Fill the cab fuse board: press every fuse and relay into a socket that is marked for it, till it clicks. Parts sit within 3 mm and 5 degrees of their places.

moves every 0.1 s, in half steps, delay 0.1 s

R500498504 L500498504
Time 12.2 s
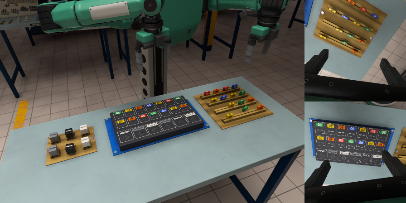C538 R499590424500600499581500559110e409549446 L600592440500600500581500559110e646557519

B500499496
B500496486
B501491473
B501487460
B501484448
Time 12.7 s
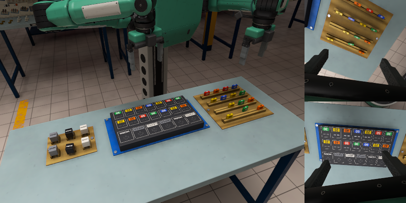C538 R486590424500600499585500552110e397549453 L588592432499600500585501552110e639557507

B500481439
B500479432
B500478428
B501478427
B501478428
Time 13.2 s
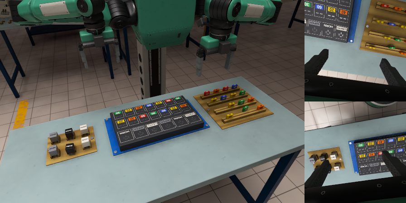C538 R440590431500600499596500529110e362549481 L540592412500600500596500529110e610557471

B501479432
B500481438
B500484448
B501487459
B501491471
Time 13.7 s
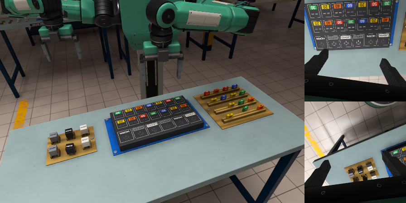C538 R404590445500600499600500508110e339549511 L498591405500600500600500507110e579557448

B500496485
hold
hold
hold
hold
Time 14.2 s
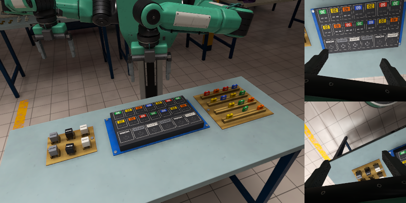C538 R401590447500600499600500505110e337549515 L494592405500600500600500505110e575557446

R500500500500502500500 L500498503500498500500
R508502491500512500500 L515498506500488500500e516488505
R516504478500522500500 L533500510500480500500e533476510
R524506465500528500500 L549500516500474500500e545482514
R530510453500532500500 L559500518500472500500
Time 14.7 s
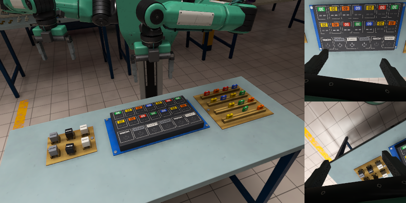C538 R403591442500600500600500491110e339545510 L499592406500600500598500518110e582554448

R534514442498534501500 L567502522500470500500
R536516438498534501500 L575502526500470500500
R536516435500534500500e537480430 L578502527500468500500
R538516434500536500500 L579502528500466500500
R538516434498538501500 L578502527501466502500
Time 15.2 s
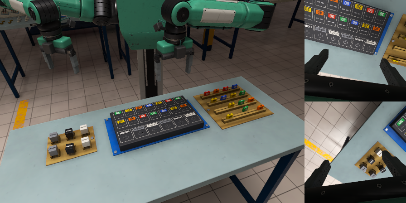C538 R412596425500600500591500459110e348537493 L519593412500600499588500547110e601555455

R538514434497538500500 L579502526501466502500
R540514433497538500500 L579502526502466499500
R538516434498538501500e555482436 L578502527502466499500
R538516434500536500500e556486438 L578502527500466500500
R538516434499536498500e557492440 L579502526500464500500
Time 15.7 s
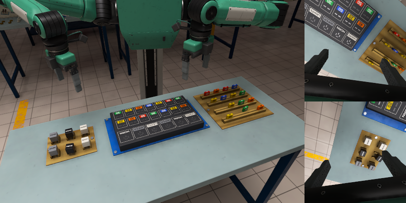C538 R423601406500600500571500429110e362533476 L540594419500600500569500573110e619557466

R535516436497536500500 L579502526500464500500
R531514442498534501500 L578502527500464500500
R527510452498532501500 L576500528502464499500
R521508464498532501500 L578500527502464499500
R512504476499530498500 L576502525500464500500
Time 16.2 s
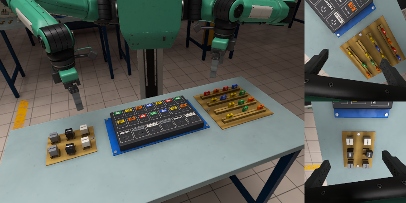C538 R431606391499600500544500410110e374532464 L562595425500600500540500592110e635559481

R506502488499526498500 L575502526500464500500
R502500496500516500500 L575502526499466498500e538500557
L576502525499466498500
L578502527502466499500
L575502526502468499500
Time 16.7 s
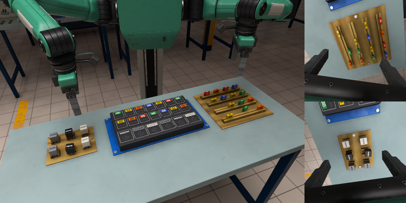C538 R432606389500600500533500405110e376533463 L583596432500600500508500600110e646560498

L571502524500468500500
L568502524500468500500
L557500520500470500500
L544500515500472500500
L526500511502474499500
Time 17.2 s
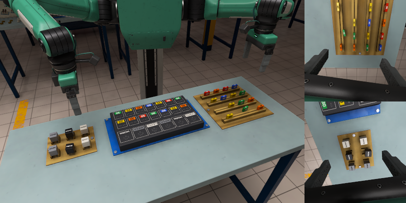C538 R432606389500600500533500406110e376533463 L600597437499600500479500598110e652563512

L515498506500476497500
L505498504499486498500
hold
hold
L498498501500500500500
hold
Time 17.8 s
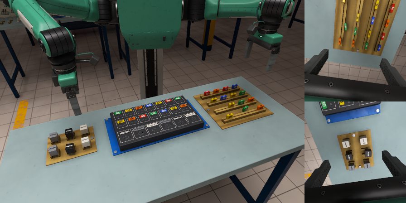C538 R432606389500600500533500406110e376533463 L602597438500600500468500595110e652563514

hold
R498496504 L498496504
R496496505 L496496505
hold
hold
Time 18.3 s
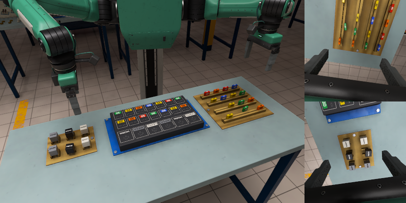C538 R432606389500600500533500406110e376533463 L602597438500600500468500595110e652563514

hold
R496516511498500501460 L498498501
R489536518498500501460e490510503
R482554526500500500460e484516505
R480568530e478530504
R482582529e473554500
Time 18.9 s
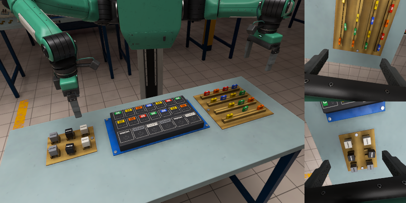C538 R429615393500600500533500406108e372536464 L602597438500600500468500595110e652563514

R485582524499500498460e476554501
R488570517500500500468
R494550509500500500500
R499530506
R500514503
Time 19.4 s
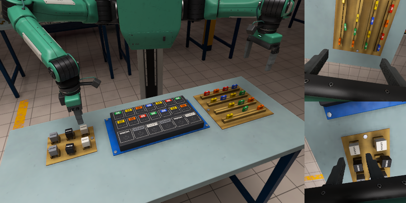C538 R426633397500600500533500406044e368546464 L601597438500600500468500595110e652563514

hold
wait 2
R500498503
R500500503
R500510503
R500520503
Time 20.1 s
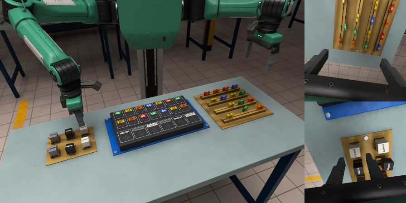C538 R427636398500600500533500406044e368547464 L602597438500600500468500595110e652563514

R500532503
R500538503
R500538503
R498530501
R497520502
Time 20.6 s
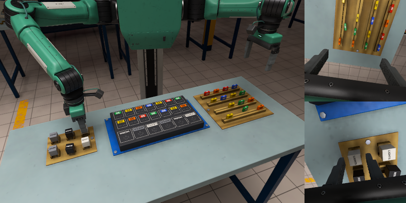C538 R427645398500600500533500406044e369551462 L602597438500600500468500595110e652563514

R500512503
hold
hold
R498498501500500500460
R498498501500500500460
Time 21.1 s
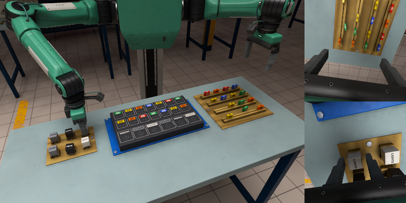C538 R427647398500600500533500406031e369552461 L602597438500600500468500595110e652563514

R500498503500500500468
R500498503
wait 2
R498482501
R501464502
R511444502e504470505
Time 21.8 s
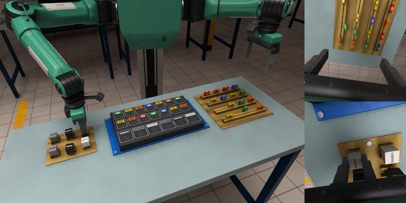C538 R427645398500600500533500406026e369550462 L602597438500600500468500595110e652563514

R524432502
R552432499
R578444497
R595466496
R602486496e572488456
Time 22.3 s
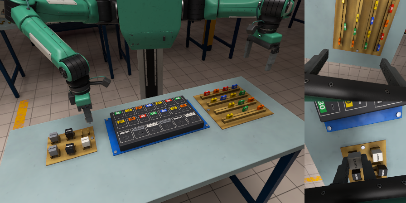C538 R440629397500600500533500405026e378543457 L602597438500600500468500595110e652563514

R604496495e579490456
R604496495
R602498496
R602498496
R604498495497500500500
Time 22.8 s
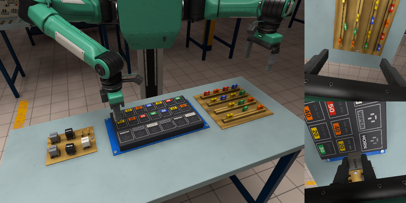C538 R469628395500600501533501405026e399542447 L602597438500600500468500595110e652563514

R601502494
R595510496e591512474
R583522498
R558532497
R532536499
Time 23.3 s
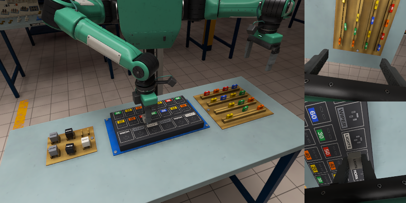C538 R495632394500600500533500406026e421546441 L602597438500600500468500595110e652563514

R511526502
R501512502
hold
hold
hold
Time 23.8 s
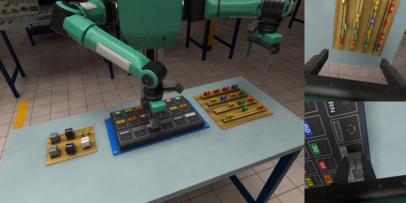C538 R498637394500600500533500405026e422549440 L602597438500600500468500595110e652563514

hold
hold
R498502501
R500506500500498497500
R501510502
R500508500
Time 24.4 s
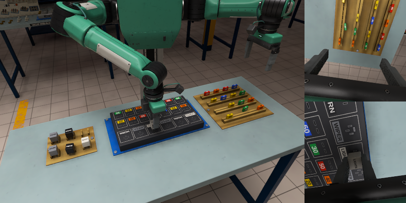C538 R498638393501600500533500406026e422550440 L602597438500600500468500595110e652563514

R498508501
R498510504
R498512501
R498516501
R498520501
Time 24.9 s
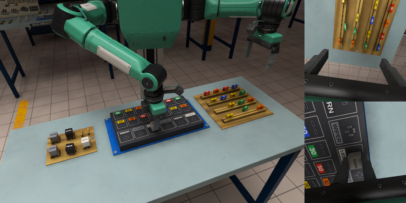C538 R499640394501600500533500406026e423551439 L602597438500600500468500595110e652563513

R498522501
R498526501
R498530501
R498534501
R499500498
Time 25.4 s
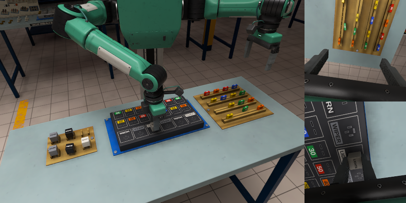C538 R498641394501600500533499406026e423552439 L602597438500600500468500595110e652563513

R497500500
hold
R498500501
hold
hold
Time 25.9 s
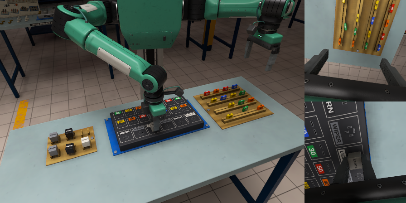C538 R498641393501600500534500406026e423552439 L602597438500600500468500595110e652563513

hold
R498504501
R498510501
R498514501
R498520501
R498524501
R498530501
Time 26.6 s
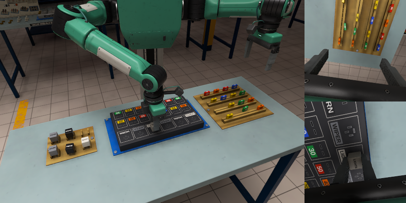C538 R498641394501600500533500406026e423552439 L602597438500600500468500595110e652563513

R498534501
R498540501
R498544501
R499502498500500500500
hold
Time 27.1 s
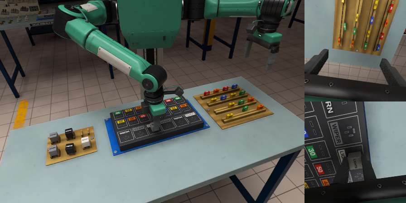C538 R498642394501600499533499406026e424552439 L602597438500600500468500595110e652563513

hold
L498494507
hold
hold
R498498501500500500500
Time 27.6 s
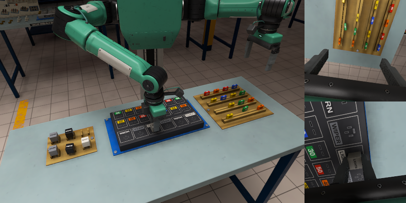C538 R499642393500600501533501406026e423552439 L602597438500600500468500595110e652563514

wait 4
R498498501500500500518
hold
hold
hold
R497488502499500498500
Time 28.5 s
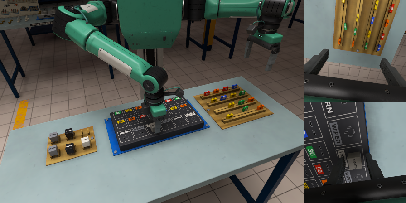C538 R499641393500600501533501406044e423552439 L602597438500600500468500595110e652563514

R495470504498500497500
R478454504
R450450503
R421460502
R400480503
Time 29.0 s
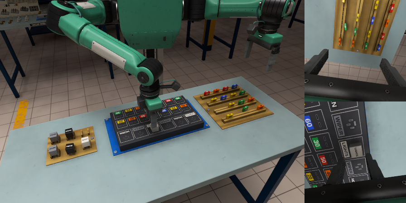C538 R491632393501600499533499406044e413546442 L602597438500600500468500595110e652563514

R391492502500502500500
R388498501e424496525
R390500503e426498528
R391498502501502502500e428500531
R390498503e430506533
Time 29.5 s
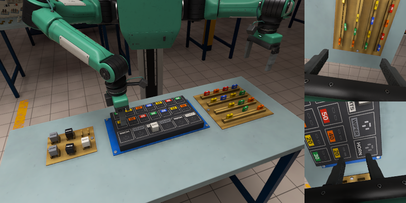C538 R462631393501600499532499405044e390544450 L602597438500600500468500595110e652563514

R390500503e432506536
R390500503e436506538
R390498500500502500500e439510538
R391502502e445512536
R392508503e449510538
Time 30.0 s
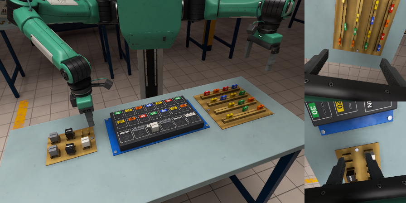C538 R432631393501600500531499405044e371546462 L602597438500600500468500595110e652563514

R407518502
R433526500501502502500
R460526500
R483520500
R496510501
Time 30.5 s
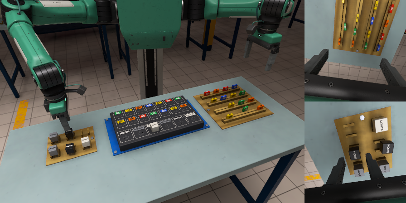C538 R413637393500600500530500405044e364550467 L601597438500600500468500595110e652563514

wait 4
R501498502
hold
hold
hold
R500512503499498498500
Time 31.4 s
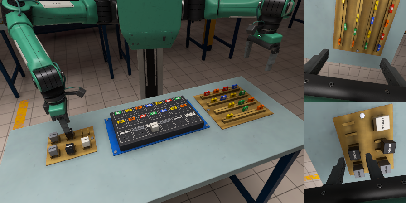C538 R413637393500600500530500405044e364550466 L602597438500600500468500595110e652563514

R498526504499496498500
R498536504
R500536503500498500500
R500526503
R498516501
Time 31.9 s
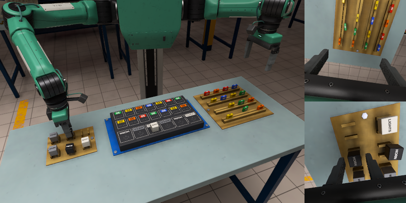C538 R413646393500600500533500405044e364554465 L602597438500600500468500595110e652563514

R498506501
hold
R500498503500500500460
R500498503500500500460
R500498503500500500462
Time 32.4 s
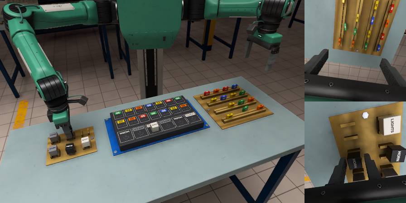C538 R413647393500600500533500405026e365555465 L602597438500600500468500595110e652563514

hold
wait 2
R501482502
R501464502
R510444500e506474501
R526432498e514468495
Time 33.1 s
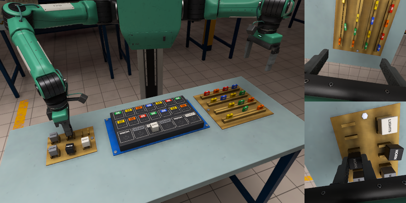C538 R413642393500600500532500405026e364551466 L601597438500600500468500595110e652563514

R555432494e528472481
R578446491e544472469
R593468488500498500500
R602486486
R602496486
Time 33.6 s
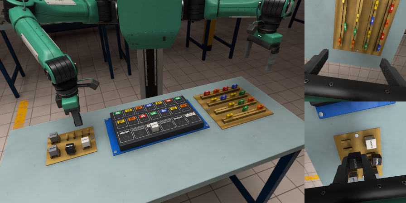C538 R432629390500600500533500406026e376545458 L602597438500600500468500595110e652563514

R602498486
R602496486e578502457
R600500487e583498460
R593510488497500500500e576508465
R584522489e569524468
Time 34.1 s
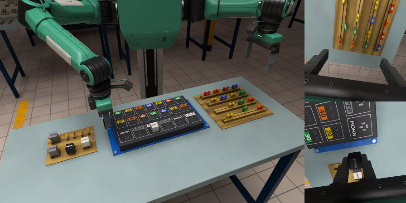C538 R461629386501600500533500406026e397545447 L602597438500600500468500595110e652563514

R560532493499500498500e552528476
R532536496e535526484
R510526500e518518491
R501514502e509510496
hold
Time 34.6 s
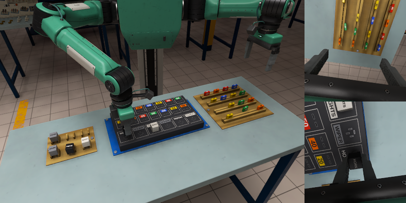C538 R473637384501600500533499406026e405550443 L602597438500600500468500595110e652563514

hold
hold
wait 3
R497498502
R494498502
hold
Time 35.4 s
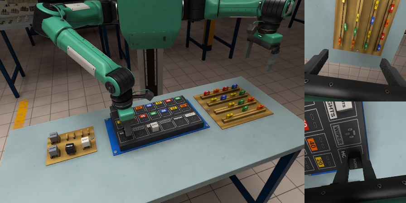C538 R473637384501600500533499406026e405550443 L602597438500600500468500595110e652563514

hold
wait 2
R496500501
R493504500
R493508500
R496510501
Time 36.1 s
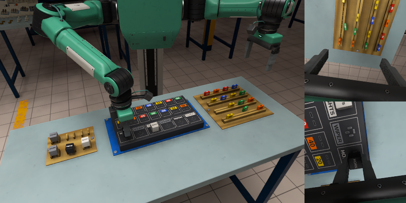C538 R472638384501600500533499406026e404551443 L602597438500600500468500595110e652563514

R498510501
R500510503
R500512503
R500516503
R500520503
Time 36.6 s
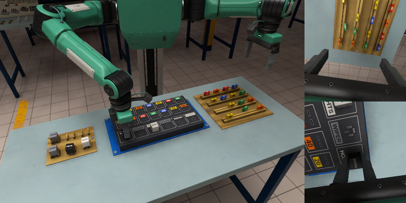C538 R471640384501600499533499406026e405552443 L602597438500600500468500595110e652563514

R498522501
R498526501
R498530501
R498534501
R498538501
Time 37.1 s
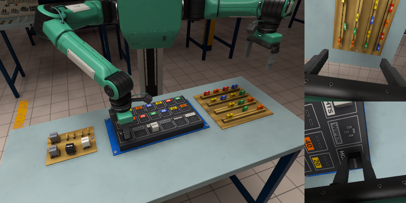C538 R471641384501600499533499406026e405553442 L602597438500600500468500595110e652563513

R498542501
R498546501
R499502498
L498500497
hold
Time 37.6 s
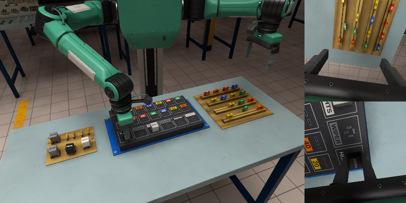C538 R471642384501600500533500406026e405553442 L602598437500600500468500595110e652563513

R500494500
hold
hold
R498498501500500500500
hold
hold
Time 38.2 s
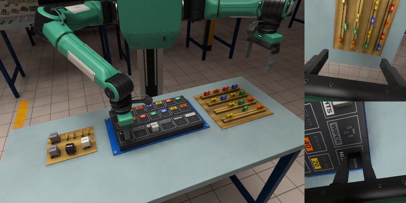C538 R471642384500600501533500406026e405553442 L602597438500600500468500595110e652563514

hold
R497498502500500500518
hold
hold
hold
R500494503499500498500
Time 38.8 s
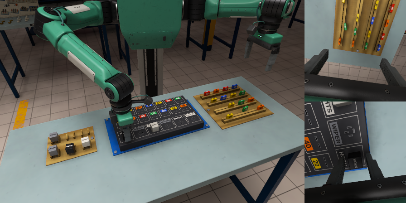C538 R471642384500600501533501406044e405553442 L602597438500600500468500595110e652563514

R500476503
R490458503497500500500
R462452506
R432458509
R408474507
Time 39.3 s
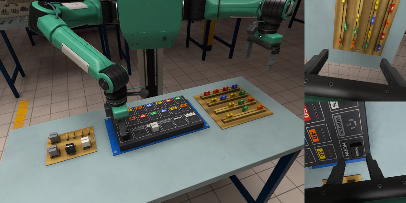C538 R464632384501600499533499406044e397548446 L602597438500600500468500595110e652563514

R396490508
R392498509e432500533
R393500510e438500534
R394498509502502499500e439506536
R392498509e442510536
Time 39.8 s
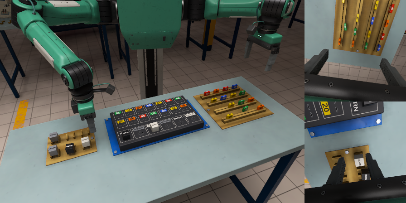C538 R435631386501600499533499405044e378548456 L602597438500600500468500595110e652563514

R392498509e446506538
R392502509
R394506509
R403514508501502502500
R426524505
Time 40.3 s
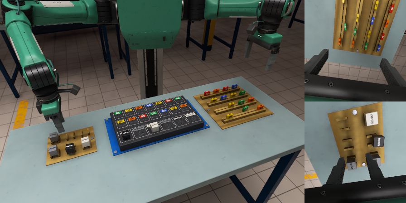C538 R406633388501600500532500405044e363551467 L601597438500600500468500595110e652563514

R451528504
R475522504
R494512502498500501500
hold
hold
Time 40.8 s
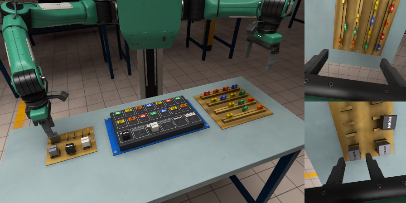C538 R399638388500600500532500405044e361553469 L601597438500600500468500595110e652563514

R500498503
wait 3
R501498502
hold
R501498502
hold
hold
R498514504
R495528504500498500500
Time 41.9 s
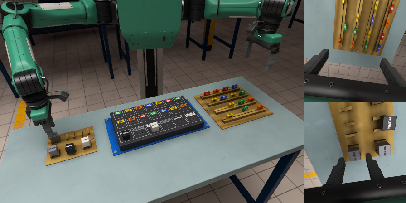C538 R400639388500600500532500405044e361554469 L602597438500600500468500595110e652563514

R494536502e509512488
R498534501500498500500
R500528503
R500518503
R498506501
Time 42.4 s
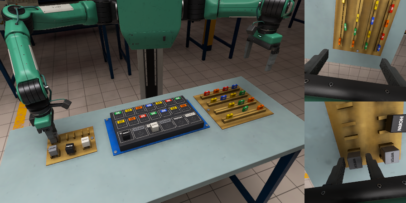C538 R399648388500600500533500406044e362557467 L602597438500600500468500595110e652563514

hold
hold
R500498503500500500460
R500498503500500500460
R500498503500500500462
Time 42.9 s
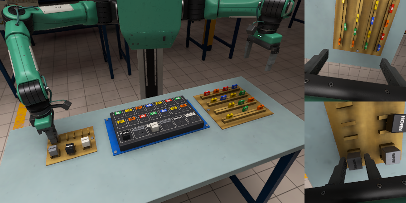C538 R399648388500600500533500406026e362557467 L602597438500600500468500595110e652563514

hold
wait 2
R500482503
R501462502
R512440503
R528430504
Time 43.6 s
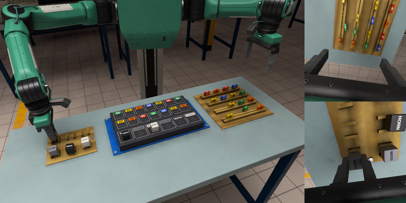C538 R399643388500600500533500406026e361554468 L601597438500600500468500595110e652563514

R557432502e522466486
R581444502e535468474
R598466501e544480465
R606486501e552488459
R607496502e558490457
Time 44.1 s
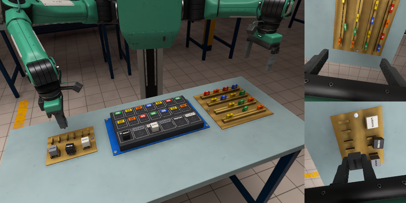C538 R419629388500600500533500406026e370547462 L602597438500600500468500595110e652563514

R607498502
R607498502
R607498502499500498500
R607498502
R605498504e576500461
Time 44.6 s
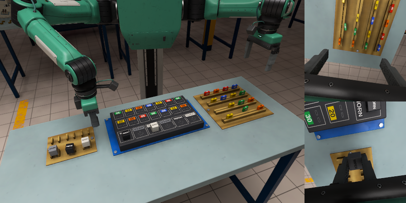C538 R449629388500600500533500406026e387546451 L602597438500600500468500595110e652563514

R607498502e581496464
R606500501497500500500
R598510501
R586520501
R558532501
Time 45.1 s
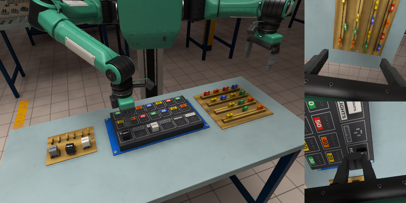C538 R478631389500600500533500406026e408547443 L602597438500600500468500595110e652563514

R534536502
R514526502
R501512502
R497502502
R497500502
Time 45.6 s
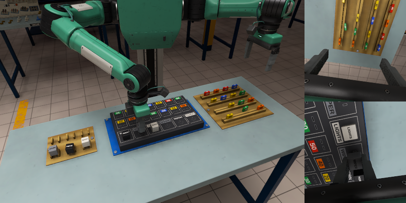C538 R485638389501600499533499406026e412551441 L602597438500600500468500595110e652563514

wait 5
R497498502
hold
R497498502
hold
hold
R497500502
R497504502
R498508501
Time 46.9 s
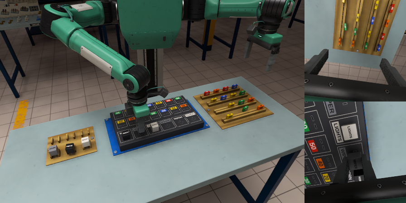C538 R485638389501600499533499406026e412551441 L602597438500600500468500595110e652563514

R498510501
R498510501
R497508502
R500508503
R500512503
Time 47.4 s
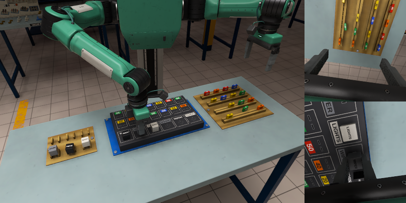C538 R485641389501600499533499406026e412553441 L602597438500600500468500595110e652563514

R500516503
R500520503
R500524503
R500526503
R500530503
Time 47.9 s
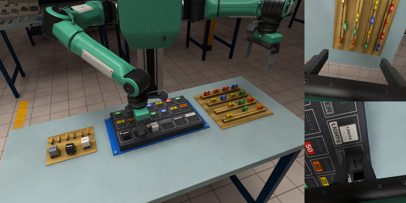C538 R485642389500600499533499406026e413554440 L602597438500600500468500595110e652563513

R500534503502498499500
R500538503
R500542503e508518497
R500548503
R499498498
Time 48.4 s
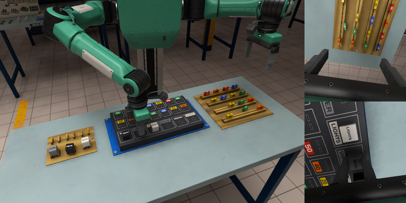C538 R485643389501600499533499406026e414554440 L602597438500600500468500595110e652563513

R498492501500500500500
hold
L498494507
hold
hold
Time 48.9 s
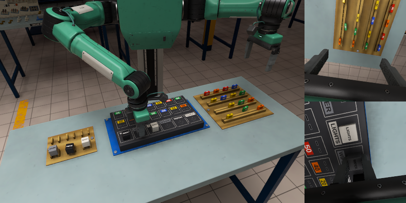C538 R485643389501600500533500406026e413553440 L602597437500600500468500595110e652563514

R498498504500500500500
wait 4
R497498502
hold
hold
R497498502500500500518
hold
hold
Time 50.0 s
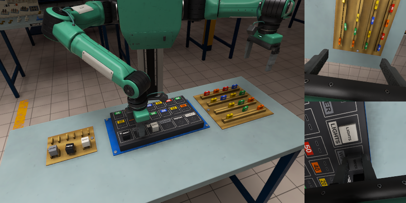C538 R484643389500600500533500406043e413553440 L602597438500600500468500595110e652563514

hold
R500496503
R500482503499500498500
R497464502
R474452499
R449450496
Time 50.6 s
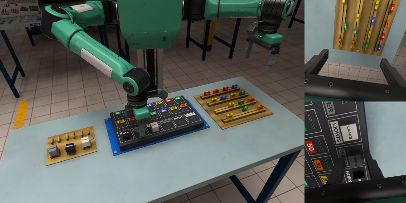C538 R484638389501600499533499406044e410550442 L602597438500600500468500595110e652563514

R427464492
R410482490
R404494489
R404496489e447500520
R403498488e451498522
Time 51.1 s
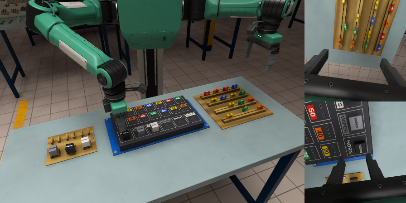C538 R462632385501600499533499406044e394548447 L602597438500600500468500595110e652563514

R403500488501500502500
R404506489
R407512490
R427524492
R452530496
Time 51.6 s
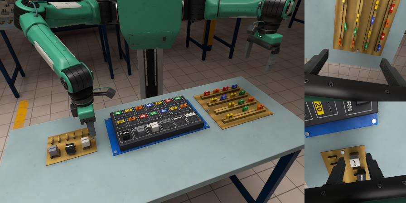C538 R437634382500600500533500406044e381551453 L602597438500600500468500595110e652563514

R476522498
R490512500
hold
R500500503500502500500
hold
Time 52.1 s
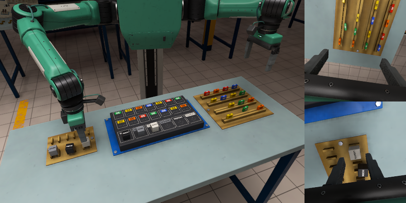C538 R432638381500600500533500406044e380553454 L602597438500600500468500595110e652563514

hold
hold
hold
R501498502
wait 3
R497514502
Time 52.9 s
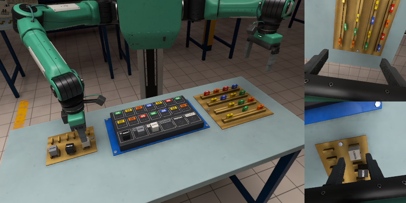C538 R432638381500600500532500405044e380553454 L602597438500600500468500595110e652563514

R497528502500498500500
R497536502
R500536503
R500528503
R498516501
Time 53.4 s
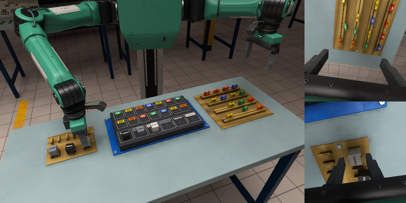C538 R432647381500600500533500406044e381557452 L602597437500600500468500595110e652563514

R498508501
hold
hold
R500498503500500500460
R500498503500500500460
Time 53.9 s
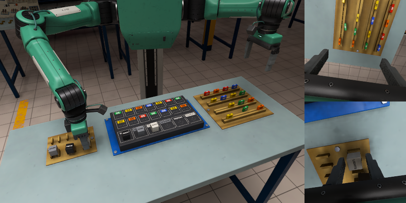C538 R432648381500600500533500406044e381558452 L602597438500600500468500595110e652563514

R500498503500500500465
hold
hold
hold
R497480502e503486500
R500460503
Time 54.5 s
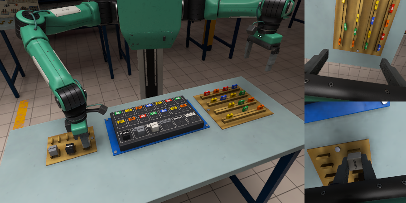C538 R432647381500600500533500406026e381556452 L602597437500600500468500595110e652563514

R511440504
R526430511
R553432518
R578444521
R596466525
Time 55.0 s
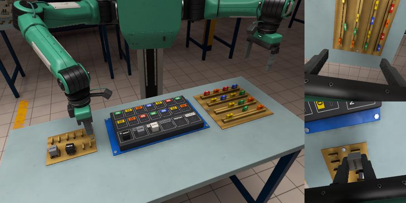C538 R443631384500600500533500406026e384548452 L602597438500600500468500595110e652563514

R602486526e558486474
R603496528e561490474
R603496528e565494474
R603498528e569496476
R603500528
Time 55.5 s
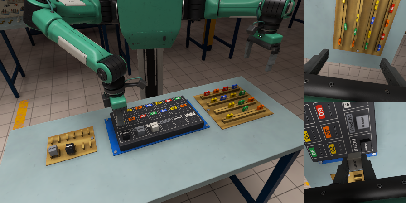C538 R472629391500600500533500406026e401545445 L602597438500600500468500595110e652563514

R603498528499500498500
R603498528
R603498528
R603500528
R603498528e588502491
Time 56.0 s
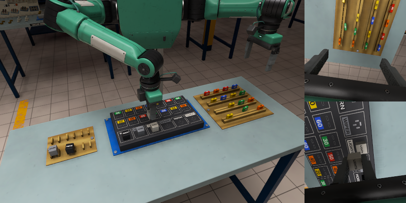C538 R501629398501600500533500406026e422546441 L602597438500600500468500595110e652563514

R603498528497500500500
R603498528497500500500
R602500529
R596508525
R585520524
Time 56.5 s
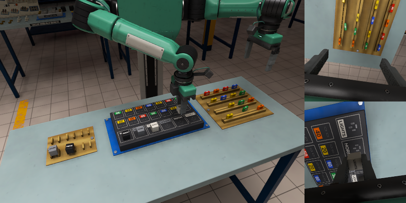C538 R530630405501600500533500406026e446548440 L602597438500600500468500595110e652563513

R560532517
R533536510
R512528506
R501512502
hold
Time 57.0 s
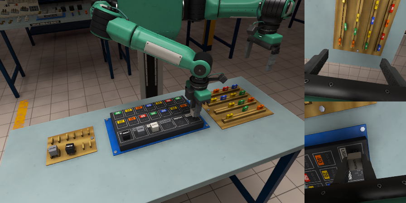C538 R540638408501600500533499406026e455554441 L602597437500600500468500595110e652563513

R497500502
hold
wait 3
R497496502
R496496501
hold
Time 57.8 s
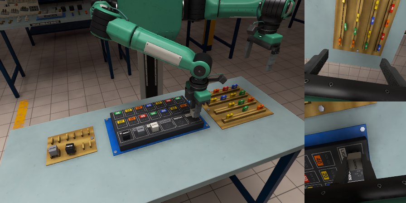C538 R539638408501600500533499406026e455554441 L602597438500600500468500595110e652563513

R497498502
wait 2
R497500502
R498504504
R498508504
R498510504
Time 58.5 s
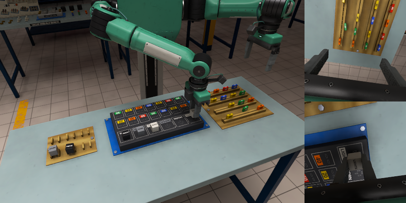C538 R539639408501600500533499406026e455555441 L602597438500600500468500595110e652563513

R498510501
R498508501
R498508501500500497500
R498512504
R498516504
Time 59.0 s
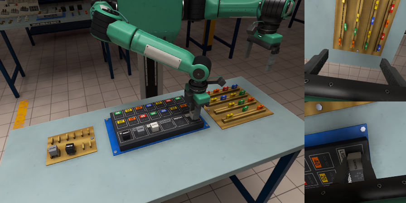C538 R539641408502600500533499406026e455556441 L602597438500600500468500595110e652563513

R500518503
R500522503
R500526503
R500530503
R500534503
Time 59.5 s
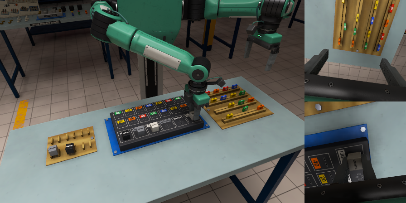C538 R539642408502600500533499406026e455557441 L602597438500600500468500595110e652563513

R500538503
R498542504
R499500498500500500500
R500500500
hold
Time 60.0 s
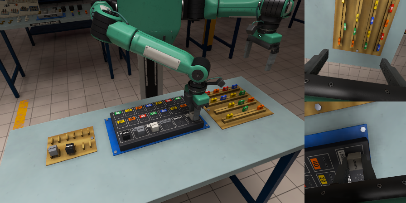C538 R539642408501600500533500406026e456557441 L602598437500600500468500595110e652563513

L496494505
hold
hold
R500510503
R500520503
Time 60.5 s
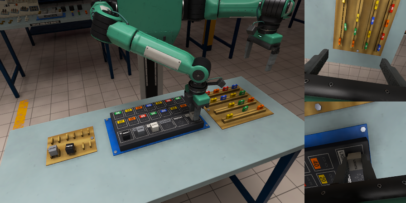C538 R539642408501600500533499406026e455557441 L602597438500600500468500595110e652563513

R500528503
R500538503
R500544503
R500550503
R500552503503498500500
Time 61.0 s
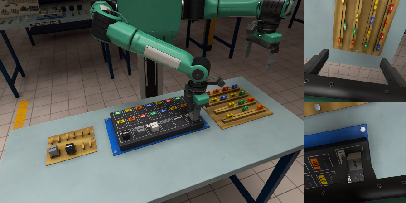C538 R539643408502600499533498405026e456558441 L601597438500600500468500595110e652563513

hold
hold
hold
R500522503
R500504503
R500498503
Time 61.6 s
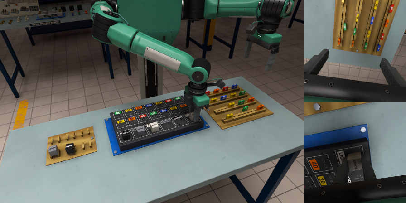C538 R539643408501600500533499406026e455558441 L602597438500600500468500595110e652563513

hold
hold
hold
R500498503500500500518
hold
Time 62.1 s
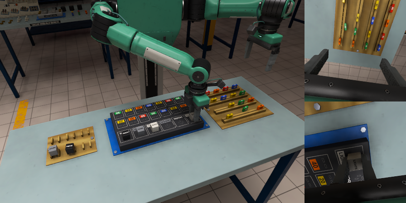C538 R539643408501600500533499406026e455558441 L602597438500600500468500595110e652563513

hold
hold
R497496502
R495480504
R490462500
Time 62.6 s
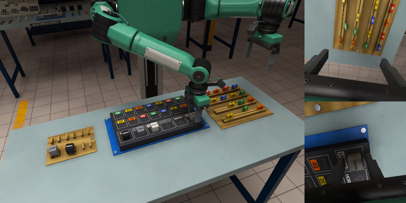C538 R539642408501600500533500406044e455557441 L602597438500600500468500595110e652563513

R465450494
R436450485
R410468477
R395486474e418484494
R391496472502502499500e413490498
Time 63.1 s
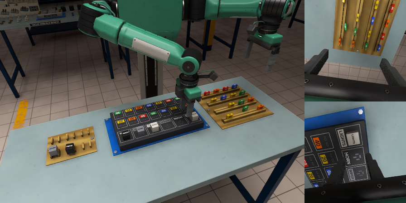C538 R524632404501600500533499406044e438549439 L602597438500600500468500595110e652563513

R392498473500504500500e416496501
R392500473500504500500e421496504
R391498472501504502500e423500508
R388498471501504502500e424504509
R390500473500504500500e427504512
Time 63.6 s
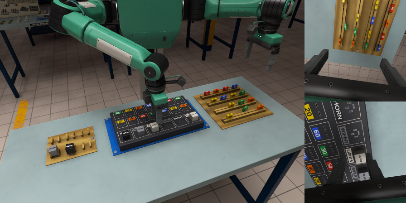C538 R495632395501600500530500405044e414547441 L602597438500600500468500595110e652563514

R392498473500504500500
R391498472500506500500
R391498472
R391498472501504502500
R394498472501506502500
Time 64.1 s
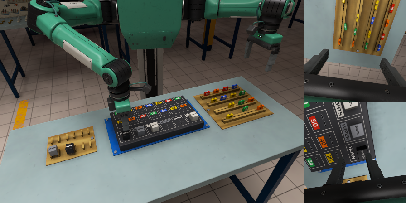C538 R465632387501600500526500403044e395549447 L602597438500600500468500595110e652563514

R394498472e454506519
R391498472500504500500e457506520
R391498472498504501500e458508521
R392506473498504501500e465514516
R400512473500504500500
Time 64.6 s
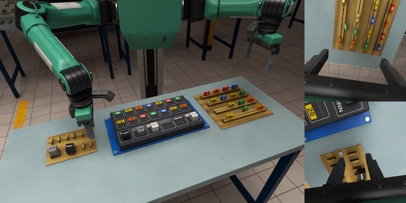C538 R435632378500600500522500402044e382551453 L602597438500600500468500595110e652563514

R422522479500504500500
R446528485
R472522493
R490514500
hold
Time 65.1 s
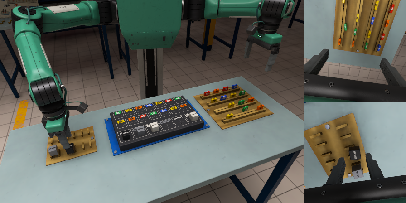C538 R420638374500600500520500402044e378555454 L602597437500600500468500595110e652563514

hold
R501498502
hold
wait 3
R501498502
hold
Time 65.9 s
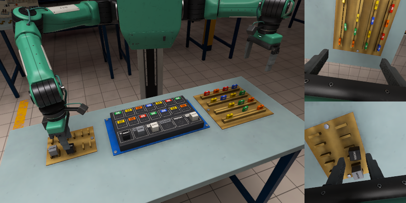C538 R420639374500600500520500402044e379555454 L602597438500600500468500595110e652563514

hold
hold
R498512504500502500500
R495526504
R497534502
R497534502
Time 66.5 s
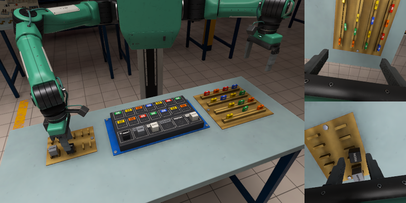C538 R419643374500600500519500402044e379558453 L602597438500600500468500595110e652563514

R500526503
R500516503
hold
hold
R498498501500500500460
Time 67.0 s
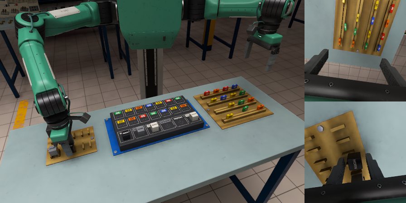C538 R420648374500600500519500402044e379560453 L602597437500600500468500595110e652563514

R498498501500500500460
R500498503500500500469
hold
hold
hold
R498482501
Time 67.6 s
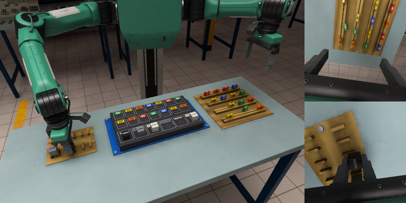C538 R420648374500600500519500402026e380560453 L602597437500600500468500595110e652563514

R500462503
R512442506
R528430511e507462502
R554434519e518458497
R579448526
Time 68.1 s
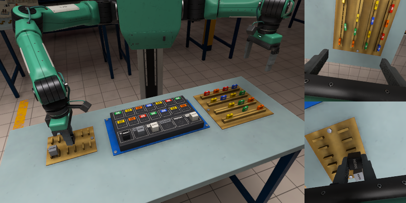C538 R426634376500600500519500402026e380552454 L601597438500600500468500595110e652563514

R596468528500498500500
R602486529500496500500
R602496529500494500500
R603500530
R601500532500496497500e558494474
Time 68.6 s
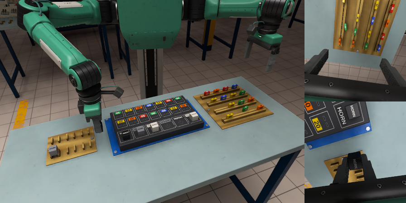C538 R454630383500600500522500402026e391548449 L602597437500600500468500595110e652563514

R601498532500494497500
R603496530500494500500
R603500530500496500500
R602498529499496498500
R600498530499494498500
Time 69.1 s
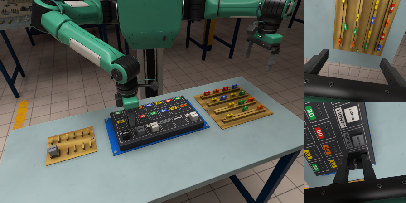C538 R483630391501600500527500404026e408547443 L602597437500600500468500595110e652563514

R601498532499494498500e581498484
R603498530499496498500
R602498529499496498500
R600500530500494500500
R594510529
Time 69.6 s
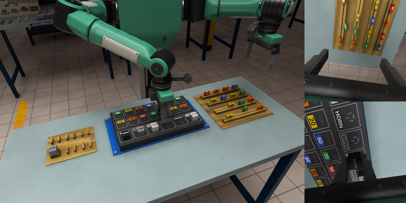C538 R511630399501600500532500405026e430547440 L602597438500600500468500595110e652563514

R584522525499496498500
R559532518
R533534510
R511526504
R501512502
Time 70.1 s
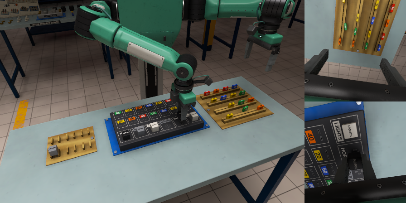C538 R526638403501600500533499406026e443553439 L602597437500600500468500595110e652563513

R497504502
hold
hold
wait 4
R497496502
hold
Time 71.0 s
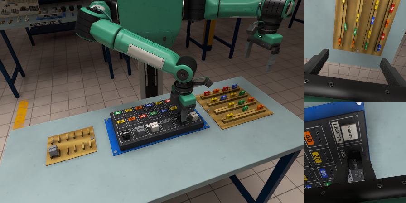C538 R526638403501600500533499406026e442554439 L602597438500600500468500595110e652563513

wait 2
R498500501
R498502501
R497504502
R497506502
R498510501
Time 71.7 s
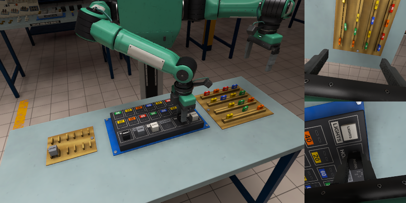C538 R525639403501600500533499406026e442554439 L602597437500600500468500595110e652563513

R498510501
R497510502
R497514502
R498518501
R498522501
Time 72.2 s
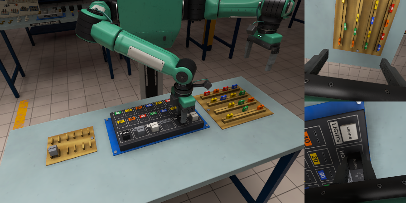C538 R525641403502600499533499406026e443555439 L602597438500600500468500595110e652563513

R498498501
hold
hold
hold
hold
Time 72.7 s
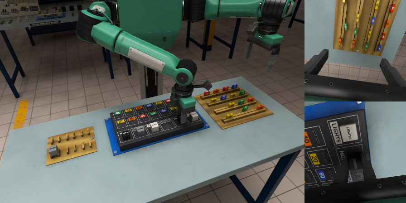C538 R525641403501600500533500406026e443556439 L602597437500600500468500595110e652563513

hold
R498510501500500500500
R498522501
R498532501
R498540501
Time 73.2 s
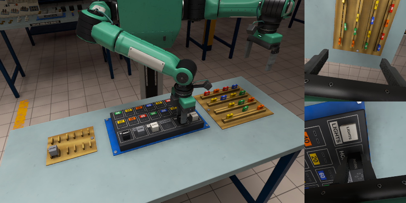C538 R525641403501600500533499406026e443556439 L602597438500600500468500595110e652563513

R498546501
R498550501
R497550502
R497538502
R497522502
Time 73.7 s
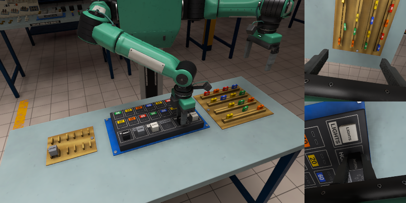C538 R525643403501600500533499406026e444557439 L602597438500600500468500595110e652563513

R497506502
R497502502
R497500502
hold
hold
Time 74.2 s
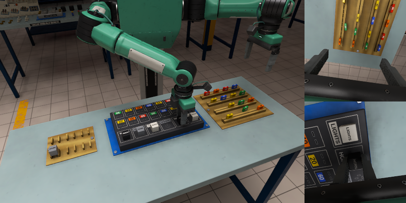C538 R525643403501600500533499406026e443557439 L602597437500600500468500595110e652563513

R498500501500500500518
hold
hold
R498500504
R498496504
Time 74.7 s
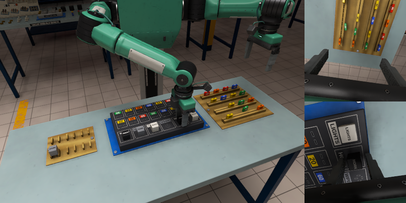C538 R525643403501600500533499406044e443557439 L602597437500600500468500595110e652563513

R497480502
R490460500
R465450494
R436450488
R410466480502500499500
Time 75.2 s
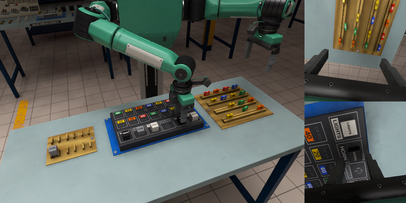C538 R521635402501600499533499406044e435551439 L602597438500600500468500595110e652563513

R396484475e422488503
R391496474e422492506
R391498474
R391498474
R390500477
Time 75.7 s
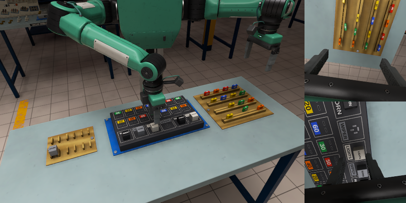C538 R492632394502600500533499406044e412549441 L602597437500600500468500595110e652563514

R391500474
R391498474
R391498474e440504520
R391498474e446502521
R391498474500502500500e448506521
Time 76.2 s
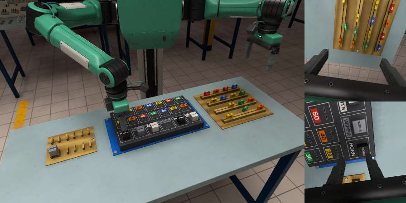C538 R463632386501600500533499406044e393549447 L602597437500600500468500595110e652563514

R391498474
R391498474
R391498474
R391498474
R394500475e472508516
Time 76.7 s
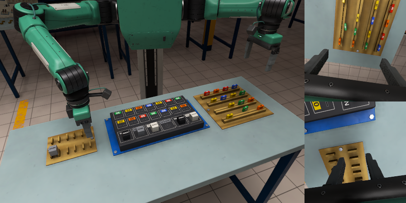C538 R433632379501600500532500405044e379552454 L602597438500600500468500595110e652563514

R394506475
R399510476
R418522481
R446528488
R474524495
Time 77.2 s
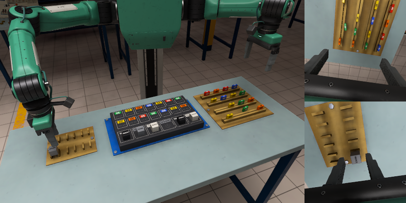C538 R407636372501600500532500405044e374557457 L601597438500600500468500595110e652563514

R492512499
R501504502
hold
hold
hold
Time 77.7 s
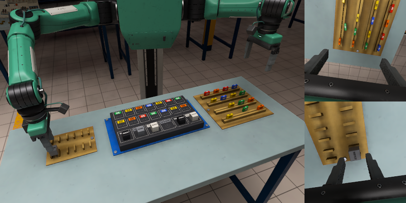C538 R405639372500600500532500405044e374558457 L602597437500600500468500595110e652563514

hold
hold
R502498503
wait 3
R497512502500502500500
R494526502
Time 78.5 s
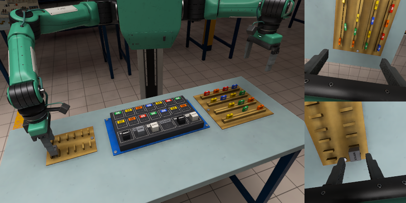C538 R405639372500600500532500405044e374558457 L602597438500600500468500595110e652563514

R496534501500502500500
R498532501498502501500
R500526503
R500514503
hold
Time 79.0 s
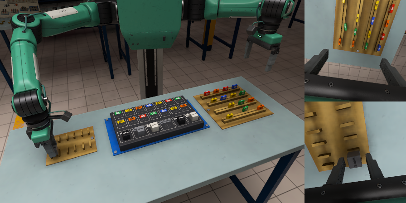C538 R405647372500600500531500405044e374562456 L602597437500600500468500595110e652563514

R500500503
R500500503500500500460
R498500501500500500460
R498498501500500500467
hold
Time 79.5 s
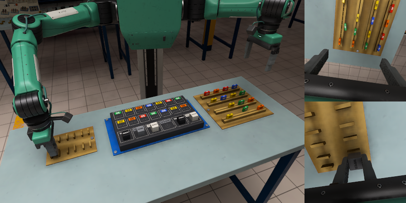C538 R405648372500600500531500405026e375562456 L602597438500600500468500595110e652563514

hold
hold
R500482503
R501462504
R510440507
R527428510e508464497
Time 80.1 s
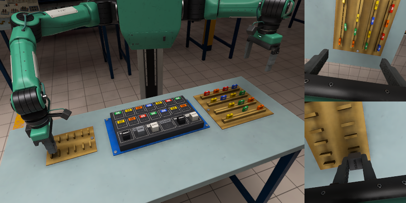C538 R406641372500600499531499405026e373559457 L601597437500600500468500595110e652563514

R556434515e518460491
R582448523
R596470528
R600486527
R603496528
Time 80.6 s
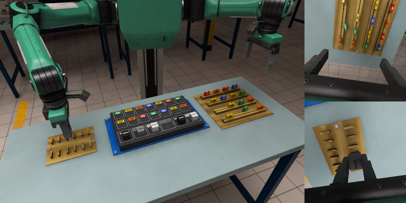C538 R428629377500600499531500405026e379551455 L602597438500600500468500595110e652563514

R603498528
R603498528502498499500e552490473
R604498529
R603498528
R603498528
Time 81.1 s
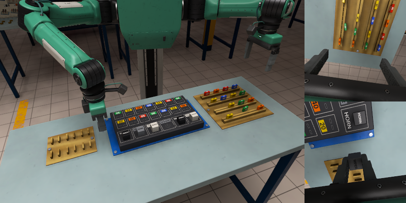C538 R457629385500600500532500405026e392548448 L602597438500600500468500595110e652563514

R603498528
R603498528499498498500
R603498528e573496478
R602498526
R600498527
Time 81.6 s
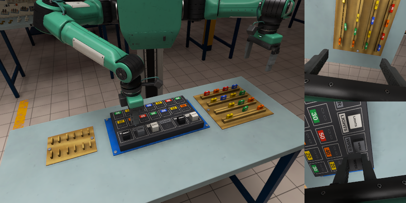C538 R486629392501600500532500405026e410547442 L602597438500600500468500595110e652563514

R600502527
R595512526499498498500
R585522524
R560532517
R533534510
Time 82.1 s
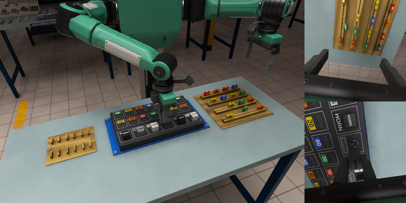C538 R510634398501600500533500406026e429551439 L602597438500600500468500595110e652563514

R511526504
R501512502
hold
hold
hold
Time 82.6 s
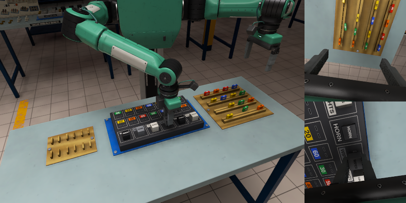C538 R512638398502600500533499406026e431554438 L602597438500600500468500595110e652563514

hold
R497498502
R494498502
hold
hold
hold
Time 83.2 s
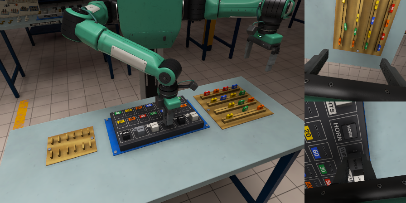C538 R512638398502600500533499406026e430554438 L602597438500600500468500595110e652563514

R500500503
R501504502
R501506502498500501500e513500500
R500508503
R500508503
R497510502
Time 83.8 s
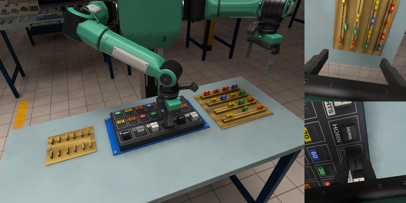C538 R512640398501600499533499406026e432554438 L602597438500600500468500595110e652563514

R497512502
R497516502
R498518501
R498522501
R498498501
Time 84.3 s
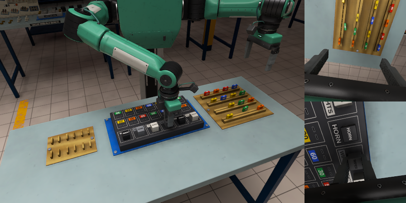C538 R512641398501600499533499406026e432555438 L602597438500600500468500595110e652563513

hold
hold
hold
hold
hold
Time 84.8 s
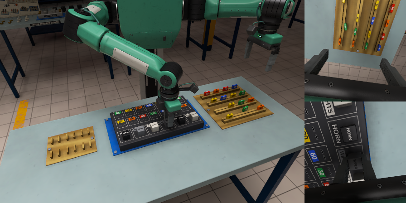C538 R512641398501600500533499406026e432554438 L602597438500600500468500595110e652563514

R497510502
R497524502
R497532502
R498540501
R498546501
R497552502
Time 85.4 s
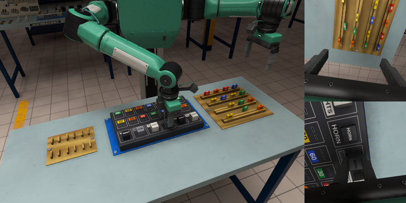C538 R512641398501600499533498406026e433555438 L602597438500600500468500595110e652563513

hold
R497540502
R497524502
R497506502
R497502502
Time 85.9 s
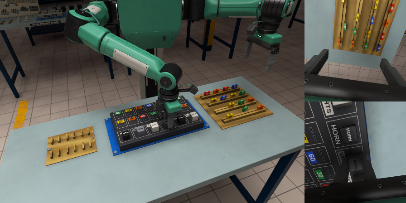C538 R512642398501600499533499406026e432556438 L602598437500600500468500595110e652563513

hold
hold
hold
R497498502500500500500
hold
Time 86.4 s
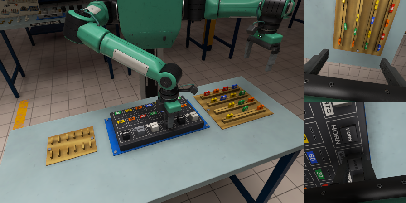C538 R512642398501600499533499406026e432555438 L602597438500600500468500595110e652563513

hold
hold
R497498502500500500518 L483498498
R497496502 L471498494
R497484502 L478500497
R497466502 L491498502
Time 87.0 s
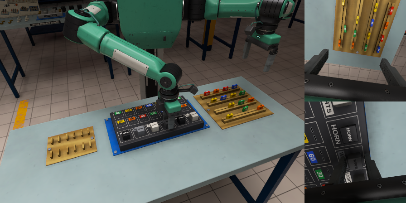C538 R512642398501600499533499406044e431555438 L598597436500600500468500595110e651563511

R494444502 L498498504
R486428501
R463418498502500499500
R442418496
R421430492
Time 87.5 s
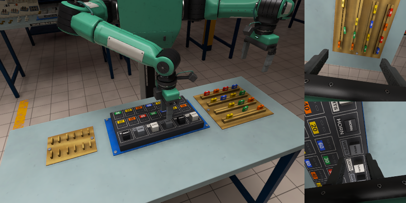C538 R507625398501600499533499406044e423545441 L598598437500600500468500595110e651563511

R407448490 L493498500
R397472490e426484518 L472500493
R393490488 L446500485
R390498487 L427500480
R390500487 L419502476
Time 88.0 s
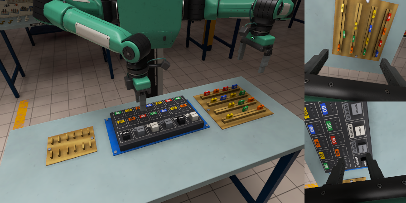C538 R480615394501600499533499406044e401541446 L591598434500600500468500595110e648562503

R390498487 L420502477
R393498488e438504527 L427502482
R393498488e443504528 L439500486
R393498488e444510529 L453500488e474492459
R390498487501500502500e447510530 L470500493
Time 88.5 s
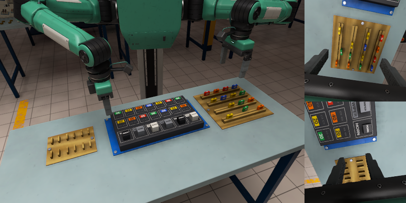C538 R451615390501600499533499406044e382542455 L572599428500600500468500595110e640561488

R390498487 L480498497
R393498488
R396500488
R398498487
R402498489
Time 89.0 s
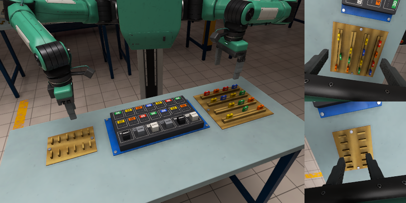C538 R421615385501600500533500406044e368546464 L568599427500600500468500595110e639560486

R417498490e479506518
R437498492e488502511
R458496497e494502505 L501500502500498500500
R473498498
R487498500
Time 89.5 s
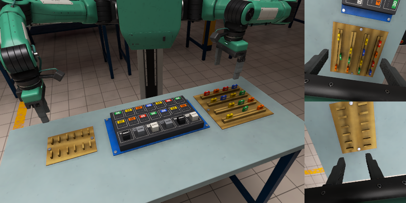C538 R403615383500600500533500406044e364547468 L568599427500600500467500594110e639560486

L500498503
hold
R502498503
hold
hold
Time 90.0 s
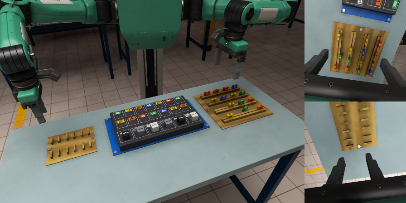C538 R402615383500600500533500406044e363547468 L568599427500600500467500594110e639560486

R502498503 L502498503
R504498502
L502498503
hold
hold
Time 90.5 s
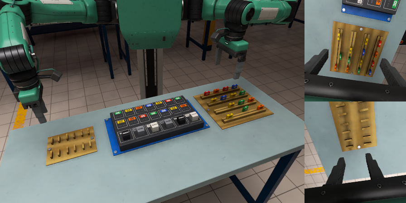C538 R402615382500600500533500406044e364547468 L568599427500600500467500594110e639560487

hold
L496510515500500500460
L494522529500500500460
L492534543500500500460
L488544554500500500460
L485556564500500500462
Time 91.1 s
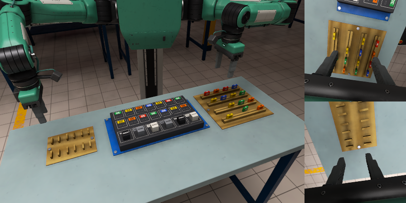C538 R402615382500600500533500406044e364547468 L567605434500600500467500594053e641563490

L485566566
L486572565
L487574560
L488572551
L492568539
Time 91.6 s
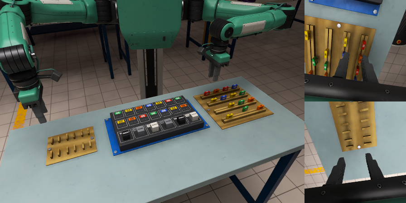C538 R402615383500600500533500406044e364547468 L563624451500600500467500594026e645571496

L494558525e504518505
L498544514
L500526507
L500512503
hold
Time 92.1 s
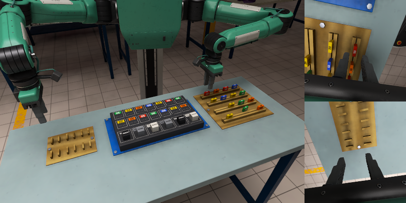C538 R402615382500600500533500406044e364547468 L562636455500600500467500594026e645575497

hold
hold
L501512502
L500528500
L500536500
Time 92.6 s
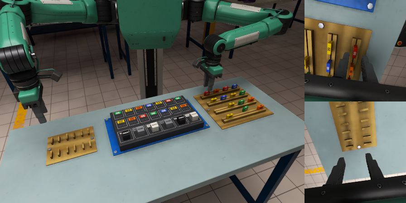C538 R402615383500600500533500406044e364547468 L562639455500600500467500594026e645576497

L501536502
L501526502
L500516503
L500508503
hold
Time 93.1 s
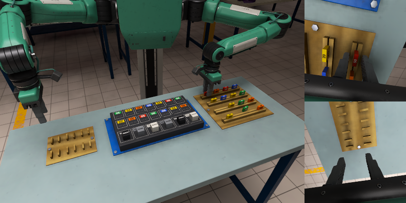C538 R402615382500600500533500406044e364547468 L562646455500600500467500594026e645579496

hold
L501498502499500498474
hold
hold
hold
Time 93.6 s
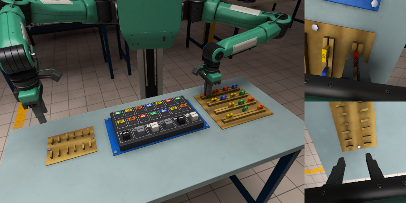C538 R402615382500600500533500406044e364547468 L562646455501600500467500594007e645579496

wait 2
L498482501
L498462501
L490442497
L476432491e488470471
L449434478
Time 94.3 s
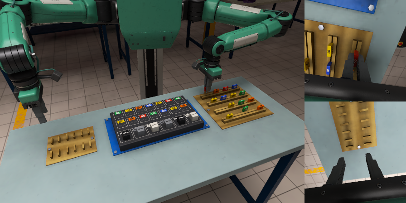C538 R402615383500600500533500406044e364547468 L560635454500600500467501594007e643574494

L426444468
L411466462
L406486458
L403494458
L404500459e414502422
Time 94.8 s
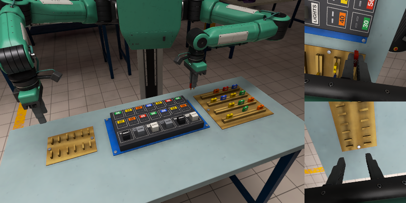C538 R402616382500600500533500406044e364547468 L536627443501600500467500594007e625573470

L410512463e418506434
L419522466e425512446
L445534476
L470538487
L489526496
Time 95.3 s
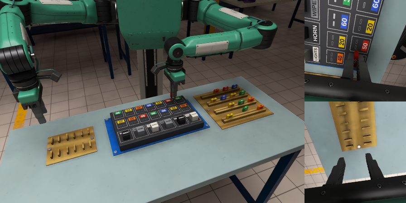C538 R402616382500600500533500406044e364547468 L517634435501600500467500594007e608576458

L498512501
R502498503
hold
hold
hold
hold
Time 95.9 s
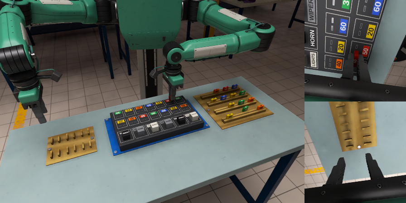C538 R402616382500600500533500406044e364547468 L517636435501600500467500594007e607577458

hold
hold
L504500502
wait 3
L498498501
L496500501500502503500
L493504500
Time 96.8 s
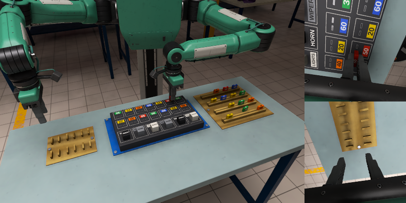C538 R402616382500600500533500406044e364547468 L517636434500600500467500595007e607577458

L493506500
L496506501
L500508503
L502510503
L502512503
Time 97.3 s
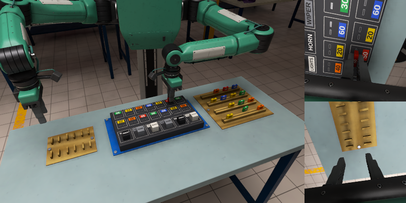C538 R402616382500600500533500406044e364547468 L515638434499600500468500595007e606579457

L501512502
L501512502
L501512502
L501516502
L501520502
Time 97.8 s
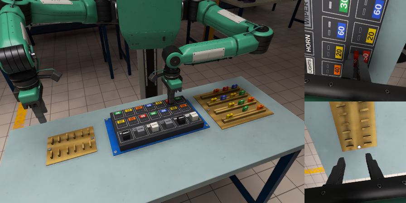C538 R402615383500600500533500406044e364547468 L515640434499600500467500595007e606580457

L502520503
L502522503
L502526503
L502530503
L501500502
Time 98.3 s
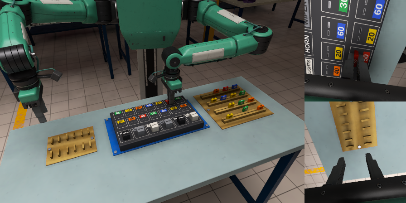C538 R402615383500600500533500406044e364547467 L515641434500600499467501595007e606580457

hold
hold
hold
hold
hold
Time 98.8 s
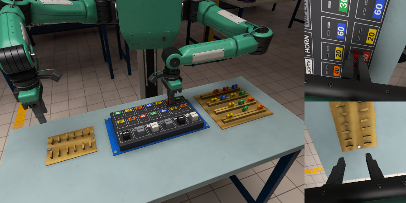C538 R402615383500600500533500406044e364547468 L515641434500600500467500595007e606580457

L501500502498500501519
hold
hold
hold
L502488503
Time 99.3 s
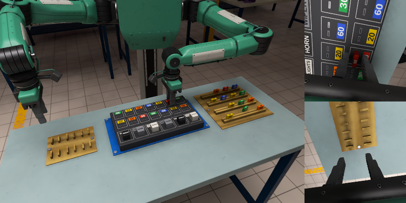C538 R402616382500600500533500406044e364547468 L515641434499600499467500595026e606580457

L502474503
L516460508
L540454517
L563462528
L580478537
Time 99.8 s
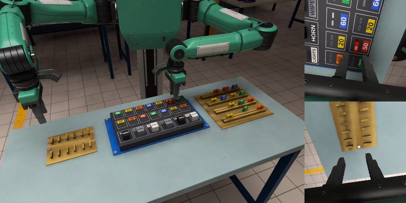C538 R402616382500600500533500406044e364547468 L523632437499600499467501595026e614576462

L588490541
L590496540
L590500540502500499500
L590500540
L589498538e567488582
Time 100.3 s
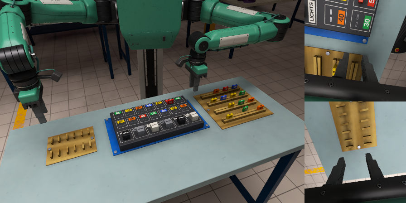C538 R402616382500600500533500406044e364547468 L547631448500600499468501595026e635575481

L589498538
L587502540
L588510541502498499500
L576518535
L554526525
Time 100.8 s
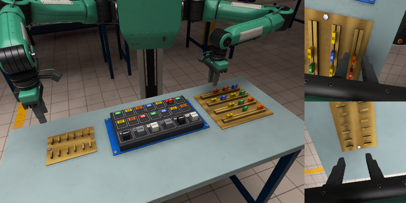C538 R402615383500600500533500406044e364547468 L571633458500600500467500594026e650573507

L532526516
L513516508
L501508502
hold
hold
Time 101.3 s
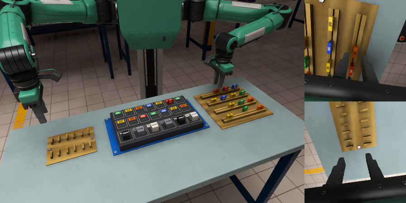C538 R402615383500600500533500406044e364547467 L575638459500600500467500594026e652574512

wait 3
L498498501
hold
L498498501
hold
hold
L501512502
L501526502
L500532500500502500500
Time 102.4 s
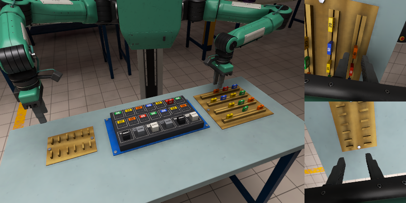C538 R402615383500600500533500406044e364547467 L575639459500600500467500594026e652575511

L500532500
L500524503
L500514503
L500506503
hold
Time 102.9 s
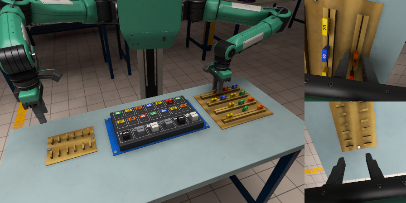C538 R402615383500600500533500406044e364547467 L575646459500600500468500595026e651577511

hold
L501498502500500500474
hold
hold
L498498501
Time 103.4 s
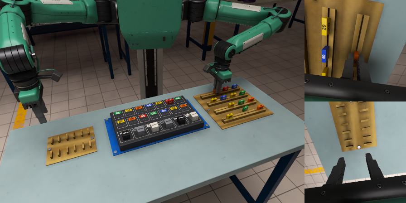C538 R402615383500600500533500406044e364547467 L575646459500600500468500595007e651577511

hold
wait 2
L500484503
L498466501e499486496
L492446496e500478490
L483434488
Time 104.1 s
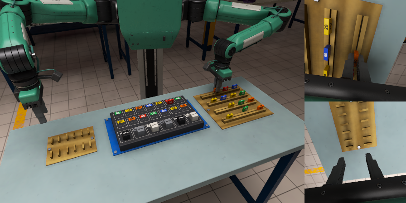C538 R402616383500600500533500406044e364547467 L574641459500600500467500595007e651574510

L463434470
L445444456
L432464446
L426482441
L422492439
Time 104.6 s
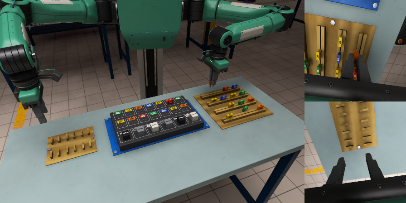C538 R402616382500600500533500406044e364547467 L561628448500600501468500595007e641572490

L422498439e437498412
L423500440
L426502441
L430512443
L437524450
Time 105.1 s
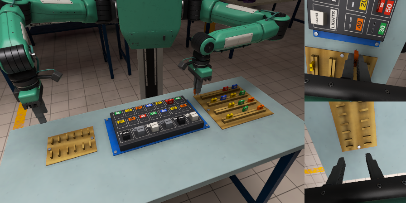C538 R402616383500600500533500406044e364547468 L540628431500600501468499595007e623573468

L458534467497500502500
L478536484
L494524495
L500512500
hold
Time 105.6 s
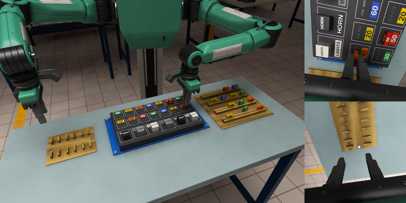C538 R402616383500600500533500406044e364547468 L531635424499600499468500595007e617577464

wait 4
L502498503
hold
hold
hold
L502500503
L501504502499500498500
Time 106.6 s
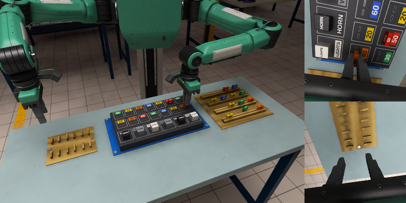C538 R402616382500600500533500406044e364547468 L532636424499600499468500595007e617577464

L501508502
L501510502
L501510502
L501510502
L501510502500500500500
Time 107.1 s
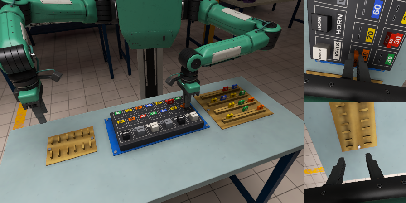C538 R402616383500600500533500406044e364547468 L531639424500600499467501595007e616578464

L501512502
L501514502
L501514502
L502518503
L502522503
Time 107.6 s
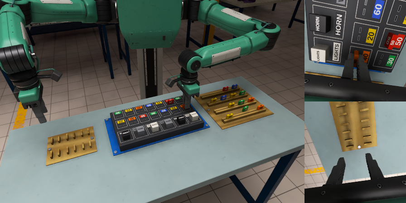C538 R402615383500600500533500406044e364547467 L531640424500600499467501595007e616579464

L502522503
L502524503
L502528503
L502534503
L503500500
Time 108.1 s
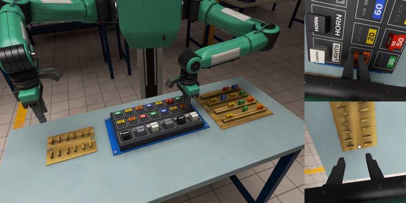C538 R402615383500600500533500406044e364547467 L531641424500600499467501595007e616580464

hold
hold
hold
hold
hold
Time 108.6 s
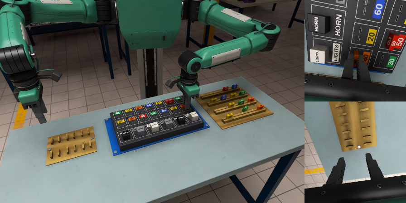C538 R402615383500600500533500406044e364547468 L531641424500600500467500595007e616580464

L501500502500500500519
hold
hold
hold
L501490504
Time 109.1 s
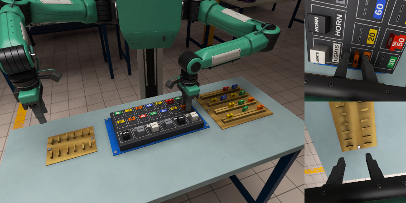C538 R402616382500600500533500406044e364547468 L532641424500600500467500595026e616580464

L502474503
L514460512
L535454526
L558462541
L575478554
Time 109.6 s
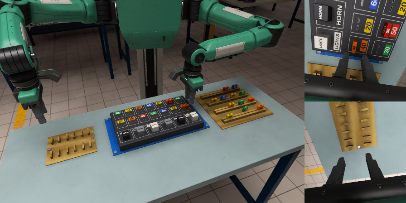C538 R402616382500600500533500406044e364547468 L538632429500600499467501595026e623575469

L583490560
L584498562
L584500562
L584500562
L584498562e559484596
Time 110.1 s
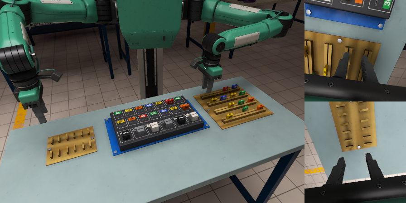C538 R402616383500600500533500406044e364547468 L561631445500600499467501595026e642574492

L583498560
L581502562502498499500
L581508562
L572516553
L554524539
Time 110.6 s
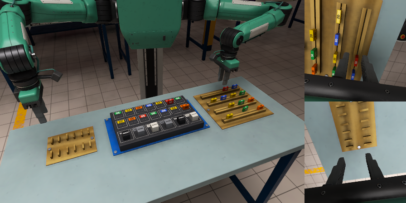C538 R402615383500600500533500406044e364547467 L583633461500600499467501594026e654571521

L532526526
L513518510
L502508503
hold
L500500503
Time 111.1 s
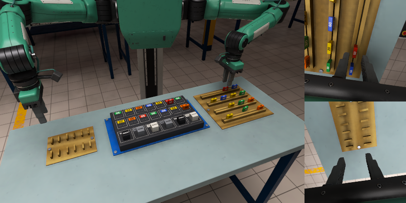C538 R402616382500600500533500406044e364547467 L588638464500600500467500594026e656571527

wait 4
L497498500
hold
hold
hold
L501512502
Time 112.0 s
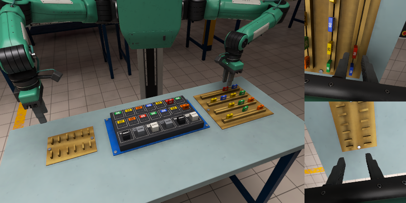C538 R402615383500600500533500406044e364547467 L587638464500600500467500594026e656571526

L500524500
L500530500501502502500
L500532500
L500524503
L500514503
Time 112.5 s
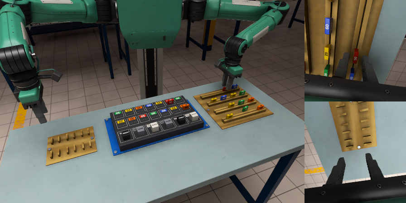C538 R402616382500600500533500406044e364547467 L587645463500600501467499595026e655573525

L500506503
hold
hold
L500498500500500500474
hold
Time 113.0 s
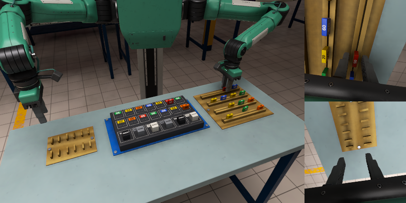C538 R402615383500600500533500406044e364547467 L587646463500600501467499595024e655573525

L500498503
hold
hold
hold
L498482501
L497464500
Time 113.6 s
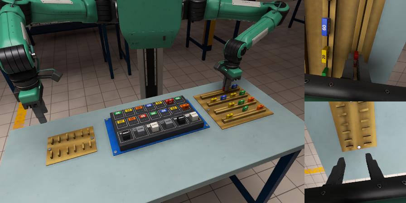C538 R402615383500600500533500406044e364547467 L587646463500600501467499595007e655573525

L490446497
L478434491
L455434476e487488440
L432444463
L418464454
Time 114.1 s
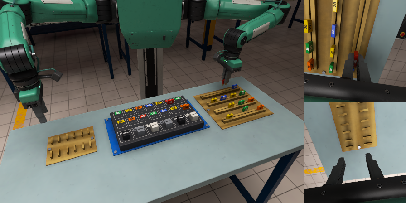C538 R403615383500600500533500406044e364547467 L580631459500600500467500595007e653570514

L412484453
L408494454498500501500
L408498454
L410500453e434502399
L410500453
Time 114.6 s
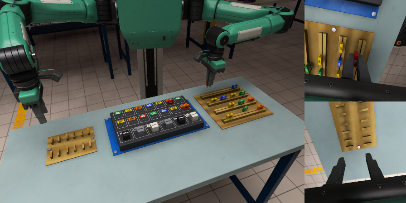C538 R402616382500600500533500406044e364547467 L556627446500600501467499595007e638572485

L410498453497500500500
L410498453
L410498453
L411498452
L411498452
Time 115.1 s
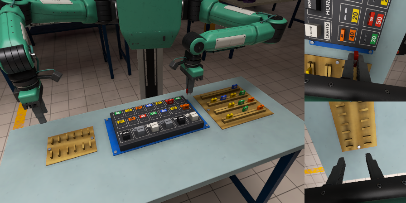C538 R402616382500600500533500406044e364547468 L531627433500600500467500595007e616573463

L411500454
L411500454
L411498452
L411498452
L412500453
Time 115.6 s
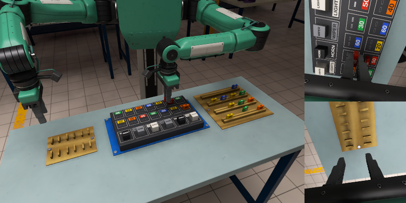C538 R402616382500600500533500406044e364547468 L506627419500600500467500595007e591574450

L419510456
L430522460
L452532473
L474536485
L494526495
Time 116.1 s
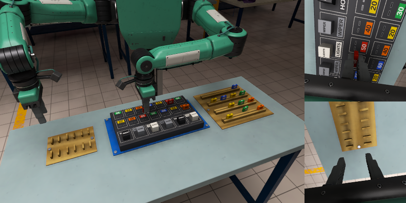C538 R402616382500600500533500406044e364547468 L487633409500600500467500595007e573577445

L500512500
hold
L501500502
hold
hold
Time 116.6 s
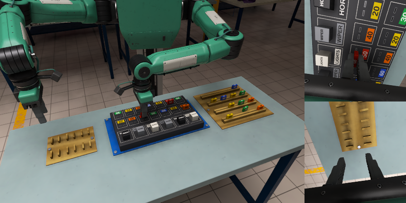C538 R402616383500600500533500406044e364547468 L486636408500600500467500595007e572578445

hold
hold
L505498504
hold
hold
L502498503
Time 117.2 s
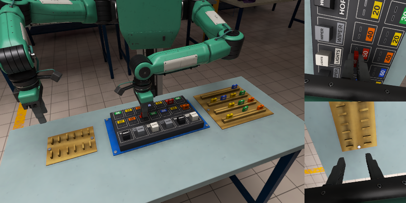C538 R402616382500600500533500406044e364547468 L486636408500600500467500595007e573578445

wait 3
L500502503
L500506503
L501508504
L502510503
L502510503
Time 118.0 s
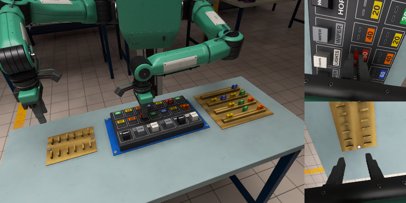C538 R402616382500600500533500406044e364547468 L486638409500600500467500595007e572580446

L502510503
L502510503
L502512503
L502514503
L502516503
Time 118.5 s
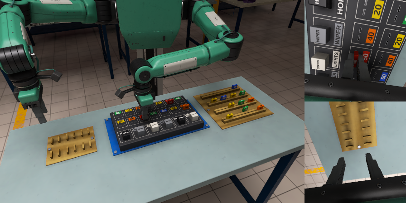C538 R402615383500600500533500406044e364547468 L486640409499600499467500595007e573581446

L502520503
L502520503
L502522503
L502528503
L502532503
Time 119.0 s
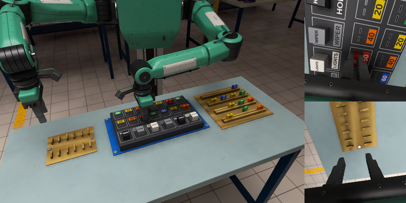C538 R402615383500600500533500406044e364547467 L486641409500600499467501595007e572581446

L502500499
L501500502
hold
hold
hold
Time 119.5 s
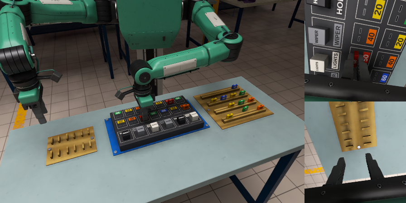C538 R402616382500600500533500406044e364547468 L486641409500600500467500595007e572581446

hold
L501500502498500501519
hold
L502500503
L502498503500500500500
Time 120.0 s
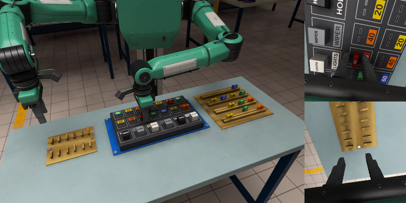C538 R402616382500600500533500406044e364547468 L486641409500600499467500595026e572581446

L502496503
L502480503
L506464505
L526454515
L554456529
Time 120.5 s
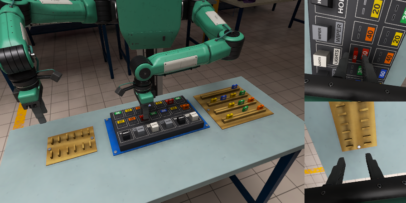C538 R402616382500600500533500406044e364547468 L488635410500600499467501595026e575578446

L577468540
L590484547
L596496551
L595500554
L595500554
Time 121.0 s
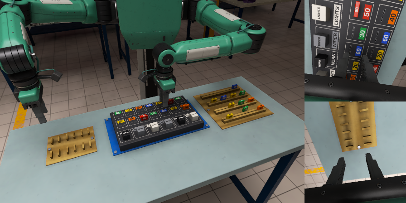C538 R402616382500600500533500406044e364547468 L512631422499600499467501595026e600576454

L596500551
L596500551
L596500551
L596498551
L594498552
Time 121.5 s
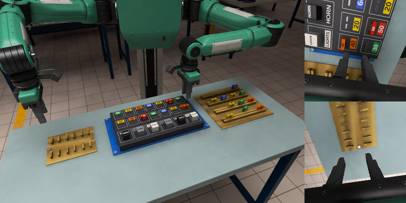C538 R402616382500600500533500406044e364547468 L537631435500600499467501595026e625576470

L594500552
L594500552503502500500
L593498550e568488591
L593498550e562486596
L593498550e557490602
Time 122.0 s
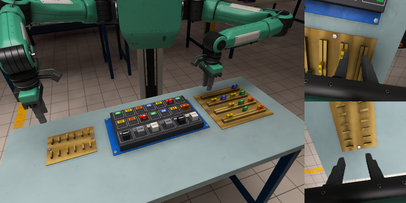C538 R402615383500600500533500406044e364547468 L563631449499600499468500595026e645574496

L594500552e550486607
L594498552
L593498550
L592504549
L589512548
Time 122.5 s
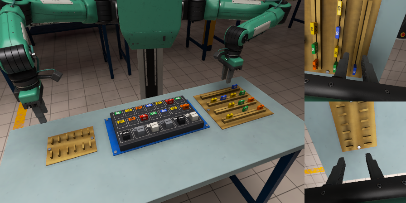C538 R402615383500600500533500406044e364547467 L589631462499600500468500595026e656570528

L572520539
L549526528
L525522514
L508514504
L500506503
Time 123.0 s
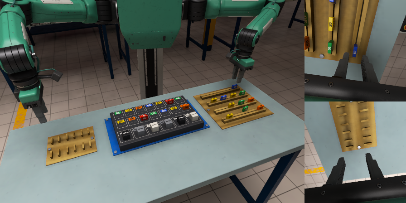C538 R402615383500600500533500406044e364547467 L601637468499600500468500595026e657569542

hold
hold
hold
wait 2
L498500501
L496500501
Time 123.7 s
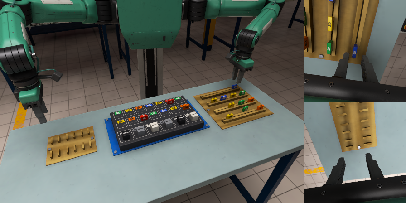C538 R402615382500600500533500406044e364547467 L600637468500600500468500595026e657569542

hold
hold
hold
L500510500
L499524498
L500532500499498498500
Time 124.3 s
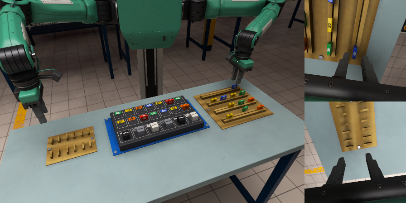C538 R402615383500600500533500406044e364547467 L600639468500600500468500595026e657569540

L501532502
L501522502
L500514503
L498506501500500500500
hold
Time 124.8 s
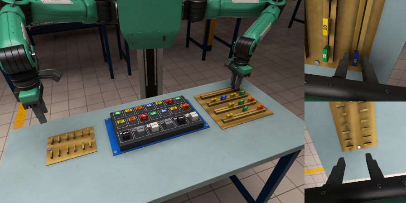C538 R402615383500600500533500406044e364547467 L600646468500600500467500595026e657570539

hold
L500498503500500500474
hold
hold
hold
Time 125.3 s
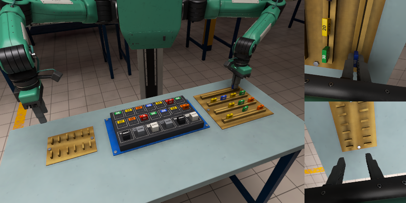C538 R402615383500600500533500406044e364547467 L600646468500600500467500595007e657570539

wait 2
L500482500
L498464501
L490444497
L477432490
L454434475
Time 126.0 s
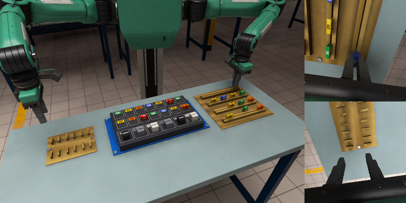C538 R403615383500600500533500406044e364547467 L599637467500600500467500594007e657569538

L431446462e490502407
L417466452e482500386
L410484450e472508379
L408494451e462514379
L408498451e454512382
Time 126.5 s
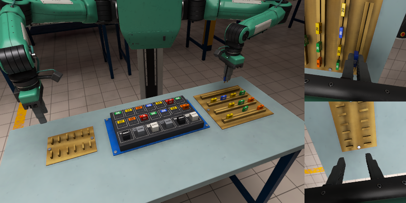C538 R402616382500600500533500406044e364546467 L579627455500600500467500595007e651571509

L410500453e450510390
L408500451e442508393
L408498451
L408498451
L411498452
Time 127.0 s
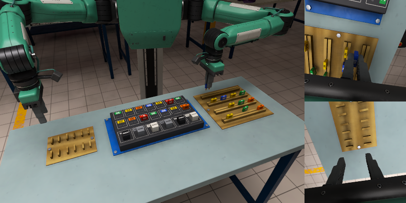C538 R402616382500600500533500406044e364547467 L553627441500600500467500595007e635573481

L410498450
L411498452
L410500453e418502431
L411500452e415496436
L411500452
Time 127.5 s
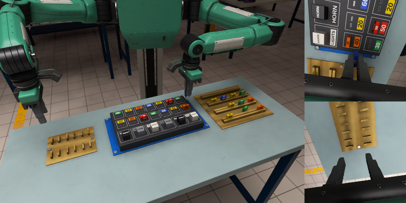C538 R402616382500600500533500406044e364547468 L528627427500600501467500594007e612574461

L418510454
L427522460497500502500
L450534473
L474536485
L492526496
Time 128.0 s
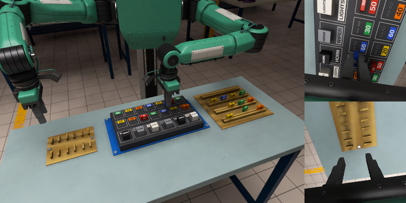C538 R402616382500600500533500406044e364547468 L509633417500600500467500594007e596577452

L500512500
hold
hold
L501500502
hold
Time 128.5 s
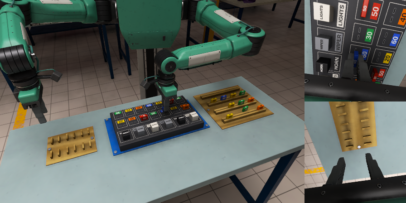C538 R402616383500600500533500406044e364547468 L508636416499600499467500594007e595578452

hold
hold
L505498504
hold
L505498504
hold
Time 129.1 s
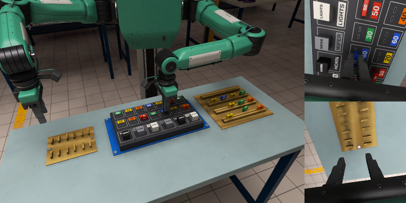C538 R402616382500600500533500406044e364547468 L509636416499600499467500595007e596579452

hold
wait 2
L500502500
L500506500
L501508502
L502510503
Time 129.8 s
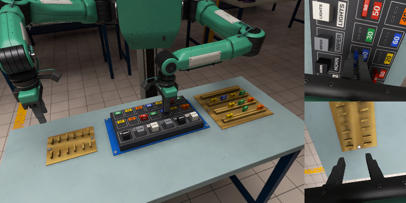C538 R402616382500600500533500406044e364547468 L509637416499600500467500594007e596579452

L502510503
L502510503
L501512502
L501514502
L501514502
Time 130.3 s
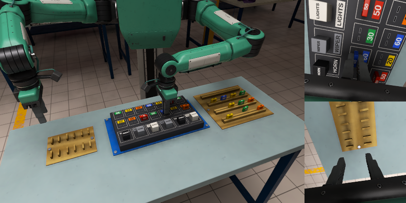C538 R402615383500600500533500406044e364547468 L509639416499600499467500594007e595580452

L502518503
L502522503
L502524503502500499500
L502524503
L502528503
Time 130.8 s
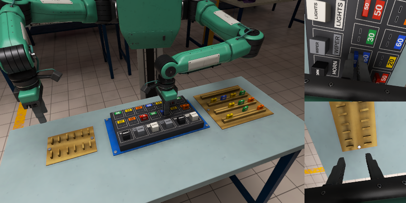C538 R402615383500600500533500406044e364547467 L509641416500600499467500594007e595581452

L502534503
L503500500
hold
hold
hold
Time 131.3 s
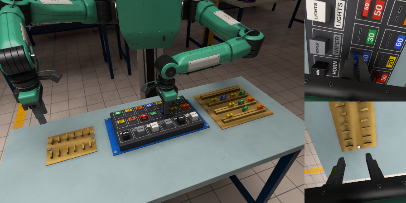C538 R402616382500600500533500406044e364547467 L509641416500600501467499595007e595581452

hold
hold
L501500502498500501518
hold
hold
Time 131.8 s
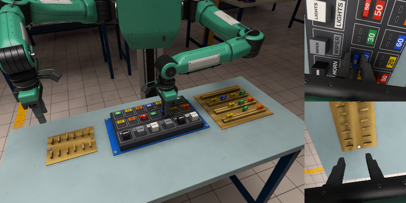C538 R402616382500600500533500406044e364547468 L509641416499600500467500594025e595581452

hold
L502494503
L504478505
L512462506
L538454517
L567458530
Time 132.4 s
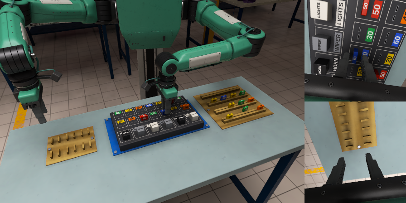C538 R402616382500600500533500406044e364547468 L510636417499600499467500594025e599578454

L590474540
L601490544502500499500
L604498545502498499500
L604498545
L602498546
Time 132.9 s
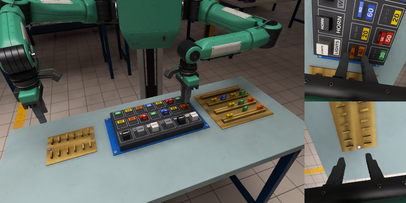C538 R402616382500600500533500406044e364547468 L536631427500600499467500594025e623576469

L602500546
L602506546502498499500
L597512542e564492582
L574522532
L548526521
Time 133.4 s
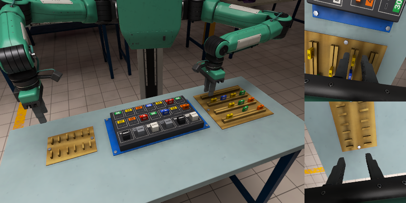C538 R402615383500600500533500406044e364547468 L562633439500600500466500594025e642575491

L524522512
L506512505500498500500
L500506503
hold
hold
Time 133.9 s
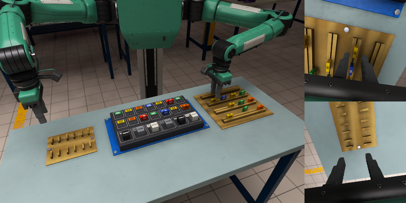C538 R402616382500600500533500406044e364547467 L567638441500600500465500594025e644576494

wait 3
L498498501
hold
hold
L500500503
L498510501500502500500
L500524500500504500500
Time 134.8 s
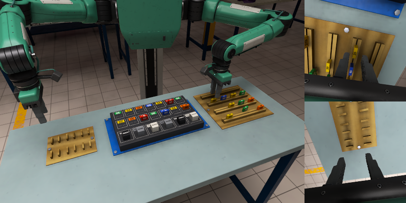C538 R402615383500600500533500406044e364547468 L567638441500600500465500594025e643576494

L500532500500504500500
L501532502
L501524502500502500500
L500514503
L500506503
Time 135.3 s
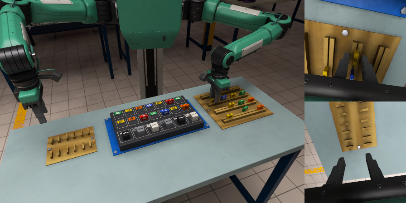C538 R402616382500600500533500406044e364547468 L567646440500600500468500595025e643579493

hold
hold
L500498503500500500475
hold
hold
hold
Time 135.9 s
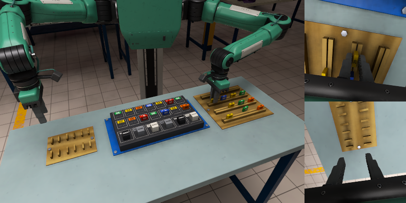C538 R402616383500600500533500406044e364547468 L567646441500600500468500595007e643579494

hold
hold
L501482502
L498462501
L488442497
L474430489
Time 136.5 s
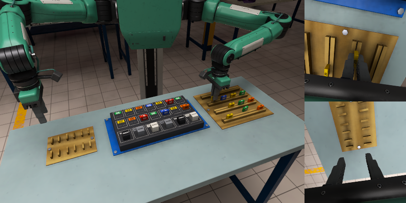C538 R402615383500600500533500406044e364547468 L566639440500600500468500595007e643577493

L448434477e465476444
L422446466
L407468460
L402486459498500501500
L400496460
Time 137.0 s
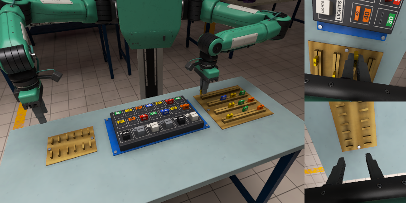C538 R402616382500600500533500406044e364547467 L545627431500600501468500595007e628574474

L402500459
L408510461e416504435
L418522467
L442534476
L468538487
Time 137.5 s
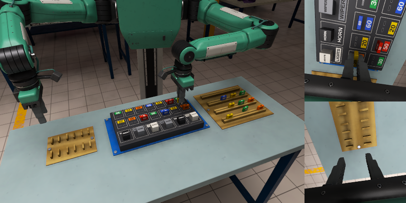C538 R402616382500600500533500406044e364547468 L522632421500600500468500595007e608576458

L489526496
L498514501
hold
hold
hold
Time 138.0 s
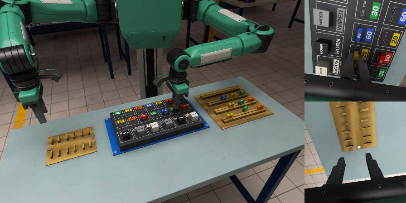C538 R402616383500600500533500406044e364547468 L520636420499600500468500595007e606578457

hold
L504498502
hold
L504498502
hold
L502498503
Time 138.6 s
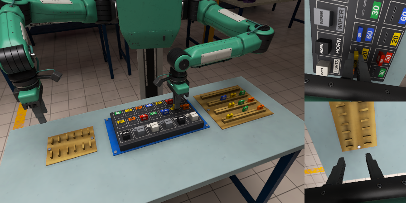C538 R402616382500600500533500406044e364547468 L520636420499600500468500595007e606578457

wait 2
L501502502
L501504502499500498500
L500508503
L500508503
L501510502
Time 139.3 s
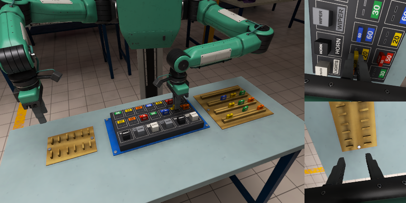C538 R402616382500600500533500406044e364547468 L520638420500600500468500595007e606579457

L503510500
L502510503
L501514502
L501516502
L501516502
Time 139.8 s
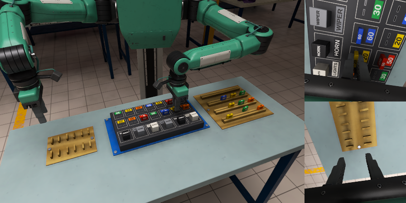C538 R402615383500600500533500406044e364547467 L520640420500600500468501595007e606580457

L501520502
L501524502
L501526502
L502524503
L502530503
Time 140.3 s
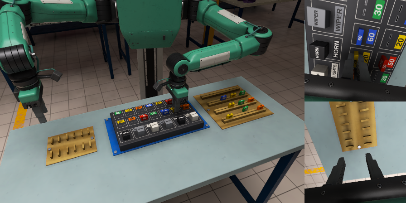C538 R402615383500600500533500406044e364547467 L520641420500600499467501595007e605581457

L502534503
L503500500
L501500502
hold
L501500502
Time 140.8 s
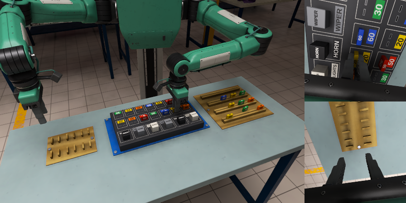C538 R402616382500600500533500406044e364547467 L520641420500600500468500595007e606581457

hold
hold
L501500502498500501519
hold
hold
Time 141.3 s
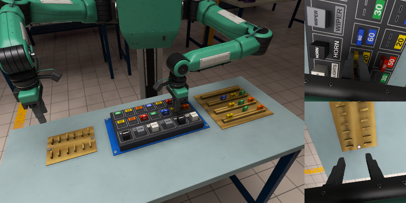C538 R402616382500600500533500406044e364547468 L520641420500600499467501595020e606581457

hold
L502492503
L502476503
L512462506
L535456516
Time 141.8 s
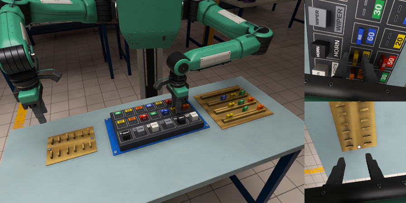C538 R402616382500600500533500406044e364547468 L520638420500600499468501595026e607579458

L559460526
L578474534500498500500
L587490540
L590496540
L590498540503498500500
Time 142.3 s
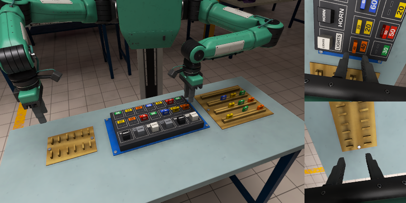C538 R402615383500600500533500406044e364547468 L539631428500600499467501594026e625576471

L590498540
L590500540500498500500
L590500540500498500500e558490577
L590500540502498499500e556490581
L587506540502498499500e547492580
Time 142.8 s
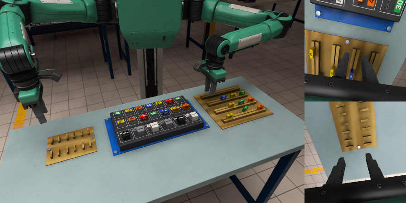C538 R402615383500600500533500406044e364547468 L563631438500600499465500594026e643574493

L578516537
L559524528500498500500
L538526517
L516518508
L504510502
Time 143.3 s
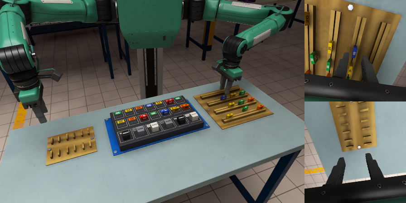C538 R402615383500600500533500406044e364546467 L580637445500600500464500593026e650574507

hold
L500500503
hold
hold
hold
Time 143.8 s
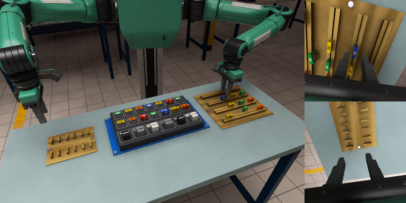C538 R402615383500600500533500406044e364546467 L580638445500600500464500593026e650574507

hold
L498498501
L496498501
hold
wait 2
L501512502500502500500
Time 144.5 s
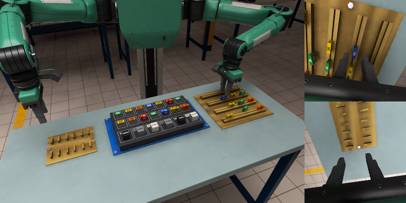C538 R402616382500600500533500406044e364546467 L579638445500600500464500593026e650574507

L502524499500504500500
L500530500500506500500
L501530502
L501524502499502498500
L500514503
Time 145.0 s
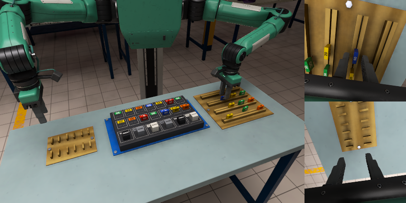C538 R402616382500600500533500406044e364546467 L580645445500600500467500594026e649577506

L500506503
hold
hold
L498498501500500500474
hold
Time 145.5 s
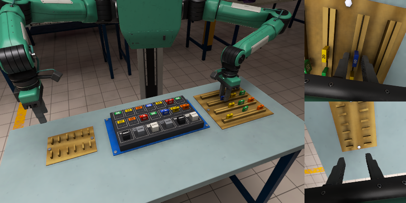C538 R402615383500600500533500406044e364546467 L580646445500600500467500594020e649577506

hold
hold
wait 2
L500482503
L498462501
L487442500
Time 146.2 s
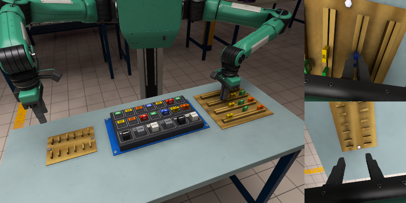C538 R402616382500600500533500406044e364546467 L579644445500600500467500594007e649576506

L469430496e487480470
L442434489e474484442
L414446482e462488419
L397470480
L393486478
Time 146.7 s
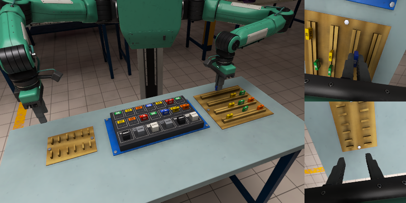C538 R402616383500600500533500406044e364547467 L565628442501600500467501594007e641573490

L392496479
L390500480
L390500480
L392498479e415502424
L392498479e413500430
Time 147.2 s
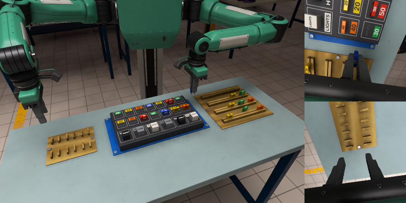C538 R402616382500600500533500406044e364547468 L535628435501600500467500594007e619575466

L392498479e406500435
L393500478498500501500
L394500479
L400510480
L412522483
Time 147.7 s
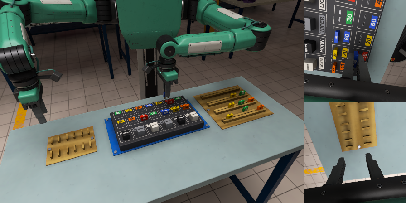C538 R402616382500600500533500406044e364547468 L505628429501600500467500594007e592575450

L439532488
L466536495
L487526500
L498514501
L503506500498502501500
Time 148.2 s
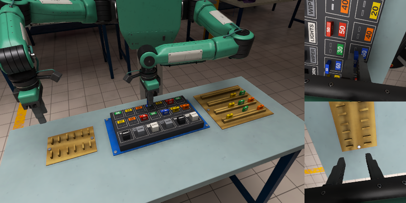C538 R402616382500600500533500406044e364547468 L492636427500600500467500594007e583580448

hold
hold
hold
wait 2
L505496504
hold
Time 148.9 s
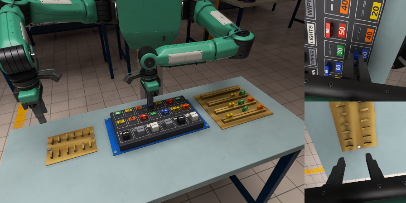C538 R402616382500600500533500406044e364547468 L492636427500600499468501595007e584580448

hold
hold
L501500502
L501502502501498502500
L501506502
L503508500
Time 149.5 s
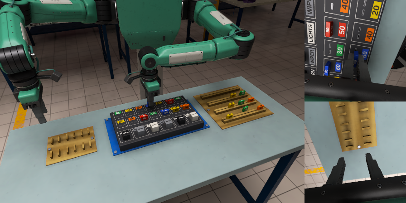C538 R402616382500600500533500406044e364547468 L493637426499600500467500594007e584580448

L501510502
L501510502
L502510503
L502514503
L501516502
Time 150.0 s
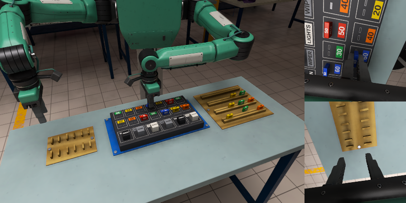C538 R402616383500600500533500406044e364547468 L493639426499600500467500594007e584582448

L501516502
L502520503
L502524503
L502528503
L502530503
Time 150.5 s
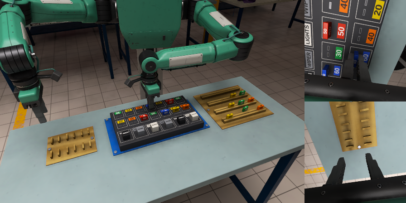C538 R402616383500600500533500406044e364547467 L493641426499600499467500594007e584582449

L502530503
L503500500500500500500
hold
L501500502
hold
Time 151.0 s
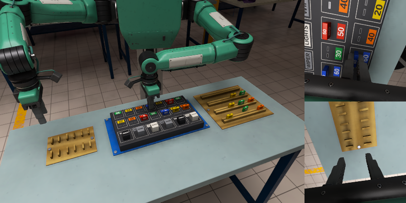C538 R402616382500600500533500406044e364547467 L493641426499600500467500594007e584582448

hold
hold
L501500502500500500519
hold
hold
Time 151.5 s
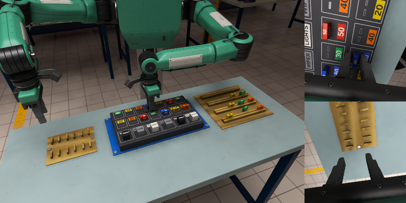C538 R402616382500600500533500406044e364547468 L492641426500600500467500594026e584582448

hold
hold
L504486502
L505470504
L520458507
L548454514
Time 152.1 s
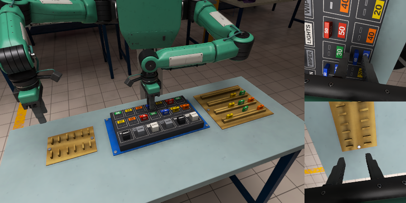C538 R402616382500600500533500406044e364547468 L493637427500600500467500594026e586580449

L574462519
L592480523
L601494524500498500500
L601498524
L600498527502498499500
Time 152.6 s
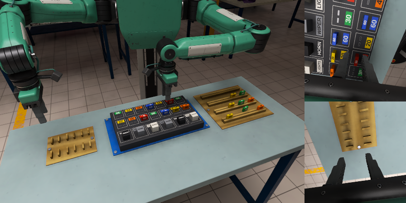C538 R402615382500600500533500406044e364547468 L516631432499600499466501594026e609577458

L600498527502498499500
L599500526
L601500524500498500500
L601498524500496500500
L602498526e568488577
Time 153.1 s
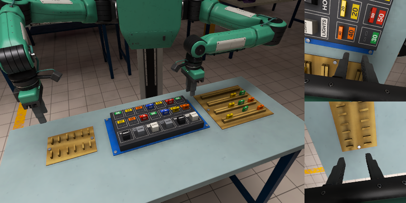C538 R402616383500600500533500406044e364547468 L543631438499600499465500594026e631576477

L600498527502498499500e567488582
L599498526502498499500e561490584
L599500526500496500500e553490588
L599500526
L599502526
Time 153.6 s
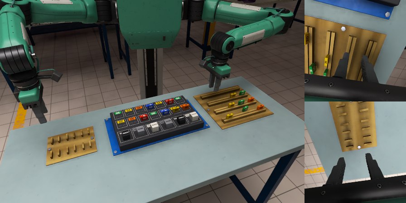C538 R402615382500600500533500406044e364546467 L570631445499600499462500592026e648573502

L596508525502498499500
L581518522
L559526516500498500500
L534524509
L514516505
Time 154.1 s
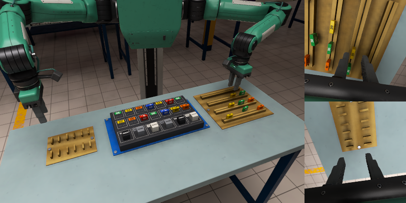C538 R402615383500600500533500406044e364547467 L592636450499600500461500592026e654572520

L501508502
hold
hold
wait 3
L497498502
hold
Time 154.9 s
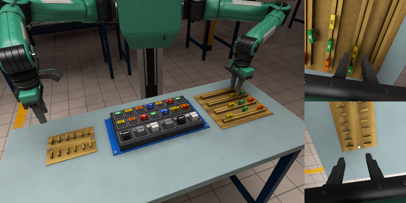C538 R402615383500600500533500406044e364547467 L593637450499600500461500592026e654572520

L497498502
hold
hold
L500512500499504498500
L500524497499508498500
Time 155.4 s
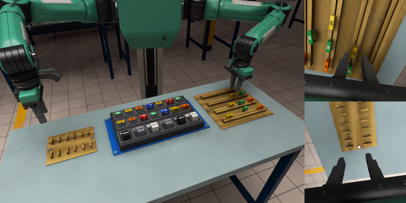C538 R402615383500600500533500406044e364547467 L592638450500600500461500592026e654573519

L502532499500510500500
L501532502502508499500
L500524503
L498514501500502500500
L500506503
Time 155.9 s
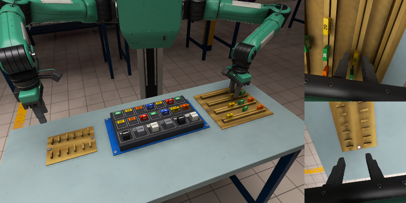C538 R402616382500600500533500406044e364547467 L592646449501600500467500594026e653575518

hold
hold
L500498500500500500474
hold
hold
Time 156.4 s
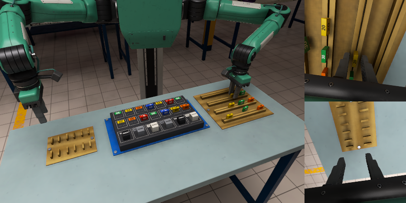C538 R402615383500600500533500406044e364547467 L592646449500600500467500595008e653575518

L500498503
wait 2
L498482501
L498464501
L490446500
L478434497
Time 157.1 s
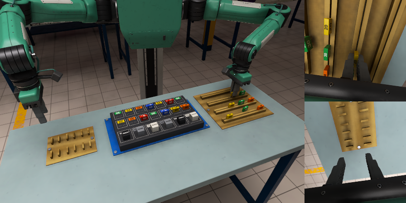C538 R402615382500600500533500406044e364547467 L592641449500600500467500595007e654573518

L450434490e489486456
L426444485500500500500e477490430
L411464482e468498414
L403482480e460504407
L401494482e455506406
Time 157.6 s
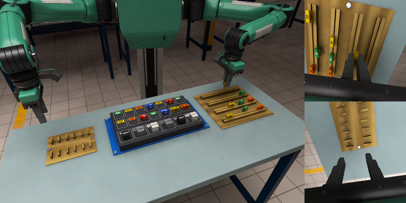C538 R402616382500600500533500406044e364547467 L574628445501600500467500594007e647572500

L401498482498500501500
L400498480
L400498480
L401500482
L401500482
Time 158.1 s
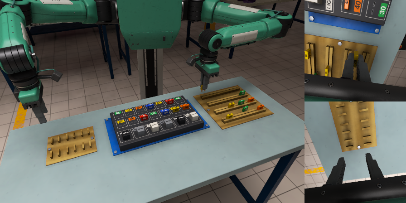C538 R402615382500600500533500406044e364547468 L547627440500600500467500594007e630574476

L401498482e419502426
L403498480e420500433
L403500480e416500438
L403502480e412506443
L408510481
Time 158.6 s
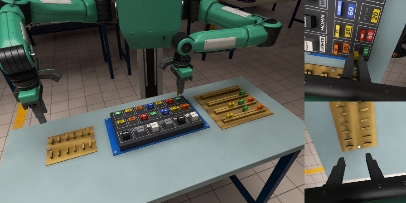C538 R402616383500600500533500406044e364547468 L520627434500600500467500594007e607574457

L421524484
L446534491
L470534497
L490524500
L500512500
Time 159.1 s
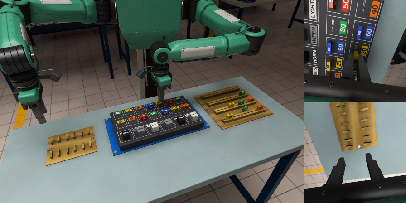C538 R402616382500600500533500406044e364547468 L504635430500600500467500594007e595579452

hold
hold
hold
L502498503
hold
L505500504
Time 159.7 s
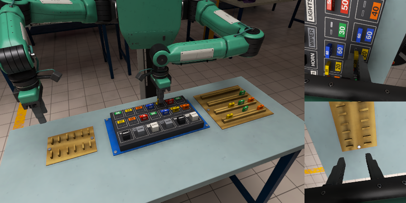C538 R402616382500600500533500406044e364547468 L504636430500600500467500594007e595579452

hold
L504498502
hold
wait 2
L501502502
L501506502498500501500
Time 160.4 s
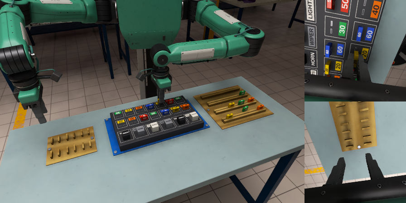C538 R402616382500600500533500406044e364547468 L504636430500600500467500594007e595580452

L501508502
L501508502
L501510502
L501510504
L502510503
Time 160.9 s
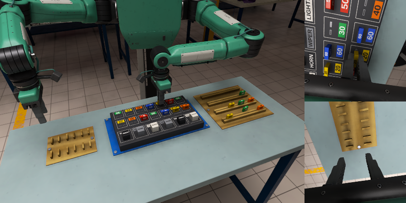C538 R402616383500600500533500406044e364547468 L504639430500600499467500594007e595581452

L502512503
L502514503
L502516503
L502518503
L502518503
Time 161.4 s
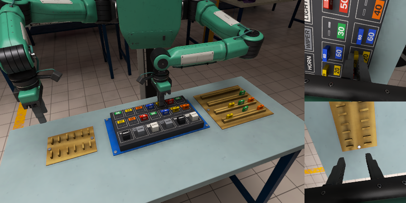C538 R402616383500600500533500406044e364547467 L504641430499600499467501594007e595582452

L502520503
L502526503
L502530503
L503500500
hold
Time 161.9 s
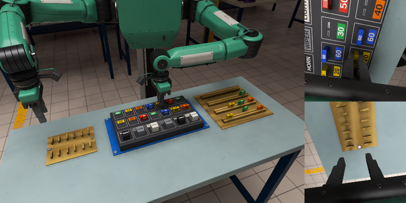C538 R402615383500600500533500406044e364547467 L504641430500600499467501594007e595582452

L501500502
hold
hold
hold
L501500502500500500519
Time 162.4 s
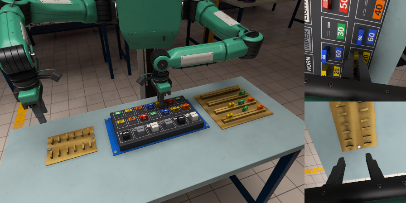C538 R402616383500600500533500406044e364547468 L504641430500600500467500594007e595582452

L502500503
hold
hold
L501496502
L501482502
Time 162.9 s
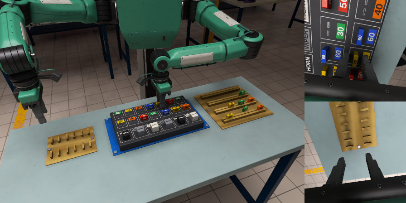C538 R402616383500600500533500406044e364547468 L504641430500600500467500594026e595582452

L507464502
L530456510
L558456517
L583468520
L596484525
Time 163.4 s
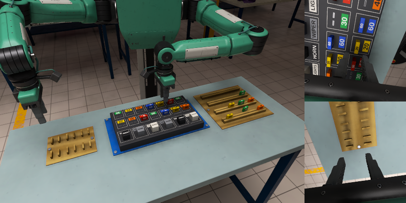C538 R402616382500600500533500406044e364547468 L512632432500600499467501595026e606577457

L602496526
L602498526
L602498526500498500500
L602498526
L602500526
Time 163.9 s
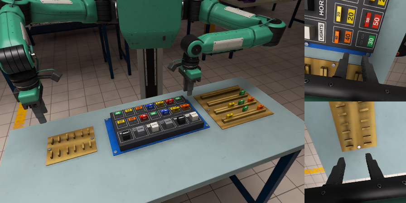C538 R402616382500600500533500406044e364547468 L540631439499600499466501594026e630576475

L602500526e570488583
L602498526502498499500e564482585
L600498527
L600500527
L602500526
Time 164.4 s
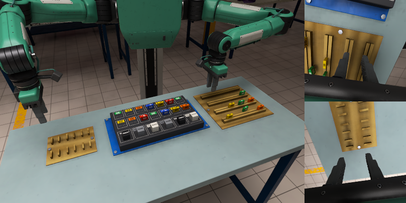C538 R402616383500600500533500406044e364547468 L568631445500600499466501594026e647573501

L601498524500498500500
L599498526
L599504526
L596510525502498499500
L576520521
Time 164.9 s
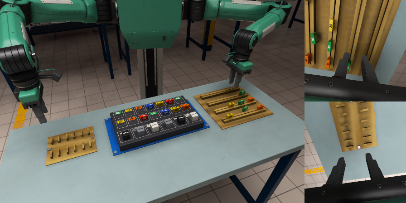C538 R402615383500600500533500406044e364547467 L596632452499600499465500594026e656571526

L554526515
L529524508
L508514504
hold
L498500501
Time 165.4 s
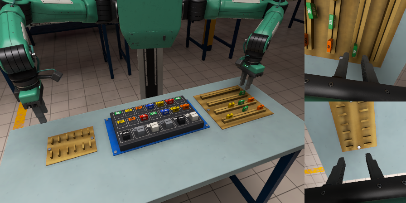C538 R402615382500600500533500406044e364547467 L606637454500600500464500593026e656570532

hold
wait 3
L498498501
L496498501
L496498501
hold
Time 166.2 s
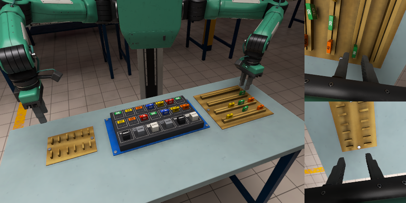C538 R402615383500600500533500406044e364547467 L605637454500600500464500593026e656571532

hold
L500510500500502500500
L499524498500504500500
L499532498500504500500
L500532500499504498500
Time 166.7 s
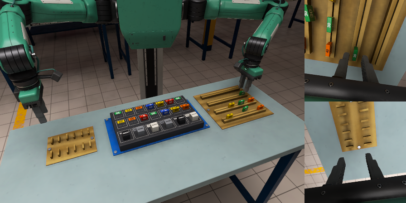C538 R402615383500600500533500406044e364547467 L605642453500600500466500594026e656572530

L500524503
L500514503
L500506503
hold
hold
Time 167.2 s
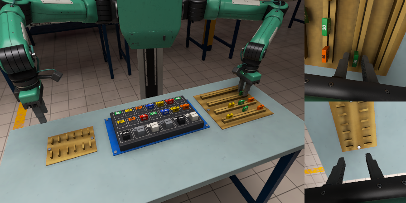C538 R402615383500600500533500406044e364547467 L605646453501600500467500594026e656572530

L500498500500500500474
hold
L500498503
hold
hold
hold
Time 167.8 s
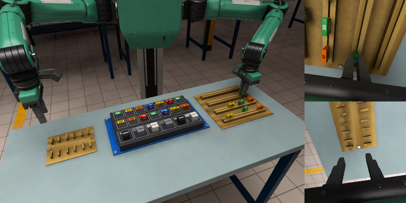C538 R402615383500600500533500406044e364547467 L605646453500600500467500594007e656572530

L498482501
L498464501
L490446500
L475432496e501486484
L450432490
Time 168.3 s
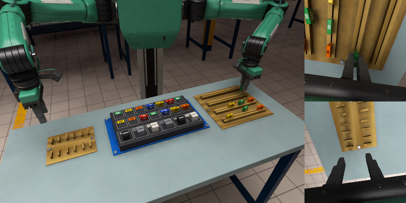C538 R403615383500600500533500406044e364547467 L603636453500600500467500594007e656570529

L426442485
L408466484
L401482482
L400494483
L400498483500500503500e460506403
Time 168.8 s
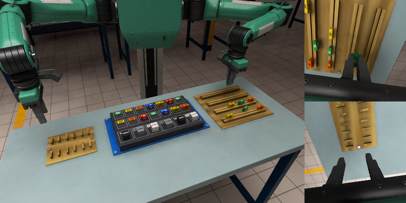C538 R402616382500600500533500406044e364547467 L579627448501600500467500594007e650572508

L400500483e458504407
L398498481
L398498481
L398498481
L401500482
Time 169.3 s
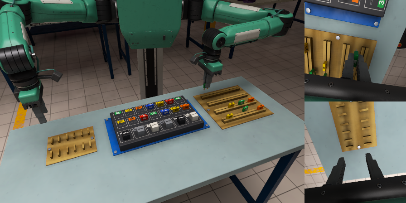C538 R402616382500600500533500406044e364547467 L551627443500600500467500594007e636574482

L402502483e427506420
L408512484e426508428
L419522486497502500500e433512440
L443532490
L469534496498500501500
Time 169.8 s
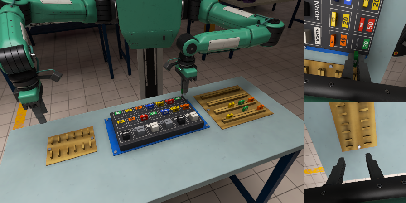C538 R402616382500600500533500406044e364547468 L528632438501600500468501595007e618576465

L490526500
L500512503
L501504502
hold
hold
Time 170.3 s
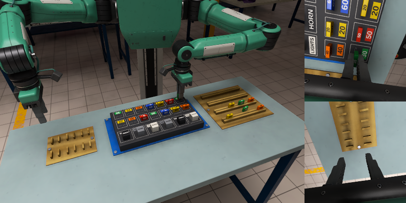C538 R402616383500600500533500406044e364547468 L526636438500600499468501595007e616579464

hold
hold
hold
L502498503
L504498502
L504498502
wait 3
L500502503
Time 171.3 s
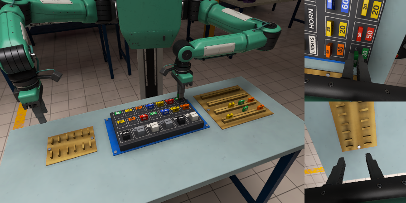C538 R402616382500600500533500406044e364547468 L527636438500600499468501595007e617579464

L500506503
L501508502
L501510502
L501512502
L501510502
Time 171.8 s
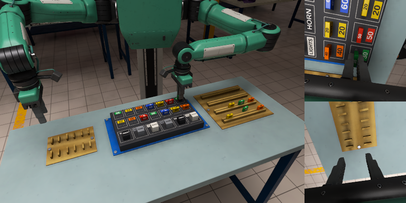C538 R402616382500600500533500406044e364547468 L527639438500600499468501595007e616580464

L501510502
L501514502
L501514502
L501516502
L501520502
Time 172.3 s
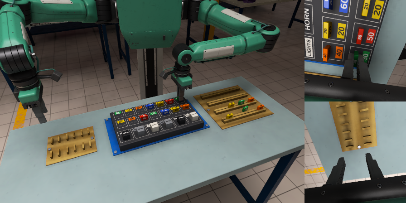C538 R402615383500600500533500406044e364547467 L527640438500600499467501595007e616581464

L501524502
L501526502
L501526502
L502530503
L501500502
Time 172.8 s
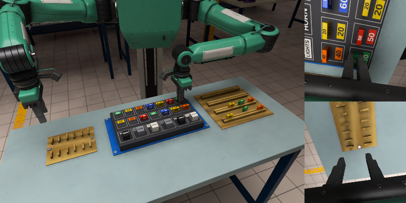C538 R402615383500600500533500406044e364547467 L527641438500600499467501595007e616582464

hold
hold
hold
hold
hold
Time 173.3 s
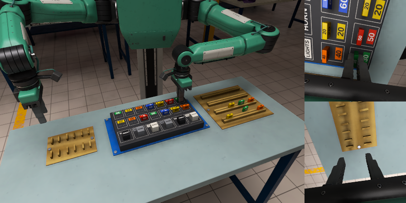C538 R402615383500600500533500406044e364547468 L527641438500600499467501595007e616582464

L501500502501500502519
hold
hold
hold
L502492503
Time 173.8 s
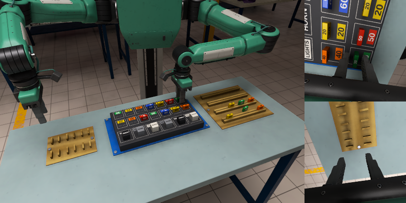C538 R402616382500600500533500406044e364547468 L527641438500600500467500595026e616582464

L502478503
L511462502
L538454497
L567458492
L590474493
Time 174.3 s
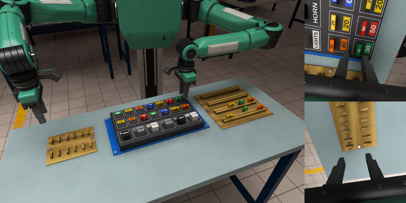C538 R402616382500600500533500406044e364547468 L534632437500600500468500595026e623577469

L601490492
L604498489
L604500489500498500500
L604498489e552486566
L603500490
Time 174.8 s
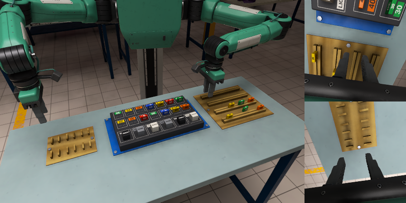C538 R402616383500600500533500406044e364547468 L562631434499600500467500594026e639574487

L603506490
L594514492
L574522495
L545526496
L520520497
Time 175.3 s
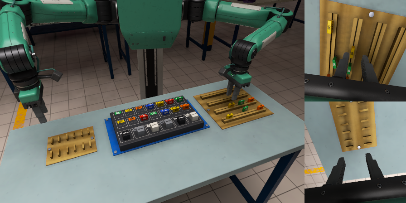C538 R403615383500600500533500406044e364547468 L584636431499600500467500594026e647575501

L506512501
hold
hold
hold
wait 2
L497498502
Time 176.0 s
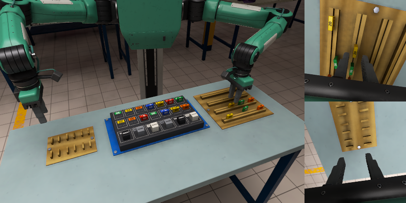C538 R402615382500600500533500406044e364547468 L585638431499600500467500594026e647575501

hold
L498498501
hold
hold
L498512501
L500524500
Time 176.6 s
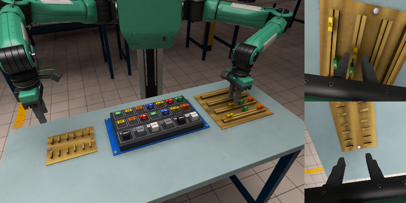C538 R402615383500600500533500406044e364547468 L584639431499600500467500594026e647576500

L500530500500500497500
L500532503
L500526503
L500514500
L498504501
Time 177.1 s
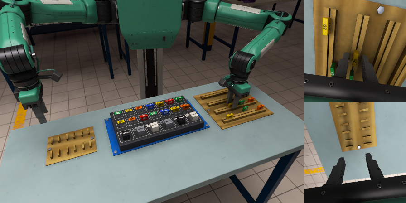C538 R402616382500600500533500406044e364547468 L584646430501600500467500594026e646578499

L500500503
L500498503500502500474
hold
hold
hold
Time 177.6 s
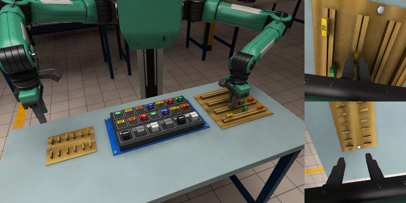C538 R402615382500600500533500406044e364547468 L584646431501600500468500595007e646578499

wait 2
L500482503e499486496
L498464501e499482496
L490446500
L474434499
L446434495
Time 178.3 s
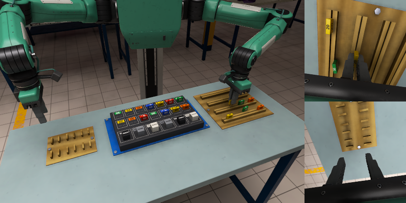C538 R402615383500600500533500406044e364547467 L583637430501600500467500595007e646574498

L422444493500500500500
L408464491
L401484492
L398496491e444502425
L397498490e440500427
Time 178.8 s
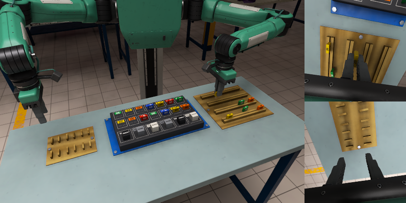C538 R402616382500600500533500406044e364547467 L560627428501600500468500595007e634573480

L397498490e434506429
L397498492e428506431
L398500491498500501500e424504435
L398498491
L398498491
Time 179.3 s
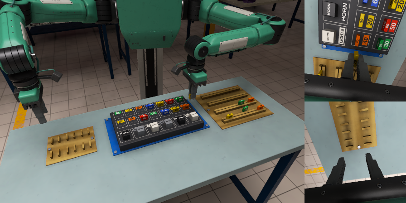C538 R402616382500600500533500406044e364547468 L532627425501600500467500595007e614574462

L398498491
L398498491
L398498491
L400498493
L401498492
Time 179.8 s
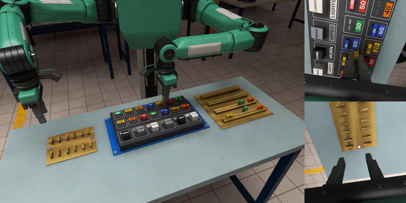C538 R402616382500600500533500406044e364547468 L503627422501600500467500595007e589575449

L400498490
L401502492
L407512492
L418522494
L445532496
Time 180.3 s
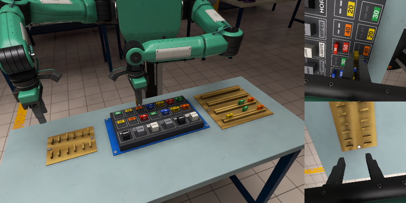C538 R402616382500600500533500406044e364547468 L476629419501600500467500595007e564576444

L472536499
L490526500
L498512501
hold
hold
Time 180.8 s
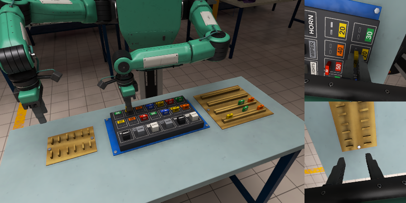C538 R402616382500600500533500406044e364546468 L470636419500600500467500595007e560579444

hold
hold
hold
L505498504
hold
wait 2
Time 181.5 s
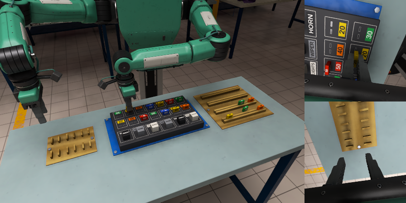C538 R402616382500600500533500406044e364547468 L470636419500600500467500595007e560579444

hold
L501502502498500501500
L501506502
L503508500
L503508500
L501510502
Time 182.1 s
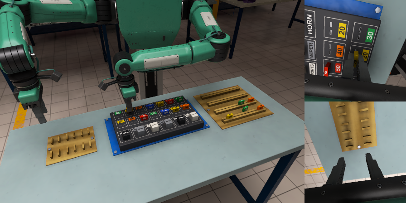C538 R402616382500600500533500406044e364547468 L470638419500600499467500595007e560580445

L502510503
L501512502
L501514502
L501516502
L501520502
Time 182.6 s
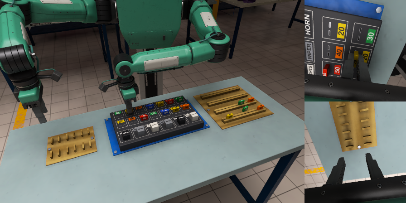C538 R402615383500600500533500406044e364547467 L470640419500600499467501594007e560581445

L501522502
L501526502
L501528502
L502528503
L502534503
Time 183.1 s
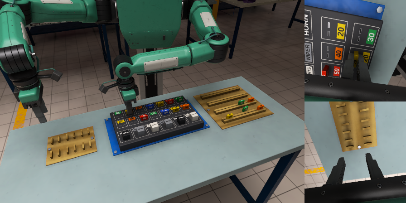C538 R402615383500600500533500406044e364547467 L470641419500600499467501595007e559582445

L501500502
hold
hold
L501500502
hold
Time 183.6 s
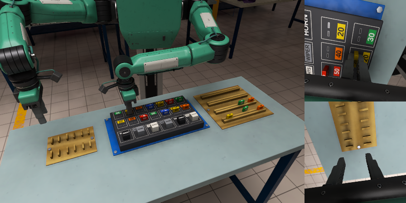C538 R402616382500600500533500406044e364547467 L470641419500600500467500595007e560582445

hold
L501500502501500502519
hold
L501500502498500501500
L502498503
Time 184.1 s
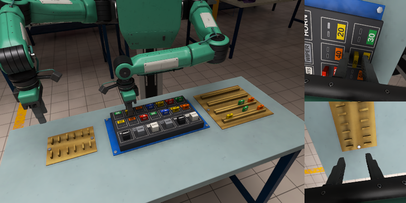C538 R402616382500600500533500406044e364547468 L470641419500600500467500594026e560582445

L504488505
L504472502
L518460504
L546454508
L574460512
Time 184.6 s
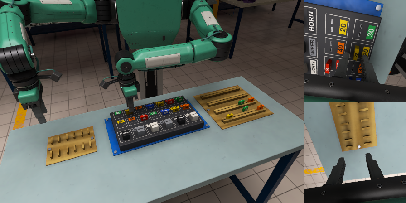C538 R402616382500600500533500406044e364547468 L474634419500600499467501594026e565578445

L594478515
L604492515
L606496515
L605498516
L605500516
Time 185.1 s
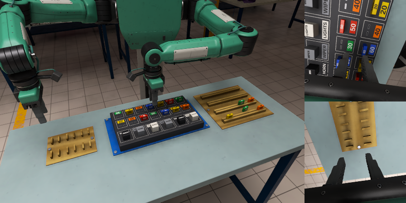C538 R402616382500600500533500406044e364547468 L501631423499600499467501594026e591577450

L605500516
L605498516
L606498515
L606498515502502499500
L605500516
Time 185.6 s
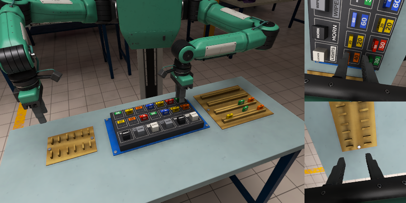C538 R402616383500600500533500406044e364547468 L530631426499600499468501595026e616576464

L605500516
L605498516
L605498516
L605498516
L605500516e558486574
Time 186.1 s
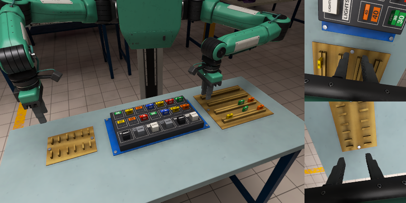C538 R402616383500600500533500406044e364547468 L559631430500600499468501595026e637575483

L605500516
L604498515
L605500516
L602506516
L591514514
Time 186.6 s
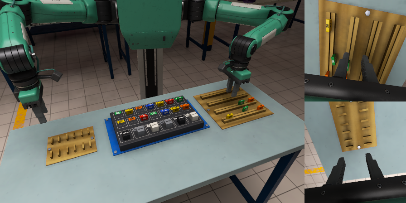C538 R402615383500600500533500406044e364547468 L587632434500600499468500595026e649573505

L567524510
L540526507
L518520504
L504510502
hold
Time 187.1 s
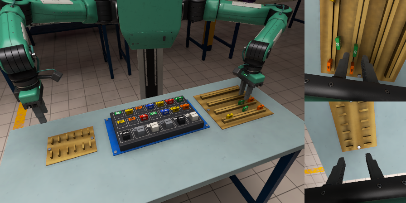C538 R402616382500600500533500406044e364547467 L598637435500600500468500595026e652574512

hold
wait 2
L498498501
L496498501
hold
hold
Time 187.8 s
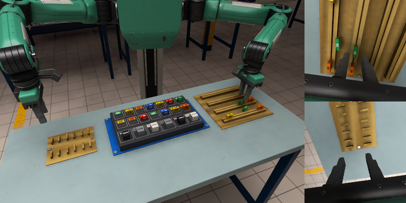C538 R402615382500600500533500406044e364547467 L597637435500600499468500595026e652574512

hold
L498510501
L498524501
L500532500502498499500
L498532501
L498524501e497504492
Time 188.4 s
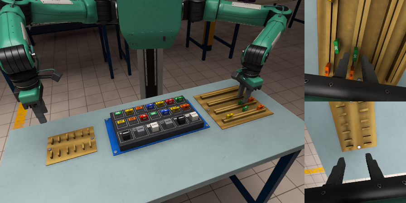C538 R402615383500600500533500406044e364547468 L597643435500600500467500595026e651576510

L500514503e497498492
L500506503
hold
hold
L501498502500500500474
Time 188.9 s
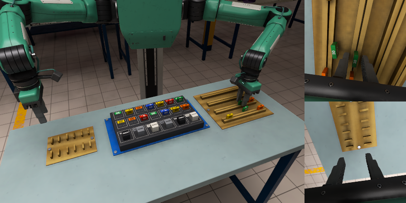C538 R402616383500600500533500406044e364547467 L597646435500600500467500595026e651575510

hold
hold
hold
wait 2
L498480501
L496460501
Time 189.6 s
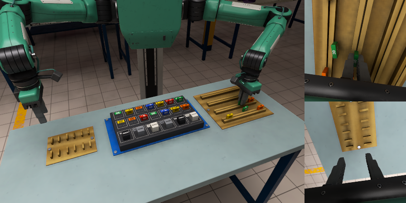C538 R402615382500600500533500406044e364547467 L597646435500600500467500595007e651575510

L486442498
L469430496
L439432488
L413446480
L398470477e458498414
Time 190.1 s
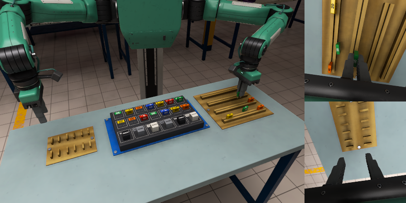C538 R403615383500600500533500406044e364547467 L588630433500600500467500595007e648572501

L392488476e450500410
L390496477e448504414
L390498477498500501500e441504414
L390498477
L390498477
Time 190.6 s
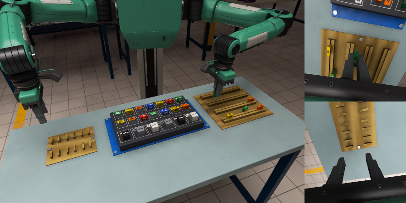C538 R402616382500600500533500406044e364547468 L558627426501600500467500595007e632573478

L390498477
L390498477
L390498477
L390500477498500501500
L390500477
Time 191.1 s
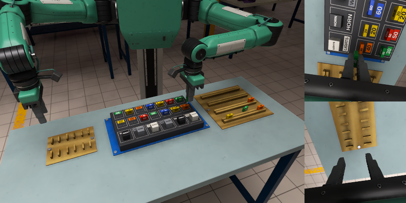C538 R402616382500600500533500406044e364547468 L528627419501600500467500595007e609574458

L393500478
L400508477
L411520482
L437532490
L465538494
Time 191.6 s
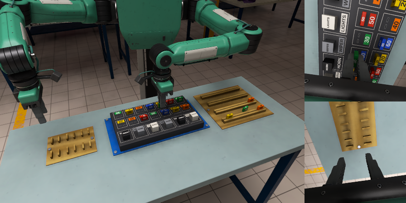C538 R402616382500600500533500406044e364547468 L500631413500600500467500595007e586577448

L488528497
L498514501
L502504503498500501500
hold
hold
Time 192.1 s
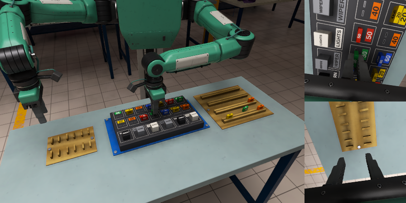C538 R402616382500600500533500406044e364547468 L497636413500600500467500595007e584580448

hold
hold
hold
L506498501
hold
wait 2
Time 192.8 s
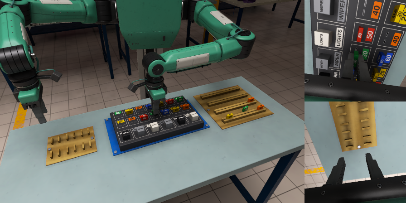C538 R402616382500600500533500406044e364547468 L497636412500600499467500595007e584580448

hold
L501502504
L502506503
L501508502
L501508502
L502510503
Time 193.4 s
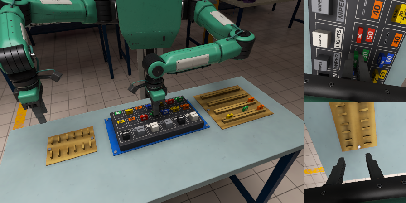C538 R402616382500600500533500406044e364547468 L497638412500600500467500595007e584581448

L502510503
L502512503
L501514502
L501516502
L502520503
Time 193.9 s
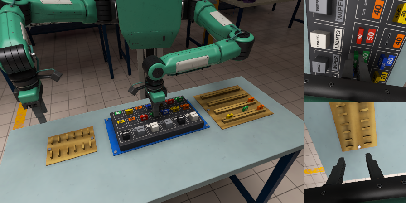C538 R402615383500600500533500406044e364547468 L497640412500600499467501595007e584581448

L502522503
L502526503
L502528503
L502528503
L502534503
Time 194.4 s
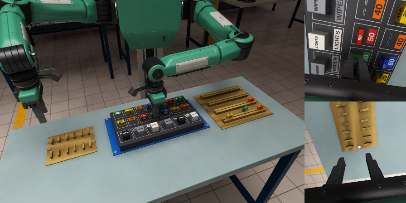C538 R402615383500600500533500406044e364547467 L497641412500600499467501595007e584582448

L502500499
L501500502
L501500502
hold
hold
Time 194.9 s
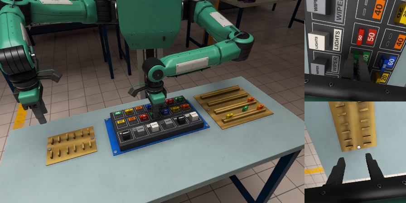C538 R402616382500600500533500406044e364547468 L497641412500600500467500595007e584582448

hold
L501500502500500500519
hold
hold
hold
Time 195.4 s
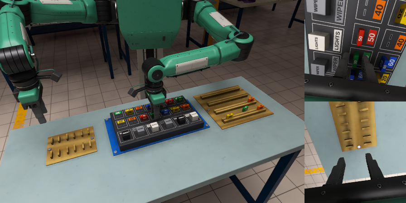C538 R402616382500600500533500406044e364547468 L497641412500600500467500595026e584582448

L502496503
L504482505
L508466504
L530456507
L558454514
L582468523501500502500
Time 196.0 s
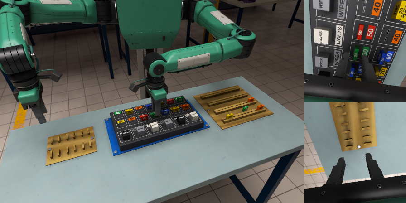C538 R402616382500600500533500406044e364547468 L502634413500600499467501595026e590578450

L598486527
L603496528
L602498526
L602498526
L602500529500502500500
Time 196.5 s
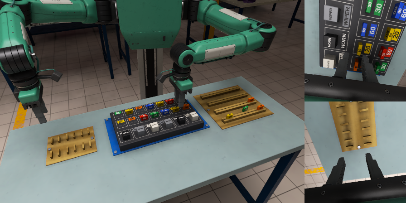C538 R402616382500600500533500406044e364547468 L528631420499600500467500595026e615577463

L603500528
L603498528
L603498528
L602500526
L602498526e556488571
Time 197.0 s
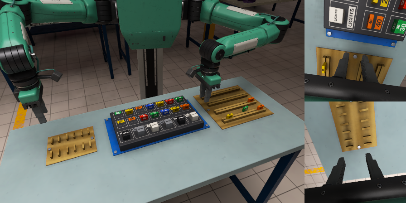C538 R402615383500600500533500406044e364547468 L556631427499600499468500595026e635576482

L600498527502502499500e552486573
L600498527e545492574
L600500527e541494574
L602500526e538492577
L600500527
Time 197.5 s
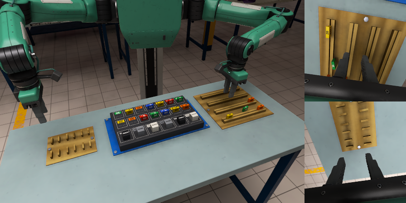C538 R402616383500600500533500406044e364546467 L584631433500600500469500595026e649573504

L600502527
L596510525
L576520521
L552528516
L527522510
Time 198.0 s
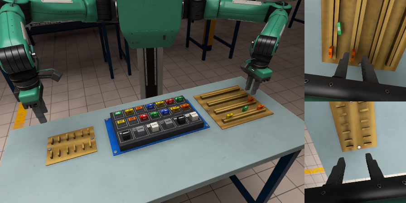C538 R403615383500600500533500406044e364546467 L608635439500600500469500595026e654572521

L510514503
hold
hold
hold
hold
hold
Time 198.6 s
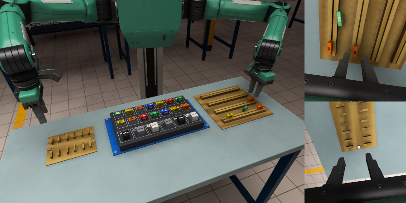C538 R403615383500600500533500406044e364546467 L611638440500600500469500595026e655572522

L497498502
L494498502
L497498502
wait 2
L500510500
L499524498
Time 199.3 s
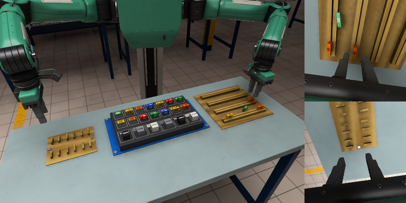C538 R402615383500600500533500406044e364546467 L610638440500600500469500595026e654572522

L497532500500498500500
L498532501
L500522503499498498500
L500514503
hold
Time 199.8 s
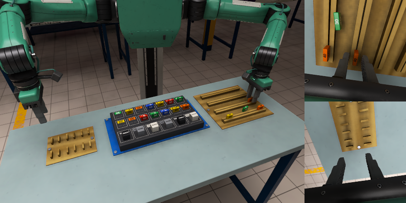C538 R403615382500600500533500406044e364546467 L610646439500600500467500595026e654574520

hold
L498498501500500500474
hold
hold
hold
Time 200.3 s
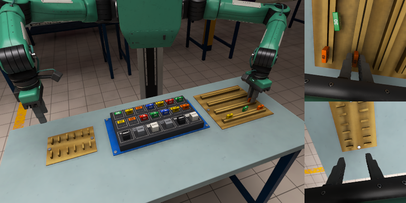C538 R402615383500600500533500406044e364546467 L610646439500600500467500595007e654574520

hold
hold
L500482503
L498462501
L487442500
L473432498
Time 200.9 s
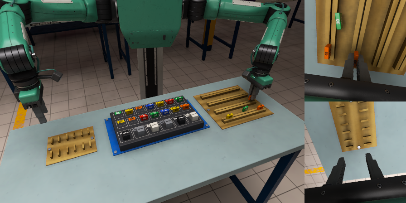C538 R403615383500600500533500406044e364546467 L609639439500600500468500595007e654573520

L445436494
L420446490
L403466488e480502433
L396486488e472502423
L394496489
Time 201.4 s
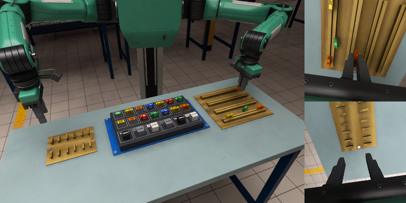C538 R402616382500600500533500406044e364546467 L587628436501600500467500595007e650572506

L396498488
L396498488
L394498489
L396498488
L396498488e441506422
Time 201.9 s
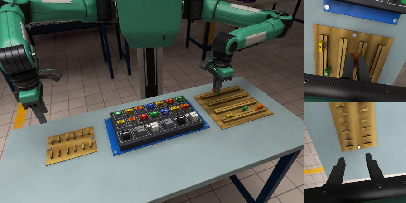C538 R402616382500600500533500406044e364546467 L559627433501600500468500595007e636576484

L396500488498500501500e431504422
L396498488e430506427
L396498488e422508429
L396498488e417506432
L396498488
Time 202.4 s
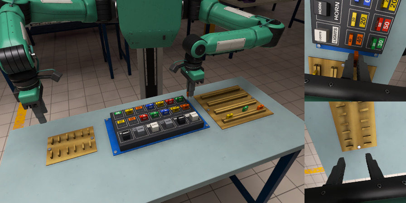C538 R402616382500600500533500406044e364546467 L530628429501600500467500595007e616577464

L396498488
L396500488
L399500488
L397498490
L399500488
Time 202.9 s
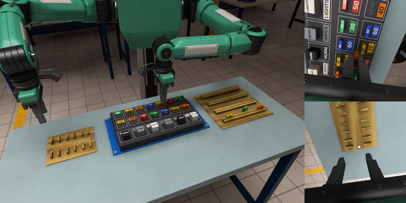C538 R402616382500600500533500406044e364546468 L501628425501600500468500595007e591578450

L404510489
L416522491
L441532494
L469536498
L490526500
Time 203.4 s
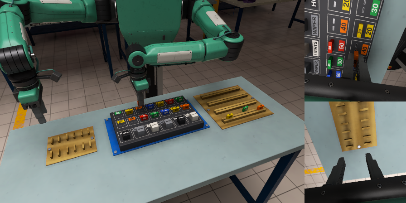C538 R402616382500600500533500406044e364546467 L481634423501600500467500595007e572581446

L500512503
L502502503498500501500
hold
L503498500
hold
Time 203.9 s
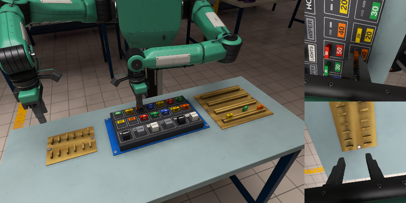C538 R402616383500600500533500406044e364546467 L481636423500600500468500595007e572582446

hold
hold
L502498503
L504498502
L504498502
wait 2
L502500503
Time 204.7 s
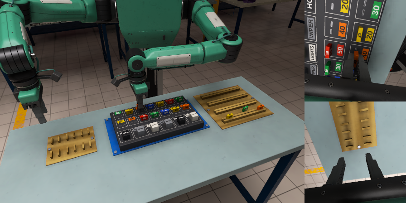C538 R402616382500600500533500406044e364546467 L481636423500600500467500595007e572582446

L501502502
L501504502501500502500
L501508502
L502510503
L502510503
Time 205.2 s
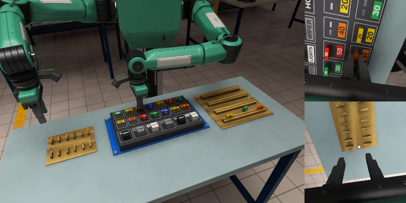C538 R402616382500600500533500406044e364546467 L481638423499600500467500595007e572584446

L502510503
L502512503
L502514503
L502516503
L502520503
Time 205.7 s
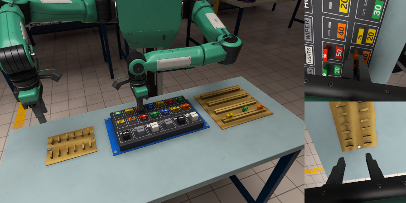C538 R402615383500600500533500406044e364546467 L481640423499600500467500595007e572585446

L502522503
L502524503
L502524503
L502530503
L502534503
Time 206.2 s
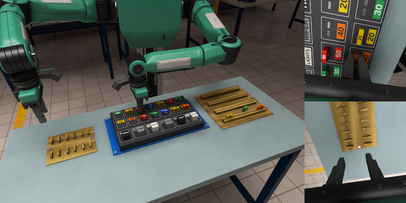C538 R402615383500600500533500406044e364546467 L481641423500600500467500595007e572585447

L503500500
hold
L501500502
hold
hold
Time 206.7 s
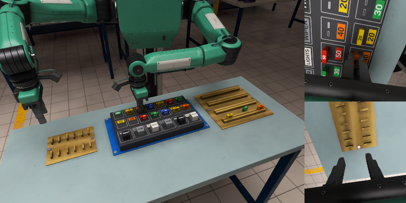C538 R402616383500600500533500406044e364546467 L481641423500600500467499595007e572585446

hold
L501500502498500501519
hold
hold
L502498503500500500500
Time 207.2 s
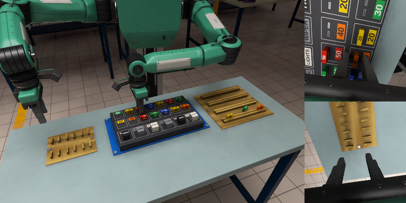C538 R402616382500600500533500406044e364546467 L481641422499600500467500595026e572585447

L502492503
L504476502
L514460502
L542454499
L571458494
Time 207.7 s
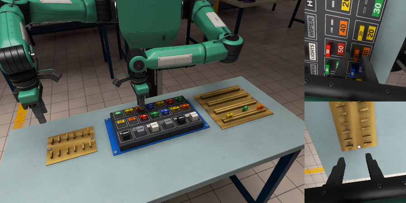C538 R402616382500600500533500406044e364546467 L485634422500600500467500595026e576581447

L594474492
L604490492
L608498491
L608498491
L608498491
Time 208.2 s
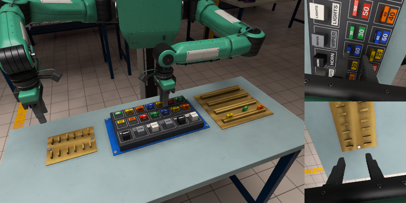C538 R402616382500600500533500406044e364546468 L513631419499600499467500595026e600579454

L607498492
L607500492
L608500491
L608500491
L607498492
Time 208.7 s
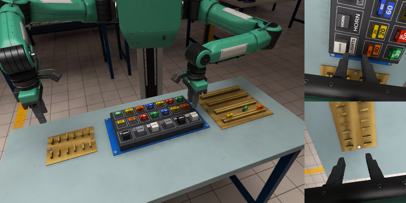C538 R402616383500600500533500406044e364546468 L542631416499600500467500595026e621578467

L608498491
L607500490
L606506491
L597512492
L575522494
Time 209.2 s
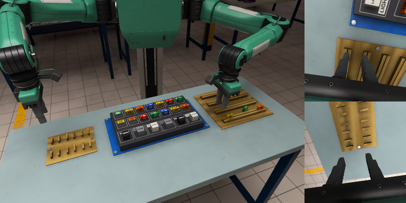C538 R402615383500600500533500406044e364546468 L570633413499600500467500595026e635577482

L548528497
L523522500
L506510501
hold
hold
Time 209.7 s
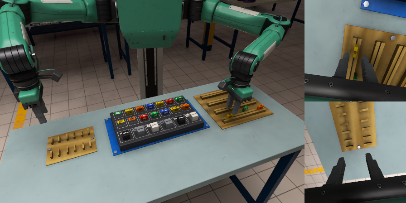C538 R402616382500600500533500406044e364546467 L577637412500600500467500595026e637579485

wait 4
L497500502
hold
L500498503
hold
L501498502
L500508500
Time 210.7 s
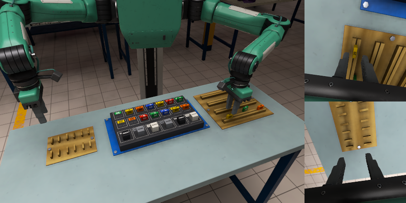C538 R402616383500600500533500406044e364546467 L577638412500600500467500595026e637579485

L499520498502500499500
L500528500e494504492
L500530500
L500526503
L500518503
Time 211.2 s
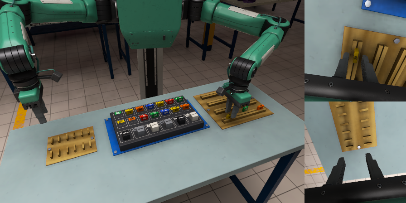C538 R402616382500600500533500406044e364546468 L576644412500600500467500594026e636580484

L500508503
hold
L500498503500500500474
hold
hold
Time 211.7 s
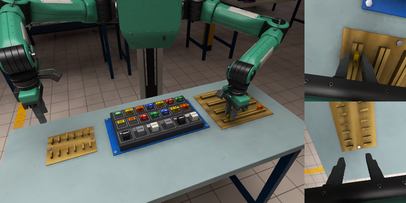C538 R402616383500600500533500406044e364546468 L576646412500600500467500595008e636581484

hold
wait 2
L501482502
L498462501
L486440501
L469430498
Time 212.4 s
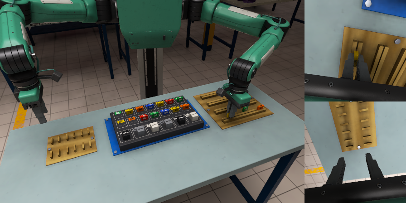C538 R402616382500600500533500406044e364546468 L576641412500600500467500594007e636579483

L441432494
L414448492
L396468491
L390486490
L388496491
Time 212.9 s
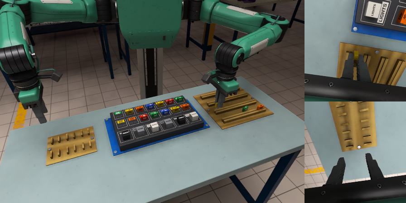C538 R402616382500600500533500406044e364546467 L555627410500600501467500595007e624576470

L388500491498500501500
L388500491e421500444
L391498492
L390498490
L390500490
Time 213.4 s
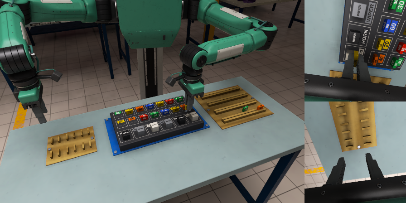C538 R402616382500600500533500406044e364546468 L524627407500600501467500595007e601576455

L391498492
L391498492
L391498492
L391498492
L391498492
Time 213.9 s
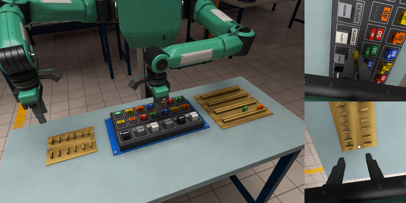C538 R402616382500600500533500406044e364546468 L494627404500600501467499595007e574576446

L393500490
L398508491497500502500
L410518493
L436530495
L466536498
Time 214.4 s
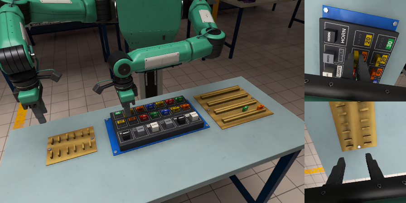C538 R402616382500600500533500406044e364546467 L466631401500600500467500595007e548577445

L489528498
L500514503
L502504503
hold
hold
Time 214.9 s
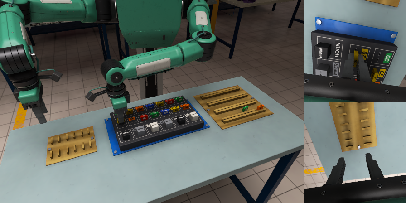C538 R402616383500600500533500406044e364546467 L463636401499600500467500595007e546579445

hold
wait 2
L504496502
L505496504
hold
L504498502
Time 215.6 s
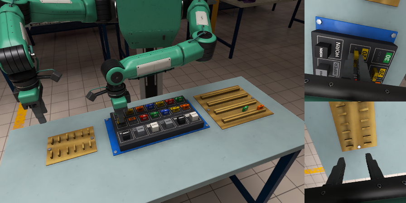C538 R402616382500600500533500406044e364546467 L463636401499600500467500595007e547579445

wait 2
L501500502
L501502502
L501506502
L501508502
L502508503
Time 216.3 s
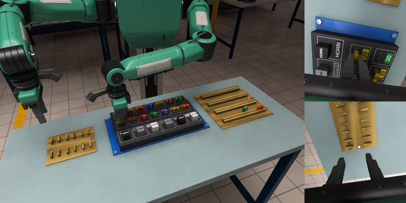C538 R402616382500600500533500406044e364546467 L463637401499600500467500595007e547580445

L502510503
L502510503
L501512502
L501514502
L501514502
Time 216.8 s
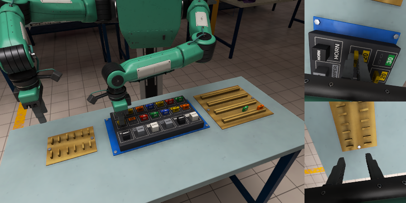C538 R402615383500600500533500406044e364546467 L463639401499600500467500594007e546581445

L501518502
L501522502
L501524502
L501524502
L501528502500500500500
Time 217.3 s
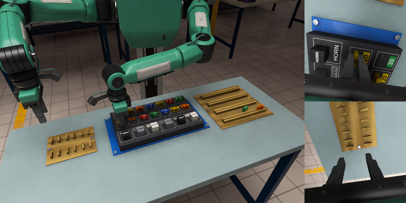C538 R402615383500600500533500406044e364546467 L463641401500600500467500594007e546582446

L501534502
L502500499
L501500502
L501500502
hold
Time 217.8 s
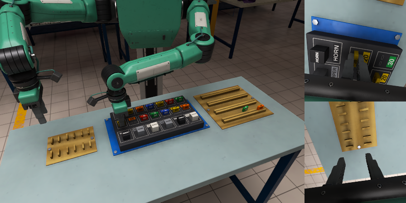C538 R402616382500600500533500406044e364546467 L463641401500600501467499594007e546582445

hold
hold
L501500502500500500518
hold
hold
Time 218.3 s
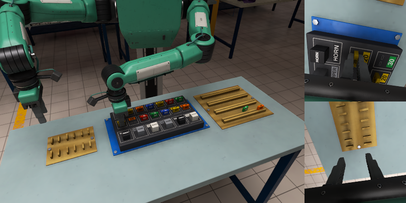C538 R402616382500600500533500406044e364546467 L463641401500600500467500594025e545582446

hold
L504492502
L505476504
L514462505
L540456510
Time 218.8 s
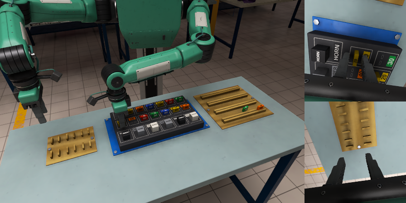C538 R402616382500600500533500406044e364546467 L464638401500600500467500594025e547579445

L571458514
L596472518
L608490521
L611498522501498502500
L610498523501496502500
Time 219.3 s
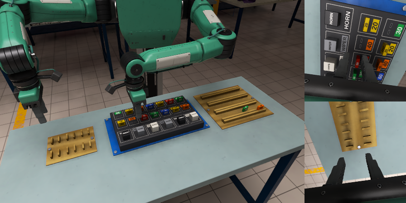C538 R402616382500600500533500406044e364546467 L486631405500600499467501594025e574577446

L610500523502496499500
L612500523502496499500
L612500523502494499500
L611498522500494500500
L611498522500496500500
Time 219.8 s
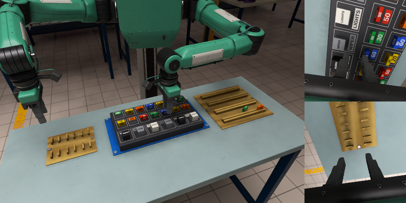C538 R402616383500600500533500406044e364546468 L516631410500600500463500593025e602578455

L611498522502496499500
L610498523502494499500
L610498523500494500500
L611500522500494500500
L611500522
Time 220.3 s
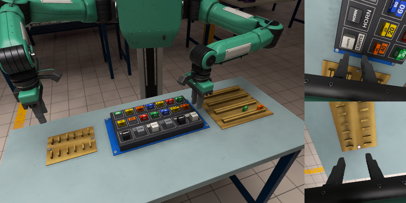C538 R402616382500600500533500406044e364546468 L546631415500600499458501591025e625577471

L611500522502496499500
L611498522502494499500
L608498521500494500500
L608500521500494500500
L608504521
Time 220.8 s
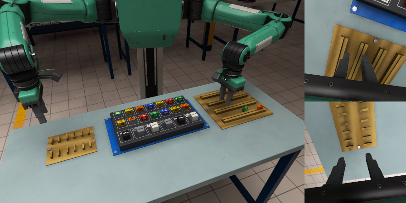C538 R402616383500600500533500406044e364546467 L576631421500600500454500589025e642575492

L603510520500496500500
L579522516
L551528512
L525522506500498497500
L508512504e500498500
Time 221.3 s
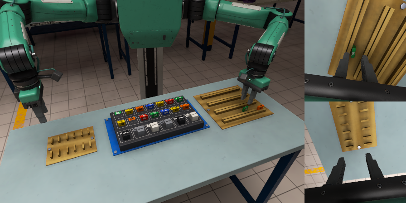C538 R403615383500600500533500406044e364546467 L598636424499600500452500588025e648576504

Le498494494
L498498501
hold
hold
hold
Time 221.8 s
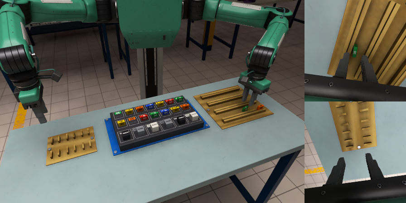C538 R402615382500600500533500406044e364546467 L598638424500600500451500587025e648575503

hold
L498498501
L497500502
hold
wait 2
L499510498500498500500
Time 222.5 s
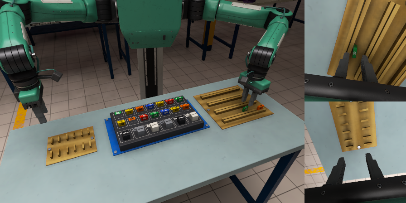C538 R402615383500600500533500406044e364546467 L598638424500600500451500587025e648575503

L499522498500496500500
L499530498501496502500
L500530500501496502500
L500522503
L500514503
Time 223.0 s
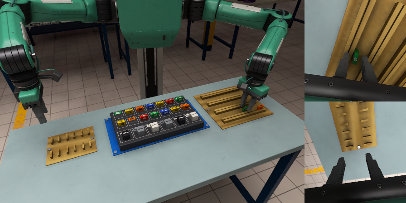C538 R402616382500600500533500406044e364546467 L598645424500600501448499586025e647577502

hold
hold
L498498501497500500475
hold
L500498503500500500500
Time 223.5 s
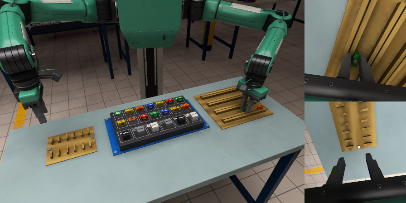C538 R402615383500600500533500406044e364546467 L597646424500600500448500586008e647578502

hold
hold
hold
L500482500
L498462501
L486440501
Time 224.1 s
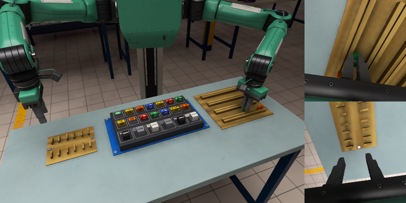C538 R402616382500600500533500406044e364546467 L597643424500600500448500586007e648577502

L467428500
L438432497
L412448496
L395470494500502500500e461496432
L388488494500504500500e456498428
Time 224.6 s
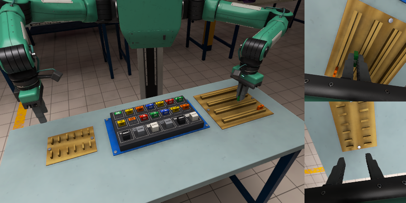C538 R402615383500600500533500406044e364546467 L582628423500600500448500586007e642574492

L386496495500504500500
L388498494500504500500
L388498494498506501500
L388498494498506501500
L388498494500506500500
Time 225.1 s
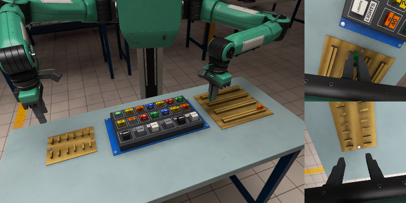C538 R402616382500600500533500406044e364546467 L551627421500600500453500588007e626576472

L388498494500506500500
L389500496498506501500
L389498496498508501500e415500444
L389498496498508501500
L391498494498506501500
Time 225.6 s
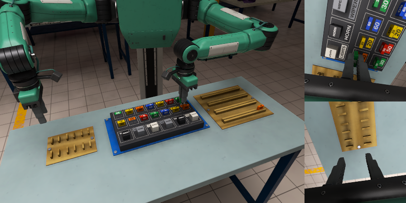C538 R402616382500600500533500406044e364546468 L520627419500600500458500591007e603576455

L391500494500506500500
L391498494500506500500
L391498494498506501500
L391498494498506501500
L391498494498506501500
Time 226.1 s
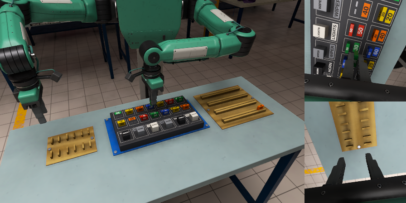C538 R402616382500600500533500406044e364546468 L489627417501600500463500593007e575577446

L391500494498506501500
L396508495
L409520496498504501500
L436532498
L464538499
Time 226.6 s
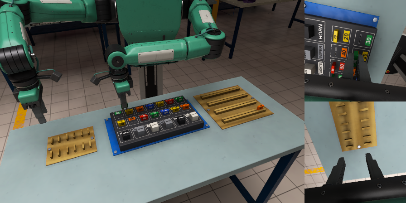C538 R402616382500600500533500406044e364546467 L461631415501600500468500595007e549578445

L488528501
L500512503
L504502502
hold
hold
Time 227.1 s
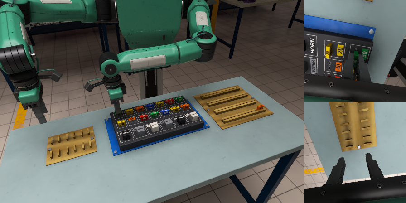C538 R402616383500600500533500406044e364546467 L458636415500600500468500595007e547580445

hold
hold
hold
L505498504
hold
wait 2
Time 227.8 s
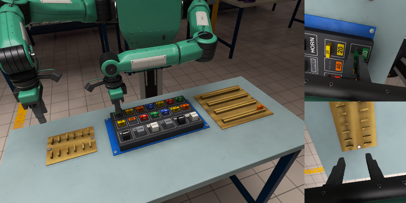C538 R402616382500600500533500406044e364546467 L459636415500600500468500595007e548580445

L501500502
L498502501501498502500
L500504503
L501506502
L501510502
L502510503
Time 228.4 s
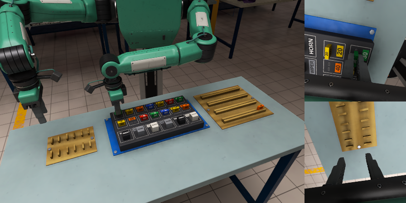C538 R402616383500600500533500406044e364546467 L458638415500600500467500594007e547581445

L502510503
L502514503
L502516503
L502518503
L502520503
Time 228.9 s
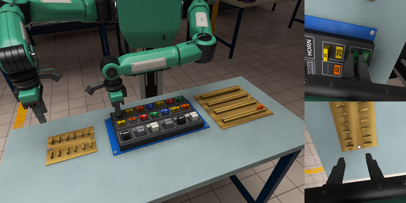C538 R402615383500600500533500406044e364546467 L458639415499600500467500594007e547582445

L502524503
L502524503
L504528502
L504532502
L503500500
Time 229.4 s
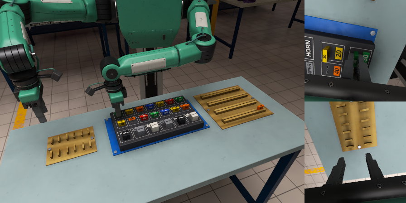C538 R402615383500600500533500406044e364546467 L458640415500600500467500594007e547582445

hold
hold
hold
hold
hold
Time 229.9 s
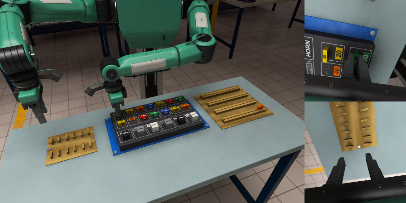C538 R402615383500600500533500406044e364546467 L458640415500600500467500594007e547582445

L502500503498500501519
hold
hold
hold
L503490500
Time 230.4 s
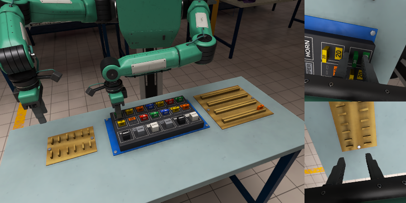C538 R402616382500600500533500406044e364546467 L458641415499600500467500594026e547582445

L504474502
L515462504
L544458505
L575462506
L597476510
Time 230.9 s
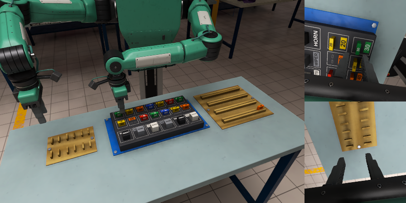C538 R402616382500600500533500406044e364546467 L467632415499600499467500594026e557578444

L608490511
L610498510
L608500511
L608500511
L610498510502502499500
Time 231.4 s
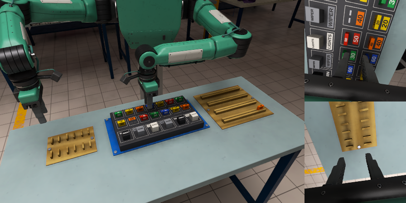C538 R402616382500600500533500406044e364546468 L496631418499600499467501594026e586578448

L610498510
L610498510
L610500510
L610500510
L608498511
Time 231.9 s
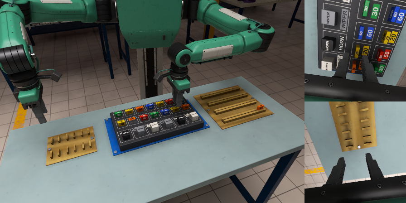C538 R402616383500600500533500406044e364546468 L526631419499600499468500595026e611577460

L610498510
L609498508
L607498510502502499500
L608498511
L610498510
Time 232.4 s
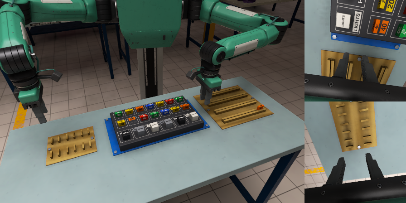C538 R402616382500600500533500406044e364546467 L556631422500600500469500595026e631576478

L609500508
L608500511
L608498511
L607498510
L607498510e533488560
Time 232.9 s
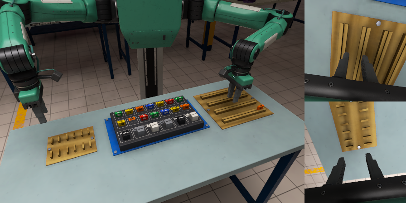C538 R402615383500600500533500406044e364546467 L586631424500600500469500595026e645574497

L607500510500502500500e529488558
L607506510e524492552
L597514510e519500546
L575520506e510502527
L548526504
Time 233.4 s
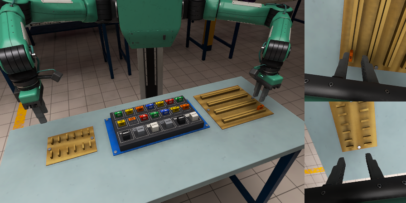C538 R403615383500600500533500406044e364546467 L612634425499600500470500595026e651572511

L522520503
L507510502499500498500
L500502503
hold
hold
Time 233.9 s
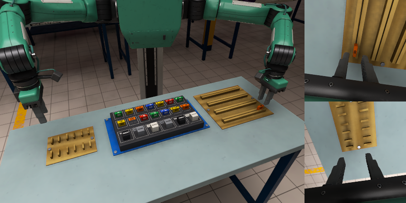C538 R403615383500600500533500406044e364546467 L615637426500600500470500595026e652573512

L498498501
hold
hold
L496498501
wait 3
L497510500500498500500
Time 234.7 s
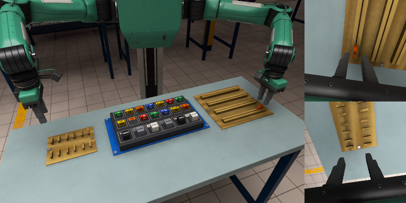C538 R402615383500600500533500406044e364546467 L615637425500600500470500595026e652573512

L497524500
L497532500500496500500
L498532501
L498524501
L500514503
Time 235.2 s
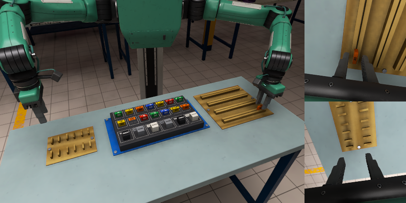C538 R402616382500600500533500406044e364546467 L615645425500600500467500595026e651575510

L500506503
hold
hold
L500498503500500500474
hold
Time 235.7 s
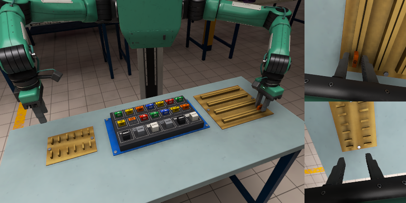C538 R402615383500600500533500406044e364546467 L614646425500600500467500595025e651576510

hold
hold
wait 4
L498482501
L497462500
L487442500
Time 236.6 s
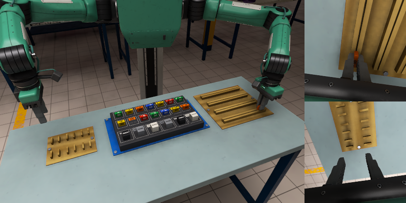C538 R403615382500600500533500406044e364546467 L614644425500600500467500595007e651575511

L473432498
L445434494
L420444490
L405464486e474492439
L396486485
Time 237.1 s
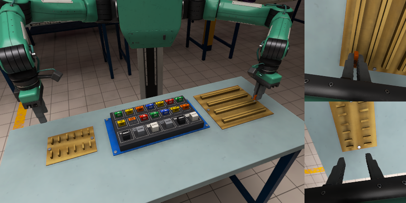C538 R402615383500600500533500406044e364546467 L601628423500600500467500595007e648572502

L395496486
L395498486
L395498486
L395498486
L395498486
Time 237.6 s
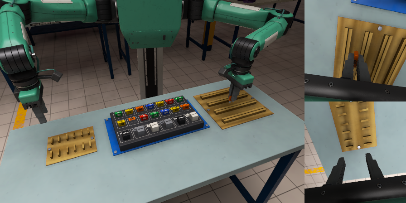C538 R402615382500600500533500406044e364546467 L572627419500600500467500595007e636574483

L398498487e441504432
L395498486e437498432
L395498486
L396500488
L398498487498500501500
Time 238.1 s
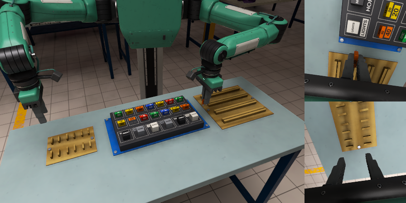C538 R402616382500600500533500406044e364546467 L543627415500600500467500595007e619575465

L398498487
L396498485
L396498485
L398498487
L398498487
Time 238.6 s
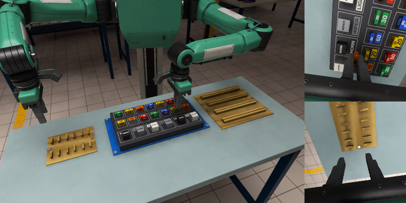C538 R402616382500600500533500406044e364546468 L514627410500600500467500595007e595576452

L398498487
L398498487
L400500487
L406510488
L417522490
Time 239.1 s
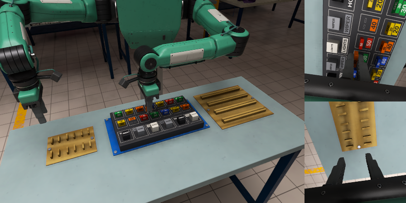C538 R402616382500600500533500406044e364546468 L486628406500600501467499595007e569576445

L442532493
L468536497
L488526501498500501500
L500512503
L504502502
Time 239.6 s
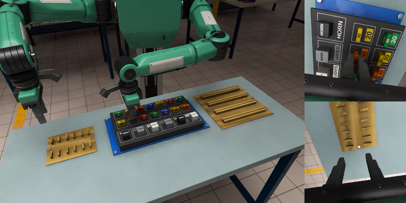C538 R402616382500600500533500406044e364546467 L474636405500600500467500595007e560580445

hold
L501498502
hold
hold
hold
L505498504
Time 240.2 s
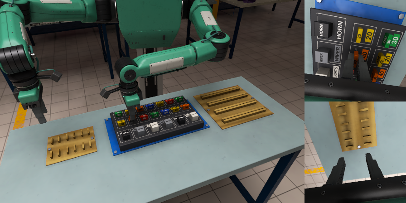C538 R402616382500600500533500406044e364546468 L474636405500600500467500595007e559580445

hold
L505498504
hold
hold
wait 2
L500502503
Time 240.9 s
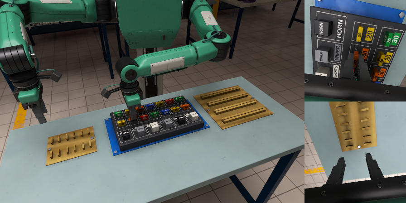C538 R402616382500600500533500406044e364546467 L475636405500600500467500595007e560580445

L498506501
L501508502
L501508502
L502510503
L502510503
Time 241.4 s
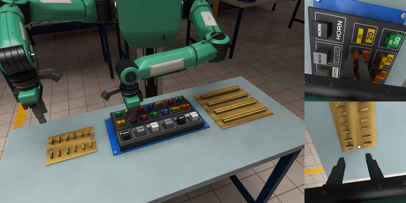C538 R402616382500600500533500406044e364546467 L474639405500600500467500595007e560581445

L502512503
L501514502
L501516502
L502518503
L502522503
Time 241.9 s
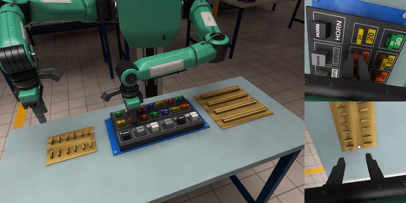C538 R402615383500600500533500406044e364546467 L475640405500600499467500594007e559582445

L502526503
L502530503
L502530503
L502532503
L502500499500500500500
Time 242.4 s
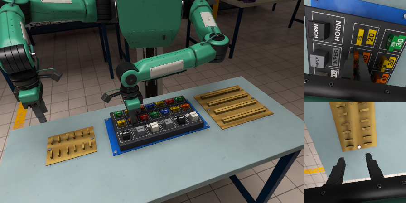C538 R402615383500600500533500406044e364546467 L474641405500600499467501595007e559582445

L501500502
hold
hold
hold
hold
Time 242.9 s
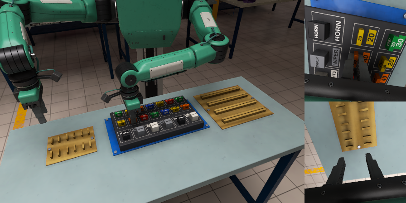C538 R402616383500600500533500406044e364546467 L474641405500600500467501594007e559582445

L501500502501500502519
hold
hold
hold
L502496503
L502486503
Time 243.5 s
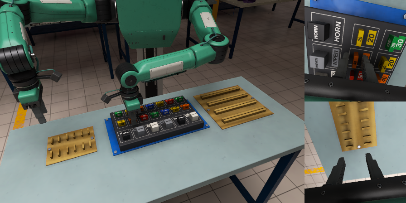C538 R402616382500600500533500406044e364546468 L474641405500600500467500594026e559582445

L504472502
L505456504
L509444506
L524434509
L542430513
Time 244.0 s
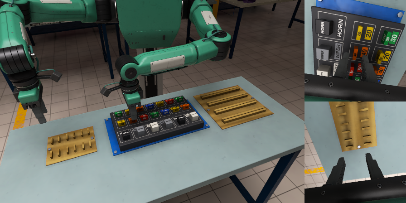C538 R402616382500600500533500406044e364546467 L476631405500600500467500595026e563576444

L559440518
L568454521
L566470521
L555482516
L538492514
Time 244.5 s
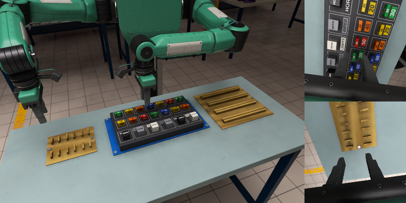C538 R402615383500600500533500406044e364546467 L492618410499600500467500595026e579571446

L524496509
L514498505
hold
L502500503
hold
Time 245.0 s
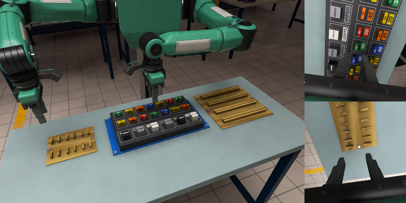C538 R402616382500600500533500406044e364546468 L496618411500600500467500595026e582571447

hold
hold
hold
hold
hold
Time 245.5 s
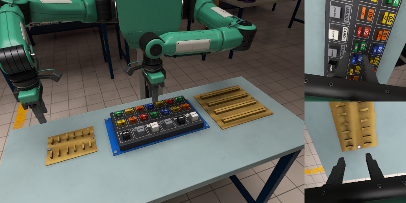C538 R402616382500600500533500406044e364546468 L496618411500600500467500595026e582571447

hold
hold
hold
hold
hold
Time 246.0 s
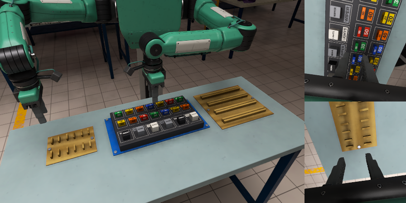C538 R402616382500600500533500406044e364546468 L496618411500600500467500595026e582571447

done
